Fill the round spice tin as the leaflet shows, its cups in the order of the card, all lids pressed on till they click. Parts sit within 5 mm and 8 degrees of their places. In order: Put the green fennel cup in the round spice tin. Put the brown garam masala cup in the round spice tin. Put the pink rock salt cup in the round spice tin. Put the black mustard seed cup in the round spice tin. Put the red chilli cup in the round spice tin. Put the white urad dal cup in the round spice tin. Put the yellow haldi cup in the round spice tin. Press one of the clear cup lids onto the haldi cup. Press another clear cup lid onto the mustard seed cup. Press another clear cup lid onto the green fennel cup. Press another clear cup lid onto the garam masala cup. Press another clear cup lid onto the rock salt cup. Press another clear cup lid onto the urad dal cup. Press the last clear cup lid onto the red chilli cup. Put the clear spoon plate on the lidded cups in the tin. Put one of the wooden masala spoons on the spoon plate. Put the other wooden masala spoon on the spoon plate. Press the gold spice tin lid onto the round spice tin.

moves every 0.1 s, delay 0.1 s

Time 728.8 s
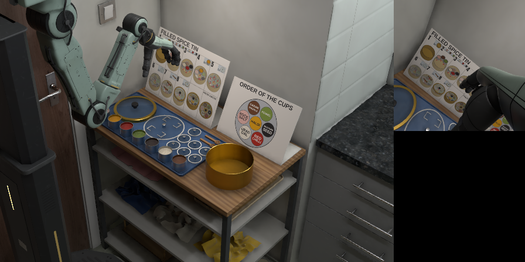C537 R464784734500600500567500574115t519487648i527625649m505626650r484626645e409786659

hold
Rm500498500
Ri497500500m500477498r500488501
Ri495500500m501448482r500451492
Ri493500499m502435455r502430465
Rm502453449r503439438
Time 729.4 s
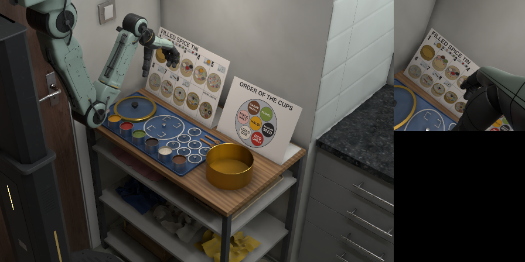C537 R464784734500600500567500574092t519487648i522624649m506573631r483577636e409786659

Rm502479463r504471444
Rm501495486
Rm501498492
Ri500501500m500500494
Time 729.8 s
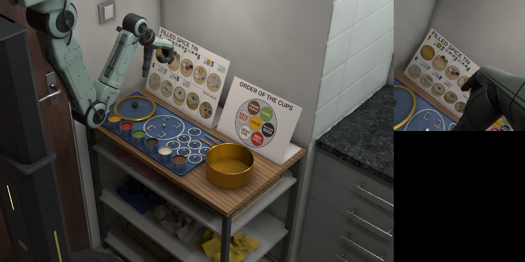C537 R464784734500600500567500574081t520487647i520621650m508553595r487548581e409786659

R498506497499502500500t500503501i500497500
R494515493498506499500t500507501i500494500
R489525488496510498500t500510501i500491500
R486533485495514497500t500511500i500490500
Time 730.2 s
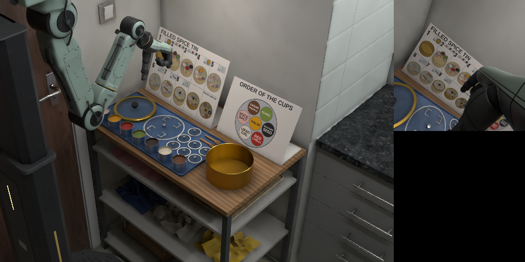C537 R463789731501600498571501570073t520492649i520616650m508553589r487548580e406787657

R485538483495515497500t500510500i500490500
R485539482495515497500t500510500i500489500
R485539482494516497500t500511500i500490500
R485539483494516497500t500512500i500495500
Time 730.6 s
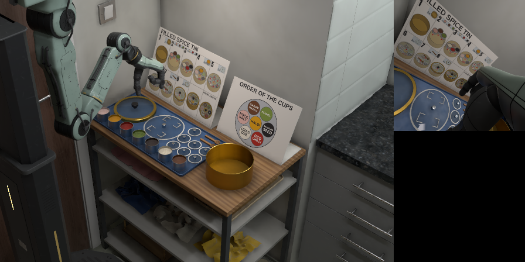C537 R456805723503599489586503551054t520505649i520602650m508553589r487548580e396788645

R485539483494515497500t499500500r500500499
R485540483494515497500t500509500i500489499m500500498r500500498
R486539483494515497500t499500500i500498500m500500501r500500499
R486537483495515498500t500504500m500500501
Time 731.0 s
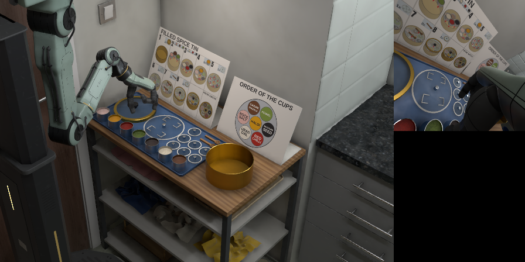C537 R450823715505598479596502529041t519513649i520594650m508553588r487548579e393788636

R488531486496513498500r500500501
R491523490496509499500
R495513494498505500500
hold
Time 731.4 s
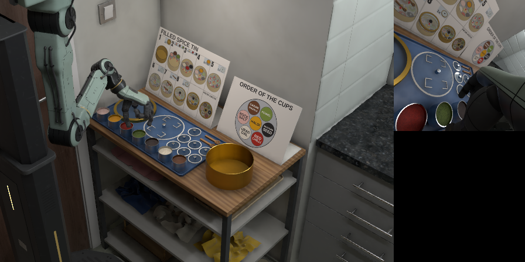C537 R445835709503596473599500512041t519515649i520597650m508553590r487548580e393788634

R500501500
hold
hold
R500506500
R499518500
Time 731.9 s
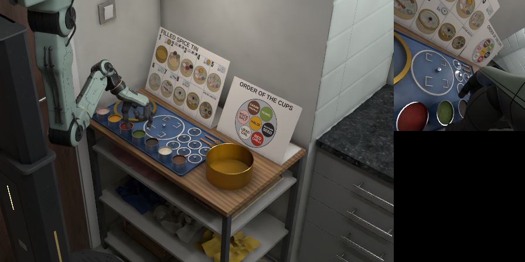C537 R445836709503596473599500511041t519515649i520597650m508553590r487548580e393788634

R499524499499500500500
R500522499
R500515500
hold
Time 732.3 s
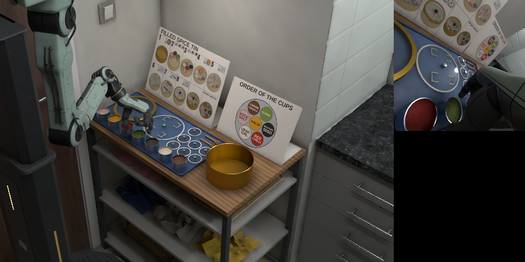C537 R445845709503596472599500511041t519515649i520597650m508553590r487548580e392788634

R500501500
hold
Rt500504500i499496500
Rt500505500i499495500
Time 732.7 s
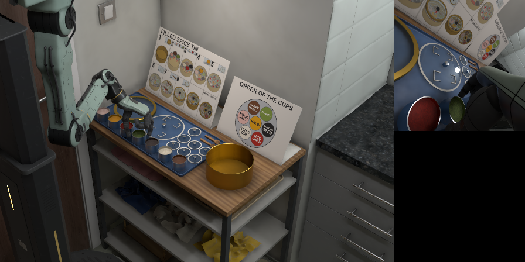C537 R445846709503596472599500511041t519515649i520597650m508553590r487548580e392788634

Rt500505500
Rt500504500i500495500
Rt500504500i500495500
Rt500499500i500499500
Rt501503499i501496499m500500499r500500499
Rt501507499i501492499m500500496r500500497
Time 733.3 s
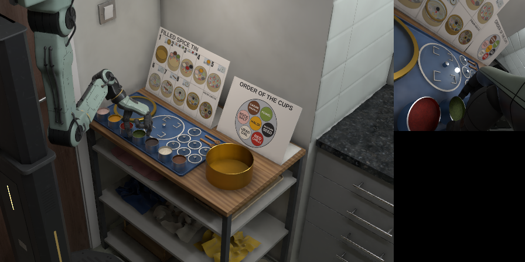C537 R445846709503596472599500511034t519519649i519592650m508553590r487548580e392788634

Rt501511499i501490499r500500496
Rt500510499m500500496
Rt500511499i501490499m500500496r500500496
Ri501489498m500500496
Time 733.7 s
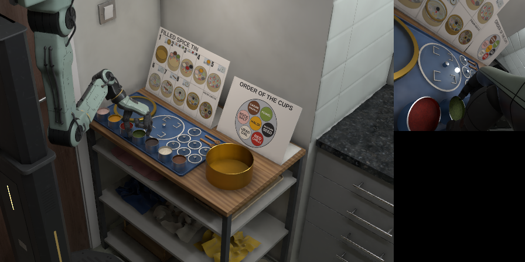C537 R445846709503596472599500511032t520521649i520590650m508553585r487548576e392788634

Rm500500496r500500497
Rm500500496r500501497
hold
R500491500m500500497r500501497
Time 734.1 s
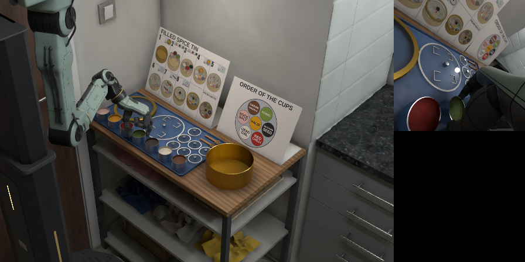C537 R445846709503596472599500511032t520520649i519590650m508553580r487549572e392788634

R500478500m500500497r500501497
R502465499
R506456498m500501498r499501498
R514459495500496500500
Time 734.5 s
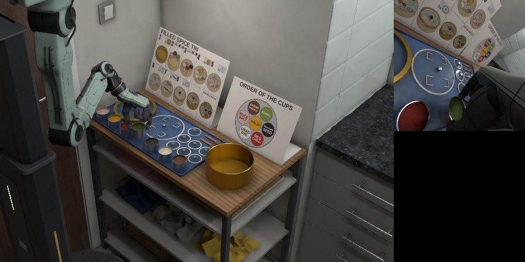C537 R446835709503596473599500512032t520520649i519590650m508553577r487550568e392788634

R525471491500490500500r500502499
R534484487499486500500
R538494485499485500500
R540499485500485499500
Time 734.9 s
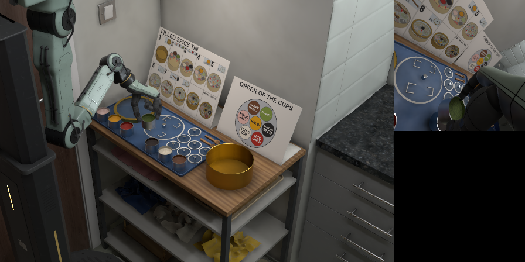C537 R458824704507596473596501527032t520520649i519590650m508554576r487552567e391788632

R539500485501485499500
R538500485500485499500
R538500485500485499500
R538501485501485499500
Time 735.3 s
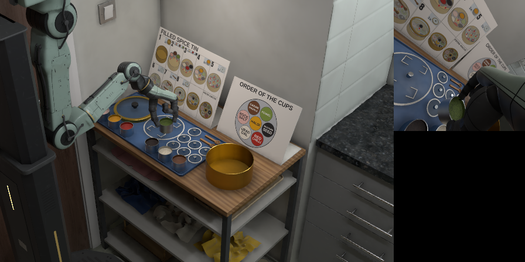C537 R475824698512596475587502548032t520520649i519590650m508554576r487552567e387788632

R538501485501485499500
R539501484500485499500
R541500482500485499500
R542500481500484499500
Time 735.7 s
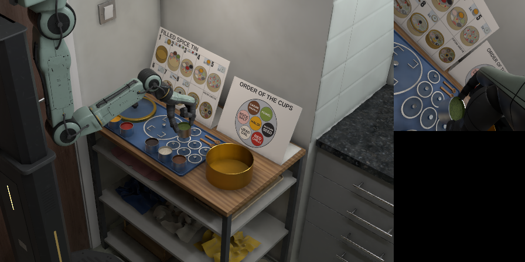C537 R493824691517596479574501567032t520520649i519590650m508554576r487552567e390788638

R542500480500483499500
R541500480500482499500
R541500479500482499500
R541499479500482500500
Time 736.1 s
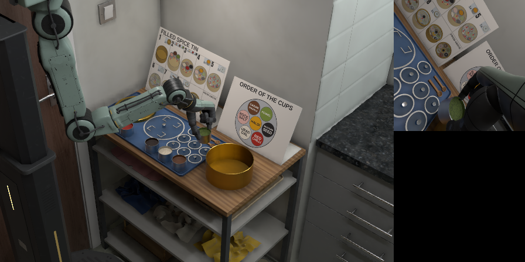C537 R512824683523596485553500585032t520520649i519590650m508554576r487552567e403788643

R540499479500482500500
R540500478500482500500
R540500478500483500500
R539499478500483500500
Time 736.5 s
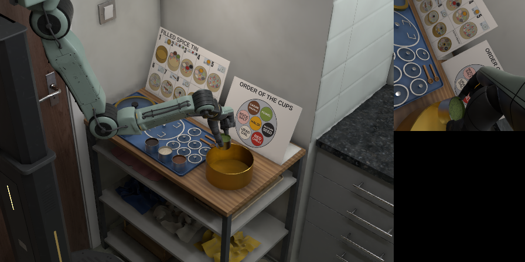C537 R530824674526596492528500596032t520520649i519590650m508554576r487552567e424784643

R537499479500483500500
R530499483500487500500
R520499488500491499500
R510499494
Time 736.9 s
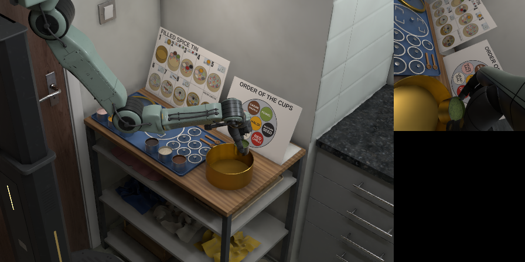C537 R545824666527596499505500600032t520520649i519590650m508554576r487552567e446775639

R502499499499499500500
hold
hold
R500505500500496500500
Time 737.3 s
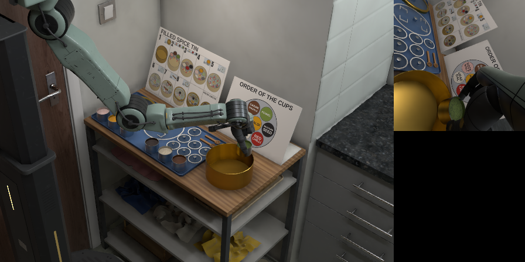C537 R546824665527596499503500600032t520520649i519590650m508554576r487552567e449772638

R501510499500490500500
R501515498500486500500
R502517498500484500500
R501518498500485500500
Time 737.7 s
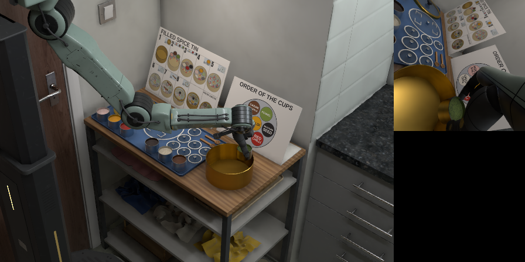C537 R547830665527596503486500599032t520520649i519590650m508554576r487552567e453770638

R501519499500488500500
R500522499500494500500
R500524499
R499524500
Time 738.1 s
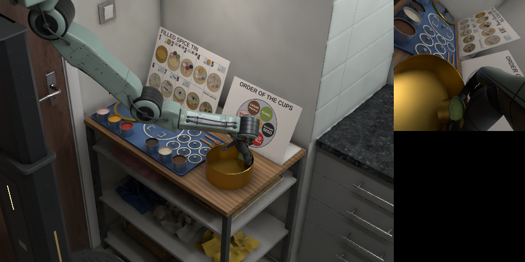C537 R547841665526596508472500596032t520520649i519590650m508554576r487552567e463762637

R499520500t499511498i502490499
R500511500
hold
R500500500
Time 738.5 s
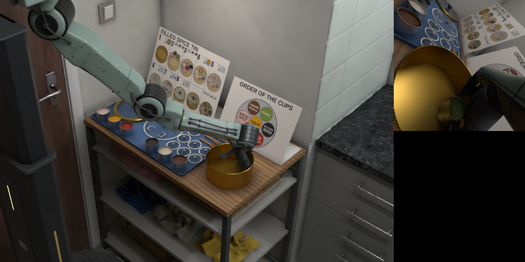C537 R547846665526596508472500596032t518521648i520590650m508554576r487552567e465760637

hold
Rt501508499i501492499
Rt500503500i500497500
Rt500499500i500501500
hold
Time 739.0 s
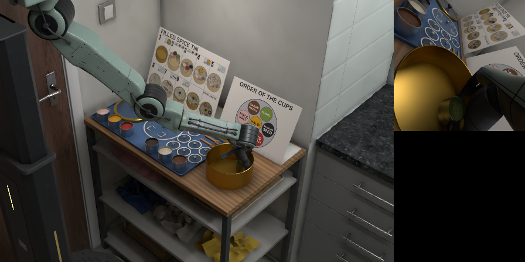C537 R547846665527596507472500596033t518521648i520591650m508554576r487552567e465760637

Rt500499500i500501500
Ri500501500
Rt500499500i500501500
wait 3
R500487500m500499503r500499503
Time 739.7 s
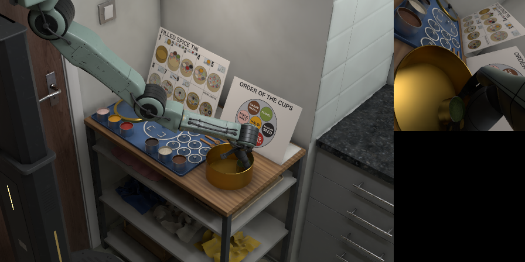C537 R547846665527596507472500596036t518518649i520593650m508554576r487552567e465760637

R499473500t501499500i500502500m500499508r500498506
R496466500t501497500i500504500m500498508r500499506
R493463500m500500507r500499506
R487471501501504503500m500500506r500499506
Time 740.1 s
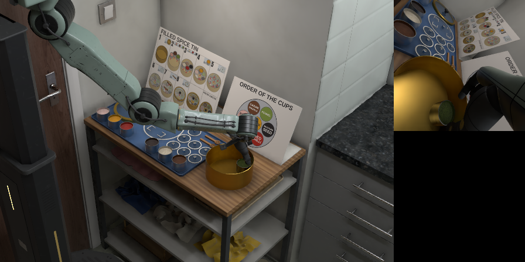C537 R546834665527596507472501596038t519517649i520595650m508552584r487550573e460765637

R480486502502511507500r500498505
R474496503502515508500m500500503
R470500503502516508500r500499502
R468502503503516509500m500500501
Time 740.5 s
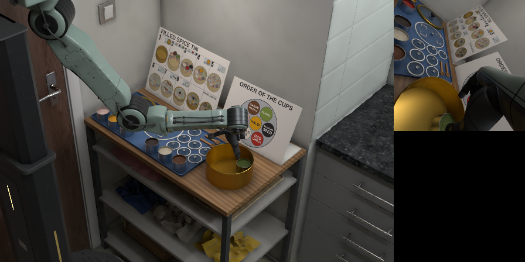C537 R537828665520598505489497599040t519515649i520597650m508552589r487548579e450772637

R468502503503516509500
R469502503502515509500
R469503503502515508500
R469503503502516508500
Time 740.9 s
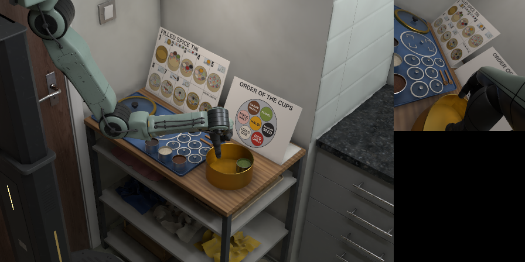C537 R522829666508600505514494599040t519515649i520597650m508552589r487548580e435780638

R469502503502516509500
R469502503503515509500
R469504503503515508500
R470505503502515508500
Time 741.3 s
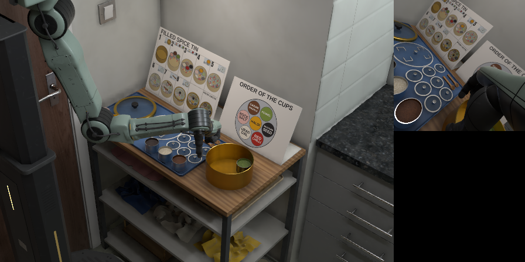C537 R508830668497600508538493592040t519515649i520597650m508552589r487548580e420785639

R470507502502515508500
R470508502502515508500
R470509502502515508500
R475507502502512507500
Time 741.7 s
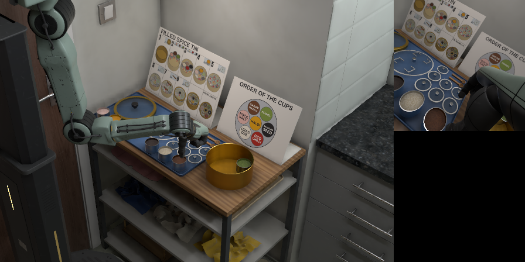C537 R494833669487598513560497580040t519515649i520597650m508552589r487548580e404788640

R482505501501509505500
R490504500500505503500
R497502500500502501500
hold
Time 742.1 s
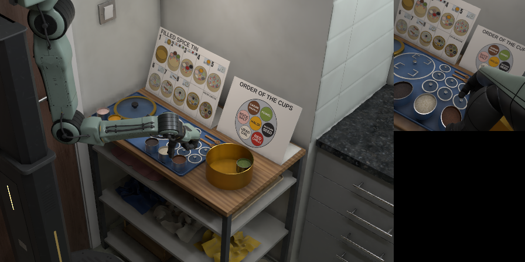C537 R487835669483597516569500573040t519515649i520597650m508552589r487548580e394789641

hold
R500511500
R500522500
R500524500
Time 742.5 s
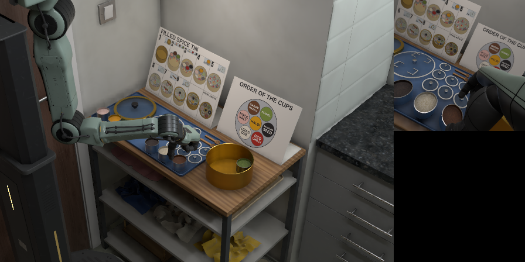C537 R487839669483597516569500572040t519515649i520597650m508552589r487548580e394789641

R500520500
R500511500500500500500
R500503500
hold
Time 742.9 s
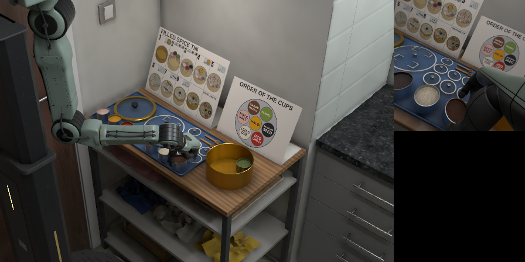C537 R487846669482597517569500572040t519515649i520597650m508552589r487548580e394789641

Rt500502500i499498500
Rt500505500i499495500
Ri500495500
Rt500505500i500495500
Rt500504500i500494500
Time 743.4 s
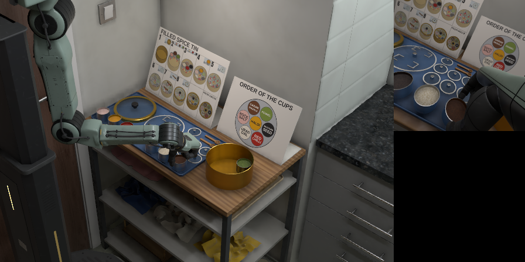C537 R487846669482597517569500572034t519519649i519592650m508552589r487548580e394789641

Rt500501500i500498500
Rt501504499i501494499m500500499r500500498
Rt501509499i501491499m500500496r500500496
Rt501510499i501490499
Rt501511499i501489499m500500496r500500496
Rm500500496r500500497
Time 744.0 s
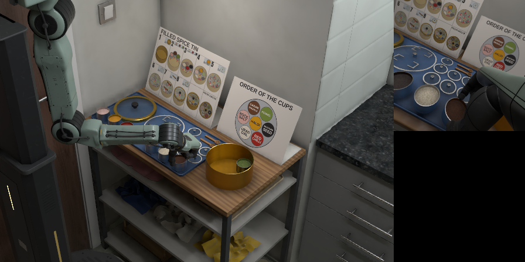C537 R487846669482597517569500572032t519520648i519590650m508552586r487548576e394789641

Rt500511499m500500496r500500497
Rm500500496r500501497
R500498500
R500488500m500500496r500501497
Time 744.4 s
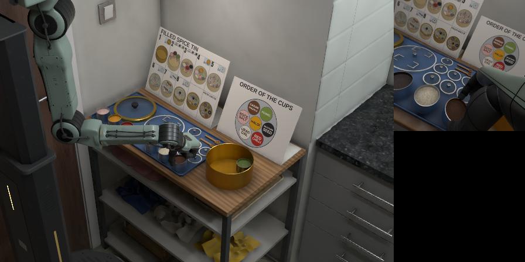C537 R487846669482597517569500572032t519520649i519590650m508552581r487549572e394789641

R500476500
R502464500m500501497r500501497
R506458500
R515463501500504500500
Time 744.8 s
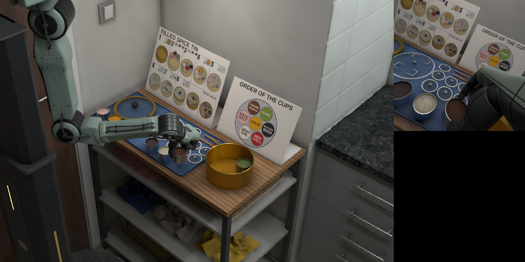C537 R487833669483597516569500572032t519520649i519590650m508553577r487550569e394789641

R525473502500509501500t501511499m500501499r499502499
R534485503500513501500
R540494503501516500500
R543498503500517500500
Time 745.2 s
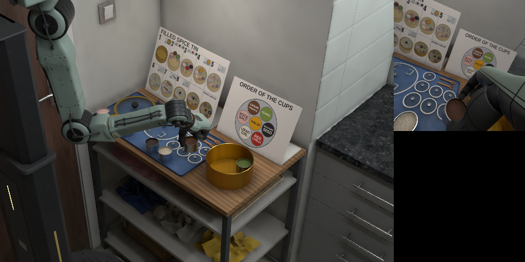C537 R500823670485597519579501561033t519520649i519590650m508554576r486552567e402788640

R543500503500517499500
R544500503500517499500
R544501503500517499500
R544500503499516499500
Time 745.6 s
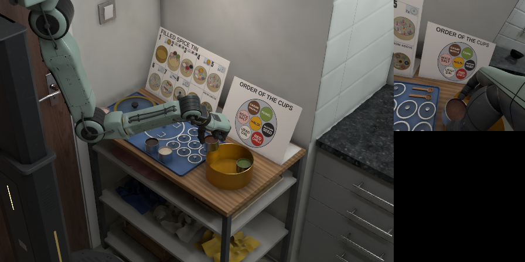C537 R519823672489597523592501539033t519520649i519590650m508554576r486552567e413787641

R541500504499515499500
R533500503500513498500
R522500501500509498500
R510500500
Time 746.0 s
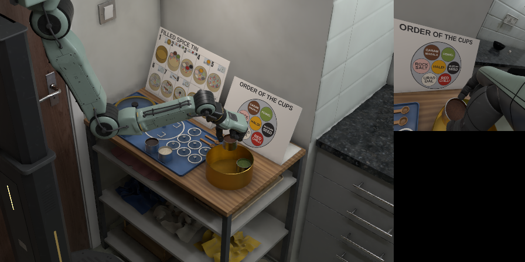C537 R536824674494597524598501519033t519520649i519590650m508554576r486552567e425784643

R502500500
R500500500500501499500
hold
hold
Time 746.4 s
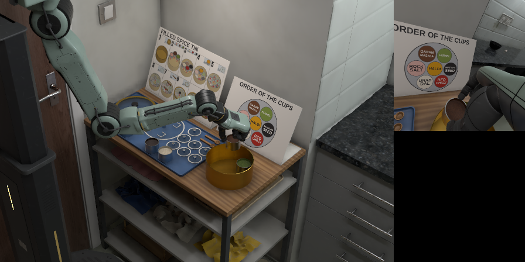C537 R537824674496597524599500516033t519520649i519590650m508554576r486552567e426783643

R499505500499504500500
R499511500499509500500
R499515501500513500500
R499518501500515499500
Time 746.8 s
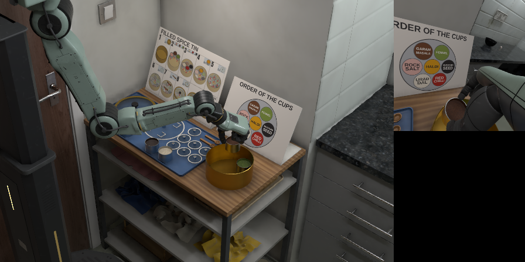C537 R537827674498597524600500507033t519520649i519590650m508554576r486552567e424784644

R499519501500513499500
R499519500500510500500
R500521500
R500524500500502500500
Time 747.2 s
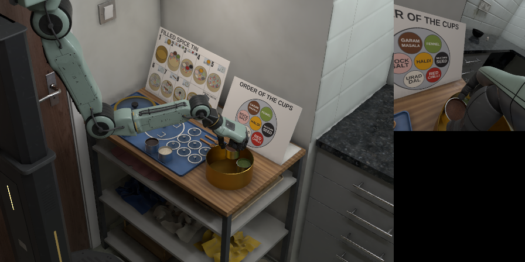C537 R537836674502597524599500489033t519520649i519590650m508554576r486552567e420785645

R500523500
R500519500
R500510500
hold
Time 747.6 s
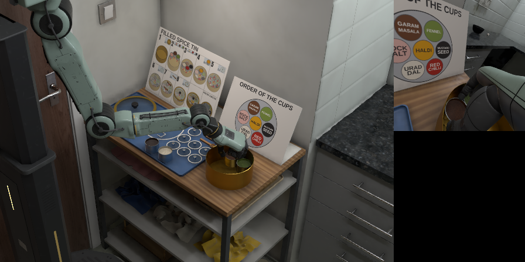C537 R537845674502597524599501488033t519520649i519590650m508554576r486552567e420785645

hold
Rt501508499i501492499
R499500500t500503500i500497500
Rt500499500i500501500
hold
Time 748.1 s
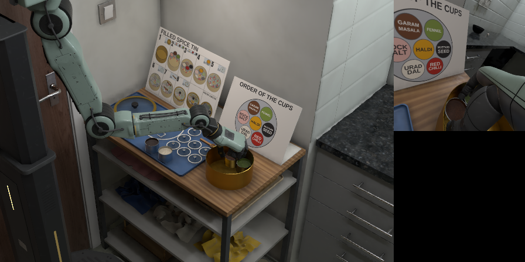C537 R537845674503597524599500488034t519520649i519591650m508554576r486552567e420785645

Rt500499500i500501500
Rt500499500i500501500
Rt500498500i500502500
Ri500502500
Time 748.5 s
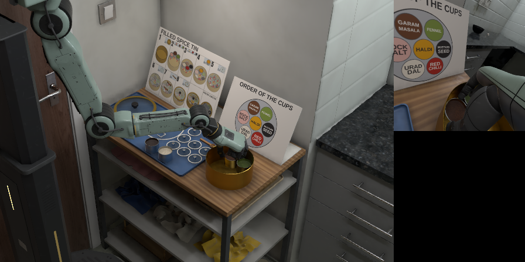C537 R537845674503597524599500488037t519517649i519593650m508554576r486552567e420785645

Rt500499500
hold
Rt500501500
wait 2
R500486499
R499471500500499500500t500498500i500502500
R492463504500497500500t500497500i500504500m500499505r500498505
R483464509500495500500m500498509r500499506
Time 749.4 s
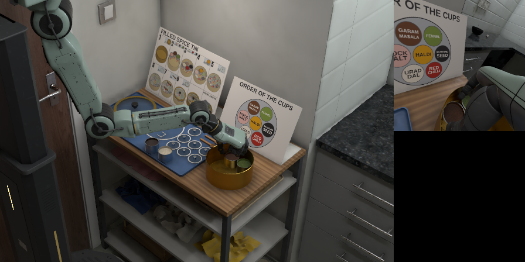C537 R537839674503597524599500489038t519518649i519594650m508554576r486552567e420785645

R470480517500491501500i500502500m500498509r500499506
R459497525500486501500m500500507r501499506
R454505528500484500500m500500505r501498505
R455505529500483500500r501498505
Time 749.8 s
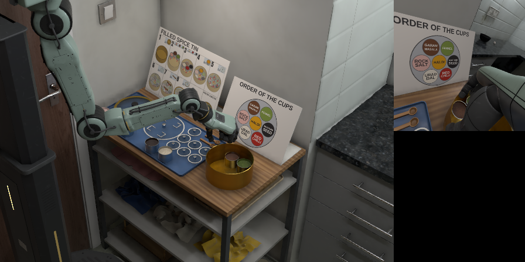C537 R524829681500597524600500502041t519515649i519598650m508552586r486550575e411787644

R455504529500482501500m500500502r500499503
R455503529501481501500
R455503530501481501500
R456502530501481501500
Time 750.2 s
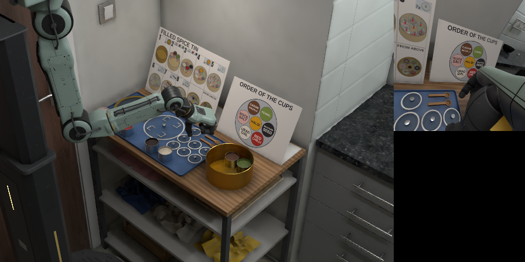C537 R502831694493597522595499532041t519515649i519598650m508552589r487548580e396789641

R455502530501481501500
R455503529501481501500
R455503530500480501500
R456503530500480501500
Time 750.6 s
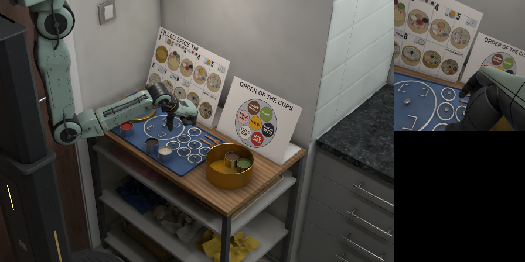C537 R484832706488597520584500554041t519515649i519598650m508552589r487548580e390788639

R456502530501481501500
R455503529501481502500
R454503529501481502500
R455502529501481501500
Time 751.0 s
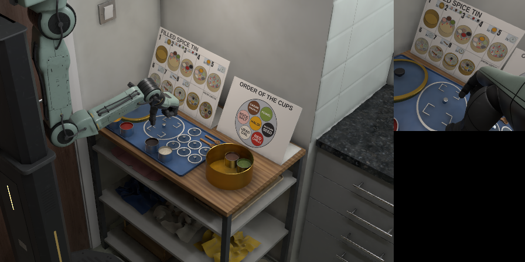C537 R462833720482597514562501579041t519515649i519598650m508552589r487548580e387788636

R454502529501481501500
R454503528501482501500
R453503526501485501500
R451502525501490501500
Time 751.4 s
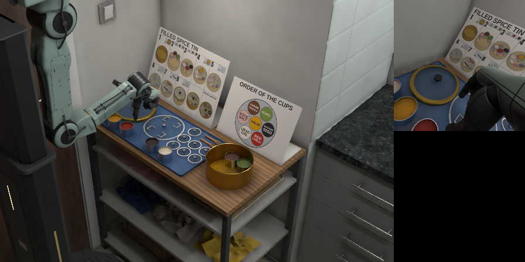C537 R444834730479597509541500591041t519515649i519598650m508552589r487548580e388788634

R450502524501493501500
R450502523501494501500
R450502521501495501500
R452503520501495501500
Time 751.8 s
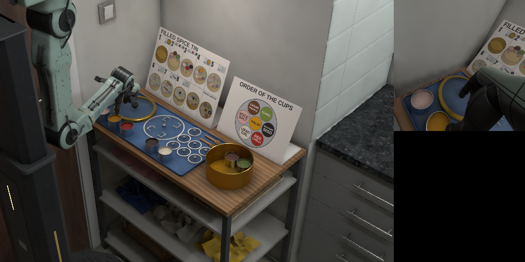C537 R422835740478597506529500596041t519515649i519598650m508552589r487548580e389788632

R461502516501496501500
R472501511500498501500
R485501506500499501500
hold
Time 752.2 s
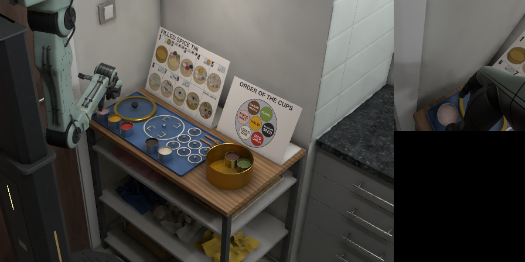C537 R405835747477597505524501597041t519515649i519598650m508552589r487548580e391788631

hold
hold
R500512500
R500522499
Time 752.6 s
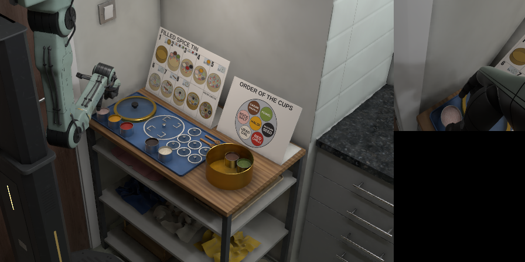C537 R404835748477597505523500597041t519515649i519598650m508552589r487548580e392788632

R500524499
R500520500501500500500
R500512500
hold
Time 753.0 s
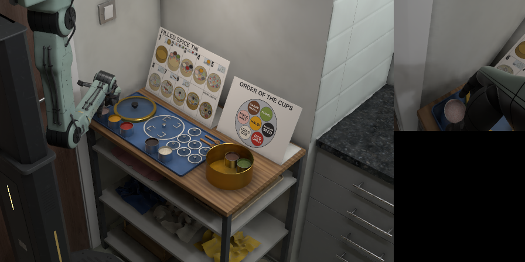C537 R404845748476597505523500597041t519515649i519598650m508552589r487548580e392788631

R500500500500500500500
Rt500502500i500499500
Rt500505500i500496500
hold
Rt500504500i500495500
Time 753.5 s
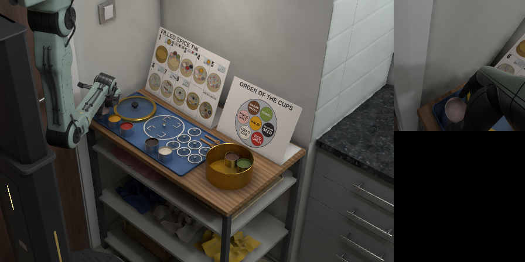C537 R404846748476597506523500597039t519516649i519597650m508552589r487548580e391788631

Rt500504500i500494500
Rt500504500i500494500
Rt501500500i500498500
Rt501503499i501495499r500500499
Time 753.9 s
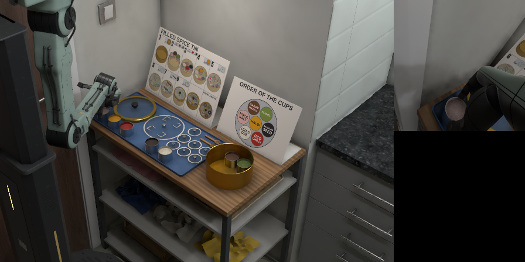C537 R404846748476597506523500597033t519520649i519592651m508552589r487548580e391788631

Rt501508499i501491499m500500497r500500497
Rt500511498i501489498m500500496r500500496
hold
Rt500512498i501489498m500500496r500500497
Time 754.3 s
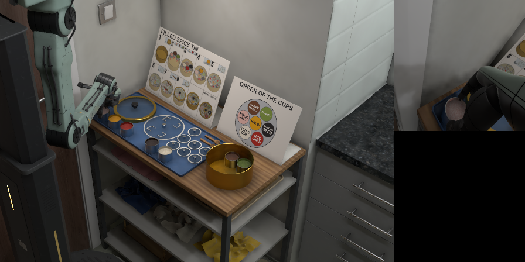C537 R404846748476597506523500597032t519520649i519590650m508552586r487548576e391788631

Rm500500496r500500497
Rm500500496r500500497
Rt501511499m500500496r500501497
R500497500m500500496r500501497
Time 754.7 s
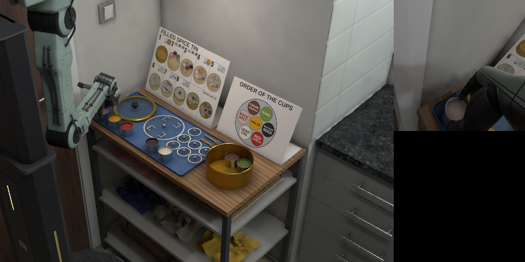C537 R404846748476597506523500597031t519521648i519590650m508552582r487548573e391788631

R500486500
R501474499m500501497r500501497
R503461498
R507455495
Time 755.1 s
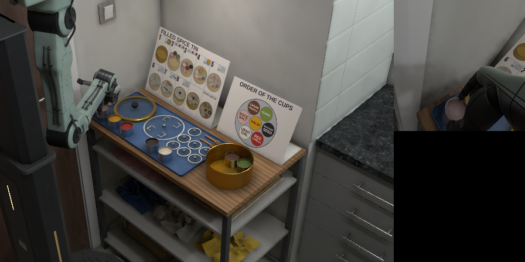C537 R404840747477597506523500597032t519521649i519590650m508553578r487550570e391788631

R520463487m500501499r500502498
R533476479500501501500
R540488474
R542496472499501500500
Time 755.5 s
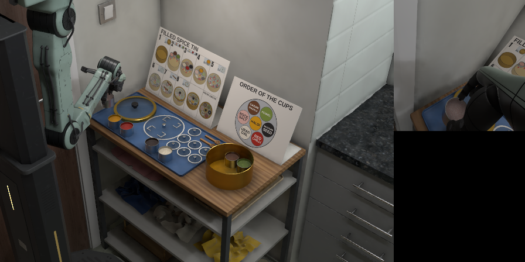C537 R413824742476597507524499597032t519521649i519590650m508554576r487552567e390788630

R543500472499502499500
R544501472
R544502471499502500500
R544501471499503500500
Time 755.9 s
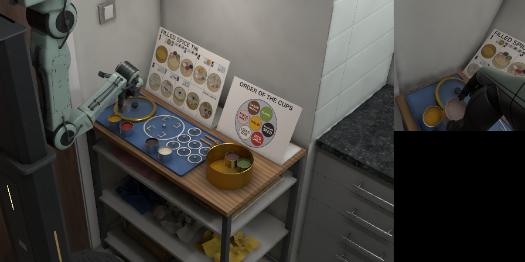C537 R431823730476597507526499596032t519521649i519590650m508554576r487552567e386788632

R544501471499504500500
R544501471499505499500
R544501471499506499500
R544501471499506500500
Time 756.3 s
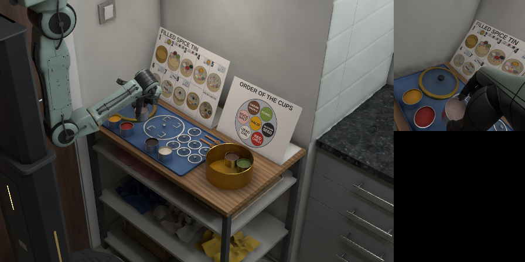C537 R451824717476597509532499595032t519521649i519590650m508554576r487552567e388788637

R544501471498506500500
R544500471498506499500
R544500471499506499500
R544501471499506500500
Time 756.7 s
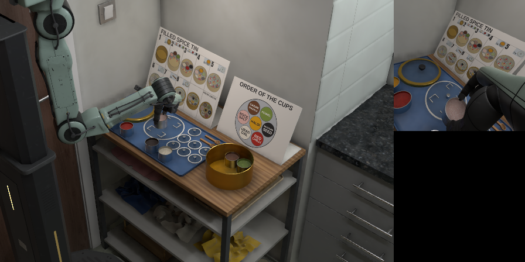C537 R472824703477597511542500591032t519521649i519590650m508554576r487552567e399788642

R544501471499506500500
R544500471499506499500
R544500471499506499500t500511499
R543500471499506499500
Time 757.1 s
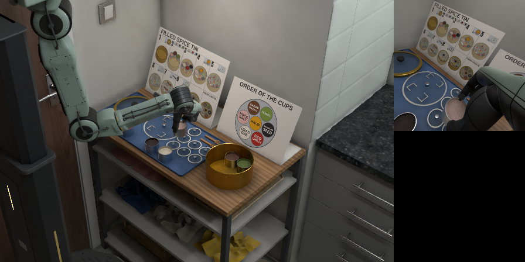C537 R490824692478597513549500587032t519521649i519590650m508554576r487552567e409788643

R543500471499506499500
R543500471499506500500
R543500472499506500500
R541500473499506499500
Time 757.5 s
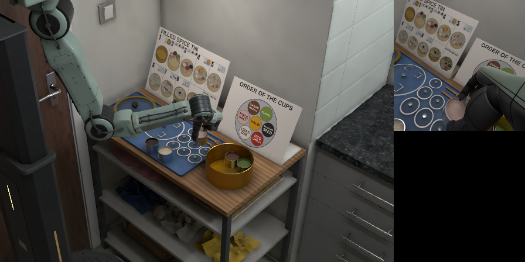C537 R509824680479597514556500583032t519520649i519590650m508554576r487552567e423784641

R532500479500505499500
R521500486500503499500
R510500493
R503499498
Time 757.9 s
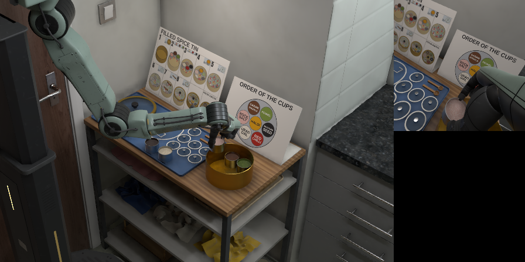C537 R524825670480597516562500578032t519520649i519590650m508554576r487552567e435780638

hold
hold
R499510501499499499500
R498521501499498499500
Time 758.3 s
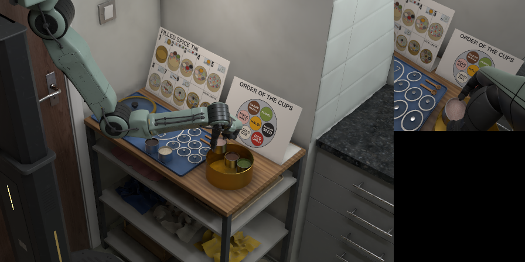C537 R524824670481597515562500578032t519520649i519590650m508554576r487552567e435780639

R497527501500498500500
R498527501500498500500
R500525501
R500523500
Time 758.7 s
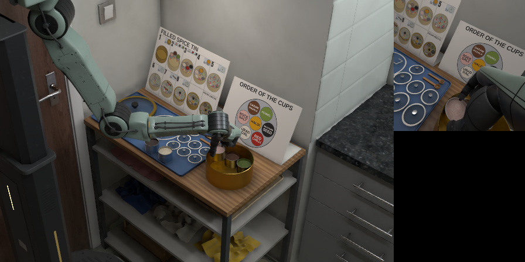C537 R523835670480597514560500580032t519520649i519590650m508554576r487552567e435780639

R500520500
R500516500
R500509500
hold
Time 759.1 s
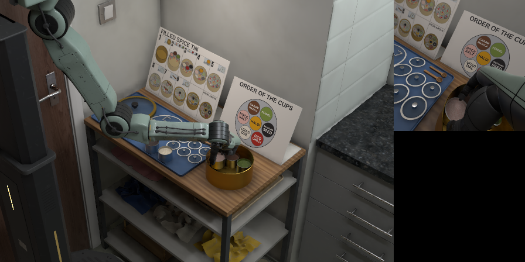C537 R524845670480597514559500580032t519520649i519590650m508554576r487552567e436780639

hold
hold
Rt500509499i502492499
Rt500503500i501497500
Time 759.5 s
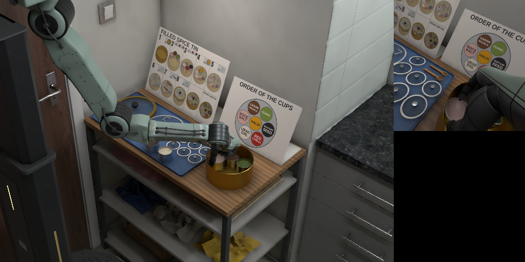C537 R524845670481597514560500580032t519520649i519590650m508554576r487552567e435780639

Rt500499500i500501500
hold
Rt500499500i499501500
Rt500499500i500501500
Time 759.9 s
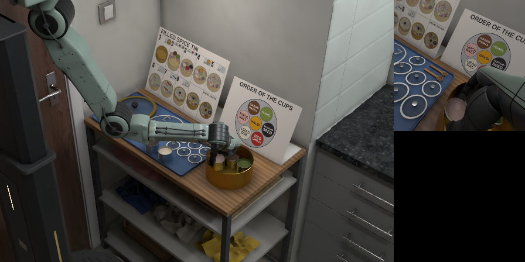C537 R524845670481597514560500580035t519519649i519591650m508554576r487552567e435780639

Rt500498500i500502500
hold
hold
hold
R500486500
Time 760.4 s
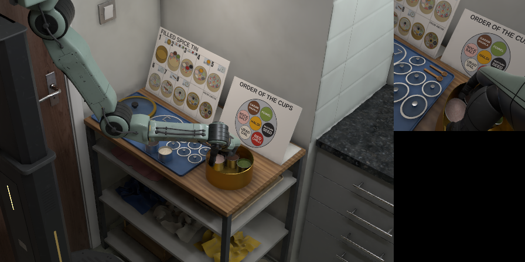C537 R524845670481597514560500580038t518517649i519593650m508554576r487552567e435780639

R500471500t501499500i500502500
R495463501499502500500t501497500i500504500m500499505r500498505
R488465504498505500500t501498500m500499507r500498506
R477479510495509498500m500500507r500499506
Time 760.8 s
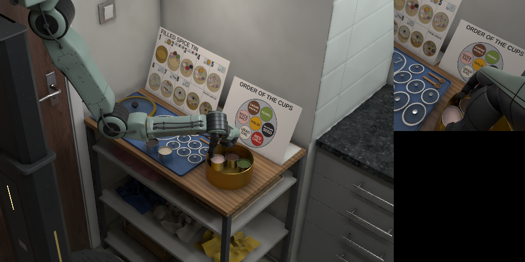C537 R522833670482597513562501579040t519515649i519596650m508554578r487551569e433781639

R467495515493514497500m500500507r500499507
R463504518492516497500m500499506r500499506
R463505519492516497500m500499505r500498505
R465504519492516497500
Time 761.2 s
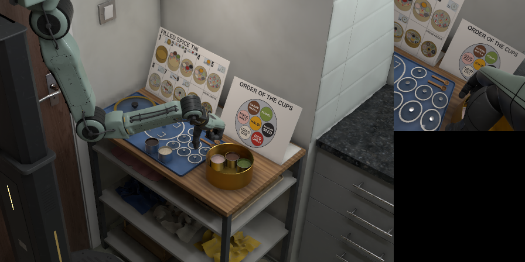C537 R508830677489599506577505564041t520515649i519597650m508553587r487549578e414787642

R468504519492516496500m500500502
R469504518492515496500
R469504517492515497500
R469504517492514497500
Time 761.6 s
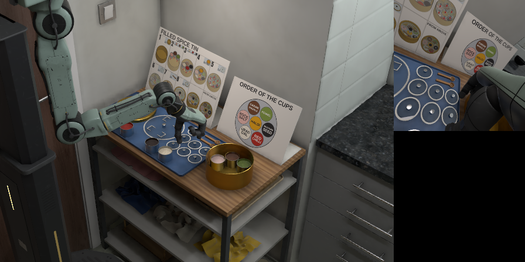C537 R494832684495600495590507542041t520515649i519597650m508552590r487548579e394789641

R469503515493513497500
R468503513494513497500
R467504512494513497500
R467504512494512498500
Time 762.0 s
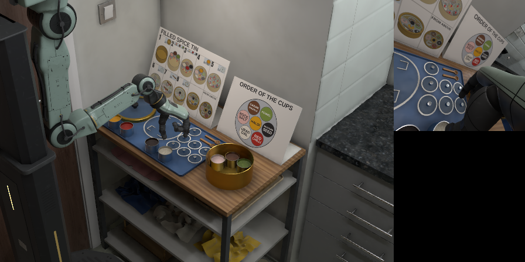C537 R480833690498599485598505521041t520515649i519597650m508552590r487548579e387788635

R467503511494512498500
R467503510493513498500
R469504509494512498500
R474503508495509499500
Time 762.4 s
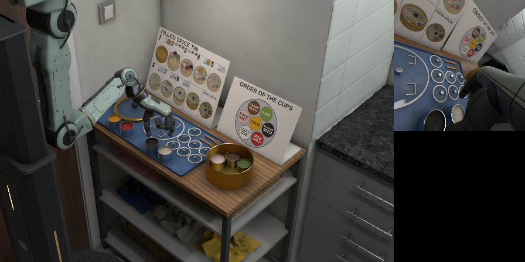C537 R465834694500597476600500502041t520515649i519597650m508552590r487548579e388788631

R482502506496507500500
R492502503
hold
hold
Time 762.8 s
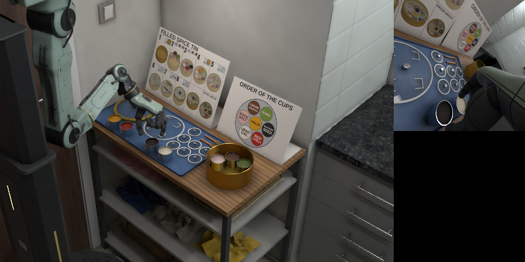C537 R459835696500596472600498494041t520515649i519597650m508552590r487548579e390788633

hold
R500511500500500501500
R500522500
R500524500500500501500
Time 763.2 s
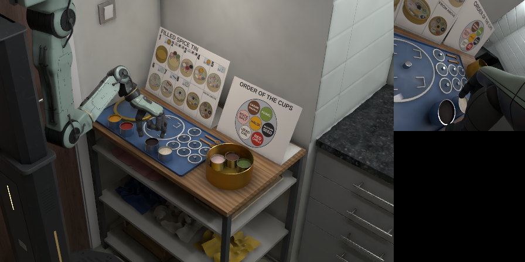C537 R459839696498596472600500494041t520515649i519597650m508552590r487548579e390788633

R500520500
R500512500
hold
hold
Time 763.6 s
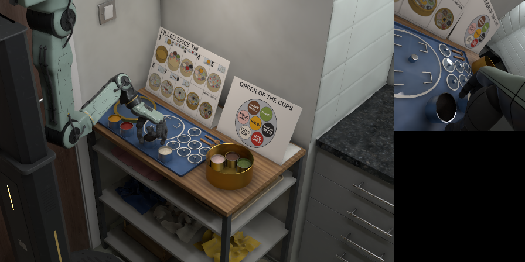C537 R459846696498596472600501494041t520515649i519597650m508552590r487548579e390788633

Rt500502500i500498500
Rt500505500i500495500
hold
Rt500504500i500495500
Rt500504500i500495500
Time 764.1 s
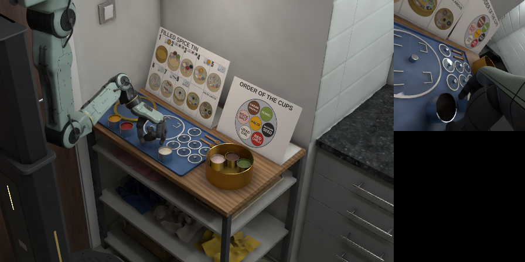C537 R459846696498596472600501494035t520519649i519593650m508552590r487548579e390788633

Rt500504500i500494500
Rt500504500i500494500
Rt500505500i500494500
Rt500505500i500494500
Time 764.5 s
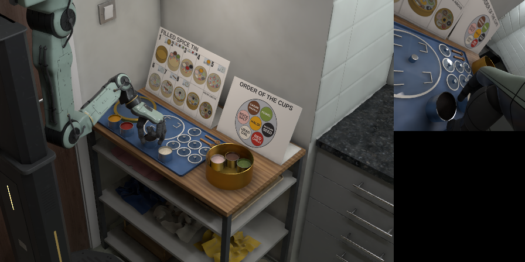C537 R459846696498596472600501494027t519523649i519586650m508552590r487548579e390788633

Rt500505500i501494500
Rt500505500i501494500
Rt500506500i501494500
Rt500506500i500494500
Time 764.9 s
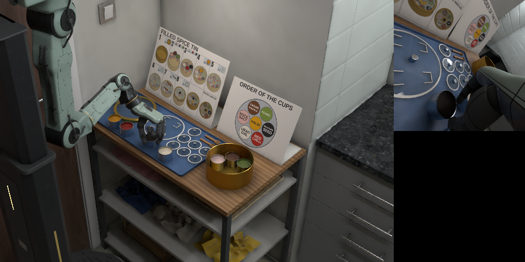C537 R459846696498596472600501494018t519528649i521579650m508552590r487548579e390788633

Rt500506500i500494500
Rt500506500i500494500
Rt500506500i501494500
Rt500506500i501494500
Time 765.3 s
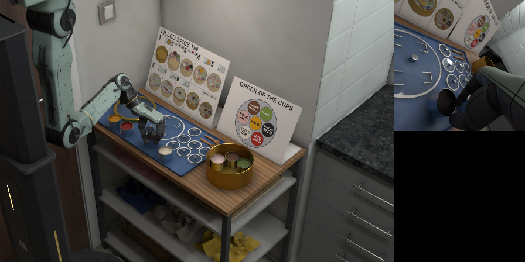C537 R459846696498596472600501494008t519535649i521572651m508552590r487548579e390788633

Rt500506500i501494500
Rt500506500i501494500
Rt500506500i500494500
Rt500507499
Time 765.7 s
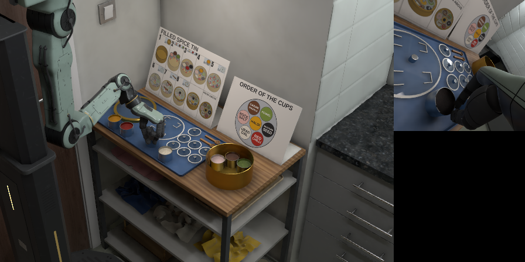C537 R459846696498596472600501494000t519542649i522565651m508552590r487548579e390788633

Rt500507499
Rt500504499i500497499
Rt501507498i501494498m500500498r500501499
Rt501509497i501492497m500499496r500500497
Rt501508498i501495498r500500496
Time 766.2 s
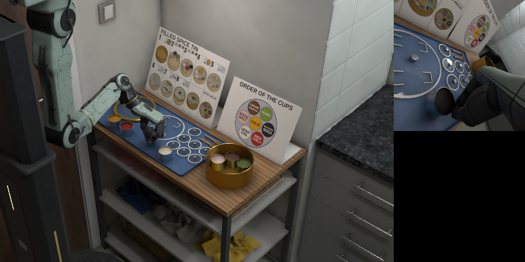C537 R459846696498596472600501494000t519546649i523561650m508552589r487548579e390788633

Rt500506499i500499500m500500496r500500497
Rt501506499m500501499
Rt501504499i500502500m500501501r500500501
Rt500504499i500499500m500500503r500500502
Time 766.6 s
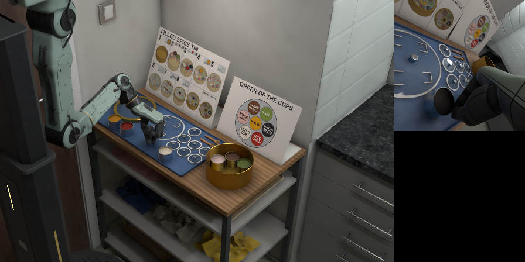C537 R459846696498596472600501494000t519547649i522561650m508552585r487549575e390788633

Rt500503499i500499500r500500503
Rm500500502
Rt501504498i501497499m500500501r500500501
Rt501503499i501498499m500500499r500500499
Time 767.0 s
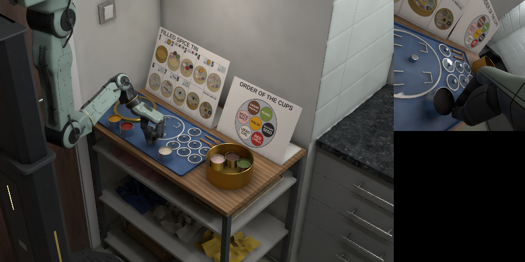C537 R459846696498596472600501494000t519547649i522563650m508552588r487549578e390788633

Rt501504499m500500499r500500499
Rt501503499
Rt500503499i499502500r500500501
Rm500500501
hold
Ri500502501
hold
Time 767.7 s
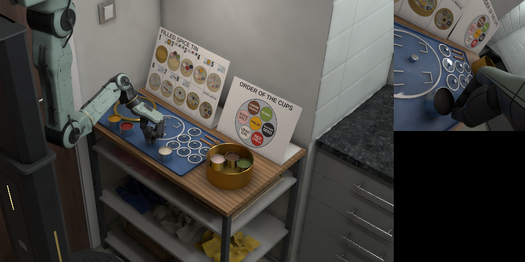C537 R459846696498596472600501494000t519545649i523560650m508552588r487549578e390788633

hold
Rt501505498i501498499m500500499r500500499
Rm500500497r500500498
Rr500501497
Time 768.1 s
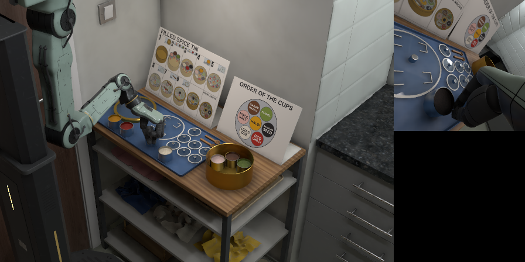C537 R459846696498596472600501494000t519546649i523562650m508552588r487549578e390788633

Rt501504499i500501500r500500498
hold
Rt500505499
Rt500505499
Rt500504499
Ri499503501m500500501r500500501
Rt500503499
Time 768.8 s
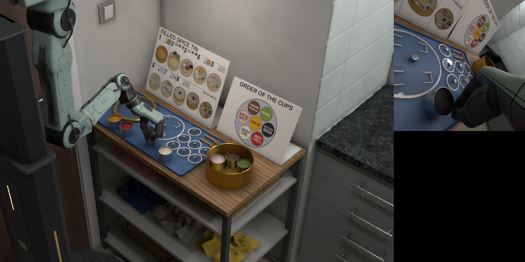C537 R459846696498596472600501494000t519545649i524560650m508552585r487549575e390788633

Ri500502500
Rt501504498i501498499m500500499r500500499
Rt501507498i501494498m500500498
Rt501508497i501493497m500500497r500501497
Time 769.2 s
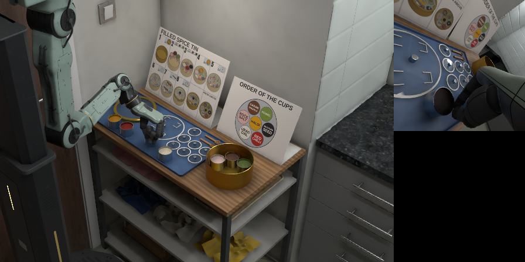C537 R459846696498596472600501494000t519548648i523563650m508552585r487549575e390788633

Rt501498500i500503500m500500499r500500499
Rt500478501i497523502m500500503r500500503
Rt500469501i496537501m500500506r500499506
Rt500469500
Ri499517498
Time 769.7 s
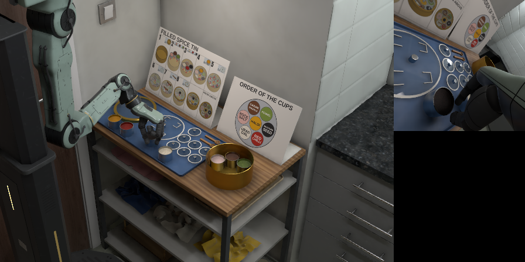C537 R459846696498596472600501494017t519531649i521582652m508552587r487549577e390788633

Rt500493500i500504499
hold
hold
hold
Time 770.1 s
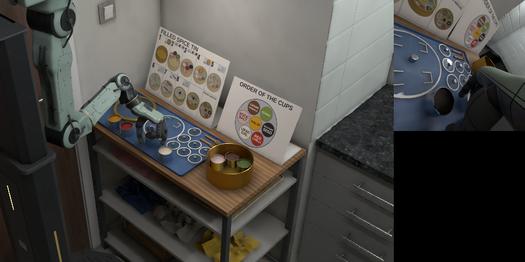C537 R459846696498596472600501494043t519514649i520599651m508552589r487548580e390788633

Ri499499500
Rt500501500
Ri500498499
R500498500
R500488500
R500478500
R500477500
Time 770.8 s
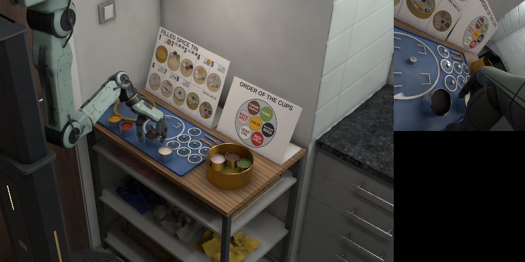C537 R459841696498596472600501494041t519515649i520597650m508552589r487548580e390788633

R500481500500500500500
R500489500
R500496500
hold
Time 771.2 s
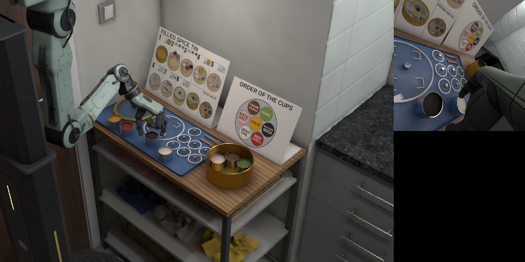C537 R459835696498596473600500494041t519515649i520597650m508552589r487548580e390788633

hold
R499502511
R498505522
R499513524
R499520520
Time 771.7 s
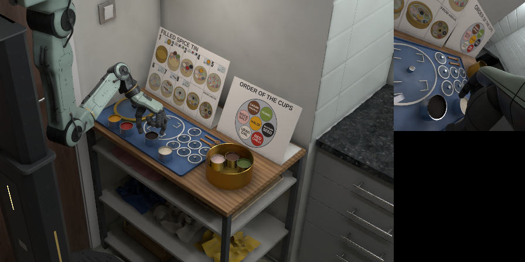C537 R458836700498596472600500494041t519515649i520597650m508552589r487548580e392788637

R499521511
R500518503
R500510499
R500503499
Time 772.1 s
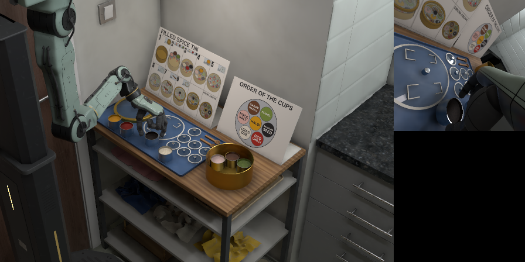C537 R458845706498596472600500494041t519515649i520597650m508552589r487548580e394789641

hold
Rt501502500i500498500
Rt501505500i500495500
hold
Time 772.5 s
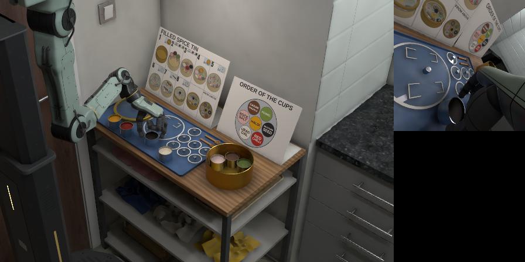C537 R458846706498596472600501494039t519515649i520596650m508552589r487548580e394789640

Rt500504500i500496500
Rt500504500i500496500
Rt500499500i500500501
Rt500503500i500498500r500500499
Rt501507499i501494499m500500497r500500497
Rt500510499i501490499m500500496r500500496
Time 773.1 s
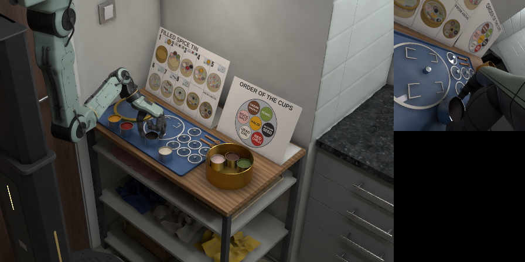C537 R458846706498596472600500494034t520519649i520592650m508552589r487548580e394789640

Ri501491499
Rt500510499i501490499m500500496r500500496
Rt501511499i501489499m500500496
Rm500500496r500500497
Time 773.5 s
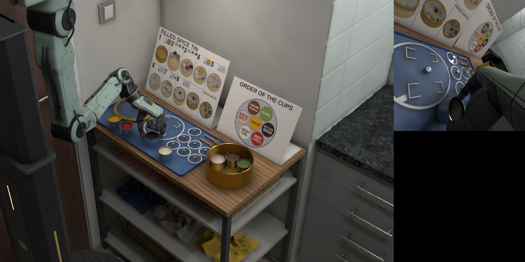C537 R458846706498596472600501494032t519520649i520590650m508552585r487548575e394789640

R500497500m500500496r500501497
R500486500
R500473500m500500496r500501497
R504460498
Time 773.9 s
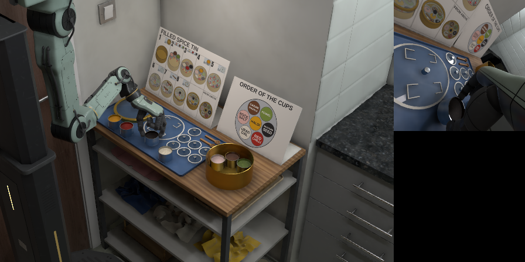C537 R458841706498596472600500494032t520520649i520590650m508553580r487549571e394789640

R509454494500499500500m500501497r500501497
R522463486500494500500
R535477477499490500500
R541490472499488500500m500501499r500502499
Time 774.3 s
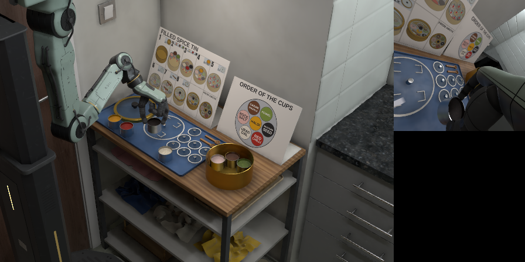C537 R465825701499596473600501500032t520520649i520590650m508553576r487550568e394789640

R542498472500488499500
R543500472500489499500
R543500472500489499500
R543501472500488499500
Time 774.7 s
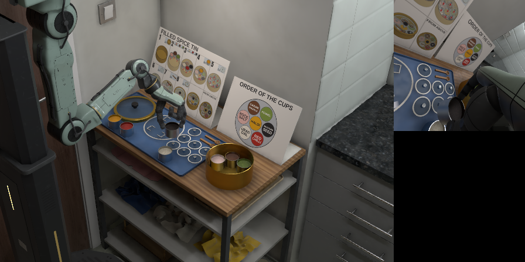C537 R482823691503596473599502516033t520520649i520590650m508554575r487552567e392789639

R543501471500488498500
R543501471500488498500
R544500471500488499500
R545501470500489499500
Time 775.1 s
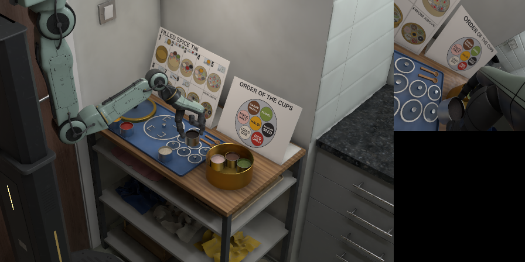C537 R501824679508596474594501533033t520520649i520590650m508554575r487552567e395789641

R545501470500489499500
R545500470500488499500
R545500470500488499500
R544500470500488499500
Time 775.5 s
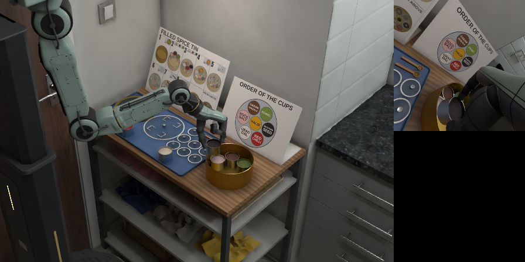C537 R524824664513596476586501552033t520520649i520590650m508554575r487552567e413787643

R544500471500489499500
R537500476500491499500
R526499482500493499500
R514499490500496499500
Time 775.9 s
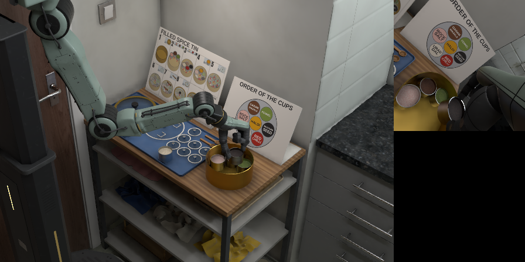C537 R540824654516596479577501564033t520520649i520590650m508554575r487552567e426784641

hold
hold
hold
R501511500500501500500
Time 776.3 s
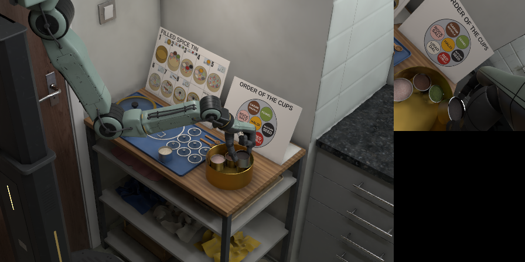C537 R544824651518596479575500566033t520520649i520590650m508554575r487552567e429782640

R502522499500502500500
R501527499500503500500
R501526499
R500526500500501499500
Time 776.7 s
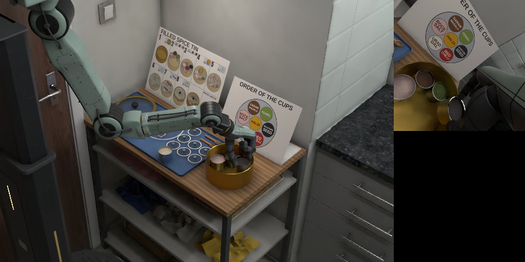C537 R544832651517596479577501564033t520520649i520590650m508554575r487552567e429783640

R499524500
R499521500
R500516500
R500508500
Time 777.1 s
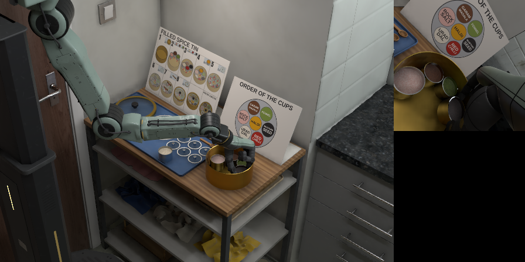C537 R544843651517596479577500564033t520520649i520590650m508554575r487552567e428783640

R500502500
hold
hold
Rt501508499i501492499
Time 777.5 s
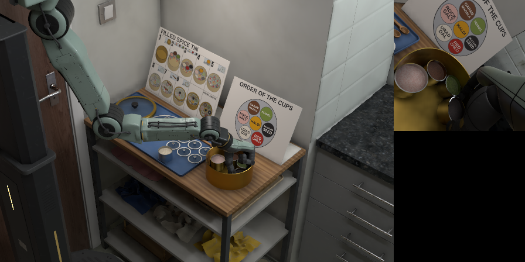C537 R544845651518596479577500564033t520520649i520590650m508554575r487552567e428783640

Rt500503500i500497500
Rt500499500i500501500
hold
Rt500499500i500501500
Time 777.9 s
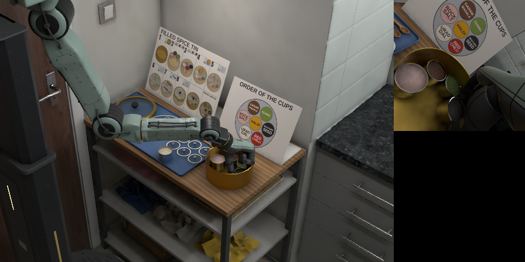C537 R544845651518596479577500564035t520519649i520591650m508554575r487552567e428783640

Rt500499500i500501500
Rt500498500i500502500
hold
Rt500499500
hold
Rt500501500
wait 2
R499487500
R498473501t500498500i500502500
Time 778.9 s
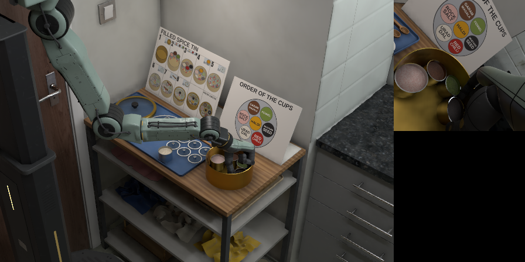C537 R544845651518596479577500564037t519518649i520593650m508554575r487552567e428783640

R494463505t500496500i500504500m500499505r500498504
R487462510t500497500m500498509r500497508
R474476517500502501500m500499510r500497509
R461493524500503501500m500499508r500498507
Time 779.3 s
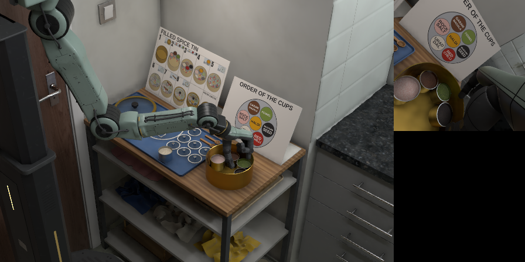C537 R541831653518596479577499564041t519515649i520597650m508553580r487550571e425784641

R456502528500503500500m500500505r500499505
R456503529500502500500m500500503r500500503
R457503528500502501500m500500502
R457503528500502501500
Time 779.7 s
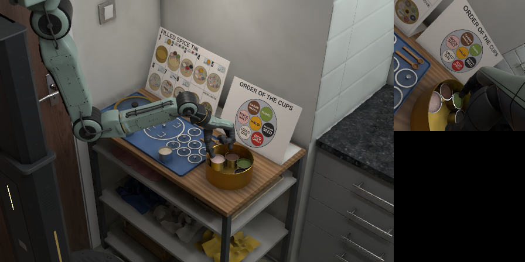C537 R523829664517596478580499560041t520515649i520597650m508552588r487548579e408788643

R459503530500503501500
R460503532500503500500
R462503534500502500500
R463504535501502501500
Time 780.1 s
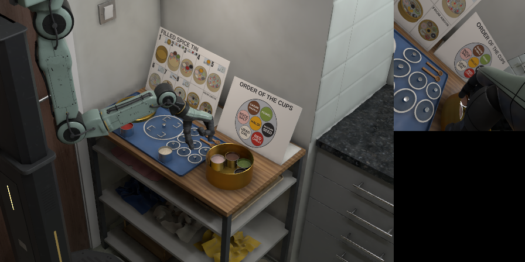C537 R504830677516596477582500557041t520515649i520597650m508552589r487549579e393789640

R463504535501502501500
R463503535500502501500
R461503534500503501500
R460503532501503500500
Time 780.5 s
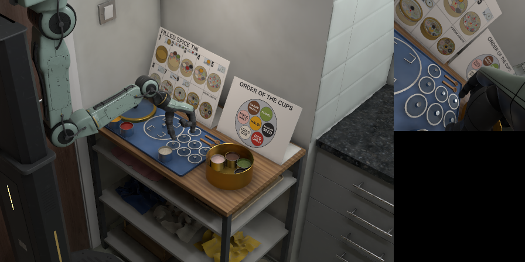C537 R487832693515596476584500554041t520515649i520597650m508552589r487549579e387788636

R458503529501502501500
R457503528500502501500
R456503526500502501500
R455504524500502501500
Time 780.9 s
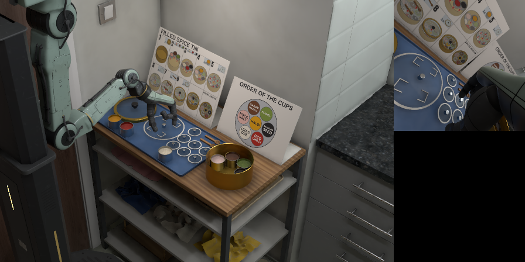C537 R469833706515596476587499550041t520515649i520597650m508552589r487549579e387788631

R454504521501502502500
R453503520500502502500
R453503519500502502500
R455503518500502502500
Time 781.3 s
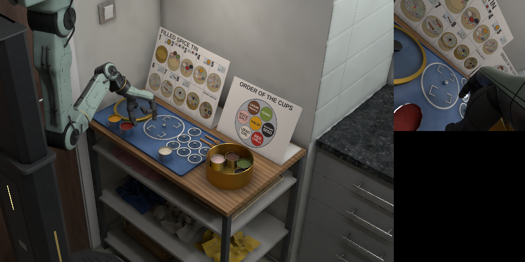C537 R448834715514596476588499547041t520515649i520597650m508552589r487549579e391788629

R465503514
R476502510500501501500
R487501505
hold
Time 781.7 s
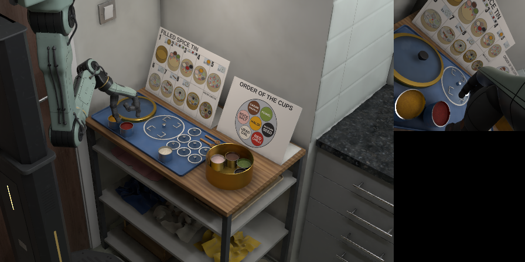C537 R432835721514596476589498545041t520515649i520597650m508552589r487549579e394788632

R500500500499500502500
hold
hold
R500512501
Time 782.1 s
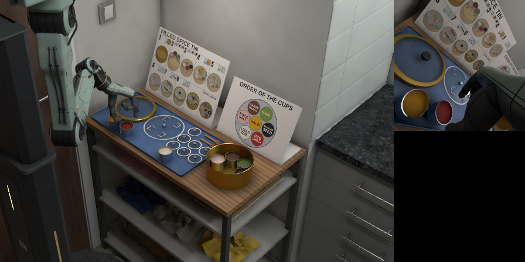C537 R431835722512596475589500545041t520515649i520597650m508552589r487549579e394788633

R500523500
R501525500
R501521500
R500512500
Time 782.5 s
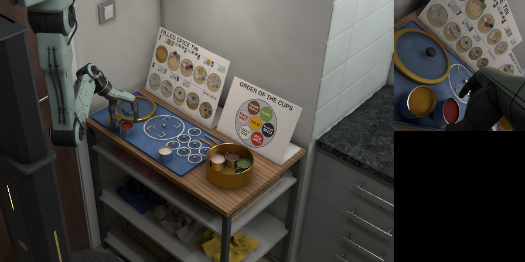C537 R431843722512596475589501545041t520515649i520597650m508552589r487549579e394788633

hold
hold
Rt500501500i500499500
Rt500505500i500496500
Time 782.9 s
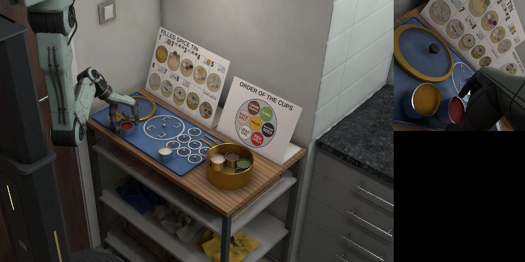C537 R431846722512596475589500545041t520515649i520597650m508552589r487549579e394788633

Ri500495500
Rt500505500i500495500
Rt500504500i500494500
Rt500504500i500494500
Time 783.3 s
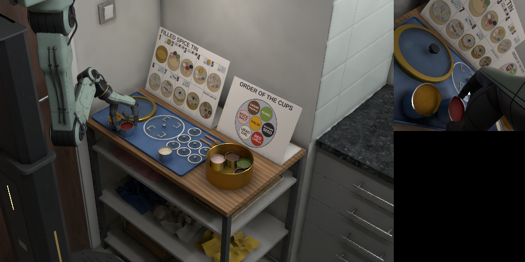C537 R431846722512596475589500545034t519519649i520592650m508552589r487549579e394788633

Rt500501499i500497499
Rt501505499i501494499m500500498r500500498
Rt500510498i501490498m500500496r500500496
Rt500511499
Rt500511499i501489499m500500496r500500496
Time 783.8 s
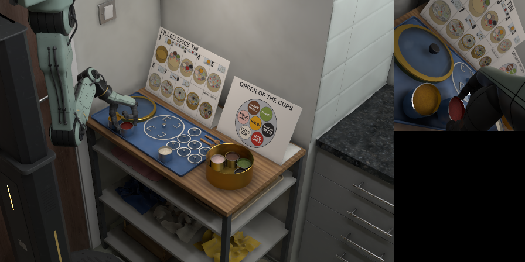C537 R431846722512596475589500545032t520520648i520590650m508552587r487549577e394788633

Rm500500496r500500497
Rm500500496r500500497
Rm500500496r500501497
hold
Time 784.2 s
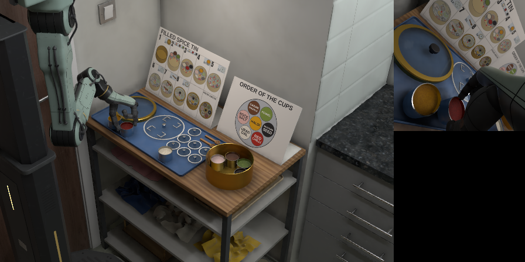C537 R431846722512596475589500545032t520520649i519590650m508552582r487549573e394788633

R500498500m500500496r500501497
R500486500
R501472500m500501497r500501497
R503459498
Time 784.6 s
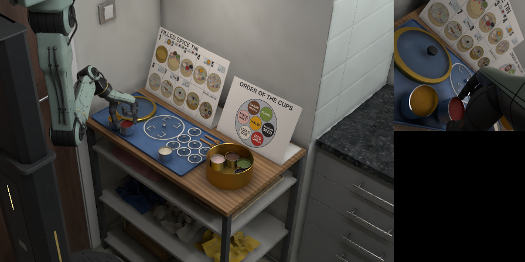C537 R431842722512596475589500545032t520520649i519590650m508552578r487550569e394788633

R509454494500501500500
R522464485500503500500m500501499r500501499
R535478477499505500500
R542490472499506500500
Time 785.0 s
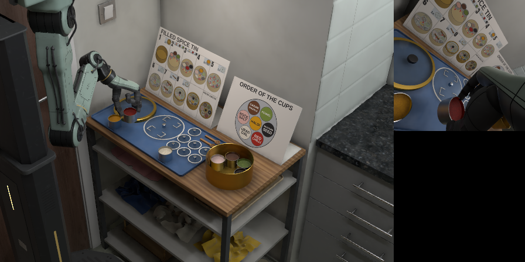C537 R438825717511596476591500542033t520520649i519590650m508554576r487551567e393788632

R544497471500506499500
R545500470500506499500
R545501470499506499500
R545501470499506498500
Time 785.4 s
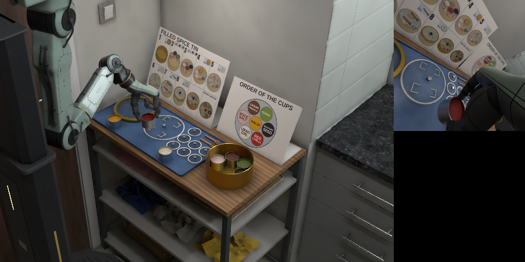C537 R458823705508596475594501534033t520520649i519590650m508554576r487551567e389788630

R544501470500505498500
R544500469500505499500
R543500468499506499500
R543501468499506498500
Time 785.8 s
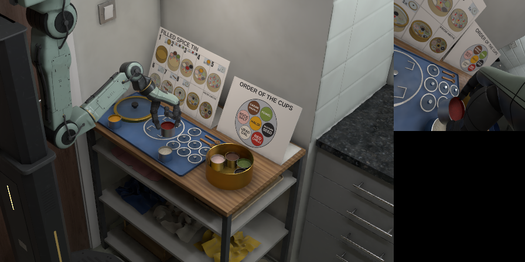C537 R477823691506596474597501526033t520520649i519590650m508554576r487551567e388788633

R543501468500506498500
R543500467500506499500
R542500466499506499500
R541501466499506499500
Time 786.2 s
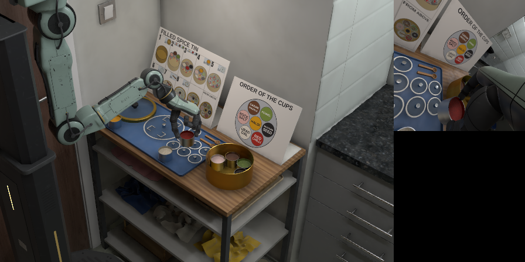C537 R496824677504596474599501517033t520520649i519590650m508554576r487551567e392789640

R541501466499506499500
R541500465499506499500
R541500464499506499500
R540500465500506499500
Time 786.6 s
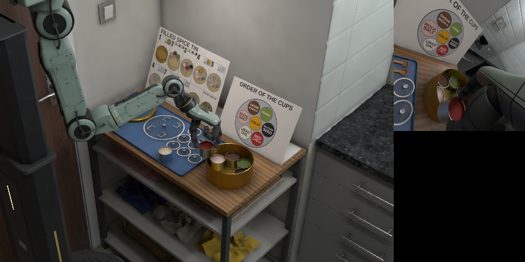C537 R514824662501596473600501508033t520520649i519590650m508554576r487551567e403788644

R538500466500506499500
R530500473499505499500
R522500482499503499500
R511500491
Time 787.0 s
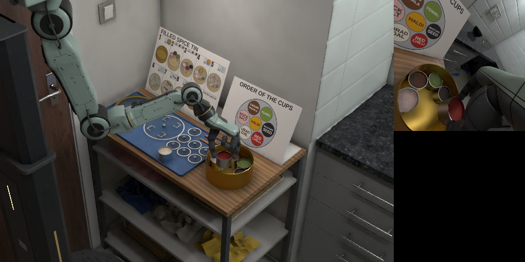C537 R529824649499596473600501500033t520520649i519590650m508554576r487551567e416786645

hold
hold
R500500500500500499500
hold
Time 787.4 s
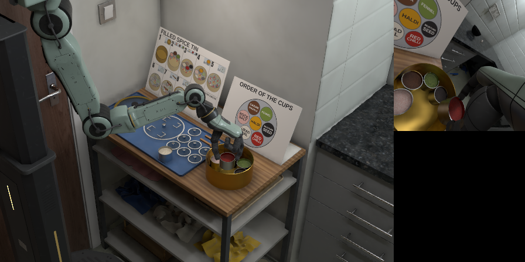C537 R531824647499596472600501500033t520520649i519590650m508554576r487551567e418786645

R500501500500501500500
R500504500500505500500
R501508500500510500500
R501513499500515500500
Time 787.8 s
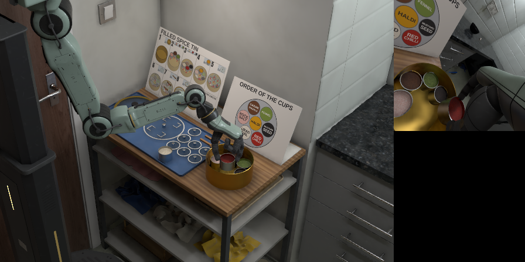C537 R531826647498596473600500494033t520520649i519590650m508554576r487551567e418786645

R501516499500517499500
R500516499500517499500
R500515499500515500500
R500520499499509500500
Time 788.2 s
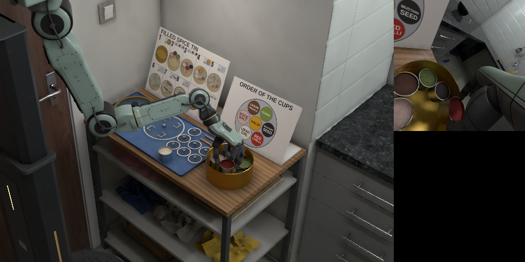C537 R531833647492596474595500469033t520520649i519590650m508554576r487551567e421785647

R500526500
R500526500
R500521500
R499512500
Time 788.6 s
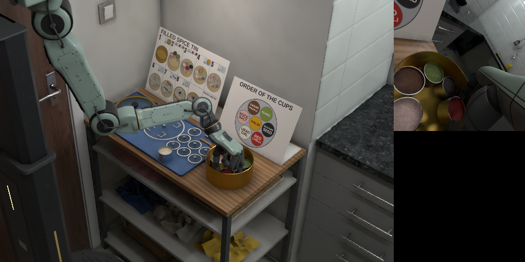C537 R531844646490596474593500464033t520520649i519590650m508554576r487551567e423784648

hold
hold
hold
Rt499508499i501492499
Rt500503500i501497500
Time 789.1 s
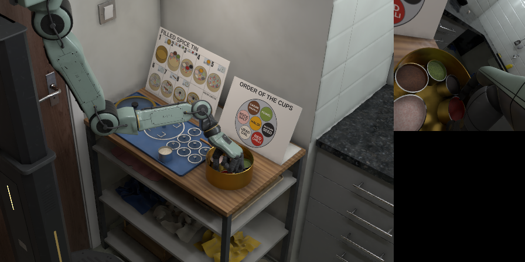C537 R531845646491596474594499465033t520520649i519590650m508554576r487551567e423784648

Rt500499500i500501500
hold
Rt500499500
Rt500499500i500501500
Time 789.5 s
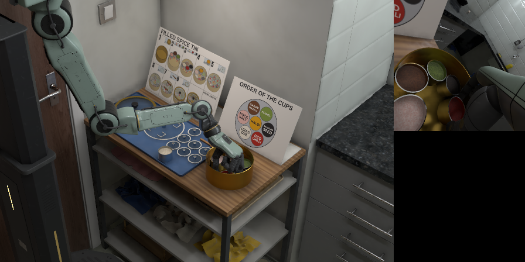C537 R531845646491596474594499465035t519519649i520592650m508554576r487551567e423784648

Rt500498500i500502500
hold
Rt500499500i500502500m500499503r500499502
Rt500501500m500499507r500499506
Rr500499507
Rt500502500m500500507r500499507
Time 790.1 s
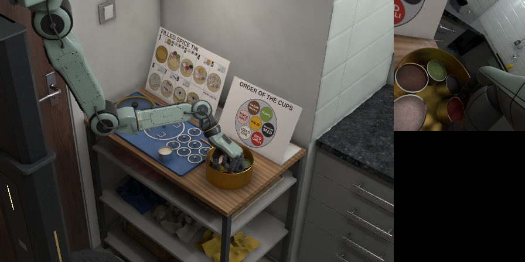C537 R531845646491596474594499465037t519517649i519594650m508553579r487551569e423784648

Rt500501500i500499500m500500507r500499506
R500498500r500498505
R500486501r500499503
R500472502t500499500i500502500
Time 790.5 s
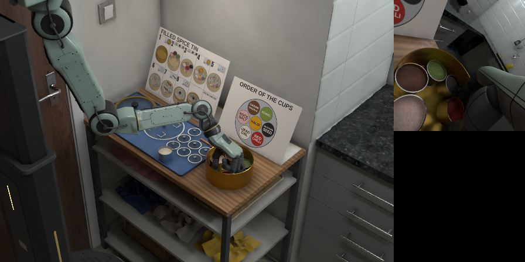C537 R531845646491596474594499465036t519518649i519593650m508553588r487549578e423784648

R496464504501498501500t500497500i500504500m500500501
R490464506503495501500
R481477511505490501500
R474493514507485502500
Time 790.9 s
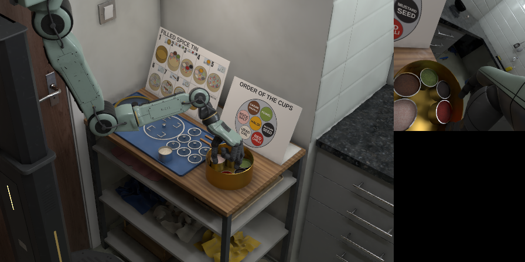C537 R529831648492597476595500468039t519516649i519597650m508553589r487548579e421785647

R471501516508483503500t500499500
R470503517508483503500
R470503517508483502500
R470503517509483502500
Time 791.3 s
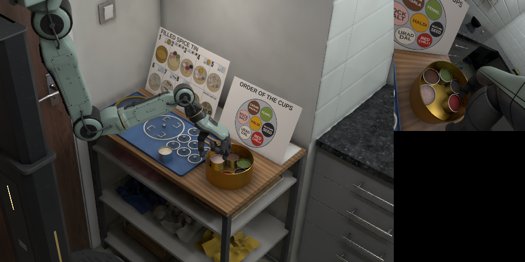C537 R517829655493599484600505492041t519515649i519597650m508553589r487548579e408788644

R470504517509483503500
R470504517509483503500
R470505517509483502500
R470505518509483502500
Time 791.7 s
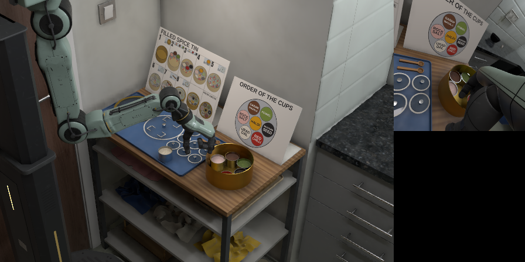C537 R503830663493600495598508519041t519515649i519597650m508553589r487548579e396789641

R471505518509483502500
R471506517509483502500
R471506517509483503500
R471506518508483503500
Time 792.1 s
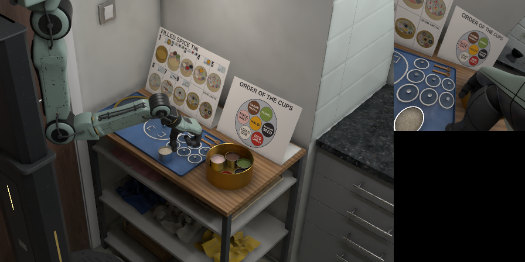C537 R490832672491599505589506545041t519515649i519597650m508553589r487548579e387788640

R472506518508484502500
R473506517509484502500
R478504513507487502500
R484503509505491502500
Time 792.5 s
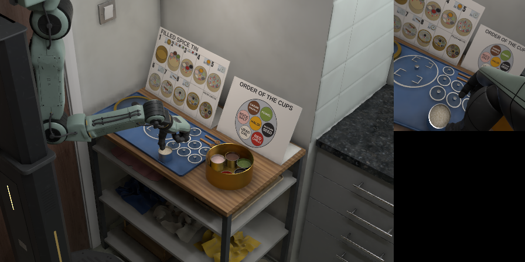C537 R478835680486598514575501566041t519515649i519597650m508553589r487548579e381788639

R492502505503495502500
hold
hold
hold
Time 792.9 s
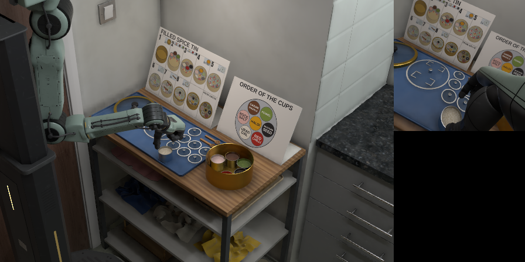C537 R473835682483597517569500573041t519515649i519597650m508553589r487548579e381788640

R499512500
R499523500
R500524500
R501520500
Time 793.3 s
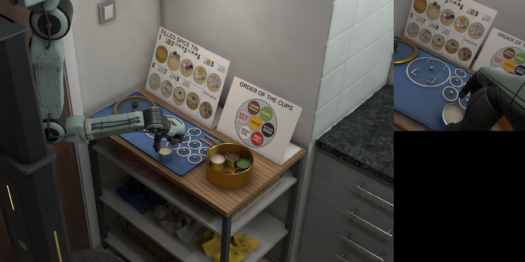C537 R473840682482597517569500573041t519515649i519597650m508553589r487548579e380788640

R500511500
R500503500
hold
Rt500502500i500498500
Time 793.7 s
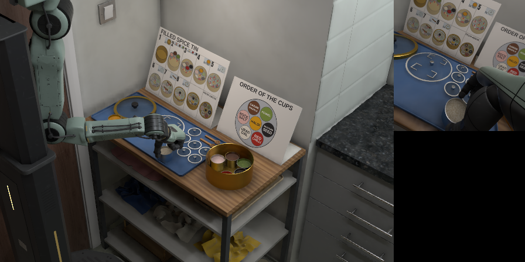C537 R473846682482597517569500573041t519515649i519597650m508553589r487548579e381788640

Rt500505500i500495500
hold
Rt500504500i500495500
Rt500504500i500494500
Rt500499500i500498500
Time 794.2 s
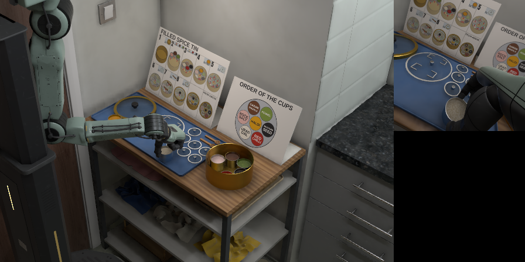C537 R473846682482597517569500573034t519519649i519592651m508553589r487548579e380788640

Rt501503499i501495499
Rt501508499i501492498m500500496r500500497
Rt501511499i501490498r500500496
hold
Rt500511499i501490499m500500496r500500497
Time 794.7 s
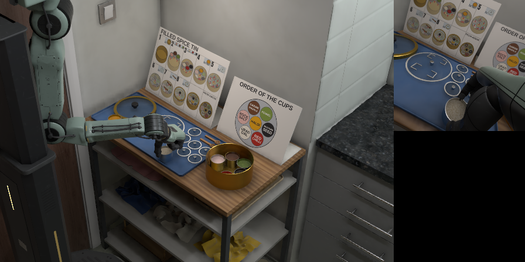C537 R473846682482597517569500573033t520520649i520590650m508553586r487549576e380788640

Rr500500497
Rm500500496r500500497
R500497500m500500496r500501497
R500486500r500501497
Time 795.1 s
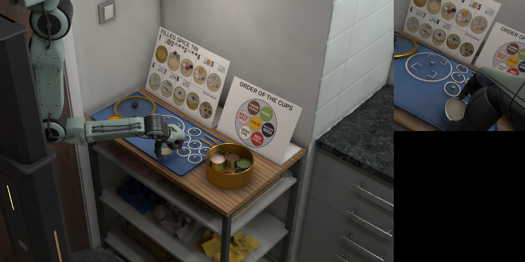C537 R473846682482597517569500573033t519520649i520590650m508553582r487549573e380788640

R500474499m500500497r500501497
R503461498m500500497r500501497
R508455496500499500500
R517464491500493500500m500501498r500501498
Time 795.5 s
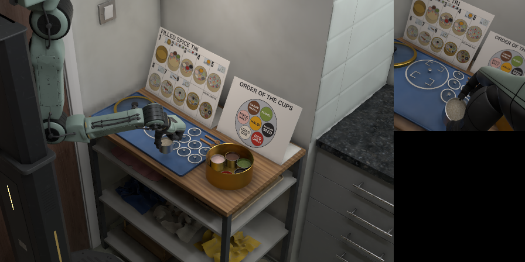C537 R474832681483597517569499573033t519520649i520590650m508553577r487550569e381788640

R526477487500487501500
R535489483500484501500
R540496480500482501500
R541499478500482501500
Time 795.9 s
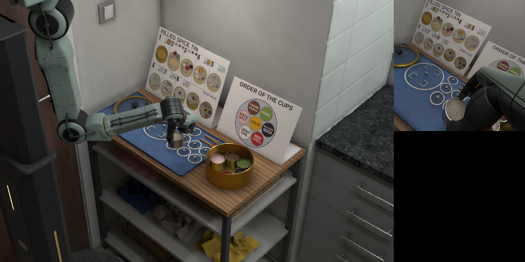C537 R486824675480597513553500585033t519520649i520590650m508554576r487551567e398788641

R541500478500482500500
R540500478500482500500
R540499479499483500500
R538499481499484499500
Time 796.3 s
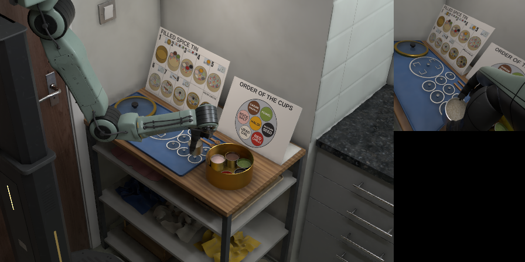C537 R504824665476597508528499596033t519520649i520590650m508554576r487551567e426783638

R536500481499485499500
R529500484499487500500
R522499489500490500500
R512499494500495499500
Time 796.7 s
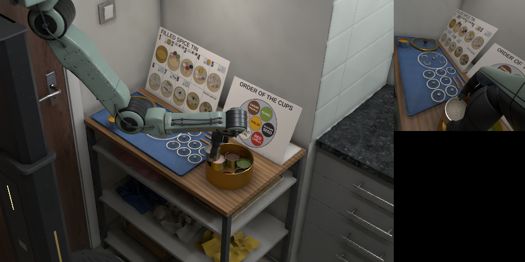C537 R519824658475597502506500600033t519520649i520590650m508554576r487551567e449773635

R504499497
hold
hold
R500504501499496500500
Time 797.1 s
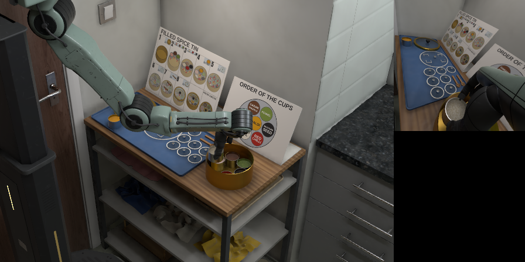C537 R521824656476597501503500600033t519520649i520590650m508554576r487551567e453769634

R500509501500491500500
R499513501500487500500
R498515500500485500500
R498514500500485500500
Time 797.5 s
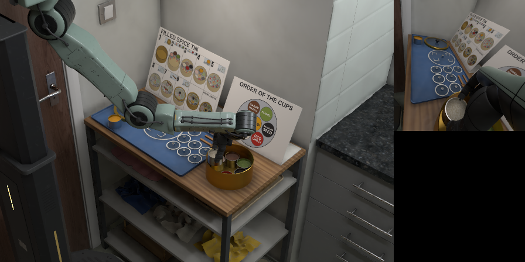C537 R520829657476597497488500599033t519520649i520590650m508554576r487551567e457767635

R499514501500486499500
R500518501499491499500
R500521500
R500521500500500500500
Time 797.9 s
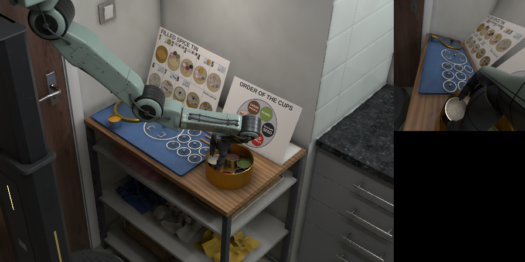C537 R520837657477597493472500596033t519520649i520590650m508554576r487551567e463762637

R500518500
R500509500
R500502500
hold
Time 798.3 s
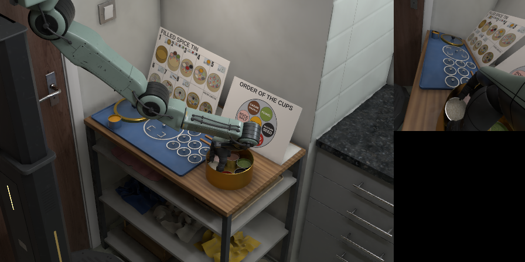C537 R520843657476597493472500596033t519520649i520590650m508554576r487551567e467758637

hold
Rt501505499i501495499
Rt501500500i500499500
Rt500499500i500501500
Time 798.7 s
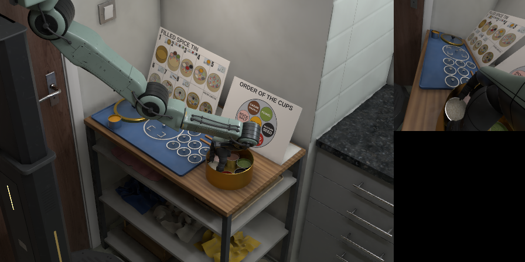C537 R520843657477597493472500596034t520520649i520590650m508554576r487551567e466759637

hold
Rt499499500i500501500
R500500500i500501500
hold
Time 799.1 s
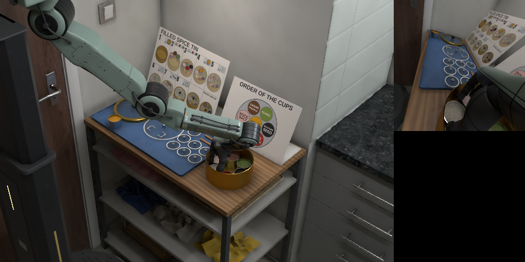C537 R520843657477597493472500596035t520518649i520592650m508554576r487551567e466759637

hold
R501486500t500499500
R501473502t500497500i500502500
R497472508501500498500t500496500i500505500m500499505r500498505
R492477514501500497500t500498500m500498509r500497507
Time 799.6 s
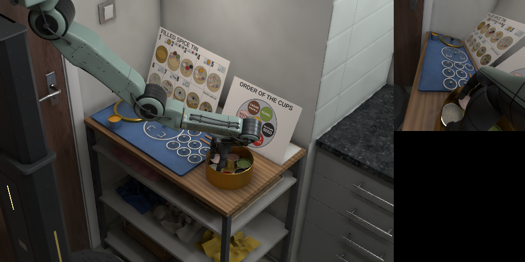C537 R521837657477597493472500596037t519517649i520593650m508554576r487551567e464761637

R489480519501500496500t500499500m500498509r500497508
R485488527502499494500m500500507r500499507
R480496534503499491500m500501505r500501505
R474500538503500490500
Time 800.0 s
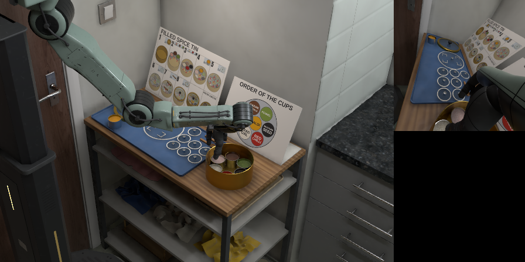C537 R515828667487599496471500596041t519515649i520597650m508552587r487547577e448773642

R468501540503500490500r500501502
R463502540503500493500m500500501r500500501
R460502538502500497500
R458501534
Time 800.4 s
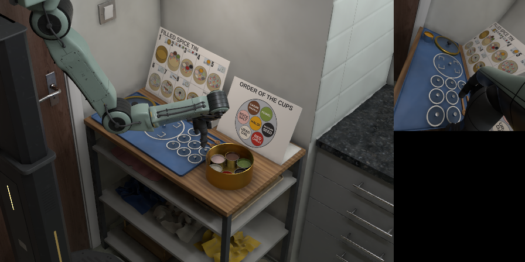C537 R503829682499600499471501596041t519515649i520597650m508553589r487549579e433781645

R456501530
R453502528
R453501527
R453501527
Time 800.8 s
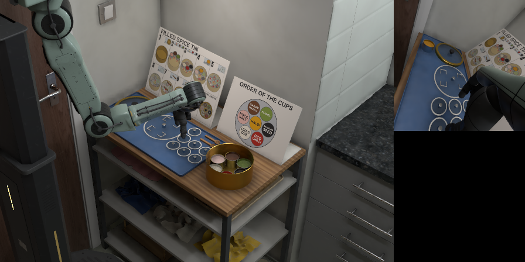C537 R484829696500600499471501596041t519515649i520597650m508553589r487548580e416786647

R454501527
R454502527
R454502527
R453501527
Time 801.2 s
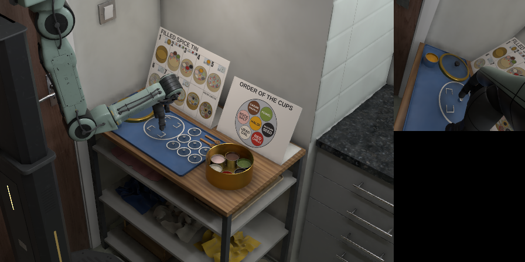C537 R460830710500600499471501596041t519515649i520597650m508553589r487548580e398788643

R453501528
R454501528
R454501527
R454501527
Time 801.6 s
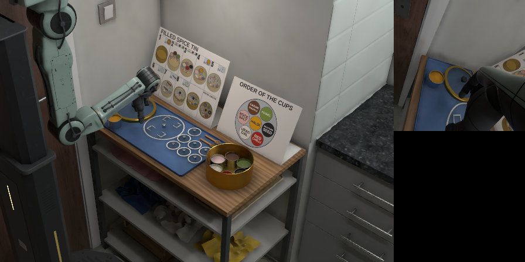C537 R442830720500600499471501596041t519515649i520597650m508553589r487548580e391789638

R455501527
R459501524
R469501519
R481500512
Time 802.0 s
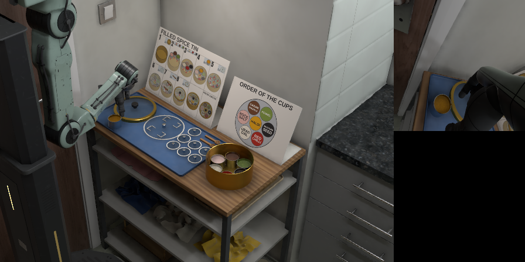C537 R422830731500600499471501596041t519515649i520597650m508553589r487548580e390788634

R492500505
hold
hold
hold
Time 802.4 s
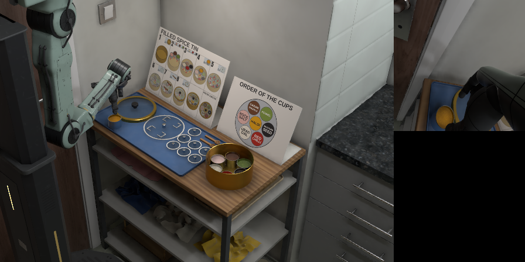C537 R417830734500600500471500596041t519515649i520597650m508553589r487548580e390788633

hold
R500502501
R500507500e500507500
R500513500e500514500
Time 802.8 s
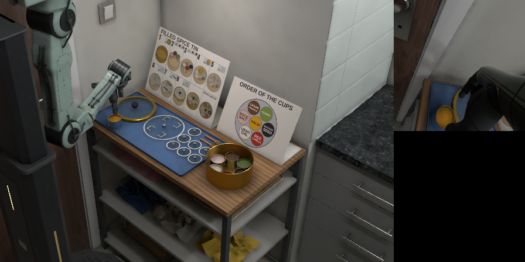C537 R417831735500600500471500596041t519515649i520597650m508553589r487548580e390788633

R500513500e500514500
R500507500e500508500
hold
R500500500
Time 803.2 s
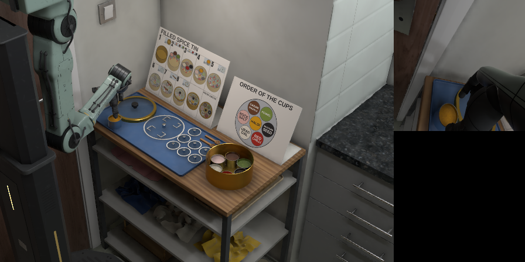C537 R417835735500600500471500596041t519515649i520597650m508553589r487548580e390793633

hold
hold
R501511500
R501522501
R500524500
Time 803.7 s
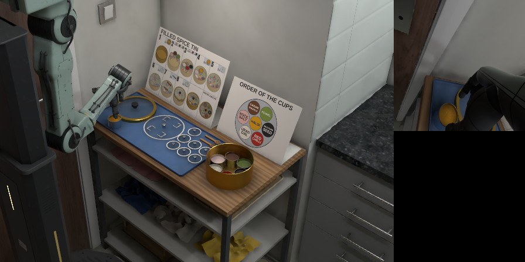C537 R417837735500600500471500596041t519515649i520597650m508553589r487548580e390793633

R500520500
R500512500
hold
hold
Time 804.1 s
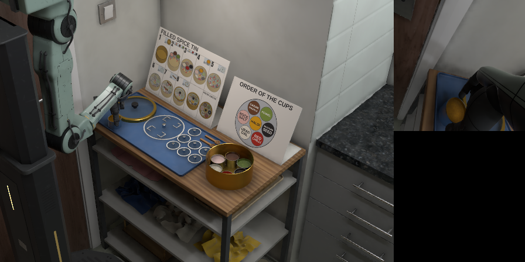C537 R417846735500600500471500596041t519515649i520597650m508553589r487548580e390793632

Rt500502500i500498500
Rt500505500i500495500
hold
Rt500505500i500495500
Rt500504500i500495500
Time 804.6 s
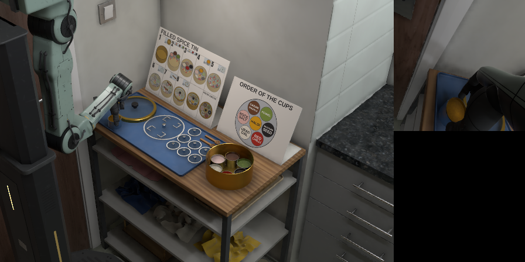C537 R417846735500600500471500596036t519518649i520593650m508553589r487548580e389793632

Rt500499500i500495500
Rt500502500i500497500
Rt501506499i501494499m500500497r500500498
Rt501512499i501492499m500499496r500500496
hold
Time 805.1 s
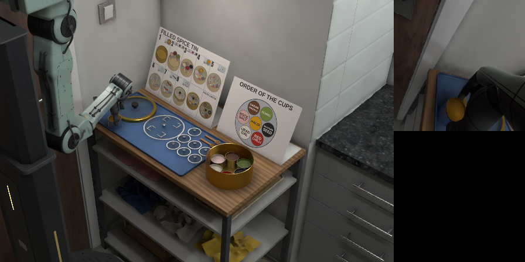C537 R417846735500600500471500596033t519520649i520590650m508553588r487549579e389793632

Rt501512499i501490499m500500496r500500496
Ri501489498m500500496r500500497
Rm500500496r500500497
Rm500500496r500501497
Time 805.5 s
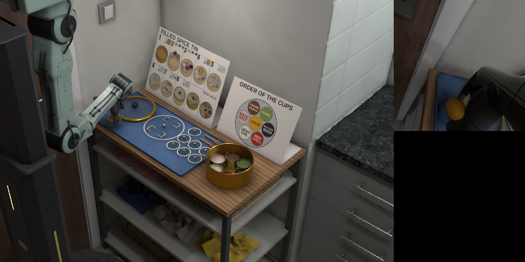C537 R417846735500600500471500596031t520521649i520590650m508552583r487549574e389793632

hold
R500497500m500500496r500501497
R500486500
R501472500m500501497r500501497
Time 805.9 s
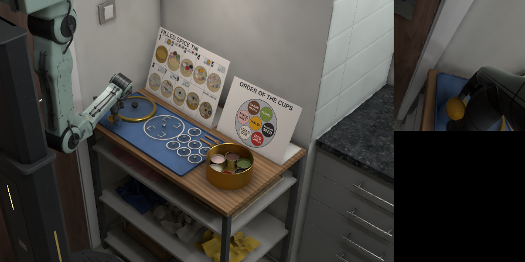C537 R417845735500600500471500596031t520521649i519590650m508552579r487550571e389793632

R504459497
R509454494500501500500
R522463486500506500500m500501499r500501499
R536478477499510500500
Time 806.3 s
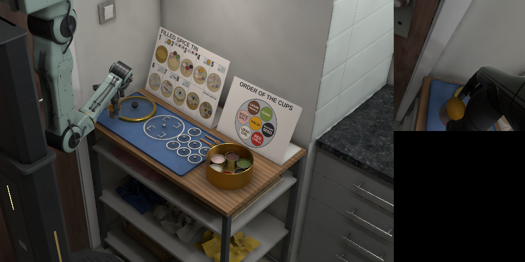C537 R419829733500600501472499596032t520521649i519590650m508553576r487551568e390793634

R543490472499512500500
R545497471499512500500
R546500470499512500500
R546501470499512499500
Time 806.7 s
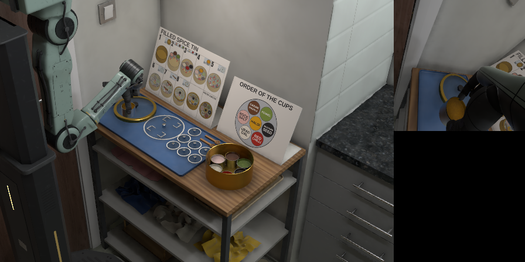C537 R437823722499600501489499599032t520521649i519590650m508554575r487551568e388793635

R546501470499512499500
R546501470499512499500t500511499
R546500470499512499500
R546500471499512499500
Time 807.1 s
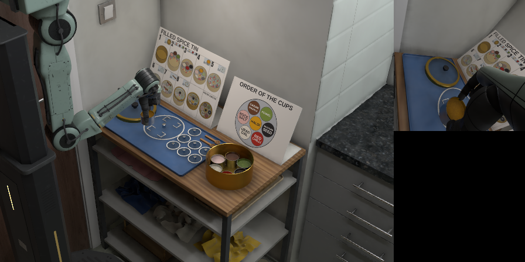C537 R457823709500600501507499600032t520521649i519590650m508554575r487551568e389793638

R547501471498512499500
R546501470498512500500
R546500470499512499500
R547500470499512499500
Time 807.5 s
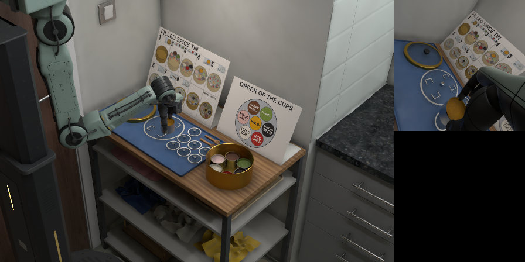C537 R480823695499600501527499596032t519520649i520590650m508554575r487551568e400793642

R546500470499512499500
R546500470499512499500
R546501470499512499500
R546501470499512500500
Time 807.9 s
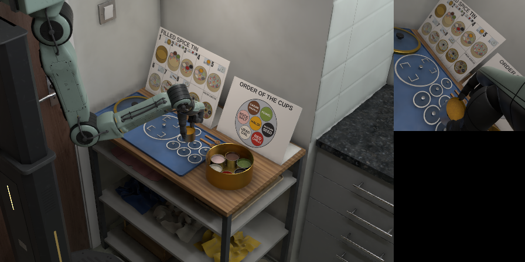C537 R497823684500600501542499591032t519520649i520590650m508554575r487551568e409793643

R546500470499512500500
R546499470499512499500
R545500470499512499500
R543500472500512499500
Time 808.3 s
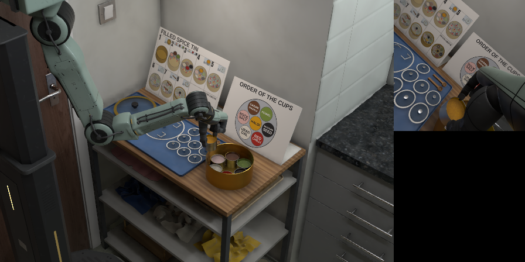C537 R518824671499600500557500582032t519520649i520590650m508554575r487551568e422790641

R535499477500510499500
R524499484499506499500
R513500492499503498500
hold
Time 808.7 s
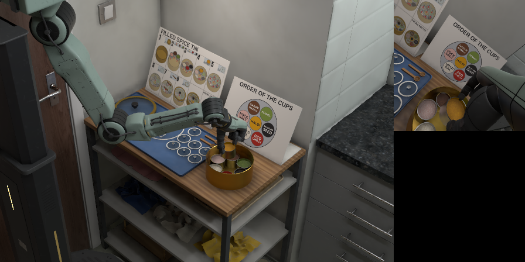C537 R533824661499600501568500573032t519521649i519590650m508554575r487551568e433786639

hold
hold
R499514500
R499528499
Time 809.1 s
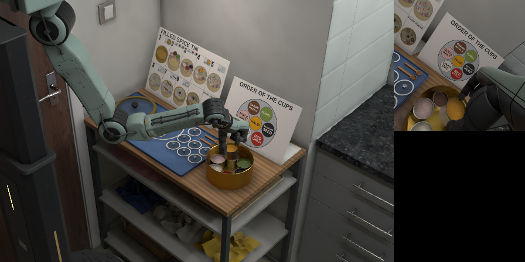C537 R534824660500600500569500573032t519520649i519590650m508554575r487551568e433786639

R499532499
R500530500
R500526500
R499521500
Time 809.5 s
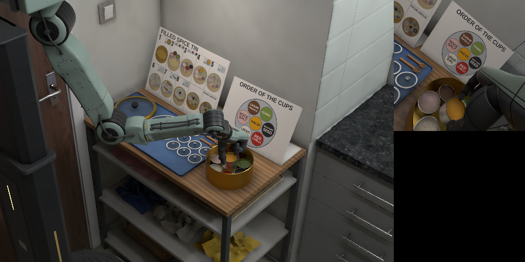C537 R534837660500600500569500573032t519520649i520590650m508554575r487551567e431787639

R499512500
hold
hold
hold
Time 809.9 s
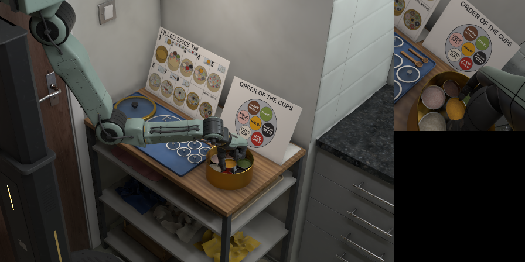C537 R534843660500600500569500573032t519520649i520590650m508554575r487551567e431787639

Rt500508498i501492499
Rt500503500i500497500
R500500500t500499500i500501500
hold
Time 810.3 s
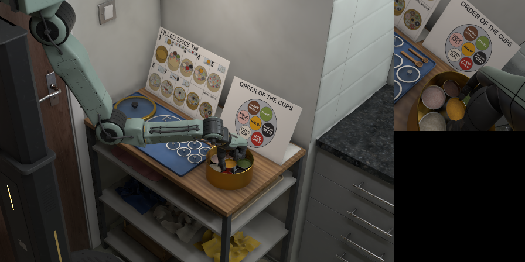C537 R534843660500600500569500573033t519520649i519590650m508554575r487551567e430787639

Rt500499500i500501500
Rt500499500
Rt500498500i500502500
Rt500497500
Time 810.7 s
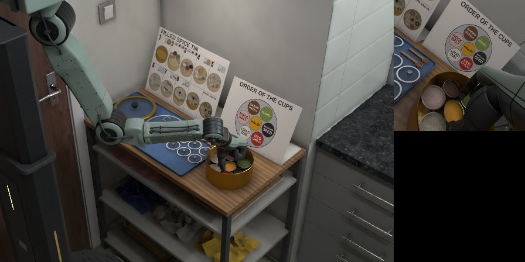C537 R534843660501600500569500573036t519518649i519592650m508554575r487551567e430787639

Ri500501500
Rt500499500
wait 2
R500488500
R499475502t501503500i500498500m500498514r500497512
R495467508t501506500i500495500
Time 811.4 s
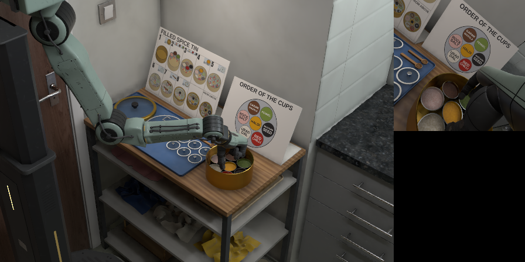C537 R534839660501600500569499573038t519517649i519593650m508554576r487551568e430787639

R488469517500500501500t500509500i500492500
R480482529t500511500i501490500
R474498537t500512499i501489500
R472505541t500511499i501490500
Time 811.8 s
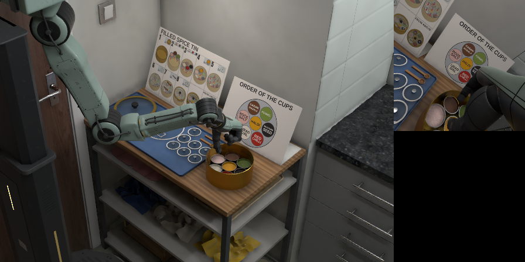C537 R527829670500600500569500573022t519527649i520584650m508552589r487548579e427788641

R472508541t500505500i500495500
R475517535t500502500i500496500
R479526528t500502500
R485526520t500501500
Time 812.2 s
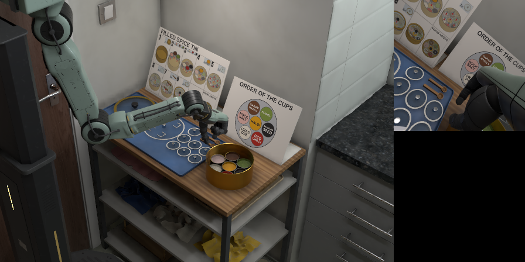C537 R515835686500600500569500573011t519534649i521576650m508552589r487548579e416791645

R492520512t500505499i501494499m500500498r500500499
R496511505t500502500i500499500m499500500r500500501
Ri500498500r500500501
R500500500i500503501m500500501r500500501
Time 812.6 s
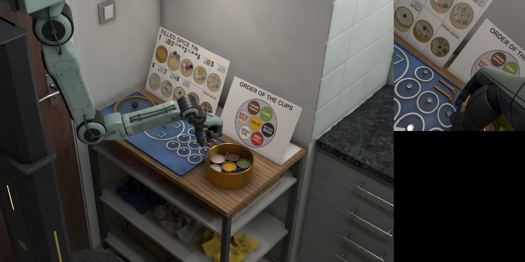C537 R512842691500600500569500573006t520537648i521573650m508552589r487548580e412792645

Ri500502500
R500502500
R501511500
R501520500
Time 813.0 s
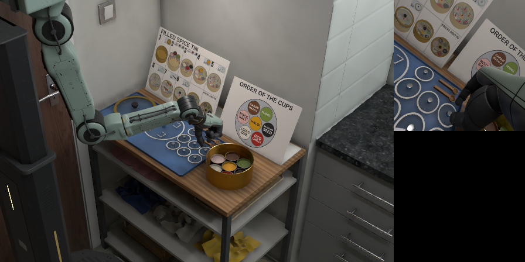C537 R512843691500600500569500573007t519537649i521574650m508552589r487548580e412792645

R500520500
R500516500
R500509500
hold
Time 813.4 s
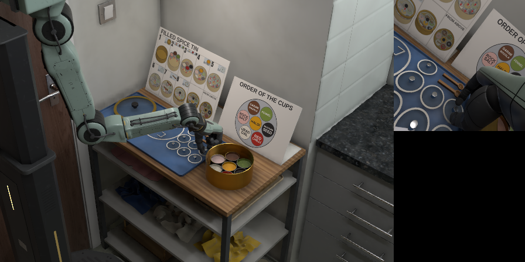C537 R512851691500600500569500573007t519537649i521574650m508552589r487548580e412792645

hold
Rt500502500
Rt500505500i500497500
hold
Rt500505500i500496500
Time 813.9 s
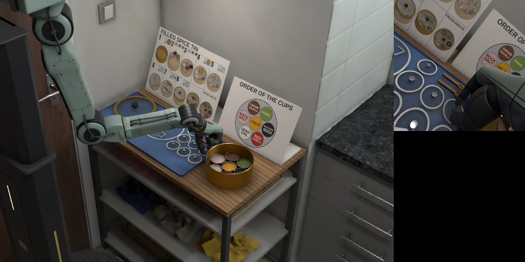C537 R512851691500600500569500573005t520539649i521573650m508552589r487548580e412792645

Rt499500500i500495500
hold
Ri501495500
Ri501494500
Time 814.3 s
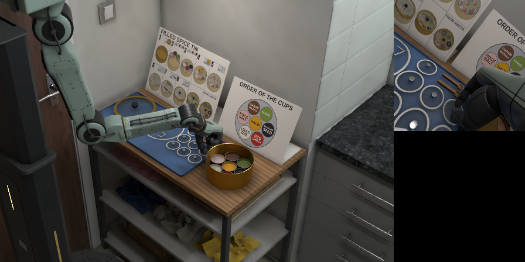C537 R512850691500600500569500573002t519540649i521569650m508552589r487548580e412792645

Rt501500500i501494500
Rt501503499i501496499
Rt501507498i501495497m500500499r500500498
Rt501511497i501492496m500500496r500500496
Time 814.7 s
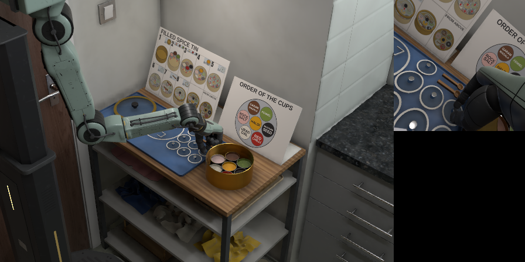C537 R513850691500600500569499573001t519539649i522567651m508552589r487548580e412792645

Rt501512497i501491496
Rt501511497m500500496r500500496
Rm500500496r500500497
Rm500500496r500500497
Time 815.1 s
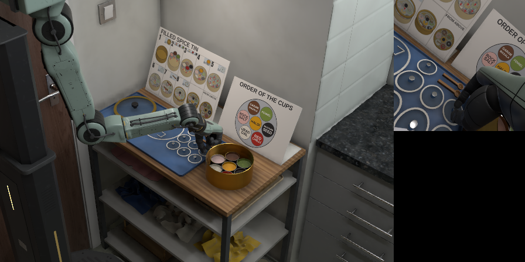C537 R512851691500600500569500573000t519541648i522567650m508552585r487549575e412792645

Rm500500496r500500497
R499499500
R499488500m500500496r500501497
R500473500
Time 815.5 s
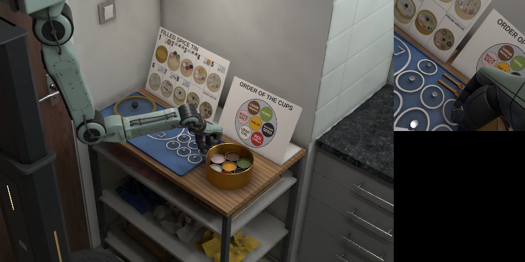C537 R512850691500600500569500573000t519541648i522567650m508552580r487549572e411792645

R500459500m500501497r500501497
R502453497
R511460485m500501498r500501498
R521473472
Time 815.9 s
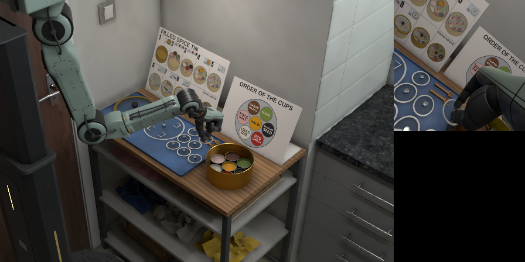C537 R513832690501600500569499573000t519541648i522567650m508553577r487550569e412792645

R527488462
R530497458r500501499
R530500457
R528500460
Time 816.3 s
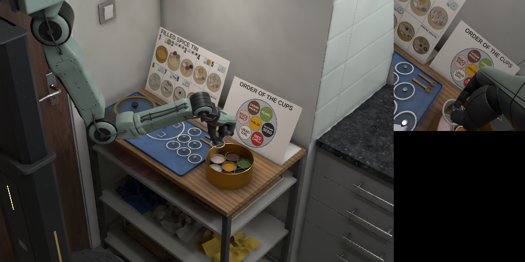C537 R525827673500600501569500573000t519541648i522567650m508554576r487551567e423790643

R522500468
R516500478
R508500489
hold
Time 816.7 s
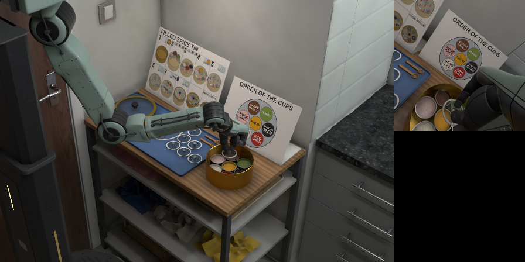C537 R534828660500600501569500573000t519541648i522567650m508554576r487551567e432786639

hold
hold
R500511499
R500523498
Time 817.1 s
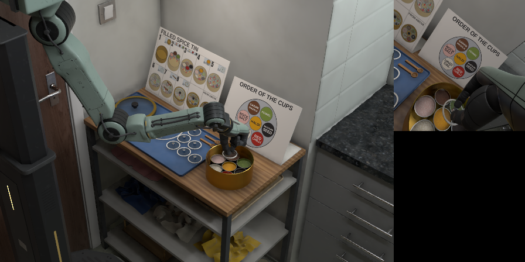C537 R534828660500600500569500573000t519541648i522567650m508554576r487551567e433786639

R500528499
R500527500499501499500
R499522500
R499515500
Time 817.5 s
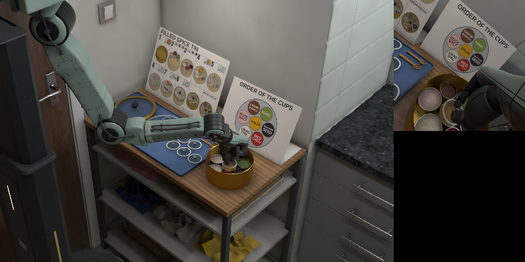C537 R534841660500600499569500572000t519541648i522567650m508554576r487551567e431787639

R500512500
R500513500
R499513500
hold
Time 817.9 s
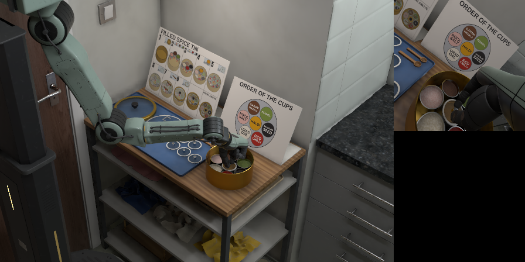C537 R534842660501600500569499572000t519541648i522566650m508554576r487551567e431786639

hold
R499506500t501505499i501495499
R499500500t500501500i500501500
R500499500t500499500
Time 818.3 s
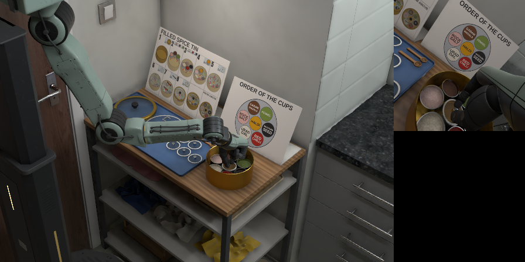C537 R534842660501600499569500572000t519541648i522566650m508554576r487551567e431787639

Rt500499500i500501500
R499499500i500501500
Rt500499500i500501500
Rt500497500i499503500
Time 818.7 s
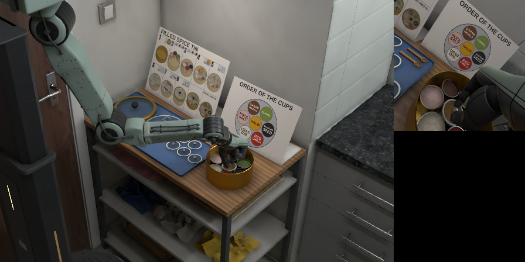C537 R534842660500600499569500572003t519539649i522568650m508554576r487551567e431787639

hold
Ri499505500m500500502r500499503
R500498500t501500500m500496505r500498507
R500487500t501501500i500503500m500499508r500497508
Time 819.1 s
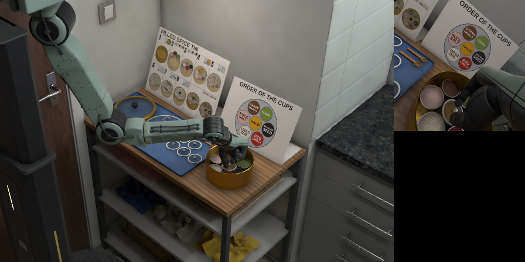C537 R534842660500600499569500572007t519536649i521572650m508554577r487551569e431787639

R498476501i500502500m500500505r500498508
R490471506m500500504r500499506
R480473513m500500503
R469484520
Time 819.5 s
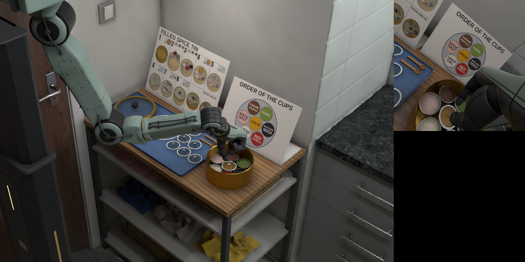C537 R531831661501600499569500572007t520537649i521575650m508552584r487548578e429787639

R460498525m500500503
R457505527
R458509526501499501500m500500503
R464518522
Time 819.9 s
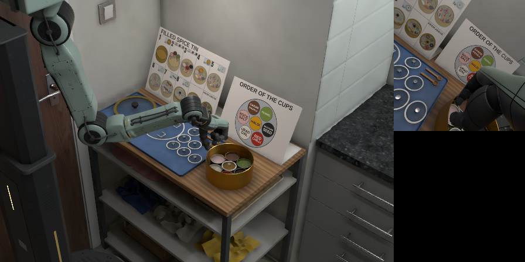C537 R514830672501600499569500572007t520537649i521575650m508551587r487548579e415791642

R470527518m499501502
R479526513
R487520508
R494511503
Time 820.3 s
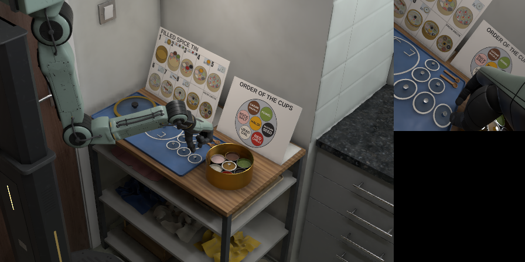C537 R502840679500600500569500572007t520537649i521575650m508552589r487548579e401793642

hold
hold
hold
R501510500
R501520501
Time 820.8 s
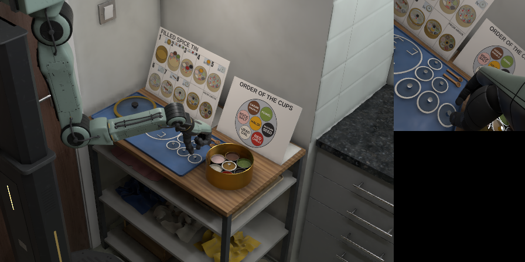C537 R501842680500600500569500573007t520537649i521575650m508552589r487548579e399793642

R501521500
R500516500
R500509500
hold
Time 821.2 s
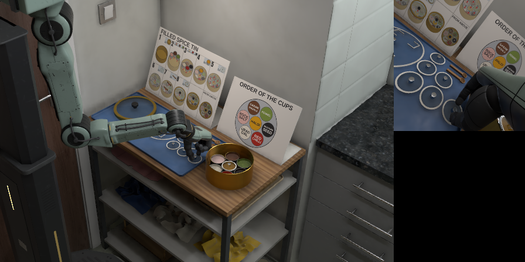C537 R502850680500600500569500573007t520537649i521575650m508552589r487548579e400793642

hold
Rt500502500
Rt500505500i500497500
hold
Rt500506500
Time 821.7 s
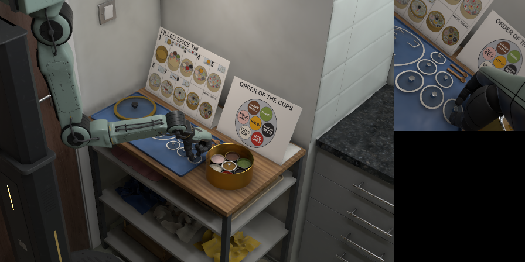C537 R502850680500600500569500573006t520538649i521574650m508552589r487548579e400793642

Rt500506499i500496500
Rt500506499
Rt500506499i501496500
Rt500502499i500499499
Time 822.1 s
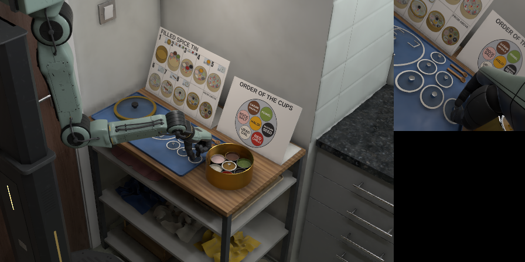C537 R502850680500600500569500573000t520542649i521571650m508552589r487548579e400793642

Rt501506498i501495498m500500499r500500499
Rt500509497i501491497m501500496r500500496
Rt501510497
Rm500500496r500500496
Rm500500496r500500497
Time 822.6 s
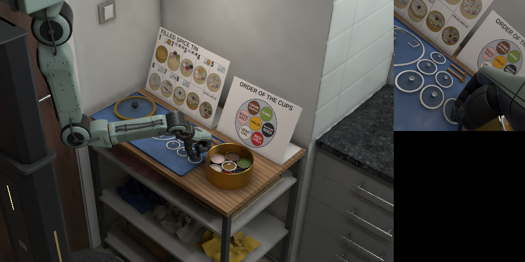C537 R502851680500600500569500573000t520543648i522569650m508552586r487548576e400793642

Rm500500496r500500497
Rm500500496r500501497
R499499500m500500496r500501497
R499487500
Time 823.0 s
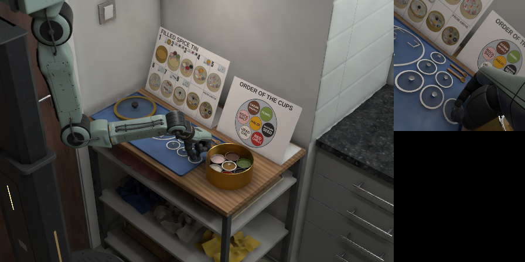C537 R502851680500600500569500573000t520543648i522569650m508553582r487548572e400793642

R500472500m500500497r500501497
R501458500m500501497
R504452498
R517461489m500501498r500502499
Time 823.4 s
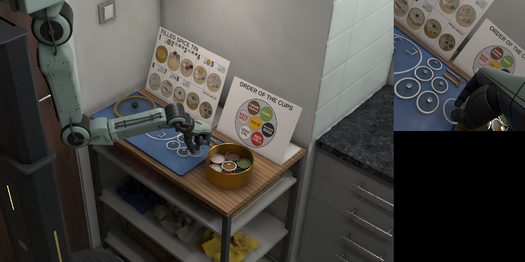C537 R502839680501600500569499573000t520544648i522569650m508553578r487550569e400793642

R531475479
R541488472
R544497469
R545500469
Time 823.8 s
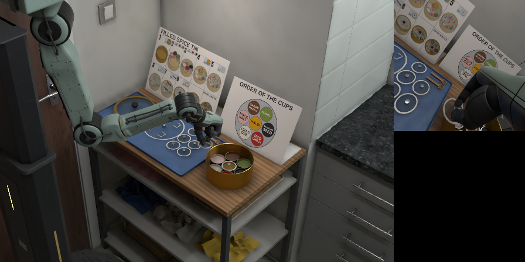C537 R514827672500600500569500573000t520544648i522569650m508554576r487552568e413792642

R544500470
R543500470
R541500471
R534500476
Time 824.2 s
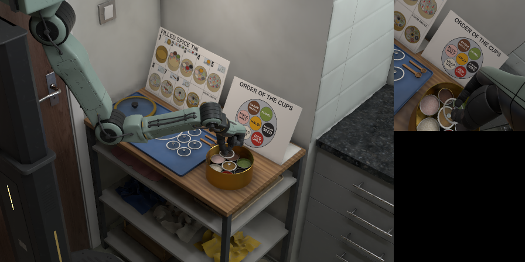C537 R533828658499600500569500573000t520544648i522569650m508554576r487552568e432786638

R523499484
R511499492
hold
hold
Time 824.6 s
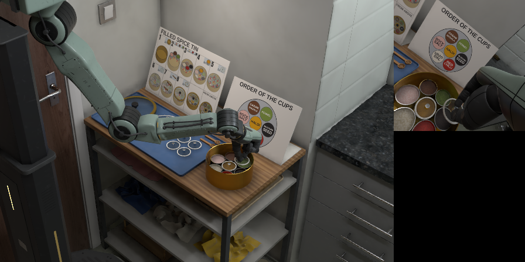C537 R545827651499600500569500573000t520544648i522569650m508554576r487552568e443781635

hold
R500512499
R500523498
R500528498
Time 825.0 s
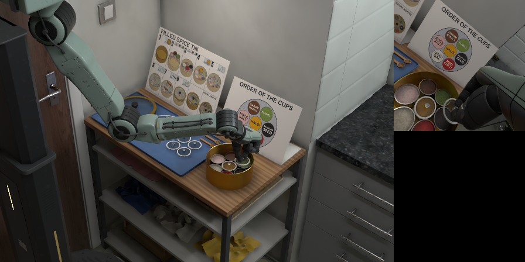C537 R545829650500600500569500573000t520544648i522569650m508554576r487552568e442781635

R501527499
R501522499
R500516499
R500512500
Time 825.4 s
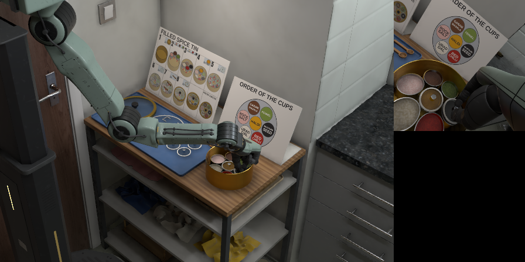C537 R545842650500600500569500573000t520544648i522569650m508554576r487552568e443781635

R499513500
R499514500
hold
hold
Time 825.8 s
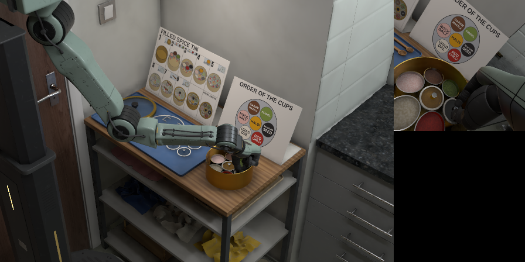C537 R545842650501600500569499573000t520543648i522569650m508554576r487552568e443781635

R499507500t500505499i500496499
R499501500t500501500i500501500
R499499500t500499500
Rt500499500i500501500
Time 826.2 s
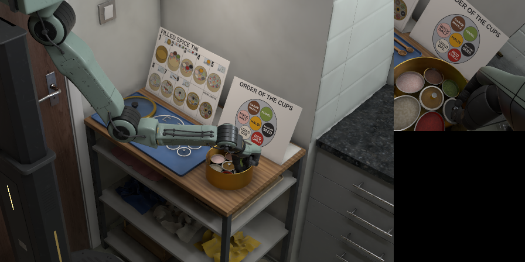C537 R545842650500600500569500573000t520543649i522569650m508554576r487552568e443781635

Rt500499500i500501500
Rt500499500i500501500
Rt500497500i499503500
hold
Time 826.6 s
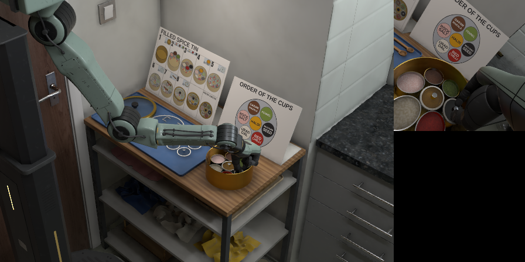C537 R545842650500600500569500573002t520541649i522571650m508554576r487552568e442781635

R500498500m500500502r500499503
R500486501t500498500i500501500m500497505r500498506
R498475503i500501500m500499508r500497508
R491470511500499500500m500499505r500498507
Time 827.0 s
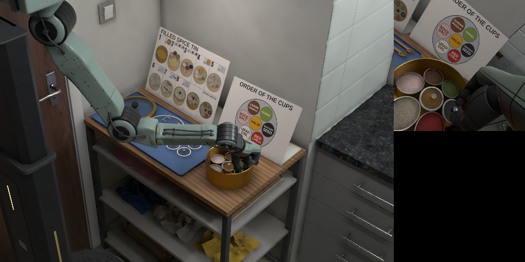C537 R545839650500600500569500573006t519539649i521574650m508553578r487551571e442781635

R482473521500496500500m500500503r500499505
R474485532500494500500m500500503r500500504
R468498538500493501500
R466503541500492501500m500500503
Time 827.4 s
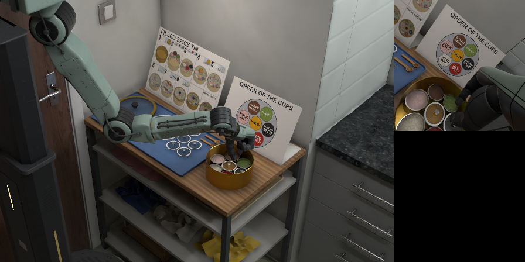C537 R538829658501600500565499576006t519538649i521575650m508552584r487548578e436784638

R467504541500492501500m500500503
R467504540500492501500
R467505540501492501500m499500503
R468510539501492500500
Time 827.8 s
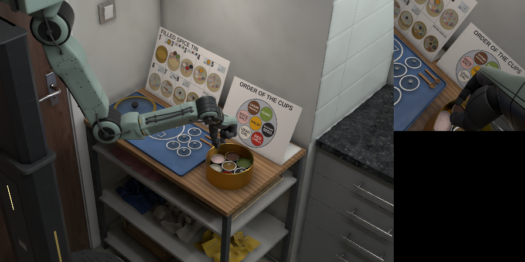C537 R523830676500600499556501583006t519538649i521575650m508552587r487549580e425789643

R469516538501493500500m500501502
R470520536501493501500
R472522533500493501500
R478518526500494500500
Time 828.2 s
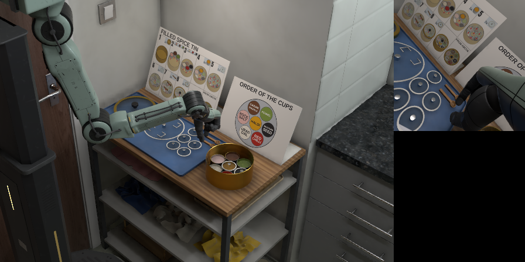C537 R509836693500600499546500589007t519538649i521575650m508553590r487549580e416791646

R485513518501496500500
R492507509
hold
hold
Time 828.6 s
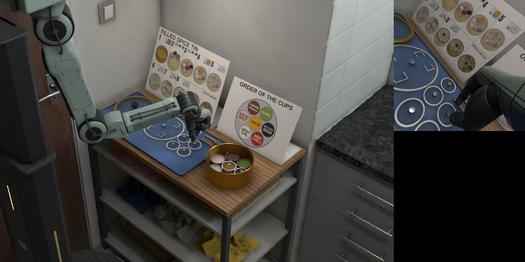C537 R501842701500600499540501592007t519538649i521575650m508553590r487549580e412792646

hold
R500510500
R500519500500499500500
R501520500
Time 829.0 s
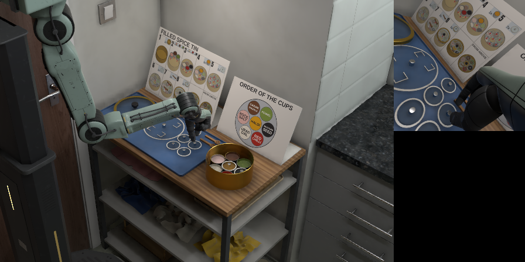C537 R501845701500600500540501592007t519538649i521575650m508553590r487549580e412792646

R501515500
R500508500
hold
Ri500501500
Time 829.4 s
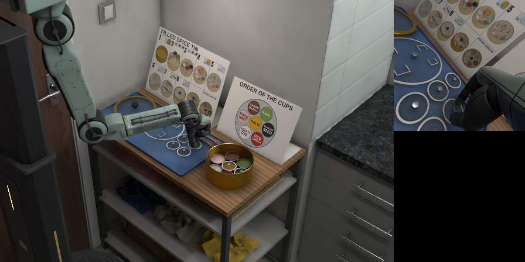C537 R502851701500600500539500592007t519538649i521574650m508553590r487549580e412792646

Rt500502500i500500501
Rt500505500i500496500
hold
Rt500505500i501494500
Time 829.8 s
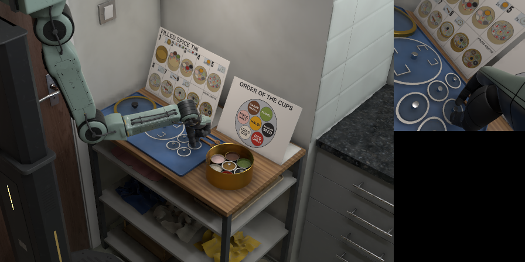C537 R502850701500600500540500592005t519539649i521574650m508553590r487549580e412792646

R500502500500500500500t500499500
Ri501494500
Ri501493500
Ri501493500
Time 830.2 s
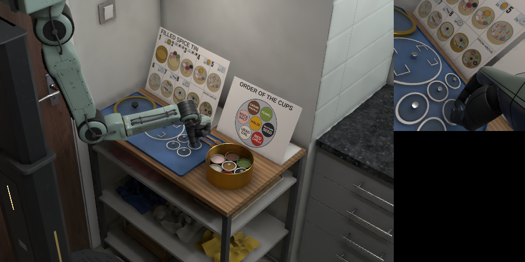C537 R502850701500600500540500592002t519540649i522569651m508553590r487549580e412792646

Rt500505499i500496498m500500499
Rt501509498i501494497m500500497r500500497
R499502499t501513497i501491496m500499496r500500496
Rt501511497m500500496
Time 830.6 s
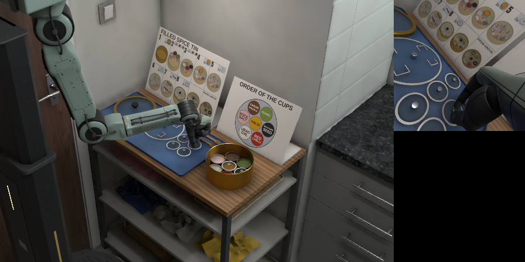C537 R502850702500600500540500592001t519540649i522567651m508553589r487549579e412792646

Rt501511497i502490497m500500496r500500497
Rt501510497m500500496r500500497
Rm500500496r500500497
R499500500m500500496r500500497
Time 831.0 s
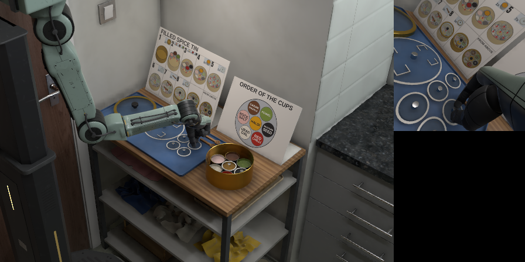C537 R502850701500600500540500592000t519542649i522567651m508553584r487549574e412792646

R499490500m500500496r500501497
R501476500
R504463497m500500497r500501497
R509457493
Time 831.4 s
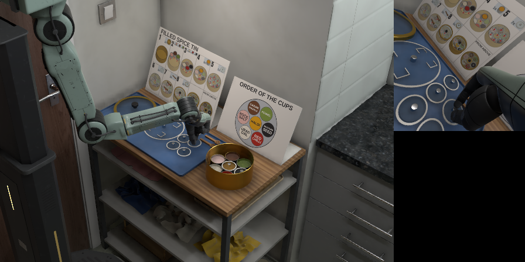C537 R502845701500600500540500592000t519542649i522567651m508553579r487550571e412792646

R518462485500497500500m500501498r500501498
R528470478500493501500
R534482473500492501500m500501499r499502499
R538492470500491501500
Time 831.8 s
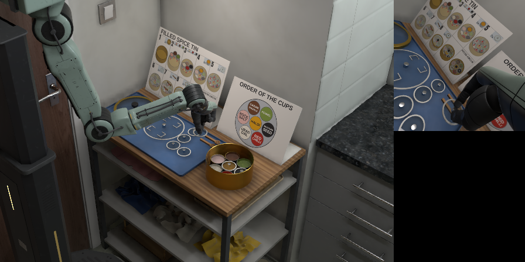C537 R511828694501600500533499594000t519542649i522567651m508554576r487551568e425789646

R539497468499491500500
R538499468499492500500
R538500469500492500500
R538500470500492500500
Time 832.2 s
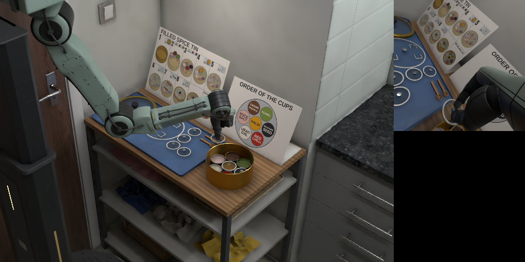C537 R526827682500600500522500598000t519542649i522567651m508554576r486552568e439783644

R536499471499492500500
R533499472499493499500
R527499477500495499500
R519500484500496500500
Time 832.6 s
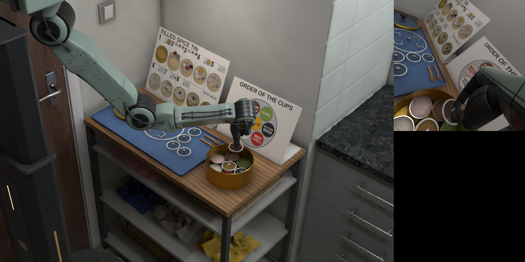C537 R542827669500600500510500600000t519542649i522567651m508554576r486552568e458771639

R510500492
R503499498t503510497
R500499500499500499500t502507498i500493497
Rt502504499i500495498m500500501r501499501
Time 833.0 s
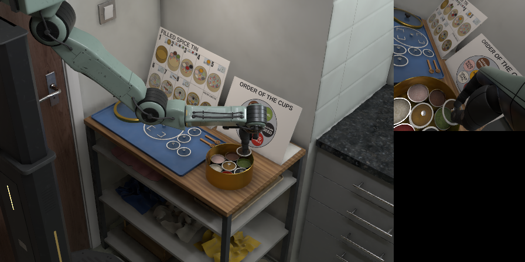C537 R547827664499600500506500600000t519542649i522567651m508554576r486552568e465765637

R500501500m500499503r501499502
R501510501m500499504r500498503
R502520501r500499503
R503526502t501506499m500500502
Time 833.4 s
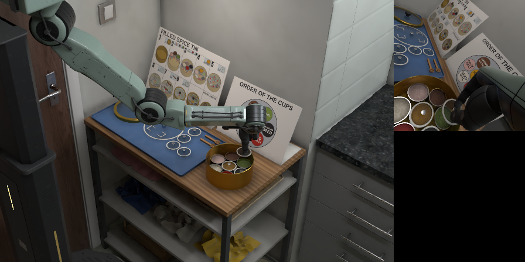C537 R548829664500600500506500600000t520541649i522567650m508553579r487551570e465765638

R503527501t501507498i501494498
R501522500500500499500t501508498i501493498m500500499r500500499
R501516500t501508498i501492498m500500498r500501498
R500513500t501507498m500501497r500501497
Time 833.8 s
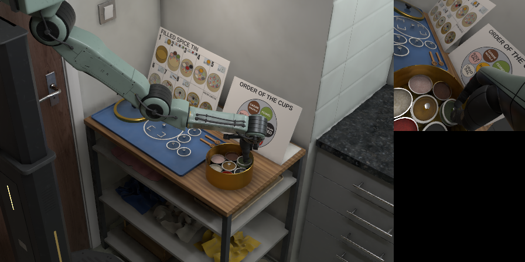C537 R549840665500600500506500600000t520542649i522567650m508553580r486550571e469761638

R500512500t501506498i501494498r500500499
R499513500t501508498i501494498m500500499
Rt500509498i501492498
Rt500510497i501491497m500500499r500501499
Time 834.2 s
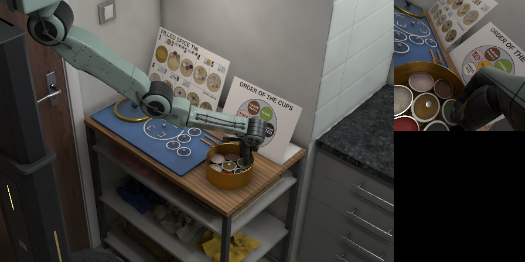C537 R549842665501600500506500600000t520541649i522566650m508554578r486551569e471759637

Rt500511497
Rt500509497i501492497
R499507499t500504499i500497499
R499501499t500499500i500500501m500500501r500499501
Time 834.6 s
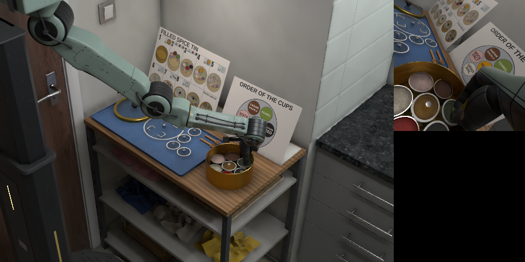C537 R549842665501600500506500600000t520540649i522566650m508554577r486552568e471759638

R499499499i500501500
R499499500t500499500
Rt500499500i500501499
Rt500498500i499502500
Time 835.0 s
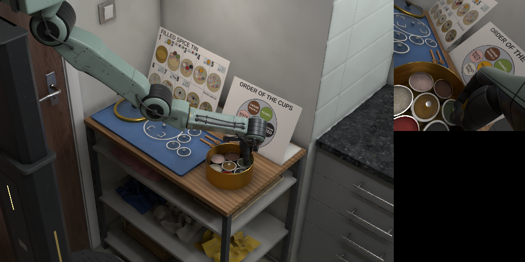C537 R549842665500600500506500600003t520539649i522567651m508554578r486551569e469761638

Rt500495500i499507500m500499502r500499502
Rt500496500i499507500m500499506r500498506
Rt500499500m500501505r500498507
R500499500t500502500m499499507r500499507
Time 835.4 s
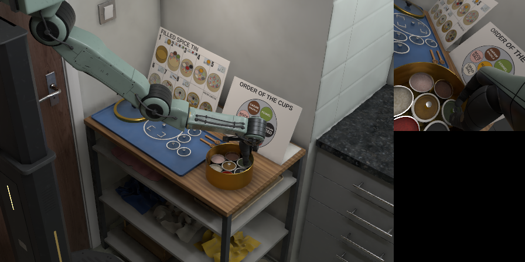C537 R549842665500600500506500600009t520535649i521572650m508553580r487549572e469761638

R499490500t500503500m499499506
R499478500r500500503
R494475502500502500500m500500503
R488477505500504500500
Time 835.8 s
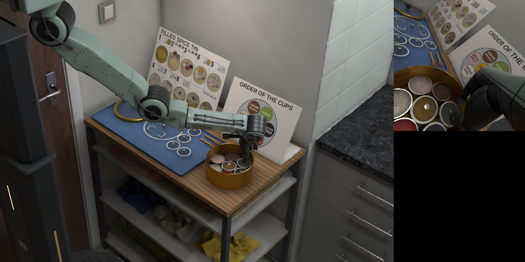C537 R548837665501600500506500600007t520537649i521575650m508552588r487548578e467763638

R483481507500505501500
R478488510500507501500
R471497513500509501500
R466503515500511501500
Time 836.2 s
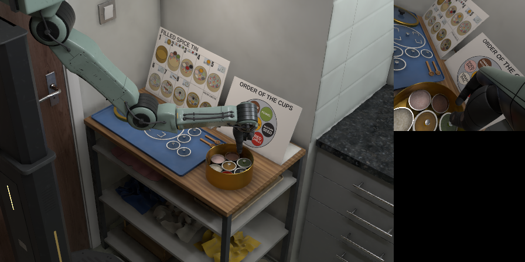C537 R541828668501600500514500599007t520538649i521575650m508552589r487548579e456773639

R462503517500513500500
R458504519501514500500
R456505520501514500500
R455506521500515500500
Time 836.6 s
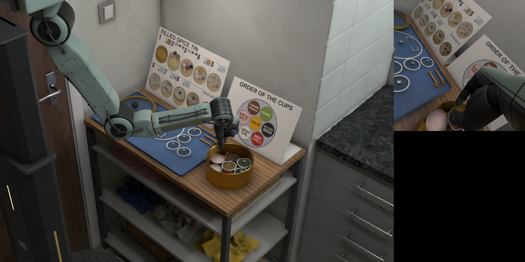C537 R525829675501600500533500595007t520538649i521575650m508552589r487548579e435785642

R455511520500516501500
R457517519500515501500
R459520519500515500500
R461521518501514500500
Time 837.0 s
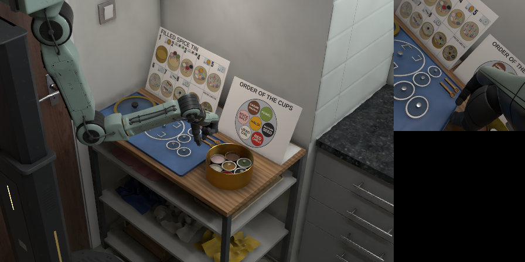C537 R505834684500600499554501584007t520538649i521575650m508552589r487548579e410792643

R469518513501511500500
R479512509500508500500
R489506505500504500500
hold
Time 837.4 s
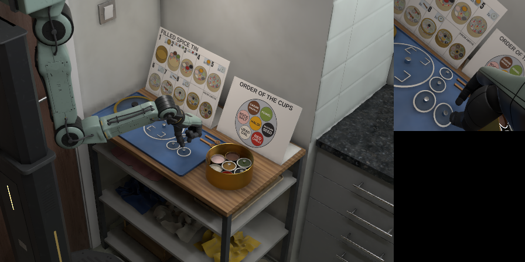C537 R492841690500600499568500573007t520538649i521575650m508552589r487548579e393794640

hold
hold
R500511500
R500521500
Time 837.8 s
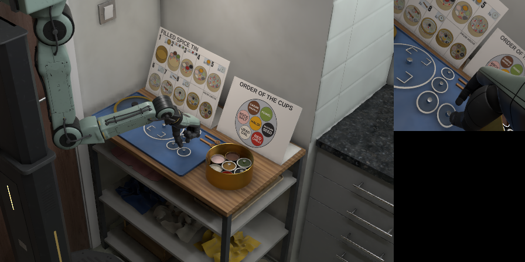C537 R491842690500600500569500573007t520538649i521575650m508552589r487548579e392794640

R500521500
R500516500
R500509500
hold
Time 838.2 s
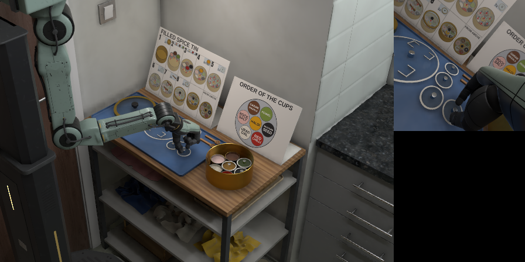C537 R491850690500600500569500573007t520538649i521575650m508552589r487548579e391794640

R499502499
Rt500502500i500498500
Rt500505500i501495500
hold
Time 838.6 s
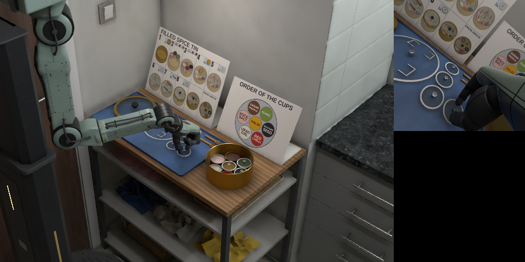C537 R491850690501600500569500573006t520538649i521574650m508552589r487548579e391794640

Rt500506500i501494500
Rt500500499i501493499
Ri501492499
Ri501492499
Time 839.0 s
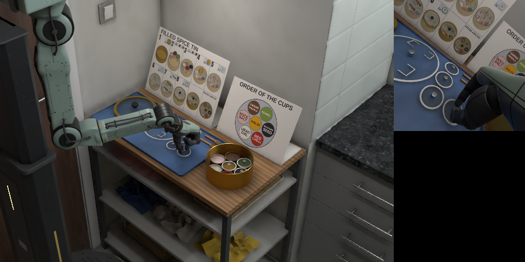C537 R491850690501600500569499573002t520541649i522571651m508552589r487548579e391794640

hold
Rt500504499i500497498
Rt501509498i501494497m500500497r500500498
Rt501512497i502492496m500500496r500500496
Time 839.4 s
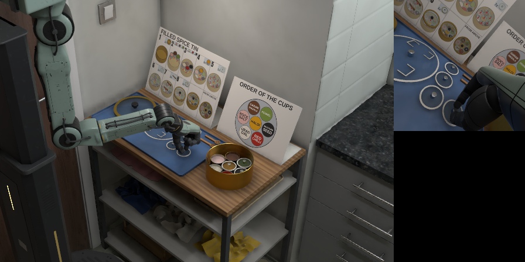C537 R491850690501600500569499573002t520539649i522566651m508552589r487548579e391794640

hold
Rm500500496r500500496
Rm500500496r500500497
Rt501509498m500500496r500500497
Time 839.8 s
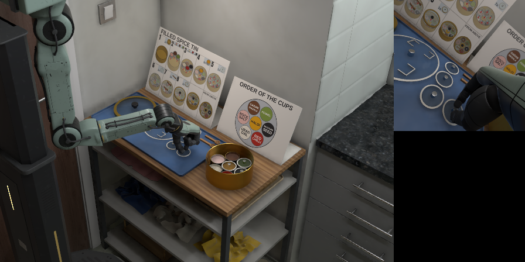C537 R491851690500600500569500573000t520541648i523566650m508552585r487548575e391794640

R499499500m500500496r500501497
R499489500
R501475500m500500496r500501497
R506462498
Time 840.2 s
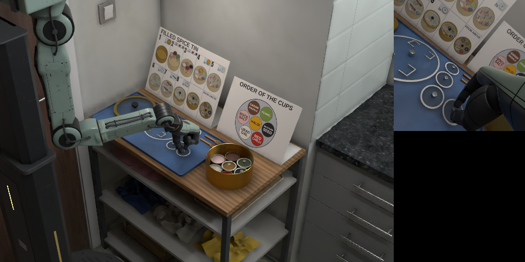C537 R491849690500600500569500573000t520541649i523566650m508553580r486549571e391794640

R511457496500501500500m500501497r500501497
R518464493500506500500
R525474491500511501500
R530484490500515501500r500502499
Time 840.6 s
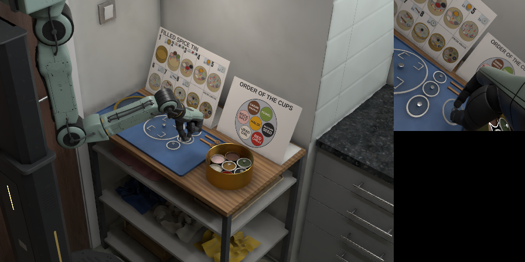C537 R495832688501600500571499570000t520541649i523566650m508553576r486550568e396794641

R533490488500517500500
R536496486500517500500
R539499485500517500500
R540500485499518499500
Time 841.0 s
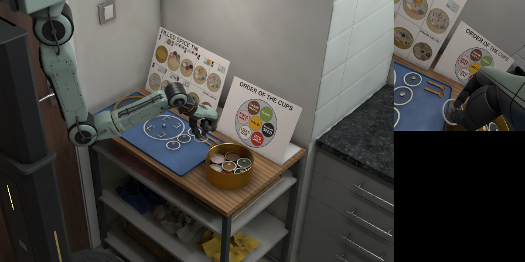C537 R512828682499600501588500548000t520541649i523566650m508554576r486552567e409792644

R540500486499518499500
R539500486500517499500
R537500486500516499500
R530500488499513499500
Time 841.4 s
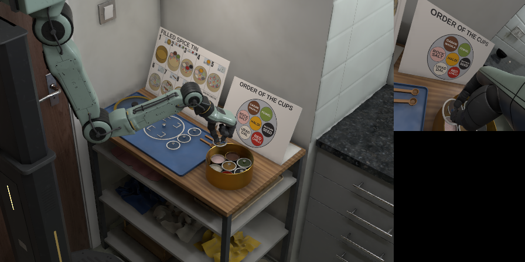C537 R528828677499600501597500526000t520541649i523566650m508554576r486552567e418791646

R520501492499509499500
R510501497499505499500
hold
hold
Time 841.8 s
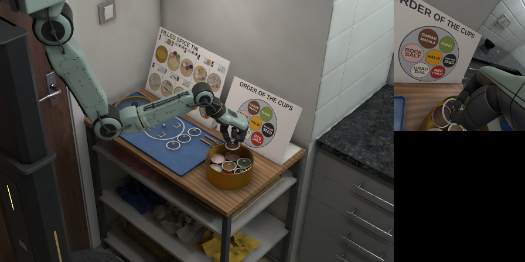C537 R537828673500600500599500511000t520541649i523566650m508554576r486552567e426788647

Rt502509497i500492498
R500502500
R501511500
R501521501500500501500
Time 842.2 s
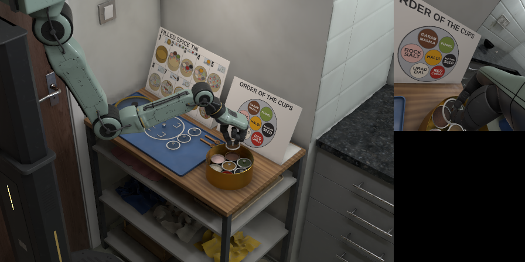C537 R537828673500600500599500511000t520541648i522567650m508554576r486552567e425789647

R501527502500500502500
R501527503500500502500
R501521502
R500515500
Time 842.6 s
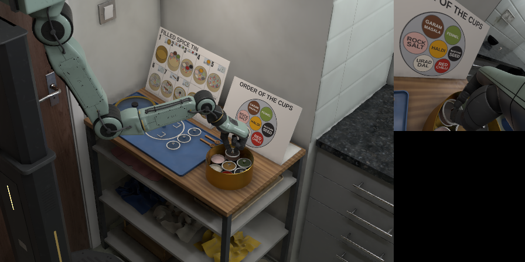C537 R538839674497600500599503511000t521542648i522567650m508554576r486552567e426788648

R500513499
R499514499500500501500
R498514500
Rt500510497i502492497
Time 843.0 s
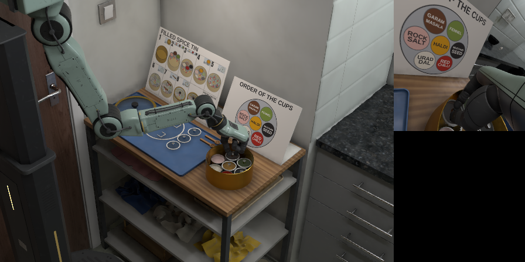C537 R538842674499600500599501511001t521539648i522565650m508554576r486552567e426788648

hold
hold
R497506500t500509498i501495498
R497500500t500503499i500498499
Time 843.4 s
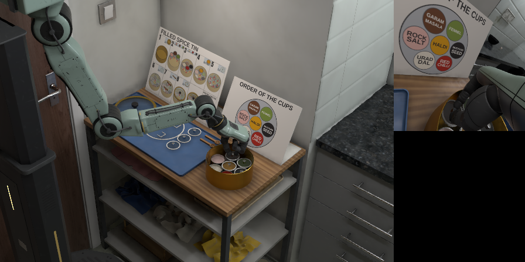C537 R539842674499600500599501511001t521539648i523564649m508554576r486552567e426788648

R499499500t500499500i500499500
Rt500498500i500499499
Rt500498500i500501500
Rt500498500
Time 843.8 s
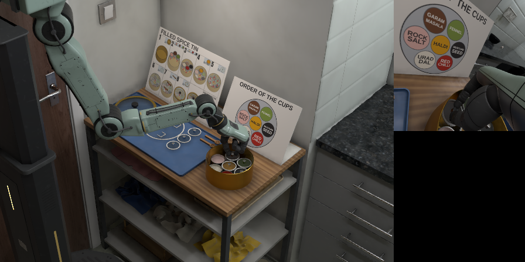C537 R538842674497600500599503511003t521538648i522566650m508554576r486552567e426788648

Rt500497500i499503500
hold
R500497500t500499500i499505500m500500502r500499503
R499485500t499501500i499506500m500499506r500498506
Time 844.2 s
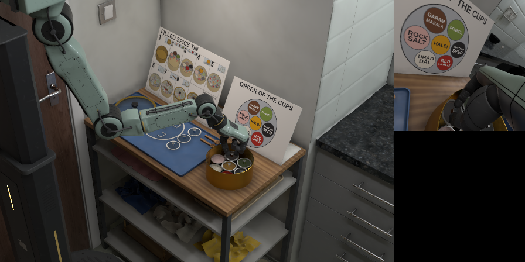C537 R538842674497600500599503511007t520535648i522568649m508554576r486552567e426788648

R497473501t499503500m500499505r500499506
R487471509500497500500i499504501m500499508r500499507
R476476519500494500500m500501505r500499506
R466489528500493500500m500501505r500498505
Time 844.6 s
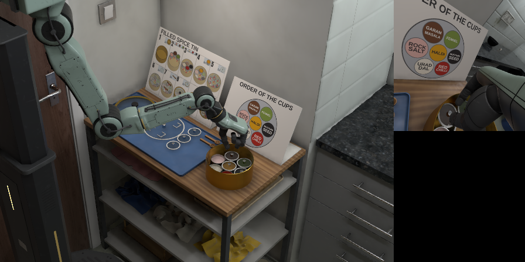C537 R535832675497600500599503513007t520537648i521574650m508552582r486551574e425789648

R460502533500492500500m500500503
R457510535500491500500m500500502r500499502
R458513534501491500500m500500502
R458516533501491500500m500500502
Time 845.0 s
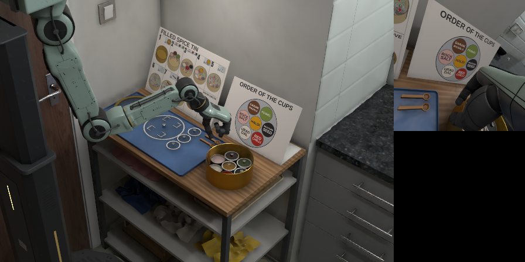C537 R519831689499600499597501525007t520538648i521575650m508553588r487548579e413792648

R459517533501491500500
R459516533501491500500
R461516531501491500500
R468513525501493500500
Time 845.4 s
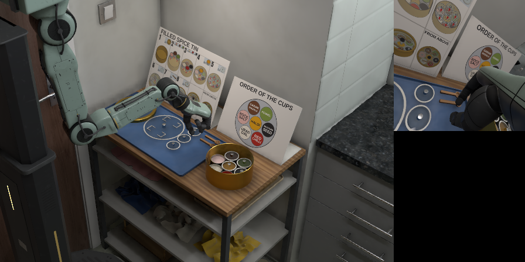C537 R500838703500600499593500538007t520538648i521575650m508553589r487548580e401793645

R478509517501495500500
R489504509501497500500
hold
hold
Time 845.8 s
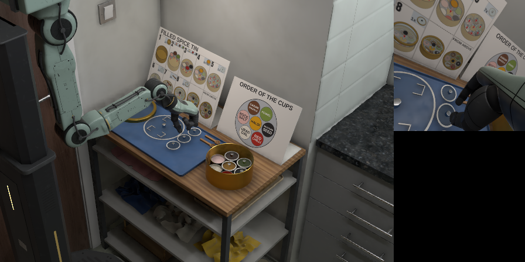C537 R490842711501600500589500545007t520538648i521575650m508553590r487548580e396794642

hold
R501511500
R501521500
R500522500
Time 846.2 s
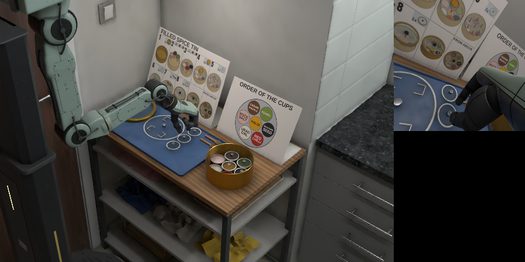C537 R490844711500600500589500545007t520538648i521575650m508553590r487548580e396794642

R500517500
R500509500
hold
Rt500501500i500498500
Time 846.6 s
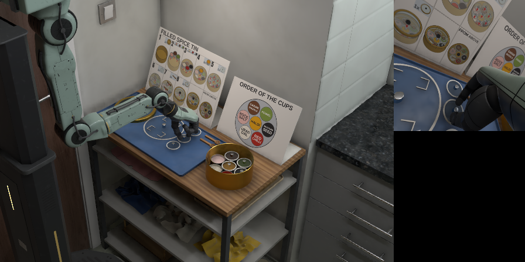C537 R490850712500600501589500545007t520538648i521574650m508553590r487548580e396794642

Rt500504500i501495500
Rt500504500i501494500
Rt500504500i501494500
Rt500499500i501493500
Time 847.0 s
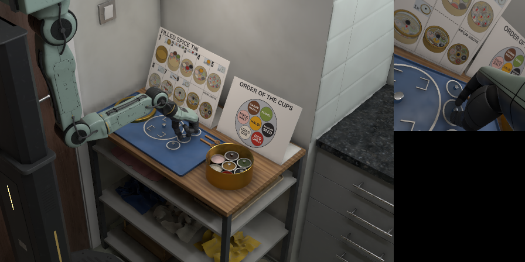C537 R491850712501600501589499545004t520539649i521572651m508553590r487548580e396794642

Ri501492499
Rt500502500i501493499
Rt500507499i501494498m500500499r500500499
Rt501511497i502491496m500499496r500500496
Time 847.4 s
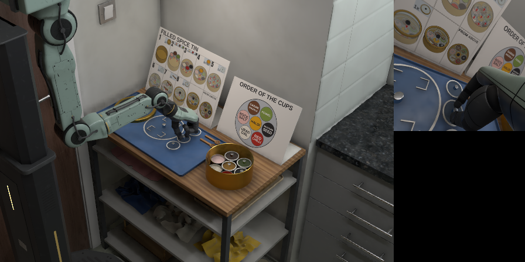C537 R491850712501600501589499545002t520539649i522567651m508553590r487548580e396794642

Rt501512497i502490496
Ri502489496m500500496r500500496
Rm500500496r500500497
Rm500500496r500500497
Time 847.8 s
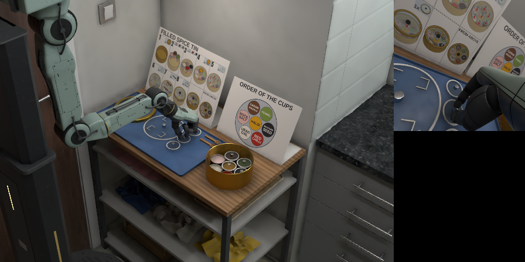C537 R490850711500600501589499545000t520541649i522566650m508552585r487548575e396794642

Rm500500496r500500497
Rm500500496r500501497
R500500500
R500489500i501490497m500500496r500501497
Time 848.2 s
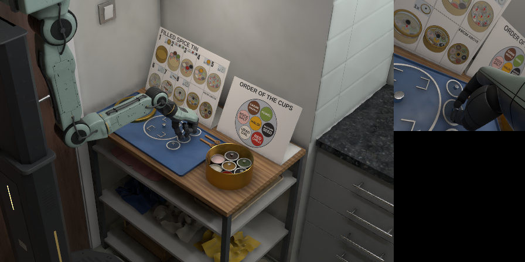C537 R490850711500600501589499545000t520541649i522566650m508552580r487549571e396794642

R500474499
R504460494
R509455488m500502499r500501498
R518461478499496501500
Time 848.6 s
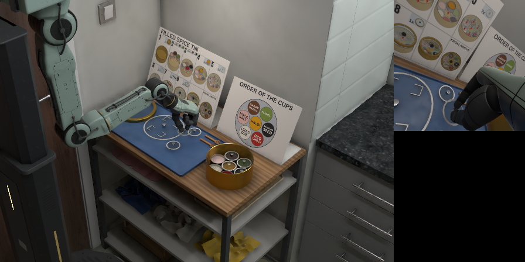C537 R492837710501600501589499545000t519541649i522566651m508552577r487550569e396794642

R526473469499491501500
R531485463500489500500
R533495459500490500500
R533499458499490500500
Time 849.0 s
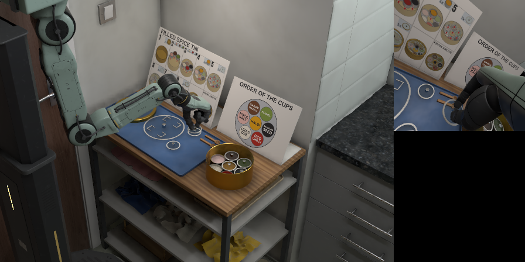C537 R503827696500600500583500556000t519541649i522566651m508554576r487551568e402793644

R533500459499490500500
R532501460500491500500
R531501461500491500500
R525500469499493500500
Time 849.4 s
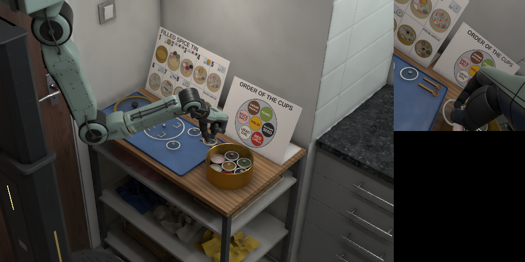C537 R518828677500600501573500568000t519541649i522566651m508554576r487551567e414792644

R517500479499496500500
R508500490499498500500
hold
R499500500
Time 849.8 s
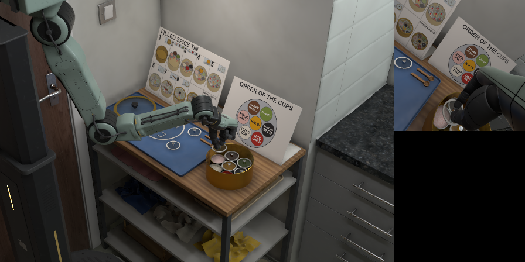C537 R524828670500600500569500573000t519541649i522566651m508554576r487551567e423789642

hold
R500502500
R500511501
R499522502
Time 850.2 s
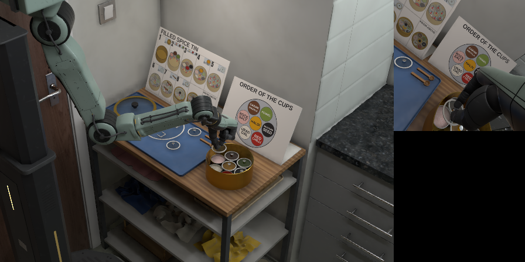C537 R524829670500600500569500572000t519541649i522566651m508554576r487551567e423789642

R499527502
R498526502500500499500
R499521501
R499516500
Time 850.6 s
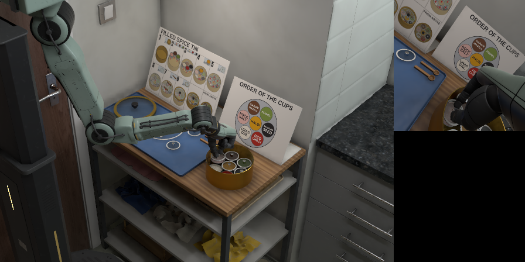C537 R524841670500600500569500573000t519541649i522566651m508554576r487551567e421790642

R500512500
R499514500
R499514500
hold
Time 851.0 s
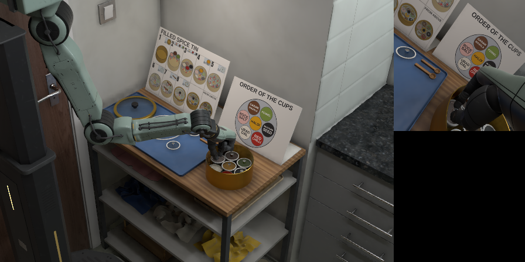C537 R524842671501600500569499572000t519541649i522566650m508554576r487551567e421790642

hold
R499507499500500501500t501506498i501495498r500501500
R499501499t500501500i500501500r500500499
R499499500t500499500r500499500
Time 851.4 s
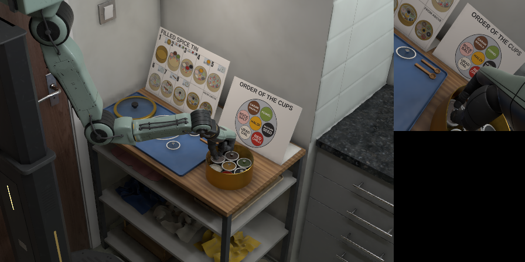C537 R524842671500600500569500572001t520540649i522566650m508554576r487551567e421790642

Rt500499500i500501500r500499500
Rt500499500
R500500500t500499500i500501500
Rt500495500i499505500m500500501r500500501
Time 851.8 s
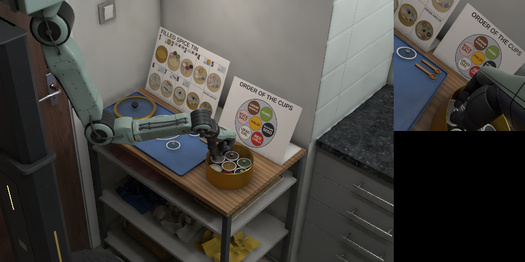C537 R524842671500600500569500572003t519539649i522568651m508554576r487550567e421790642

Ri498509499m500501504r500499506
Rt500497500i498510499m500498508r500498509
R500498500t500501500i499506500m500496507r500499509
R500488499i500500501m500499507r500500506
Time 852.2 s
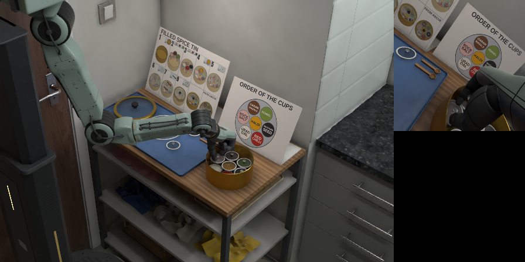C537 R524842671500600500569500572011t519534649i521576650m508553582r487548574e421790642

R499477500t500503500m500500506r500500504
R492472505500497500500
R482474512500493500500
R471486520500490500500
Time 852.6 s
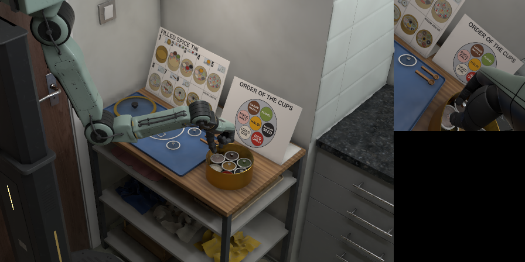C537 R521832672501600500567499575007t519537649i521575651m508552589r487548579e420790642

R463501527500487501500
R459510529500486501500
R459514529500486501500
R460516528500486501500
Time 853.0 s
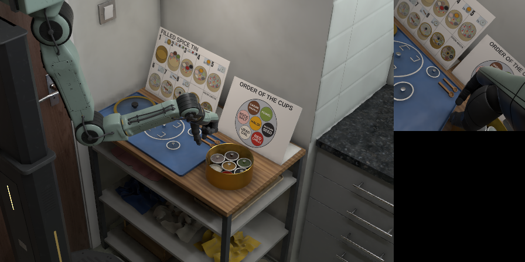C537 R505832683501600500551500586007t519538649i521575651m508552589r487548580e412792643

R460515527501486501500
R461515527501486501500
R462515526501487500500
R470512521501490500500
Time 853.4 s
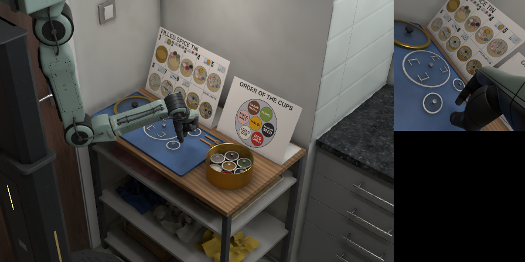C537 R488839695500600500532500595007t519538649i521575651m508552589r487548580e401793643

R479508515500493501500
R489504508500496501500
hold
hold
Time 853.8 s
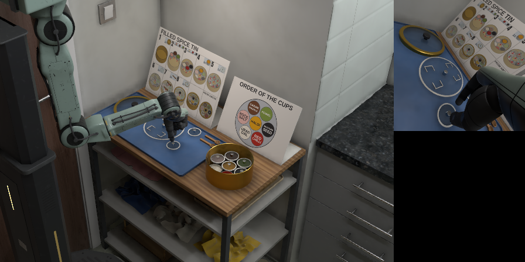C537 R480842700500600499523501597007t519538649i521575651m508552589r487548580e397794642

R501500500501500500500
R500500500
R500501500
R500509500
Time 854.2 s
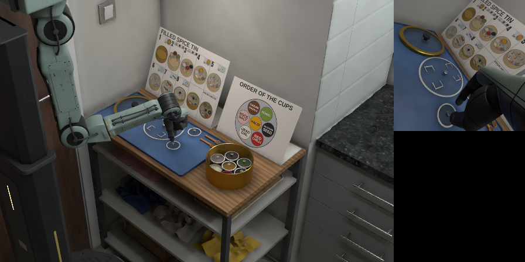C537 R480842700500600500523500597007t519538649i521575651m508552589r487548580e397794642

R500519500
R500521500
R500517500
R500509500
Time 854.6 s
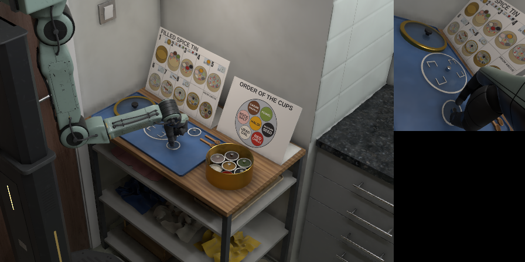C537 R480849700500600500523500597007t519538649i521575651m508552589r487548580e396794642

R500503500
Rt500502500i500497500
Rt500506500i500494500
Ri501493500
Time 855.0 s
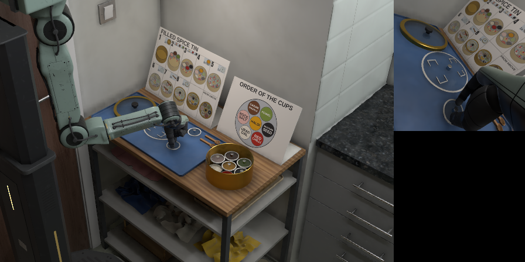C537 R480850701500600501523499597006t519538649i521574651m508552589r487548580e396794642

Rt500506499i501492499
Rt500501499i501490499
Rt500504499i501493499
Rt501507498i501494498m500500499r500500499
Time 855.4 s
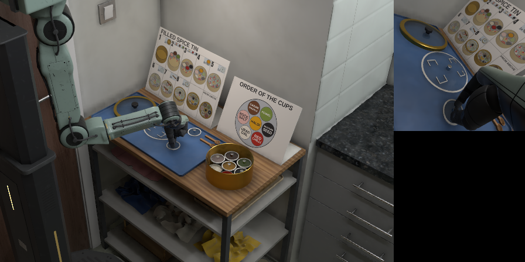C537 R480850701500600501523499597001t519540649i521568651m508552589r487548580e396794641

Rt501512497i501491496m500500496r500500497
Rt501513496i502490496r500500496
Rm500500496
Rm500500496r500500497
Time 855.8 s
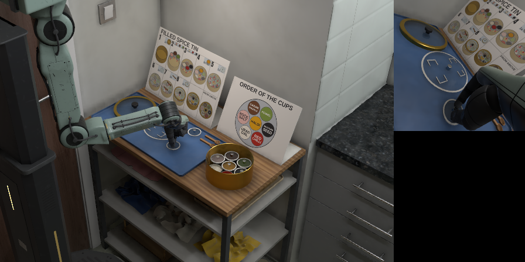C537 R480850701500600501523499597000t519542649i522568651m508552586r487548576e396794641

Rt501511497m500500496r500500497
hold
R499501500m500500496r500501497
R499491500
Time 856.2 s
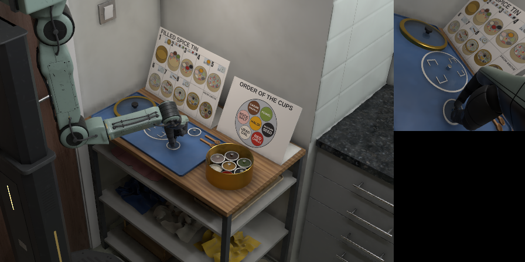C537 R480850701500600501523499597000t519542649i522568651m508552581r487548573e396794641

R500477499m500500496r500501497
R504464496
R508457492t502511497m500501498r500501497
R516460483500498501500
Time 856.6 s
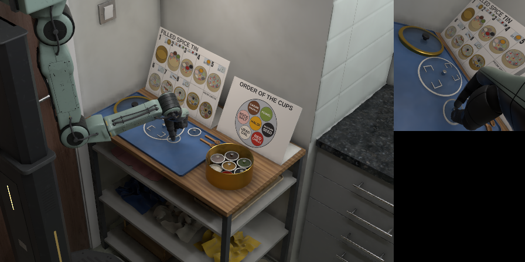C537 R481839699501600501523499597000t519543649i522568651m508553577r487550570e397794642

R524469474499497501500
R530482468499496501500m500501499r500502499
R533492464500495501500
R535497463500496500500
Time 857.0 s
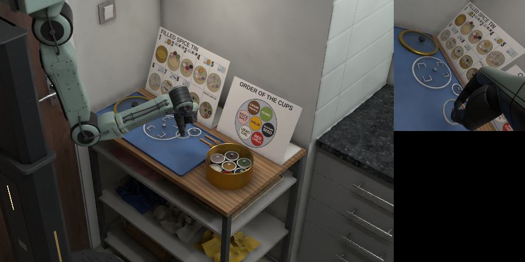C537 R492828688500600501518499598000t519543649i522568651m508554576r487551568e407793643

R535500463499496500500
R534501463499496500500
R534500463499496500500
R533500464499496500500
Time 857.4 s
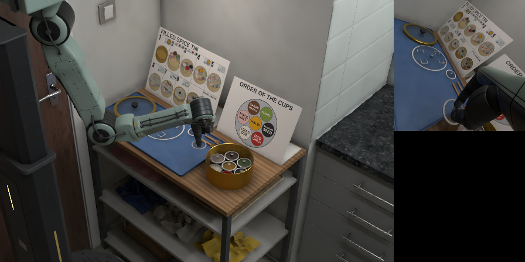C537 R507828671500600501512499599000t519543649i522568651m508554576r487552567e423789641

R532500465499496500500
R525500472
R517499481499498499500
R508500490
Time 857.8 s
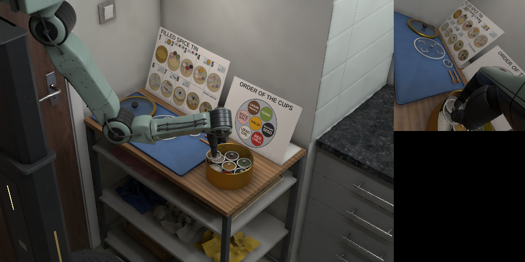C537 R520828658499600501507499600000t519543649i522568651m508554576r487552567e438784636

hold
R500500500
hold
R500501500
R499510500
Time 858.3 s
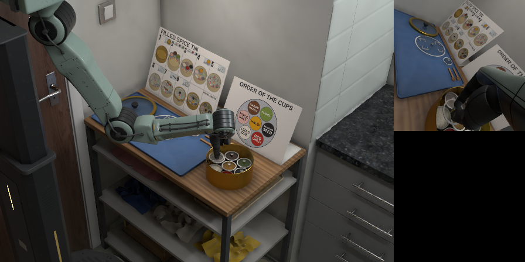C537 R521828656500600500506500600000t519543649i522568651m508554576r487552567e440783635

R498521501
R498526501
R498526500501500499500t503511497
R498522499
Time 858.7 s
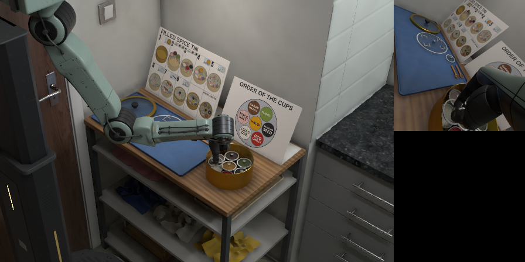C537 R521835656500600500506500600000t519543649i522568651m508554576r487552567e439783635

R499516499
R500512500
R500513500
R500513500t500511497
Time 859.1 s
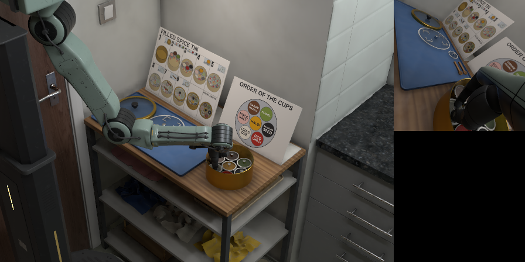C537 R520842656501600501506499600000t520543649i522568651m508554576r487552567e438783635

hold
R500513500
hold
hold
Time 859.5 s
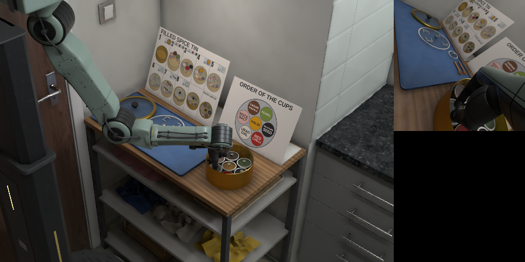C537 R520842656501600501506499600000t520543649i522568651m508554576r487552567e439783635

R500508500
R500503500
R499501501
R498500501
R498500501
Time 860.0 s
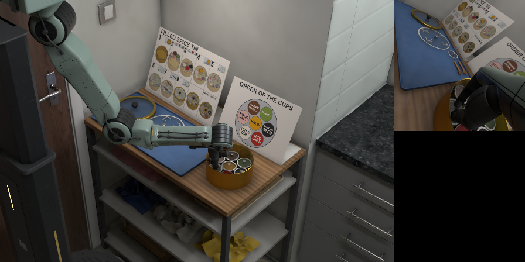C537 R520842656501600501506499600000t519542649i522567651m508554576r487552567e438784635

hold
hold
hold
Rt501506498i500494498
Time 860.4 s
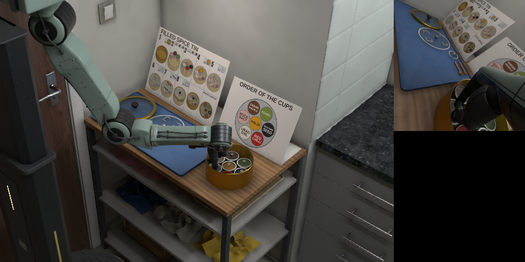C537 R520842656501600501506499600000t519543649i522568651m508554576r487552567e438784635

R500499500t500501500i500499500
Rt500499500i500501500
hold
Rt500499500i500501500
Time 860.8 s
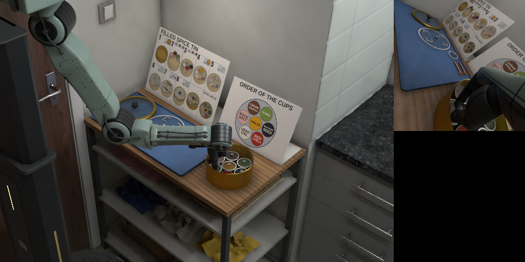C537 R520842656501600501506499600002t518541649i522569651m508554576r487552567e438784635

Rt500499500
Rt500495500i499504500
Ri499506499m500498504r500498505
Rt501497499i499505499m500499504r500497508
Rt501500500m500499509r500497508
Rt501501500m500500505r500499506
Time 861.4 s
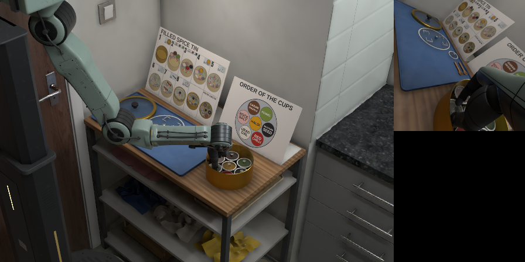C537 R520842656501600501506499600008t518537649i521574650m508553579r487550572e438784635

Rr500499504
Ri500499500m499499504r500500503
Rm499499504
Rm500499504r500500501
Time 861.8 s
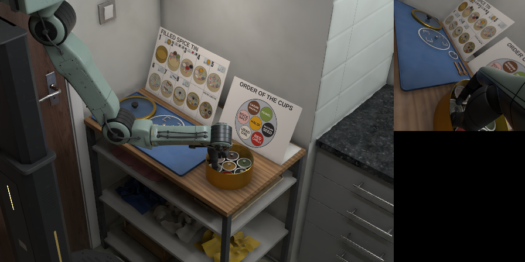C537 R520842656501600501506499600007t519537649i521575650m508552584r487548578e438784635

Rm500501503
hold
hold
R500486501
R500473503500501500500
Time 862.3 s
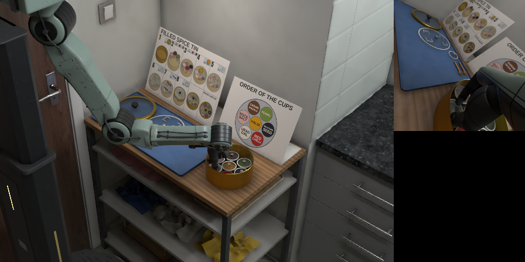C537 R520842656501600501506499600007t519537649i521575650m508552589r487548579e438784635

R498470513500504500500
R493475526500508501500
R489487539500511501500
R486499548500514500500
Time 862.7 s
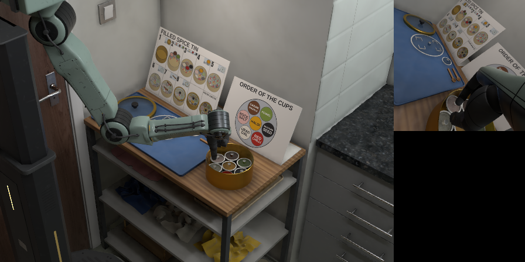C537 R519830662501600501512499599007t519537649i521575650m508553589r487548579e435785638

R485506551500515500500
R485508551501515500500
R485510550501515500500
R486513549500515500500
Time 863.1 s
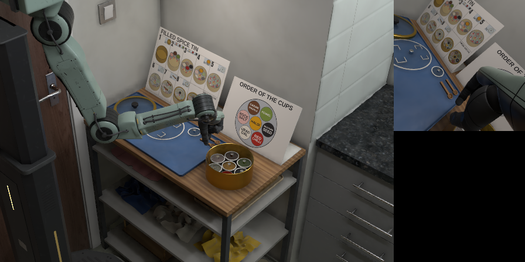C537 R512831684500600500534500594007t519537649i521575650m508553589r487548579e423789644

R486514550500515499500
R486514550501515499500
R486514549501515499500
R487514546501514500500
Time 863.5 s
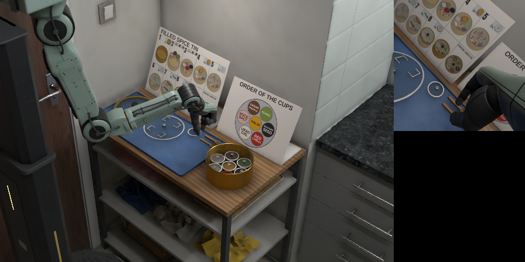C537 R506837705500600499554501584007t519537649i521575650m508553589r487548579e414791648

R490511537501511500500
R493507526501508499500
R496504514
hold
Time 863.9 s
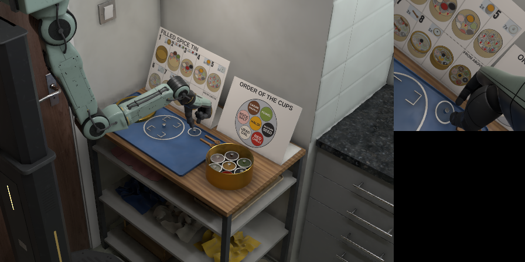C537 R501841722499600500568501573007t519537649i521575650m508553589r487548579e411792651

hold
hold
R500511500
R500521500
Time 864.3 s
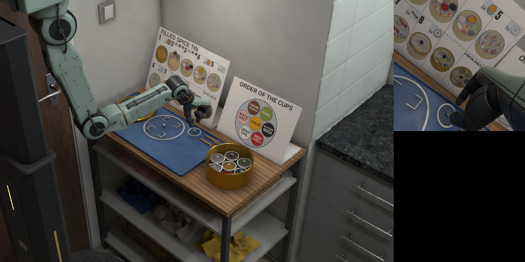C537 R501842723500600500569500573007t519537649i521575650m508553589r487548579e411792651

R500522499
R500517499
R500509500
hold
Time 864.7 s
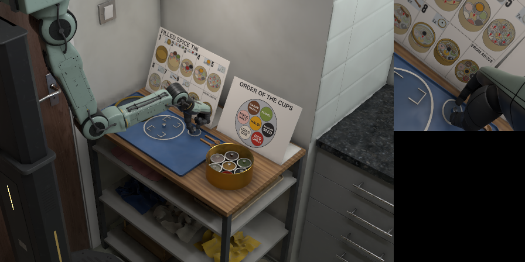C537 R501850723500600500569500573007t519537649i521575650m508553589r487548579e411792651

Rt500502500i500499500
Rt500506500i500496500
hold
Rt500507499i500495500
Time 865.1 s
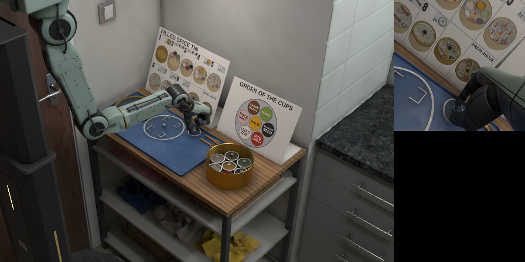C537 R501850723500600500569500573005t519539649i521573650m508553589r487548579e411792651

Rt500506499i500495500
Rt500506500i501495500
Rt501503499i501497499
Rt501507497i501494497m500500497r500500498
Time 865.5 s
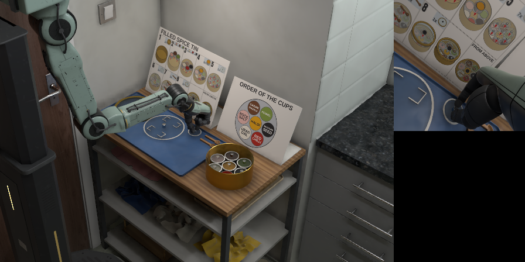C537 R501850723500600501569499573000t519543650i521570651m508553589r487548579e411792651

Rt501510496i501491496m500500496r500500496
hold
Rm500500496r500500496
Rm500500496r500500497
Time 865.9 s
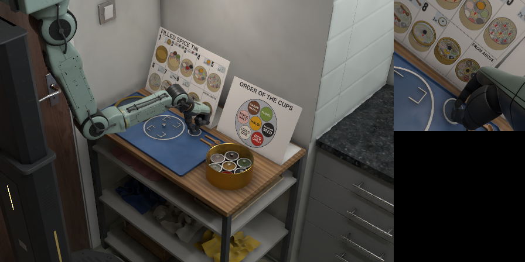C537 R501851723500600500569500573000t519543648i522569650m508553586r487548576e411792651

Rm500500496r500500497
R500499500m500500496r500501497
R500489500
R500476499m500500496r500501497
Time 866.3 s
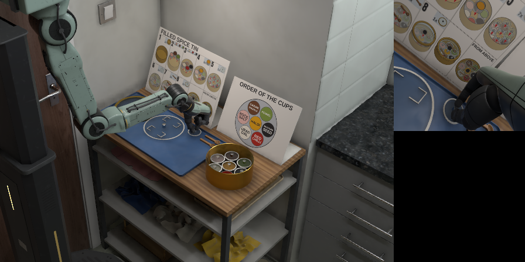C537 R501850723500600500569500573000t519544648i522569650m508553581r487549572e411792651

R502463495
R504457489500501500500m500500497r500501497
R509461478500505500500m500501498
R513471467499510501500
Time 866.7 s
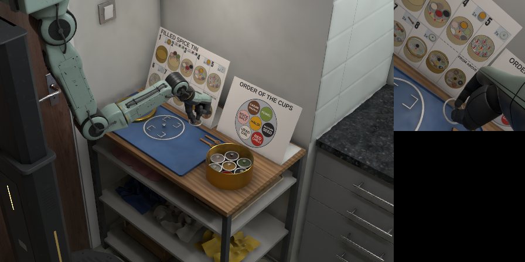C537 R502834719501600501570499572000t519544648i522569650m508553577r487550569e411792651

R516483459499512501500m500501499r500501499
R518493455499513501500
R518498453500513500500
R518499454500512500500
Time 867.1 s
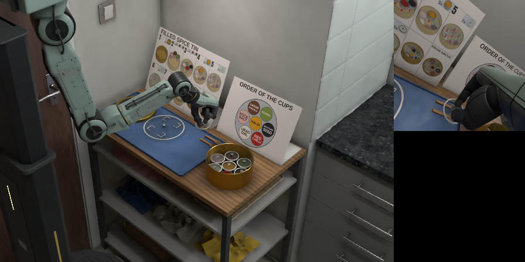C537 R510827701500600501582500557000t519544648i522569650m508554576r487551567e411792648

R518500454499512500500
R519501454499513500500
R518501453499513500500
R518500453499512500500
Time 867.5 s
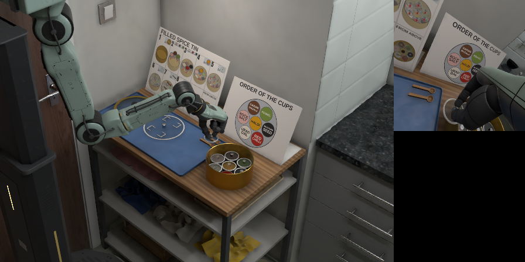C537 R519828678500600501592500539000t519544648i522569650m508554576r487551567e411792644

R518500454499512500500
R518500454499512500500
R518501455499512499500
R517501457499512499500
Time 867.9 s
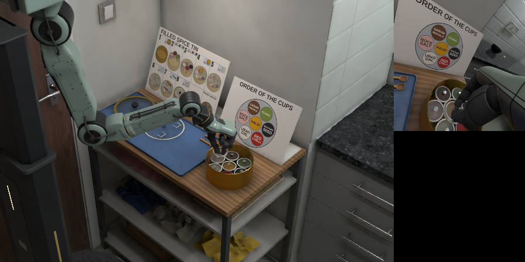C537 R526828660499600501597500524000t519544648i522569650m508554576r487551567e414792642

R513500466499509500500
R509500477499506500500
R505500489
hold
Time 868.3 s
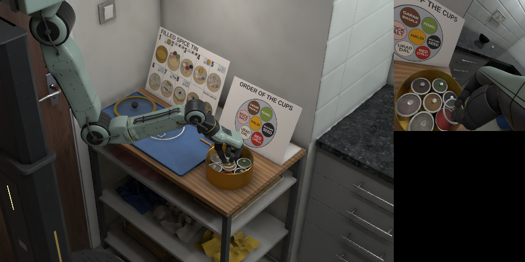C537 R531828646500600501599500512000t519544648i522569650m508554576r487551567e418791640

hold
hold
R498511499
R498522498
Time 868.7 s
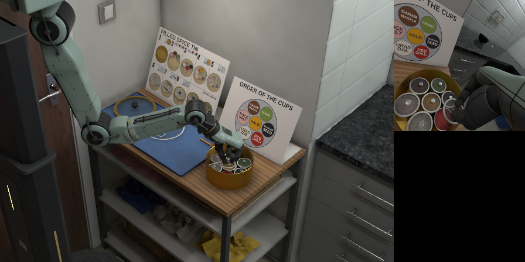C537 R531828646500600500599500512000t519544648i522569650m508554576r487551567e418791640

R498527498t502509498
R499526498
R499522499
R499516500499501499500
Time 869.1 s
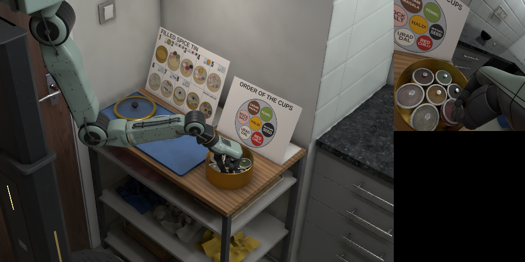C537 R531840645500600500599500512000t520544649i522569650m508554576r487551567e416791640

R500513500
R499513500500500500500
R499513500
R500513500
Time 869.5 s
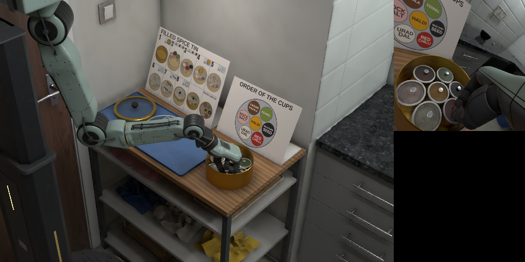C537 R531842645501600500599499511000t519544649i522569650m508554576r487551567e416791640

hold
hold
R499506500t501507498i501494498
R499500500t500502499i500498499
R500499500t500499500i500499500
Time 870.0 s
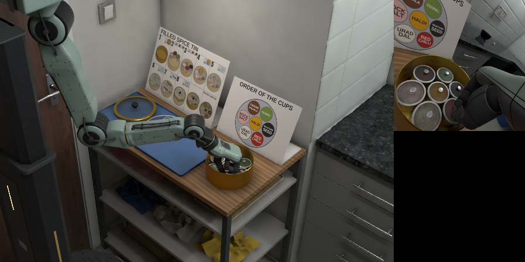C537 R531842645500600500599500511000t519544649i522569650m508554576r487551567e416791640

Rt500499500i500501500
Rt500499500
Rt500499500i500501500
Rt500497500i499503500
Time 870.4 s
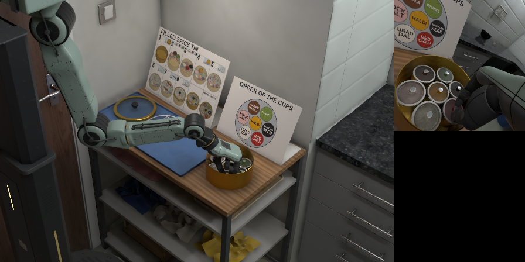C537 R531842645500600500599500511002t519542649i521571650m508554576r487551567e415791640

Rt500497500
Rt500497500m500499502r500499502
R500496500i500501500m500501505r500498506
R500484501i500501500m500500506
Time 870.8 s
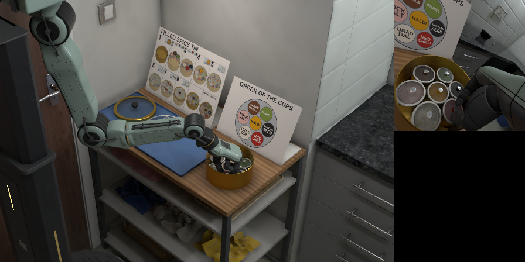C537 R531842645500600500599500511006t519539649i521573650m508554576r487551568e415791640

R500474502m500497507r500499507
R500472502m500498507r500499507
R500477501m500499506
R500487500m500501504
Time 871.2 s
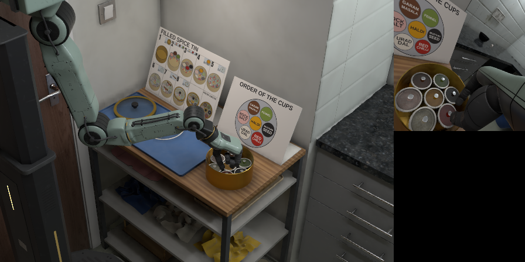C537 R531832646501600500599499511006t519538649i521574650m508552585r487549576e416791640

Rm500500503r500500501
Rr500500501
hold
Ri500501500
Rt500493501i499509502
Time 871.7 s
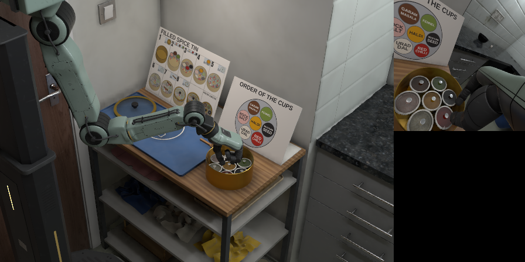C537 R531829646500600500599500511006t519538649i521574650m508552589r487548580e417791640

Rt500477503i498526503
Rt500464502i498539501
Rt501462499i500539497
Rt501469496i501525495
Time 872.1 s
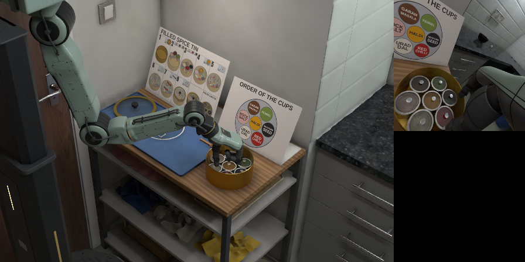C537 R531829646500600500599500511050t519511652i519607653m508552590r487548580e417791640

hold
Ri500506498
hold
R499500503t500502501i500499500
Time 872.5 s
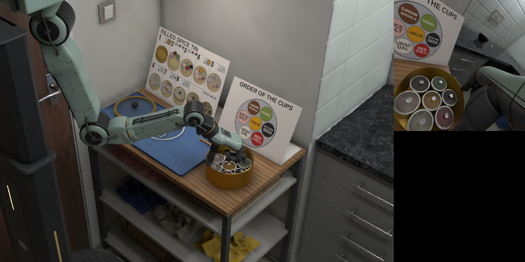C537 R531829646500600500599500511080t520487648i520621650m508552590r487548580e417791640

R492501513500499500500t500506501i500495500
R483501524500497500500t500509501i500492500
R475501534500496500500t499511501i499494499
R471501541500495500500t500509500
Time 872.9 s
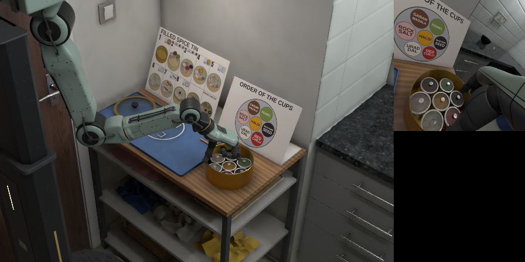C537 R526830653501600500599500514070t520493648i520612652m508552590r487548580e414792641

R469502543500495500500t500506499i500495499
R470502543500495501500t500504499i500493500
R470504543501495501500t500507500i500490496
R470506543501495501500t500509500i500489490
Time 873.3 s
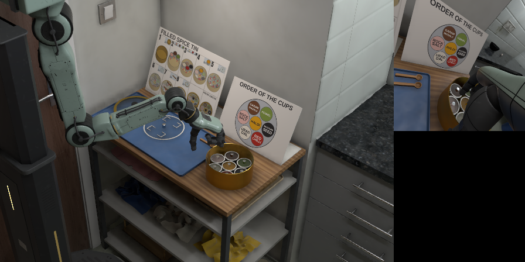C537 R512830672501600499598500521057t520503649i520605650m508552590r487548580e403793643

R470509543501495501500t500510495i501490485
R471511543501495500500t500510489i502491484
R470513542501495500500t501510484i502491490
R470513542501495501500t502507485i502491495
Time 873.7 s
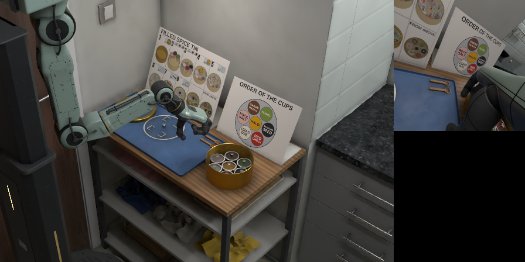C537 R498834691501600499596500528036t520516642i521590633m508552590r487548580e395794641

R471513542501495501500t502508489i501491499
R471512542501495500500t501509495i501495500
R471512542501495500500t500510498i500497500
R471512542501495501500t500506500i500500501
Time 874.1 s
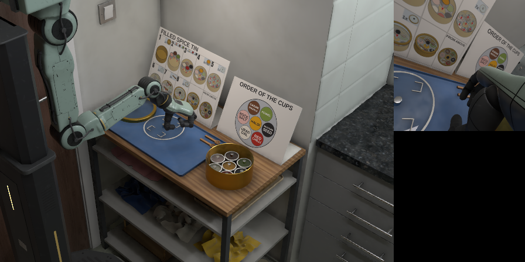C537 R485840710501600499594500535020t522527629i523581630m508552590r487548580e393794640

R471512542501494501500t500498499i500497499m500500499r500500499
R473511539501495500500t500497500i500499500m500501500r499500500
R478509531501496501500t500501500r499500500
R485506521r500500501
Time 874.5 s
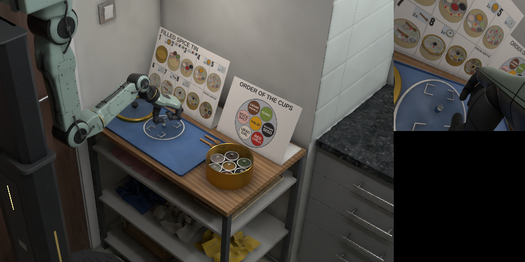C537 R472845727501600500591500542019t522528628i523579630m508552589r486548579e395794641

R493503510t500504500r501500500
R499501502500499500500t500501499i500498499
Rt501503499i501496499m500500497r500500497
Rt500501500i500501500m499500500r499500500
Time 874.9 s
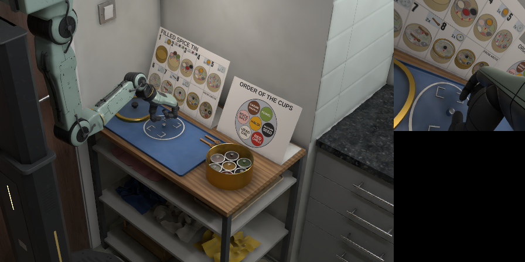C537 R469846731500600499590500544015t522532628i523578630m508553589r487548580e396794643

R500502500r500500501
R499513500m500500502
R499522499
R500523499
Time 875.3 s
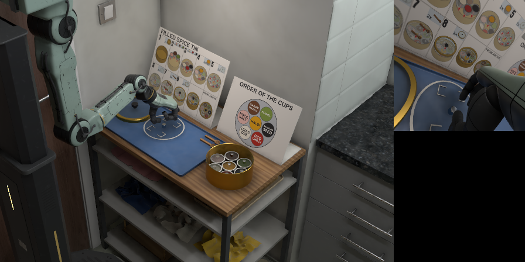C537 R469850731500600499590500544014t522533628i523580630m508553589r487548580e396794643

R500518500501500500500
R500510501
hold
hold
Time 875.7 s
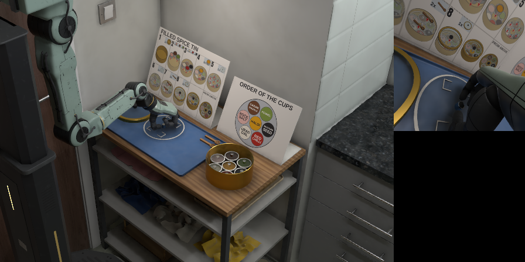C537 R469857731500600500590500544014t522533628i523580630m508553590r487548580e396794643

Rt500502500i500498500
Rt500505500i500495500
hold
Ri500495500
Ri501495500
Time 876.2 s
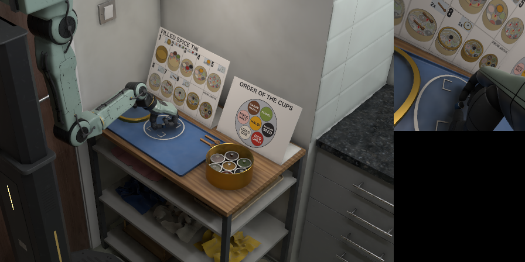C537 R469857731500600500590500544009t522537629i523576630m508553590r487548580e396794643

Rt500501500i501495500
Rt500502500i501495500
Rt500503500i500495500
Rt500499500i500499500
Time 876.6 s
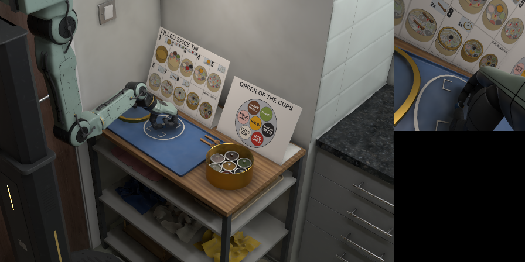C537 R469857731500600500590500544004t522539629i524570631m508553590r487548580e396794643

Rt501503498i501496498m500500498r500500498
Rt501507496i502493495m500499496r500500496
Rt501510495i501491494
Ri501492495m500500496r500500496
Rt501511496i502490496m500500496r500500497
Ri502490496m500500496r500500497
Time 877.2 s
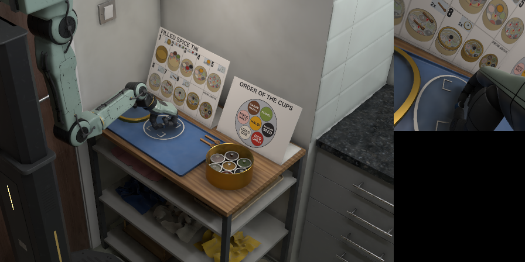C537 R469857731500600500590500544002t522539627i524569630m508552585r487548576e396794643

Rm500500496r500500497
Rm500500496r500501497
R500497500
R500486500m500500497r500501497
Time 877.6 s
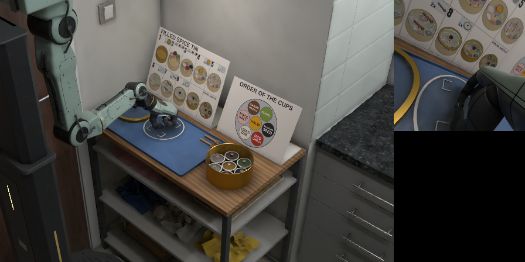C537 R469857731500600500590500544002t522540628i525569630m508552580r487549572e396794643

R501472499
R503460497m500501498r500501497
R507455491
R517461481
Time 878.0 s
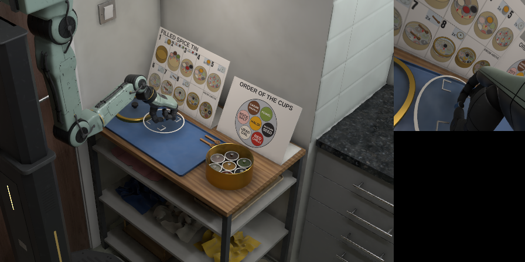C537 R470846730500600501590500544002t522540628i525569631m508553577r487550569e395794642

R526472472m500501499r499501499
R532486465
R534496462
R535500461
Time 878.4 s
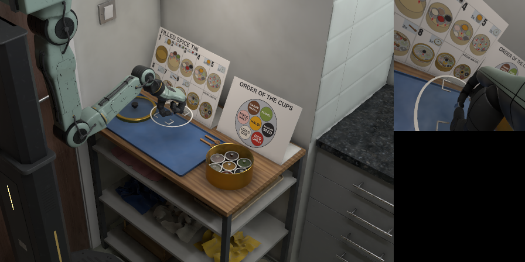C537 R480833719500600501590500544002t522540628i525569631m508554576r486551567e395794642

R534500462
R534500462
R534500462
R534500461
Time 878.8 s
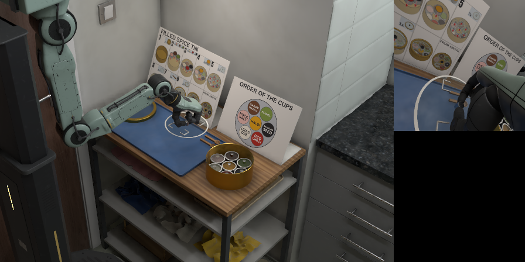C537 R496833702499600501590500544002t522540628i525569631m508554576r486551567e398793643

R534500461
R534500462
R534500462
R534501461
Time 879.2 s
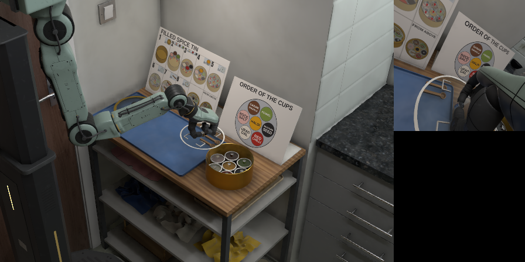C537 R513833683499600501590500544002t522540628i525569631m508554576r486551567e408793644

R534500462
R533500463
R531500465
R525499472
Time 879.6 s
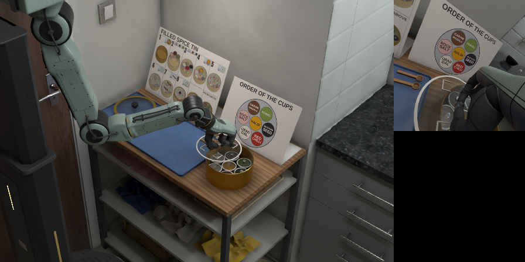C537 R526834668499600501590500544002t522540628i525569631m508554576r486551567e417791643

R517499481
R507500491
R501499498
hold
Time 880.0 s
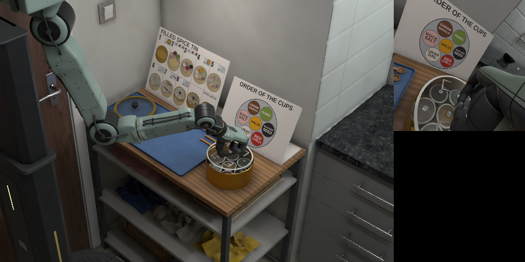C537 R534834659500600501590500544002t522540628i525569631m508554576r486551567e424789641

hold
R500506501501502498500
R500512501501503496500
R499515500501502497500
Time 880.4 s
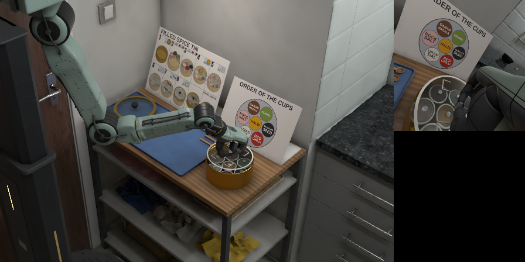C537 R535835659501600501590499543002t522540628i525569631m508554576r486551567e423789641

R499516500t502509496i502489493
R500515500
R501514500
R500508500
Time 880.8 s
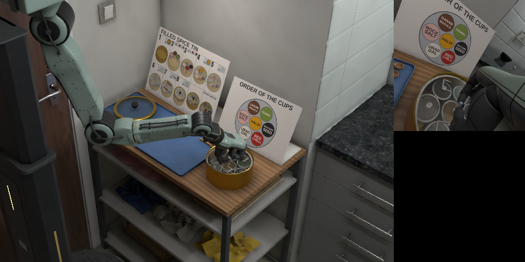C537 R534842659503600502591496541002t523540628i525569630m508554576r486551567e421790641

hold
hold
hold
R500501500t501507497i501492496
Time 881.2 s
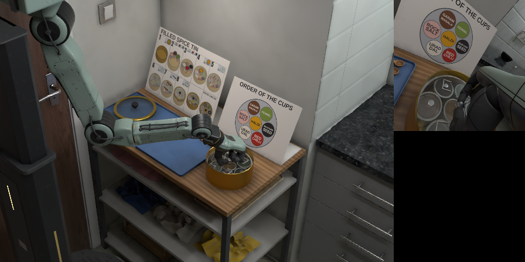C537 R534844660504600502591496541003t523539628i525569630m508554576r486551567e421790641

Rt500503499i500497499
Rt500499500i500501500
hold
Rt500499500i500501500
Rt500499500i500501500
Rt500497500i500503500
Rt500496500i500503500
Rt500497500m500500501r500500501
Rt500501500i499502500m500499503r500499502
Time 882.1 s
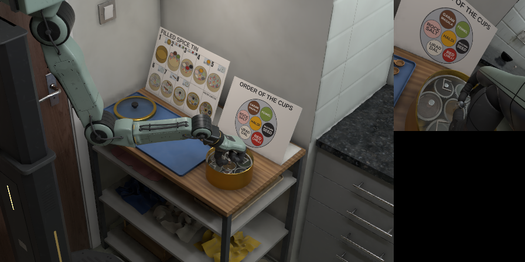C537 R534844659504600502591496541009t522536628i525572630m508554576r486551567e421790641

hold
Rt500503500i500501500
Rr500500501
Ri500501500m500500502r500499503
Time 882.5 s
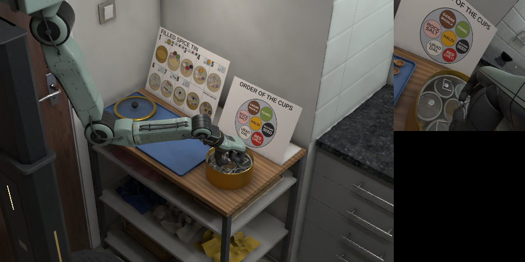C537 R535844659504600502591496541008t522537628i524574630m508553579r486550569e421790641

Rm500499506r501499506
R500497500
R500486500
R500475501t500501501i500499500m500500506r500499506
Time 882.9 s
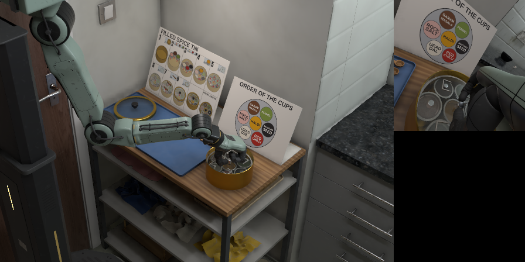C537 R534843659504600502591496541007t522537628i524575630m508552584r487549574e421790641

R497467508500499500500t500501500m500500505r500499505
R492465518500497501500t500504499i500495498m500500501r500500501
R485479532500494501500t500499500i499500500m500501501r500500501
R481496543500493500500t500503499i500497499m500500499r500500499
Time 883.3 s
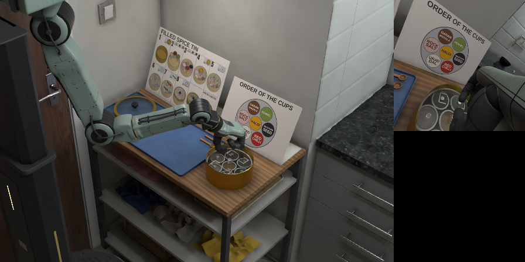C537 R532829665504600502590496544004t522539628i524572629m508552588r487549578e421790642

R479505547500492500500t500499501i500502501m500500502r500500502
R479507547500491501500r500500501
R480514544500491501500
R481523540501492501500
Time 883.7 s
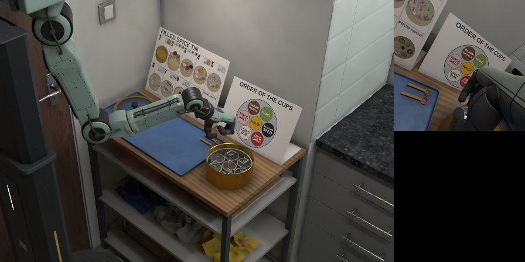C537 R523831685503600501583497555005t522539628i524574630m508552589r487549580e416791645

R483530537501492500500
R485532533501492500500
R488528525501494500500
R492519516501496500500
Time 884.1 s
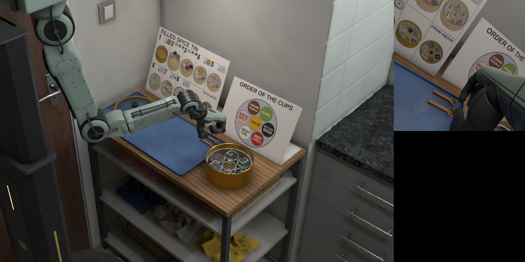C537 R515844701502600502576497564005t522539629i524574630m508552590r487548580e413792647

R496510508
hold
hold
hold
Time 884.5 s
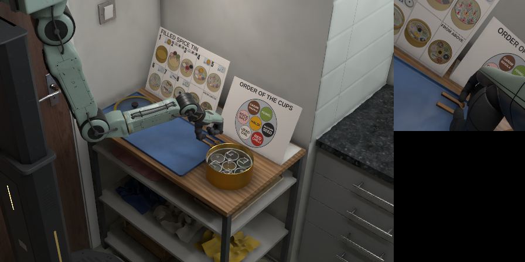C537 R514848704502600502575497566005t522539629i524574630m508552590r487548580e413792648

R495503507
R491507513
R492513511
R495517506
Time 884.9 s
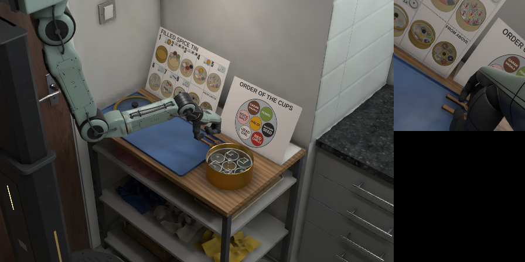C537 R511850707502600502575497566005t522539629i524574630m508552590r487548580e412792648

R498517502
R500513500
R500507500
R500502500
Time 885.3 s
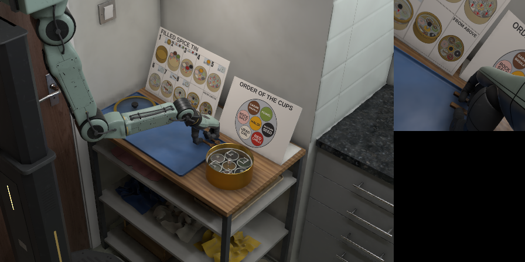C537 R511856708502600502575497566005t522539629i524574630m508552590r487548580e412792649

hold
Rt500502500i500499500
Rt500505500i500496500
hold
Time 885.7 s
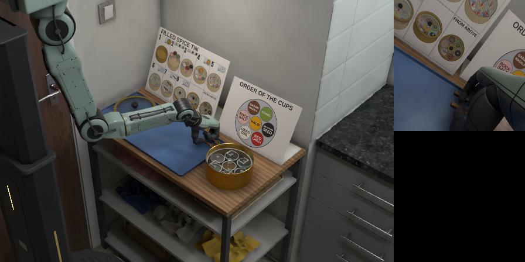C537 R511856708502600503575497566004t522540629i524574630m508552590r487548580e412792648

Rt500504500i500496500
Rt500503500i501496500
Ri501496500
Rt500503500i501496500
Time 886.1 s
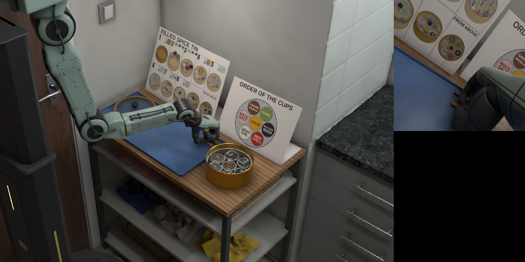C537 R511856708502600502575497566000t522545629i525568630m508552590r487548580e412792648

Rt500499500i499500500
Rt500502498i500498498m500500498r500500498
Rt500503497i500497497m500499496r500500496
Ri501497498
Rt501504498i501496499m500500496r500500496
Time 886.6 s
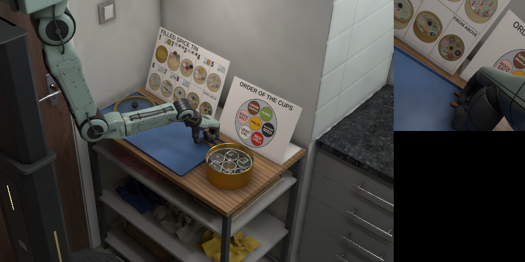C537 R511856708502600502575497566000t522544628i525568630m508552588r487549578e412792648

Rm500500496r500500497
Rm500500496r500500497
Rm500500496r500501497
R500498500
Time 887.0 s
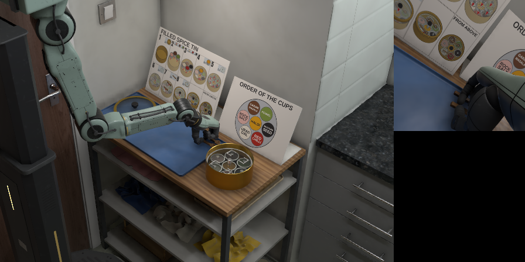C537 R511856708502600502575497566000t522544628i525567631m508552583r487549573e412792648

R500486500m500500496r500501497
R500473499
R502461493m500501497r500501497
R504456485
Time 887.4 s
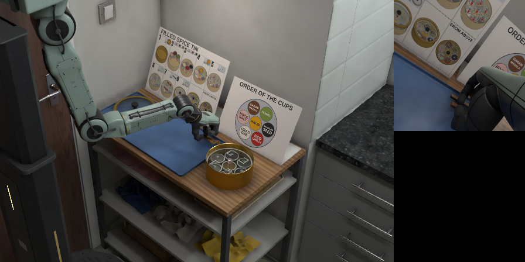C537 R511850708503600503575496566000t522544628i525567631m508552578r487550570e411792648

R507461472498500502500
R510472461496500505500i500496498m500502499r499501499
R513485454495500506500
R514495451495500506500
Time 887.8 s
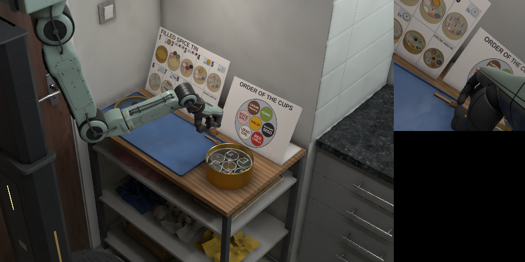C537 R513834697500600500575500566000t522544628i525567631m508553577r487551568e413792647

R514499449495500506500
R514500449495500506500
R514501449495500505500
R513501452495500505500
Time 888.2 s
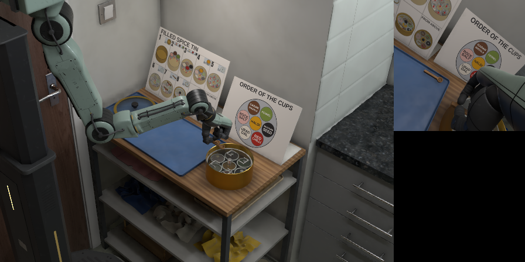C537 R520833672491599493574512566000t522544628i525567631m508554576r486551568e423789643

R510501462496500504500
R507500474497501503500
R503500487
R501499496
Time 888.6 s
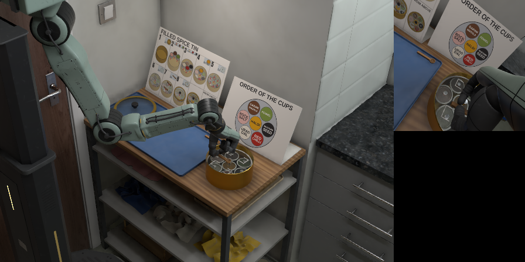C537 R524833657486598489574518565000t522544628i525567631m508554576r486551568e428788641

hold
hold
R499508499499501500500
R497515498
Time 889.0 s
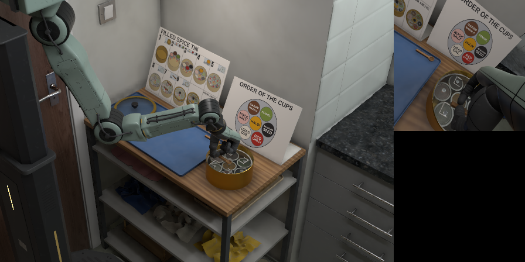C537 R524833656485598488574519564000t522544628i525567631m508554576r486551568e429788640

R496516499500501500500
R498514499500502499500
R499511500
R499509500
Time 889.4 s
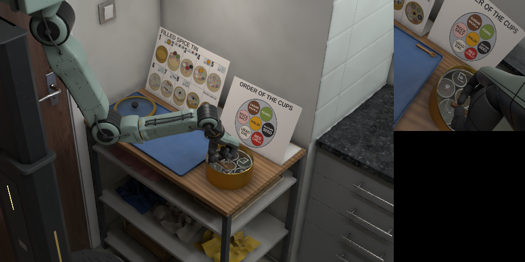C537 R523839655485598488576519562000t522544628i525567631m508554576r486551568e426788640

R500505500
R500502500
hold
hold
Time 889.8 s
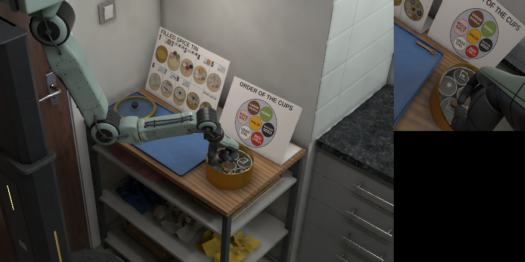C537 R523842655486598488576519562000t522544628i525567631m508554576r486551568e426789640

Rt501503499i501497498
Rt500501500i500499500
Rt500499500i500501500
hold
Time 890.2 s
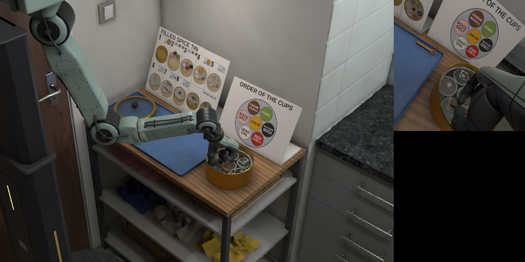C537 R523842655486598488576519562000t522544629i525567631m508554576r486551568e426789640

Rt500498500i500502500
Ri500503500m500499505r500498504
Rm500498509r500499506
Rm500498509r501499506
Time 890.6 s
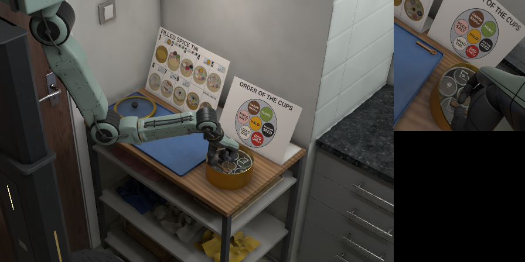C537 R523842655486598488576519562000t522542629i525570631m508554579r486550570e426789640

Rm500500507r501499507
Rm500500505r501499506
Rr500499505
hold
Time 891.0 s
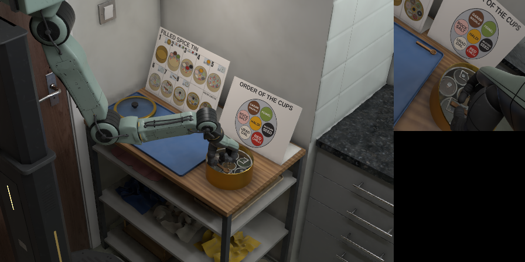C537 R523842655486598488576519562001t522542629i525571631m508553588r487549578e426789640

hold
R500486500t500498500i499502500m500500501
R500473503
R500469514502500498500t500495500i499505500
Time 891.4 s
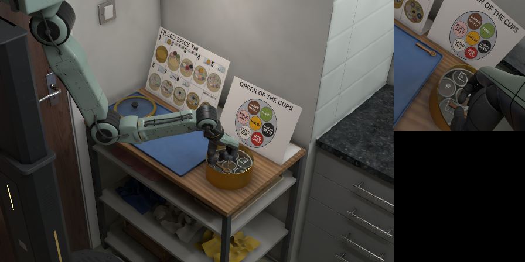C537 R523838656486598488576519562002t522541629i524572631m508552589r487549580e426789640

R499473526503499497500t500495500i499505500
R497485538504499495500
R495498548506499494500i500502500
R494505551506499493500
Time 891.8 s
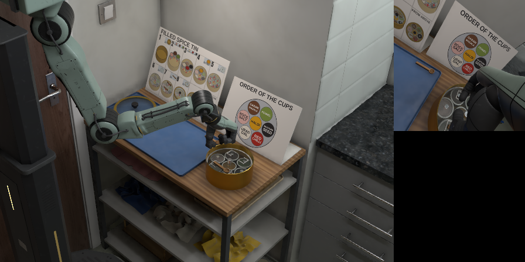C537 R522829669492599493576511564009t522536629i523577631m508552590r487549580e424789643

R495508550506499493500
R496517546507499493500
R496526543508498492500
R496532539507498492500
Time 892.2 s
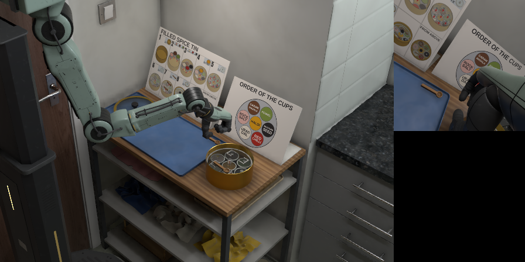C537 R520835691502600502575497566010t522536629i524577631m508552590r487549580e418791646

R496533535507499492500
R497528527506500494500
R498519519504500496500
R499510510502500497500
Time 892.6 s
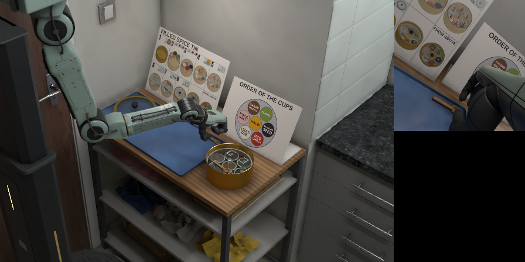C537 R519847705511599510574485566010t522536629i524577631m508552590r487549580e413792647

hold
hold
hold
R494503507500499500500
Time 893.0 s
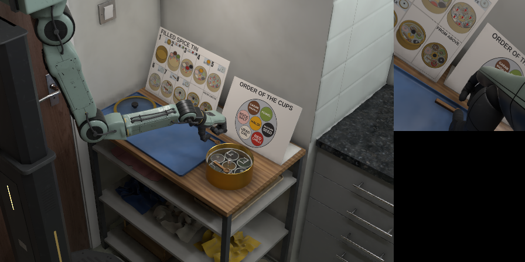C537 R519849707513599511573483566010t522536629i524577631m508552590r487549580e412792647

R489506513500498500500
R489512512500498500500
R493517508501498500500
R497517504501499500500
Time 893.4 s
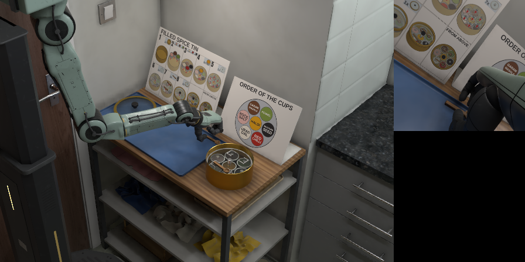C537 R515853711513599511572483568010t522536629i524577631m508552590r487549580e411792648

R500513501
R500507500
R500502500
hold
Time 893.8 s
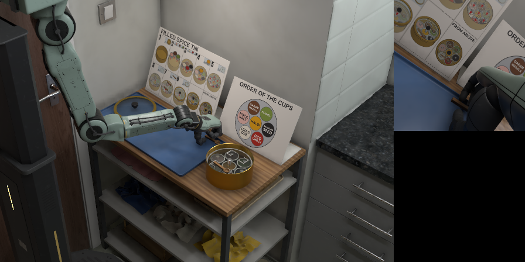C537 R515857712513598512571482568010t522536629i524577630m508552590r487549580e411792648

Rt500502500i500499500
Rt500505500i500495500
hold
Ri500496500
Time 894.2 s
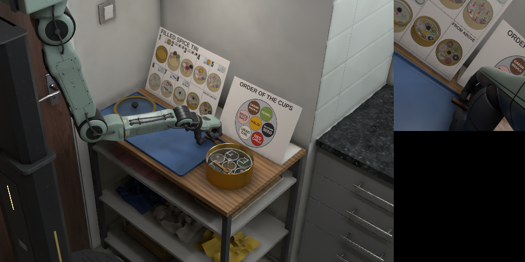C537 R515857712513598512571482568005t522539629i524574630m508552590r487549580e411792648

Ri501496500
Ri501496500
Rt500502500i501496500
Rt500503500i500496500
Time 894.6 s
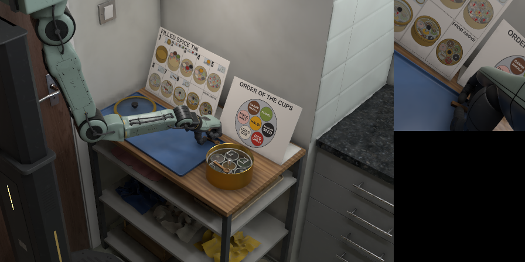C537 R515857712513598512571482568000t522541628i525569630m508552590r487549580e411792648

Rt500504500i500496500
Rt500499500i499500500
Rt500501499i500498499m500500498r500500499
Rt501503498i501497498m500499496r500500496
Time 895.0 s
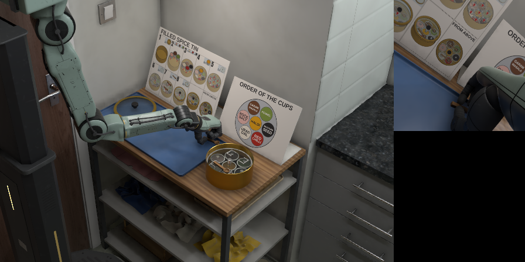C537 R515857712513598512571482568000t522542629i525567631m508552590r487549580e411792648

hold
Rt501505498i501496498m500500496r500500496
Rm500500496r500500497
Rm500500496r500500497
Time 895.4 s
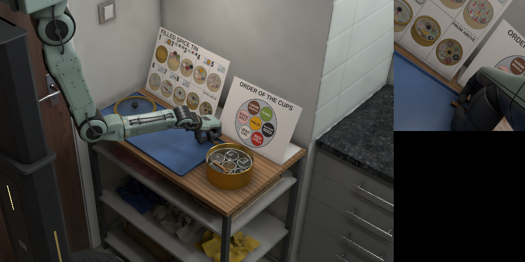C537 R515857712513598512571482568000t523543628i525567630m508552585r487549575e411792648

Rm500500496r500501497
R500498500m500500496r500501497
R500488500m500500496r500501497
R500476499
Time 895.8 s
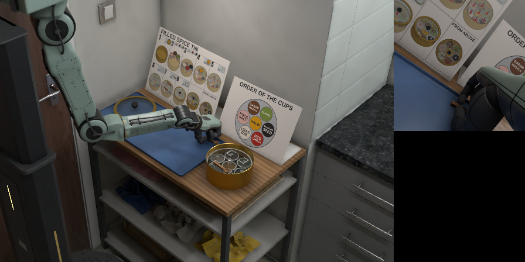C537 R515856712513598512571483568000t523543628i525567630m508552580r487550571e411792648

R503464496m500501498r500501497
R506457490
R511461480499501501500
R517469470t500504499m500501499r500501499
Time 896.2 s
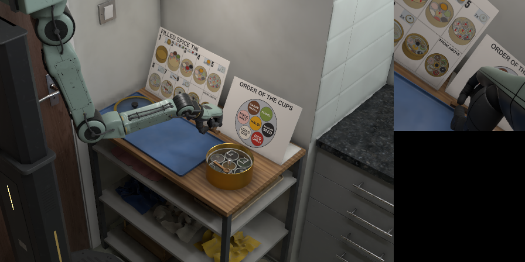C537 R516840709513598512571482568000t523543628i525567630m508553577r487551568e410792647

R522481463499502501500
R524491458499502501500
R524498457499502501500
R524499457499502501500
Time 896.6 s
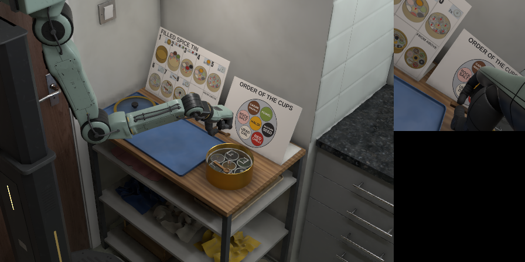C537 R527833690512599511574484566000t522544629i525567631m508554576r487552567e417791645

R524500457499503501500
R522501460
R517501469499502501500
R511500479
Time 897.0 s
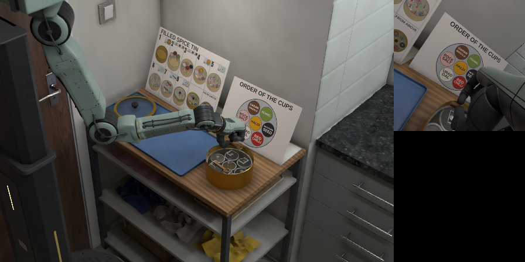C537 R536834674511599510576485564000t522544629i525567631m508554576r487552567e424789642

R506499490
hold
R500500500
hold
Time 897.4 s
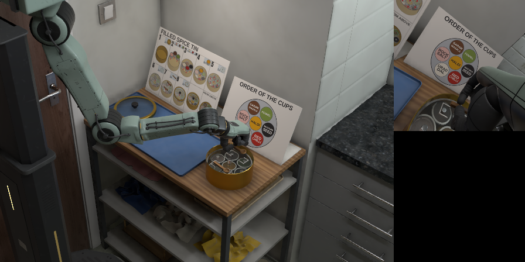C537 R538833670510599509576486563000t522544629i525567631m508554576r487552567e427788641

R500501500
R501507501
R502514503
R502516503
R502514502
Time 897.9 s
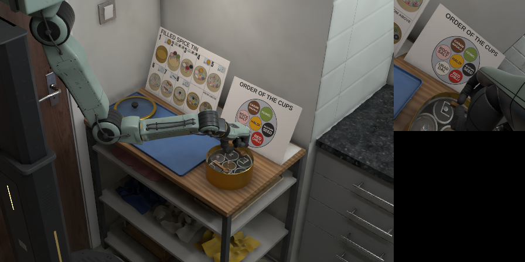C537 R539837671510599509576486563000t522544629i525567631m508554576r487552567e427788641

R501511501
R500509500
R500505500
hold
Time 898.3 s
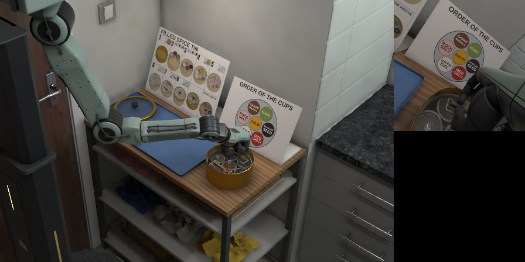C537 R539842671510599509576486563000t522544629i525567631m508554576r487552567e427788641

hold
Rt500503498
Rt500501500i500499500
Rt500499500i500501500
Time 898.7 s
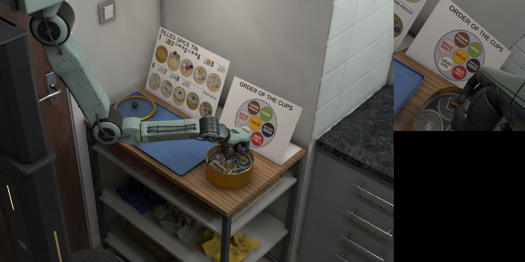C537 R539843671511599509576486563000t522544629i525567631m508554576r487552567e427788641

hold
Rt500499500i500502500
Rt500498500
Ri500502500
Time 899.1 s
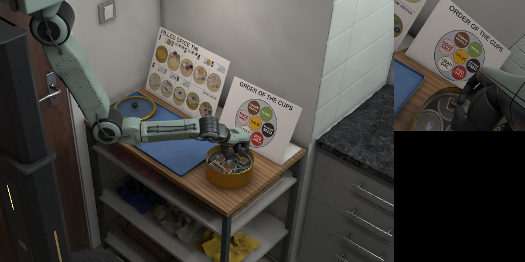C537 R539842671511599509576486563000t522542629i525568630m508554576r487552567e427788641

Rt500498500i500502500
hold
Ri500502501
Ri499503501
R500498500t500498500i499504501
R500487500t500497500i499505501
R499475501t500499500
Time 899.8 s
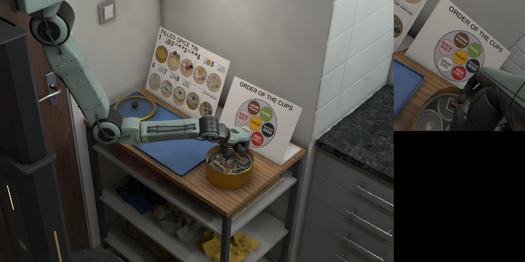C537 R539841671511599509576486563003t522540629i524571631m508554576r487552567e427788641

R491469508499499500500t500496500i500505500m500499505r500498504
R481472516t500493501i499506499m500498508r500499506
R471485526499498501500t500490501i499509499m500498509r500499508
R465498533499496502500t500491500i499508500m500500507r500499507
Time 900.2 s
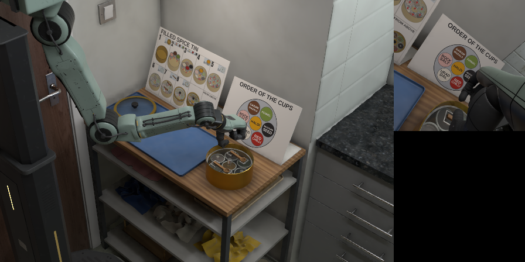C537 R534829676511599508576486564011t522534629i524577630m508552582r487550572e424789642

R463505535499496502500t500495499i499506500m500501505r500499506
R462506536499497501500r500499504
R462506535499497501500m499500502
R462505534499496502500
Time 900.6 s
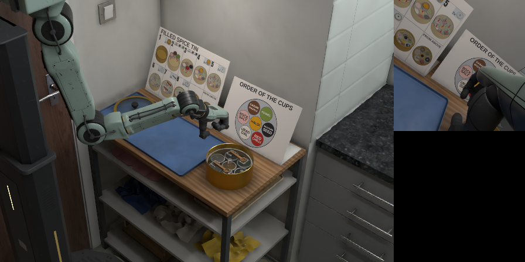C537 R517831691509599506573489568021t522528628i523584630m508552588r487549579e412792644

R462505535500496502500
R462506535500497501500
R462506535499497501500
R462506535499496502500
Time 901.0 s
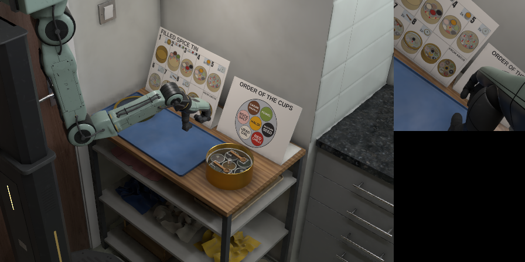C537 R497834708507600505569492572021t522528628i522585630m507552589r487549579e400793644

R462506535500496502500
R463505534500497501500
R462505534500497501500
R462506535500496502500
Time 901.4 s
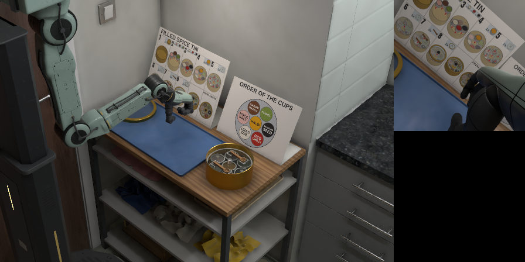C537 R480836724505600503565494576021t522528628i522585630m507552589r487549579e395794642

R462505535500496502500
R463505535499497501500
R462506535499497501500
R462506535500496502500
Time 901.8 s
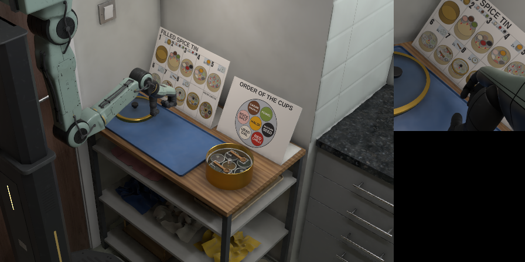C537 R465838737504600502562496578021t522528628i522585630m507552589r487549579e395794642

R463505535500496502500
R463505535499497502500
R463505534499497502500
R464505532500496502500
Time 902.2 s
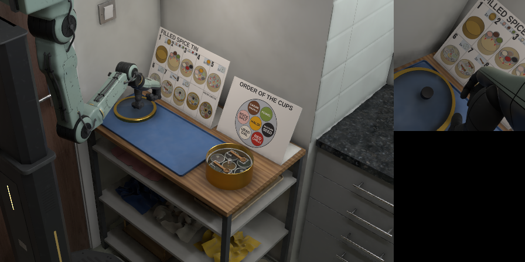C537 R448841753502600500558499581021t522528628i522585630m507552589r487549579e397793647

R472504525500497501500
R481502517
R491501509
hold
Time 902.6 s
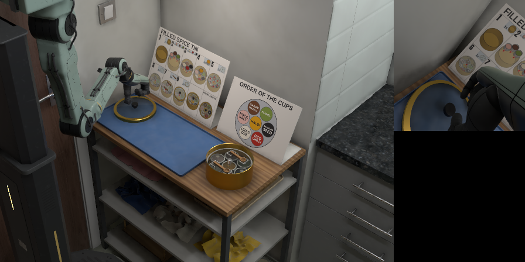C537 R437842762501600500555500583021t522528628i522585630m507552589r487549579e398793653

R500500500
hold
R500502500
R500511500500499501500
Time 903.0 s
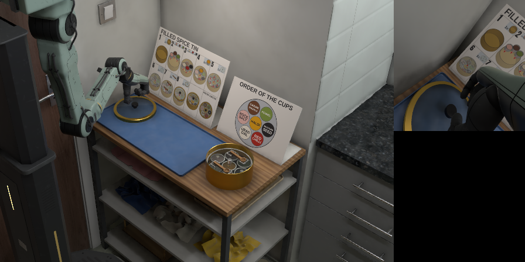C537 R437843763501600500555500583021t522528628i522585630m507552589r487549579e398793653

R500520500
R500521500
R500518499
R500510499
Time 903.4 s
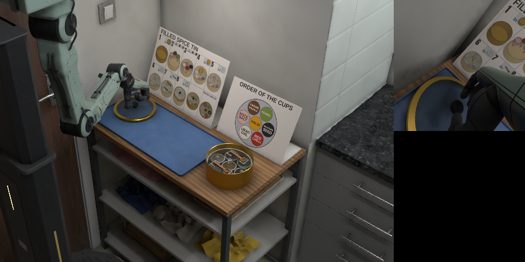C537 R437850763500600500555501584021t522528628i522585630m507552589r487549579e398793653

R500503500
hold
Rt500501500i500499500
Rt500505500i501495500
hold
Ri501495500
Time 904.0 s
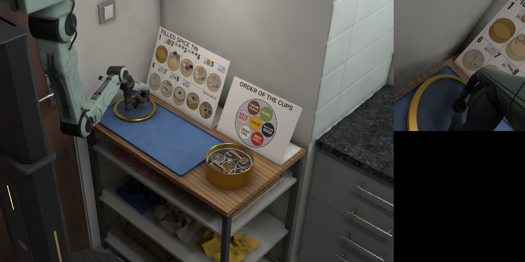C537 R437852763500600500555500584020t522529628i523583630m507552589r487549579e398793653

Ri500495500
Rt500501500i500495500
Rt500497500i499500500
Rt501503499i501496498m500500499r500500499
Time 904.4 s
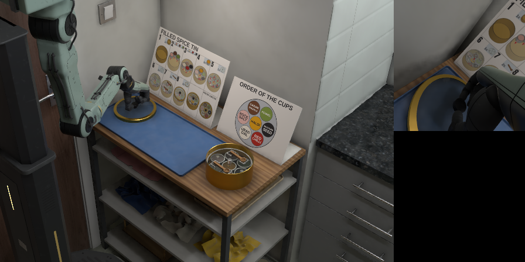C537 R437852763500600500555500584014t522532628i523578631m507552589r487549579e398793653

Rt501509497i502491496m501500496r500500496
Rt501514495i502487494
Rm500500496r500500496
Rt501514495i503486494m500500496r500500497
Rm500500496r500500497
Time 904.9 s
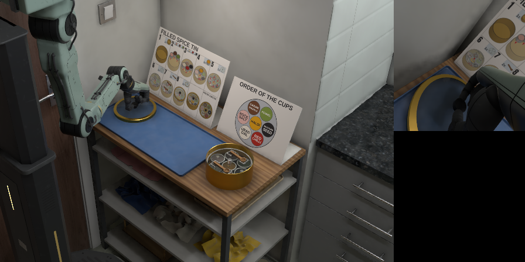C537 R437852763500600500555500584011t523534628i524576630m508552585r487549575e398793653

Rm500500496r500501497
Rm500500496r500501497
R499498500
R499487500m500501497r500501497
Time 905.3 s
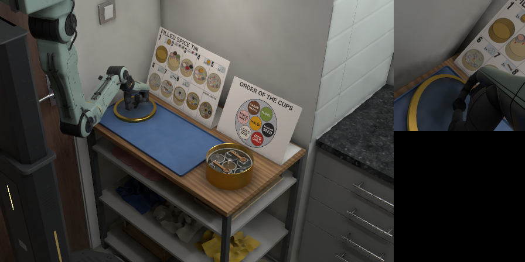C537 R437852763500600500555500584010t523535628i525576630m508552580r487550571e398793653

R501473500
R504460497
R508454491m500501498r500501498
R517458482
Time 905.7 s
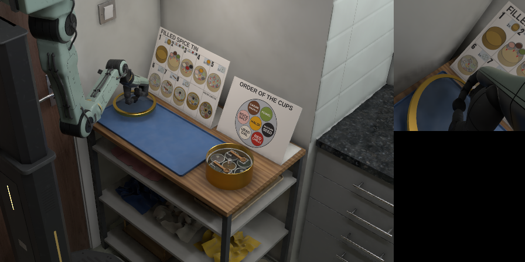C537 R437842762500600500555500584011t522535628i525576630m508553577r487551569e398793652

R525467474
R532480467499499500500
R535491464
R536497462500499500500
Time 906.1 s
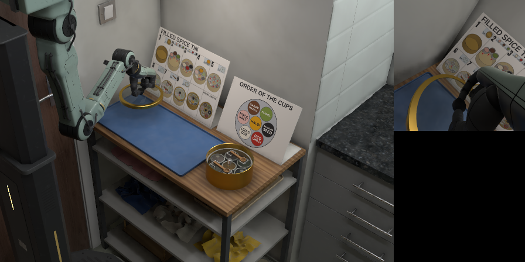C537 R447828752500600500554500584011t522535628i525576630m508554575r487551567e398793649

R536499462500499500500
R535500462
R535500463
R535499463499499499500
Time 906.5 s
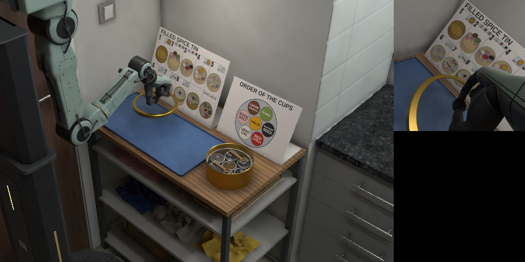C537 R463827735499600501553500585011t522535628i525576630m508554575r487551567e397793644

R535499463
R535500463
R535500462500499500500
R535499462
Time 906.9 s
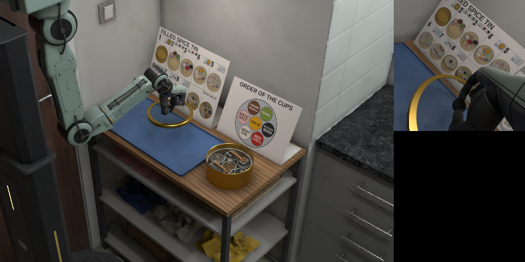C537 R479827718500600500552500586011t522535628i525576630m508554575r487551567e399793644

R535499463
R535499463499499500500
R535500463t503513494
R536500463
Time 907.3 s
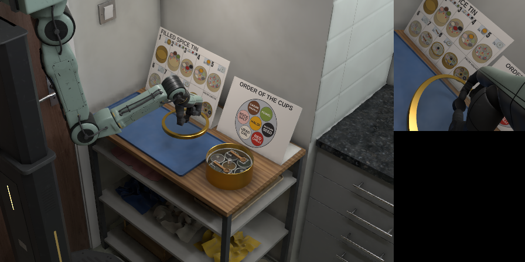C537 R495827702499600501550499586011t522535628i525576630m508554575r487551567e406793645

R535499463
R535499462499499499500
R535499463
R535499463499499500500
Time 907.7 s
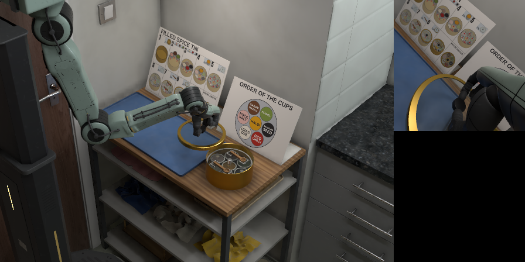C537 R513828683500600501549499587011t524535628i525576631m508554575r487551567e421790643

R535499463
R534499463
R532499465
R526498472500499499500
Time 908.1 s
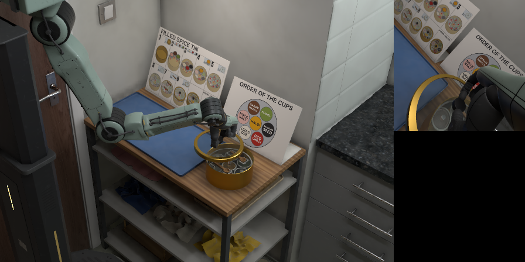C537 R528828667499600500548500588011t524535628i525576631m508554575r487551567e436785639

R517498481
R508499491499500500500
hold
hold
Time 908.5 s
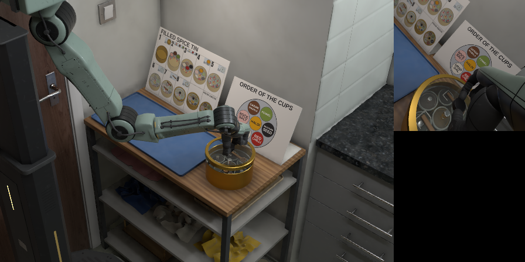C537 R535828660499600501547500588011t524535628i525576631m508554575r487551567e441782637

hold
R500505500
R500512499
R499513499
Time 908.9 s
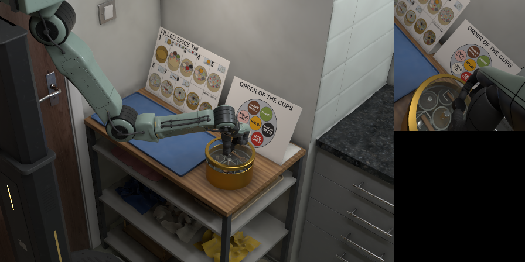C537 R535829660500600500548500588011t524535628i525576631m508554575r487551567e440782637

R499510500
R499508500
R499507500
R500504500
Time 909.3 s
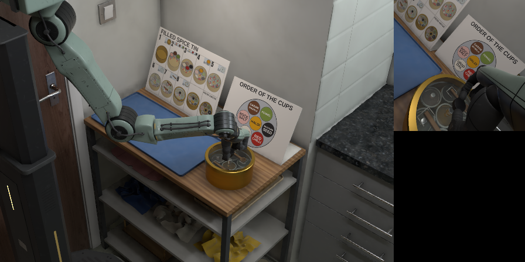C537 R535834660499600500548500588011t524535628i525576631m508554575r487551567e440783637

hold
hold
R500506501
R500511501
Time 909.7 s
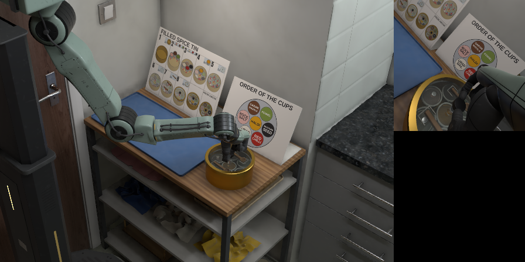C537 R535835660500600500548500588011t524535628i525576630m508554575r487551567e440783637

R499515500
R499519501
R500518501t500512496i501486495
R499515501
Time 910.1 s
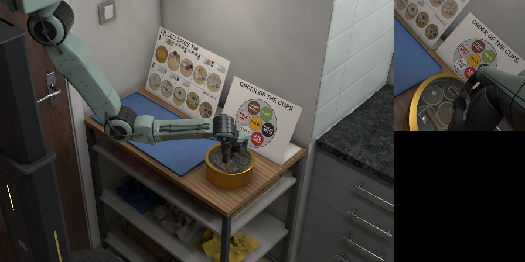C537 R535837659501600501548499588010t524536626i525576628m508554575r487551567e440783637

R500509501499500501500
R500502501
R500496501
R500493501
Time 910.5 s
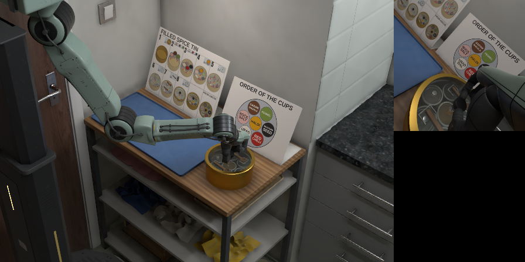C537 R535836660500600500547500588011t523536627i524577629m508554575r487551567e439783637

R500493501
hold
hold
R501498501t501510496i502489495
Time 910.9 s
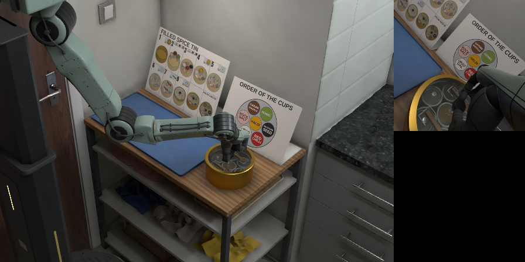C537 R535835660500600500547500588011t523535629i524576631m508554575r487551567e439783637

R501500501t500504498i500496498
R500500500t499500500i500501500
Rt500500499
Rt500499500i500501500
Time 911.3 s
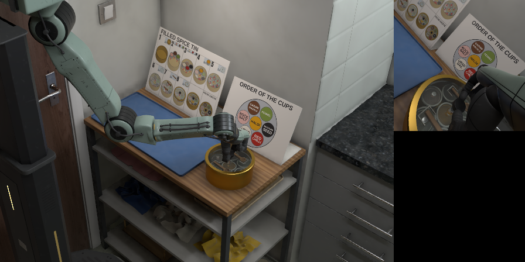C537 R535835660500600500547500588013t523534630i524577631m508554575r487551567e439783637

Rt500499499
Rt500497500i500503500
Rt499493500i499508499m500499504r500499504
Rt499492500i499507499m500498508r500499506
Rt499497499i499504499m500499510r500499507
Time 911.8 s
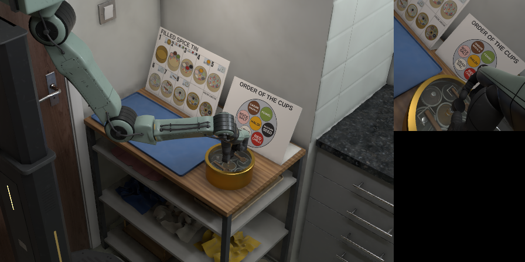C537 R535835660500600500548500588018t523530629i524581631m508554576r487551568e439783637

Rt500501499m500499508r500499507
Rm500500506r500499506
Rt500502500r500498505
Rm500501502
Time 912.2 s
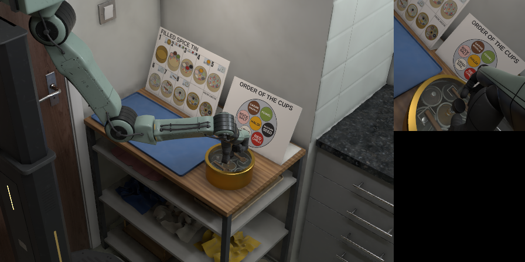C537 R535835660500600500548500588022t522527628i523585630m508552587r487549577e439783637

hold
Rm500500501
R500499500
R500490500
R499478499
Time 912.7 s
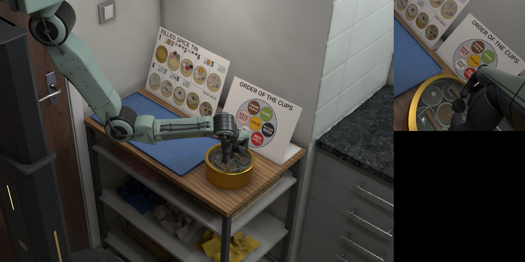C537 R535835660500600500548500588021t522528629i523585630m508552589r487548580e439783637

R495467495
R490462491
R486463485
R483468482
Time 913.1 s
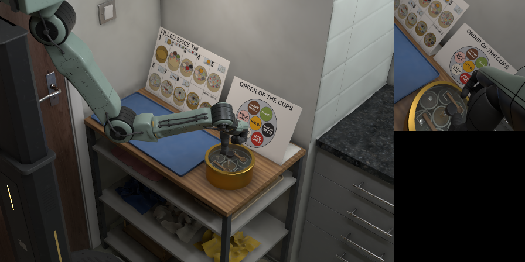C537 R533822658501600500548500588021t522528629i523585630m508552590r487548580e439783636

R485477485
R490485489
R495493495
hold
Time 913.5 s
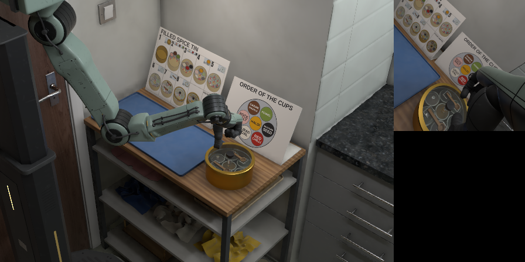C537 R527811651501600500548500588021t522528629i523585630m508552590r487548580e437784634

R500500500
hold
hold
hold
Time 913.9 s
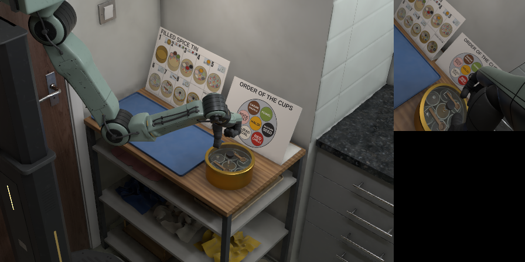C537 R526810651500600500547500588021t522528629i523585630m508552590r487548580e437784634

hold
hold
hold
hold
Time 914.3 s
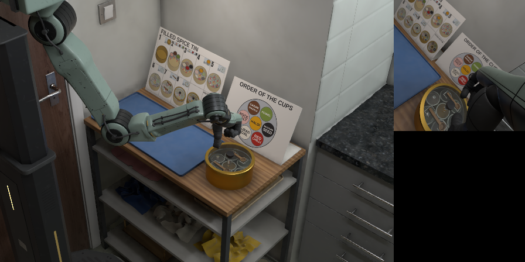C537 R526811651500600500547500588021t522528629i523585630m508552590r487548580e437784634

hold
hold
hold
hold
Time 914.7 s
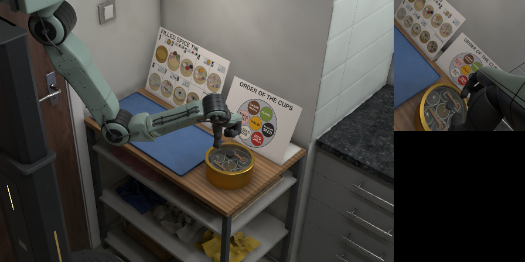C537 R526811651500600500547500588021t522528629i523585630m508552590r487548580e437784634

done
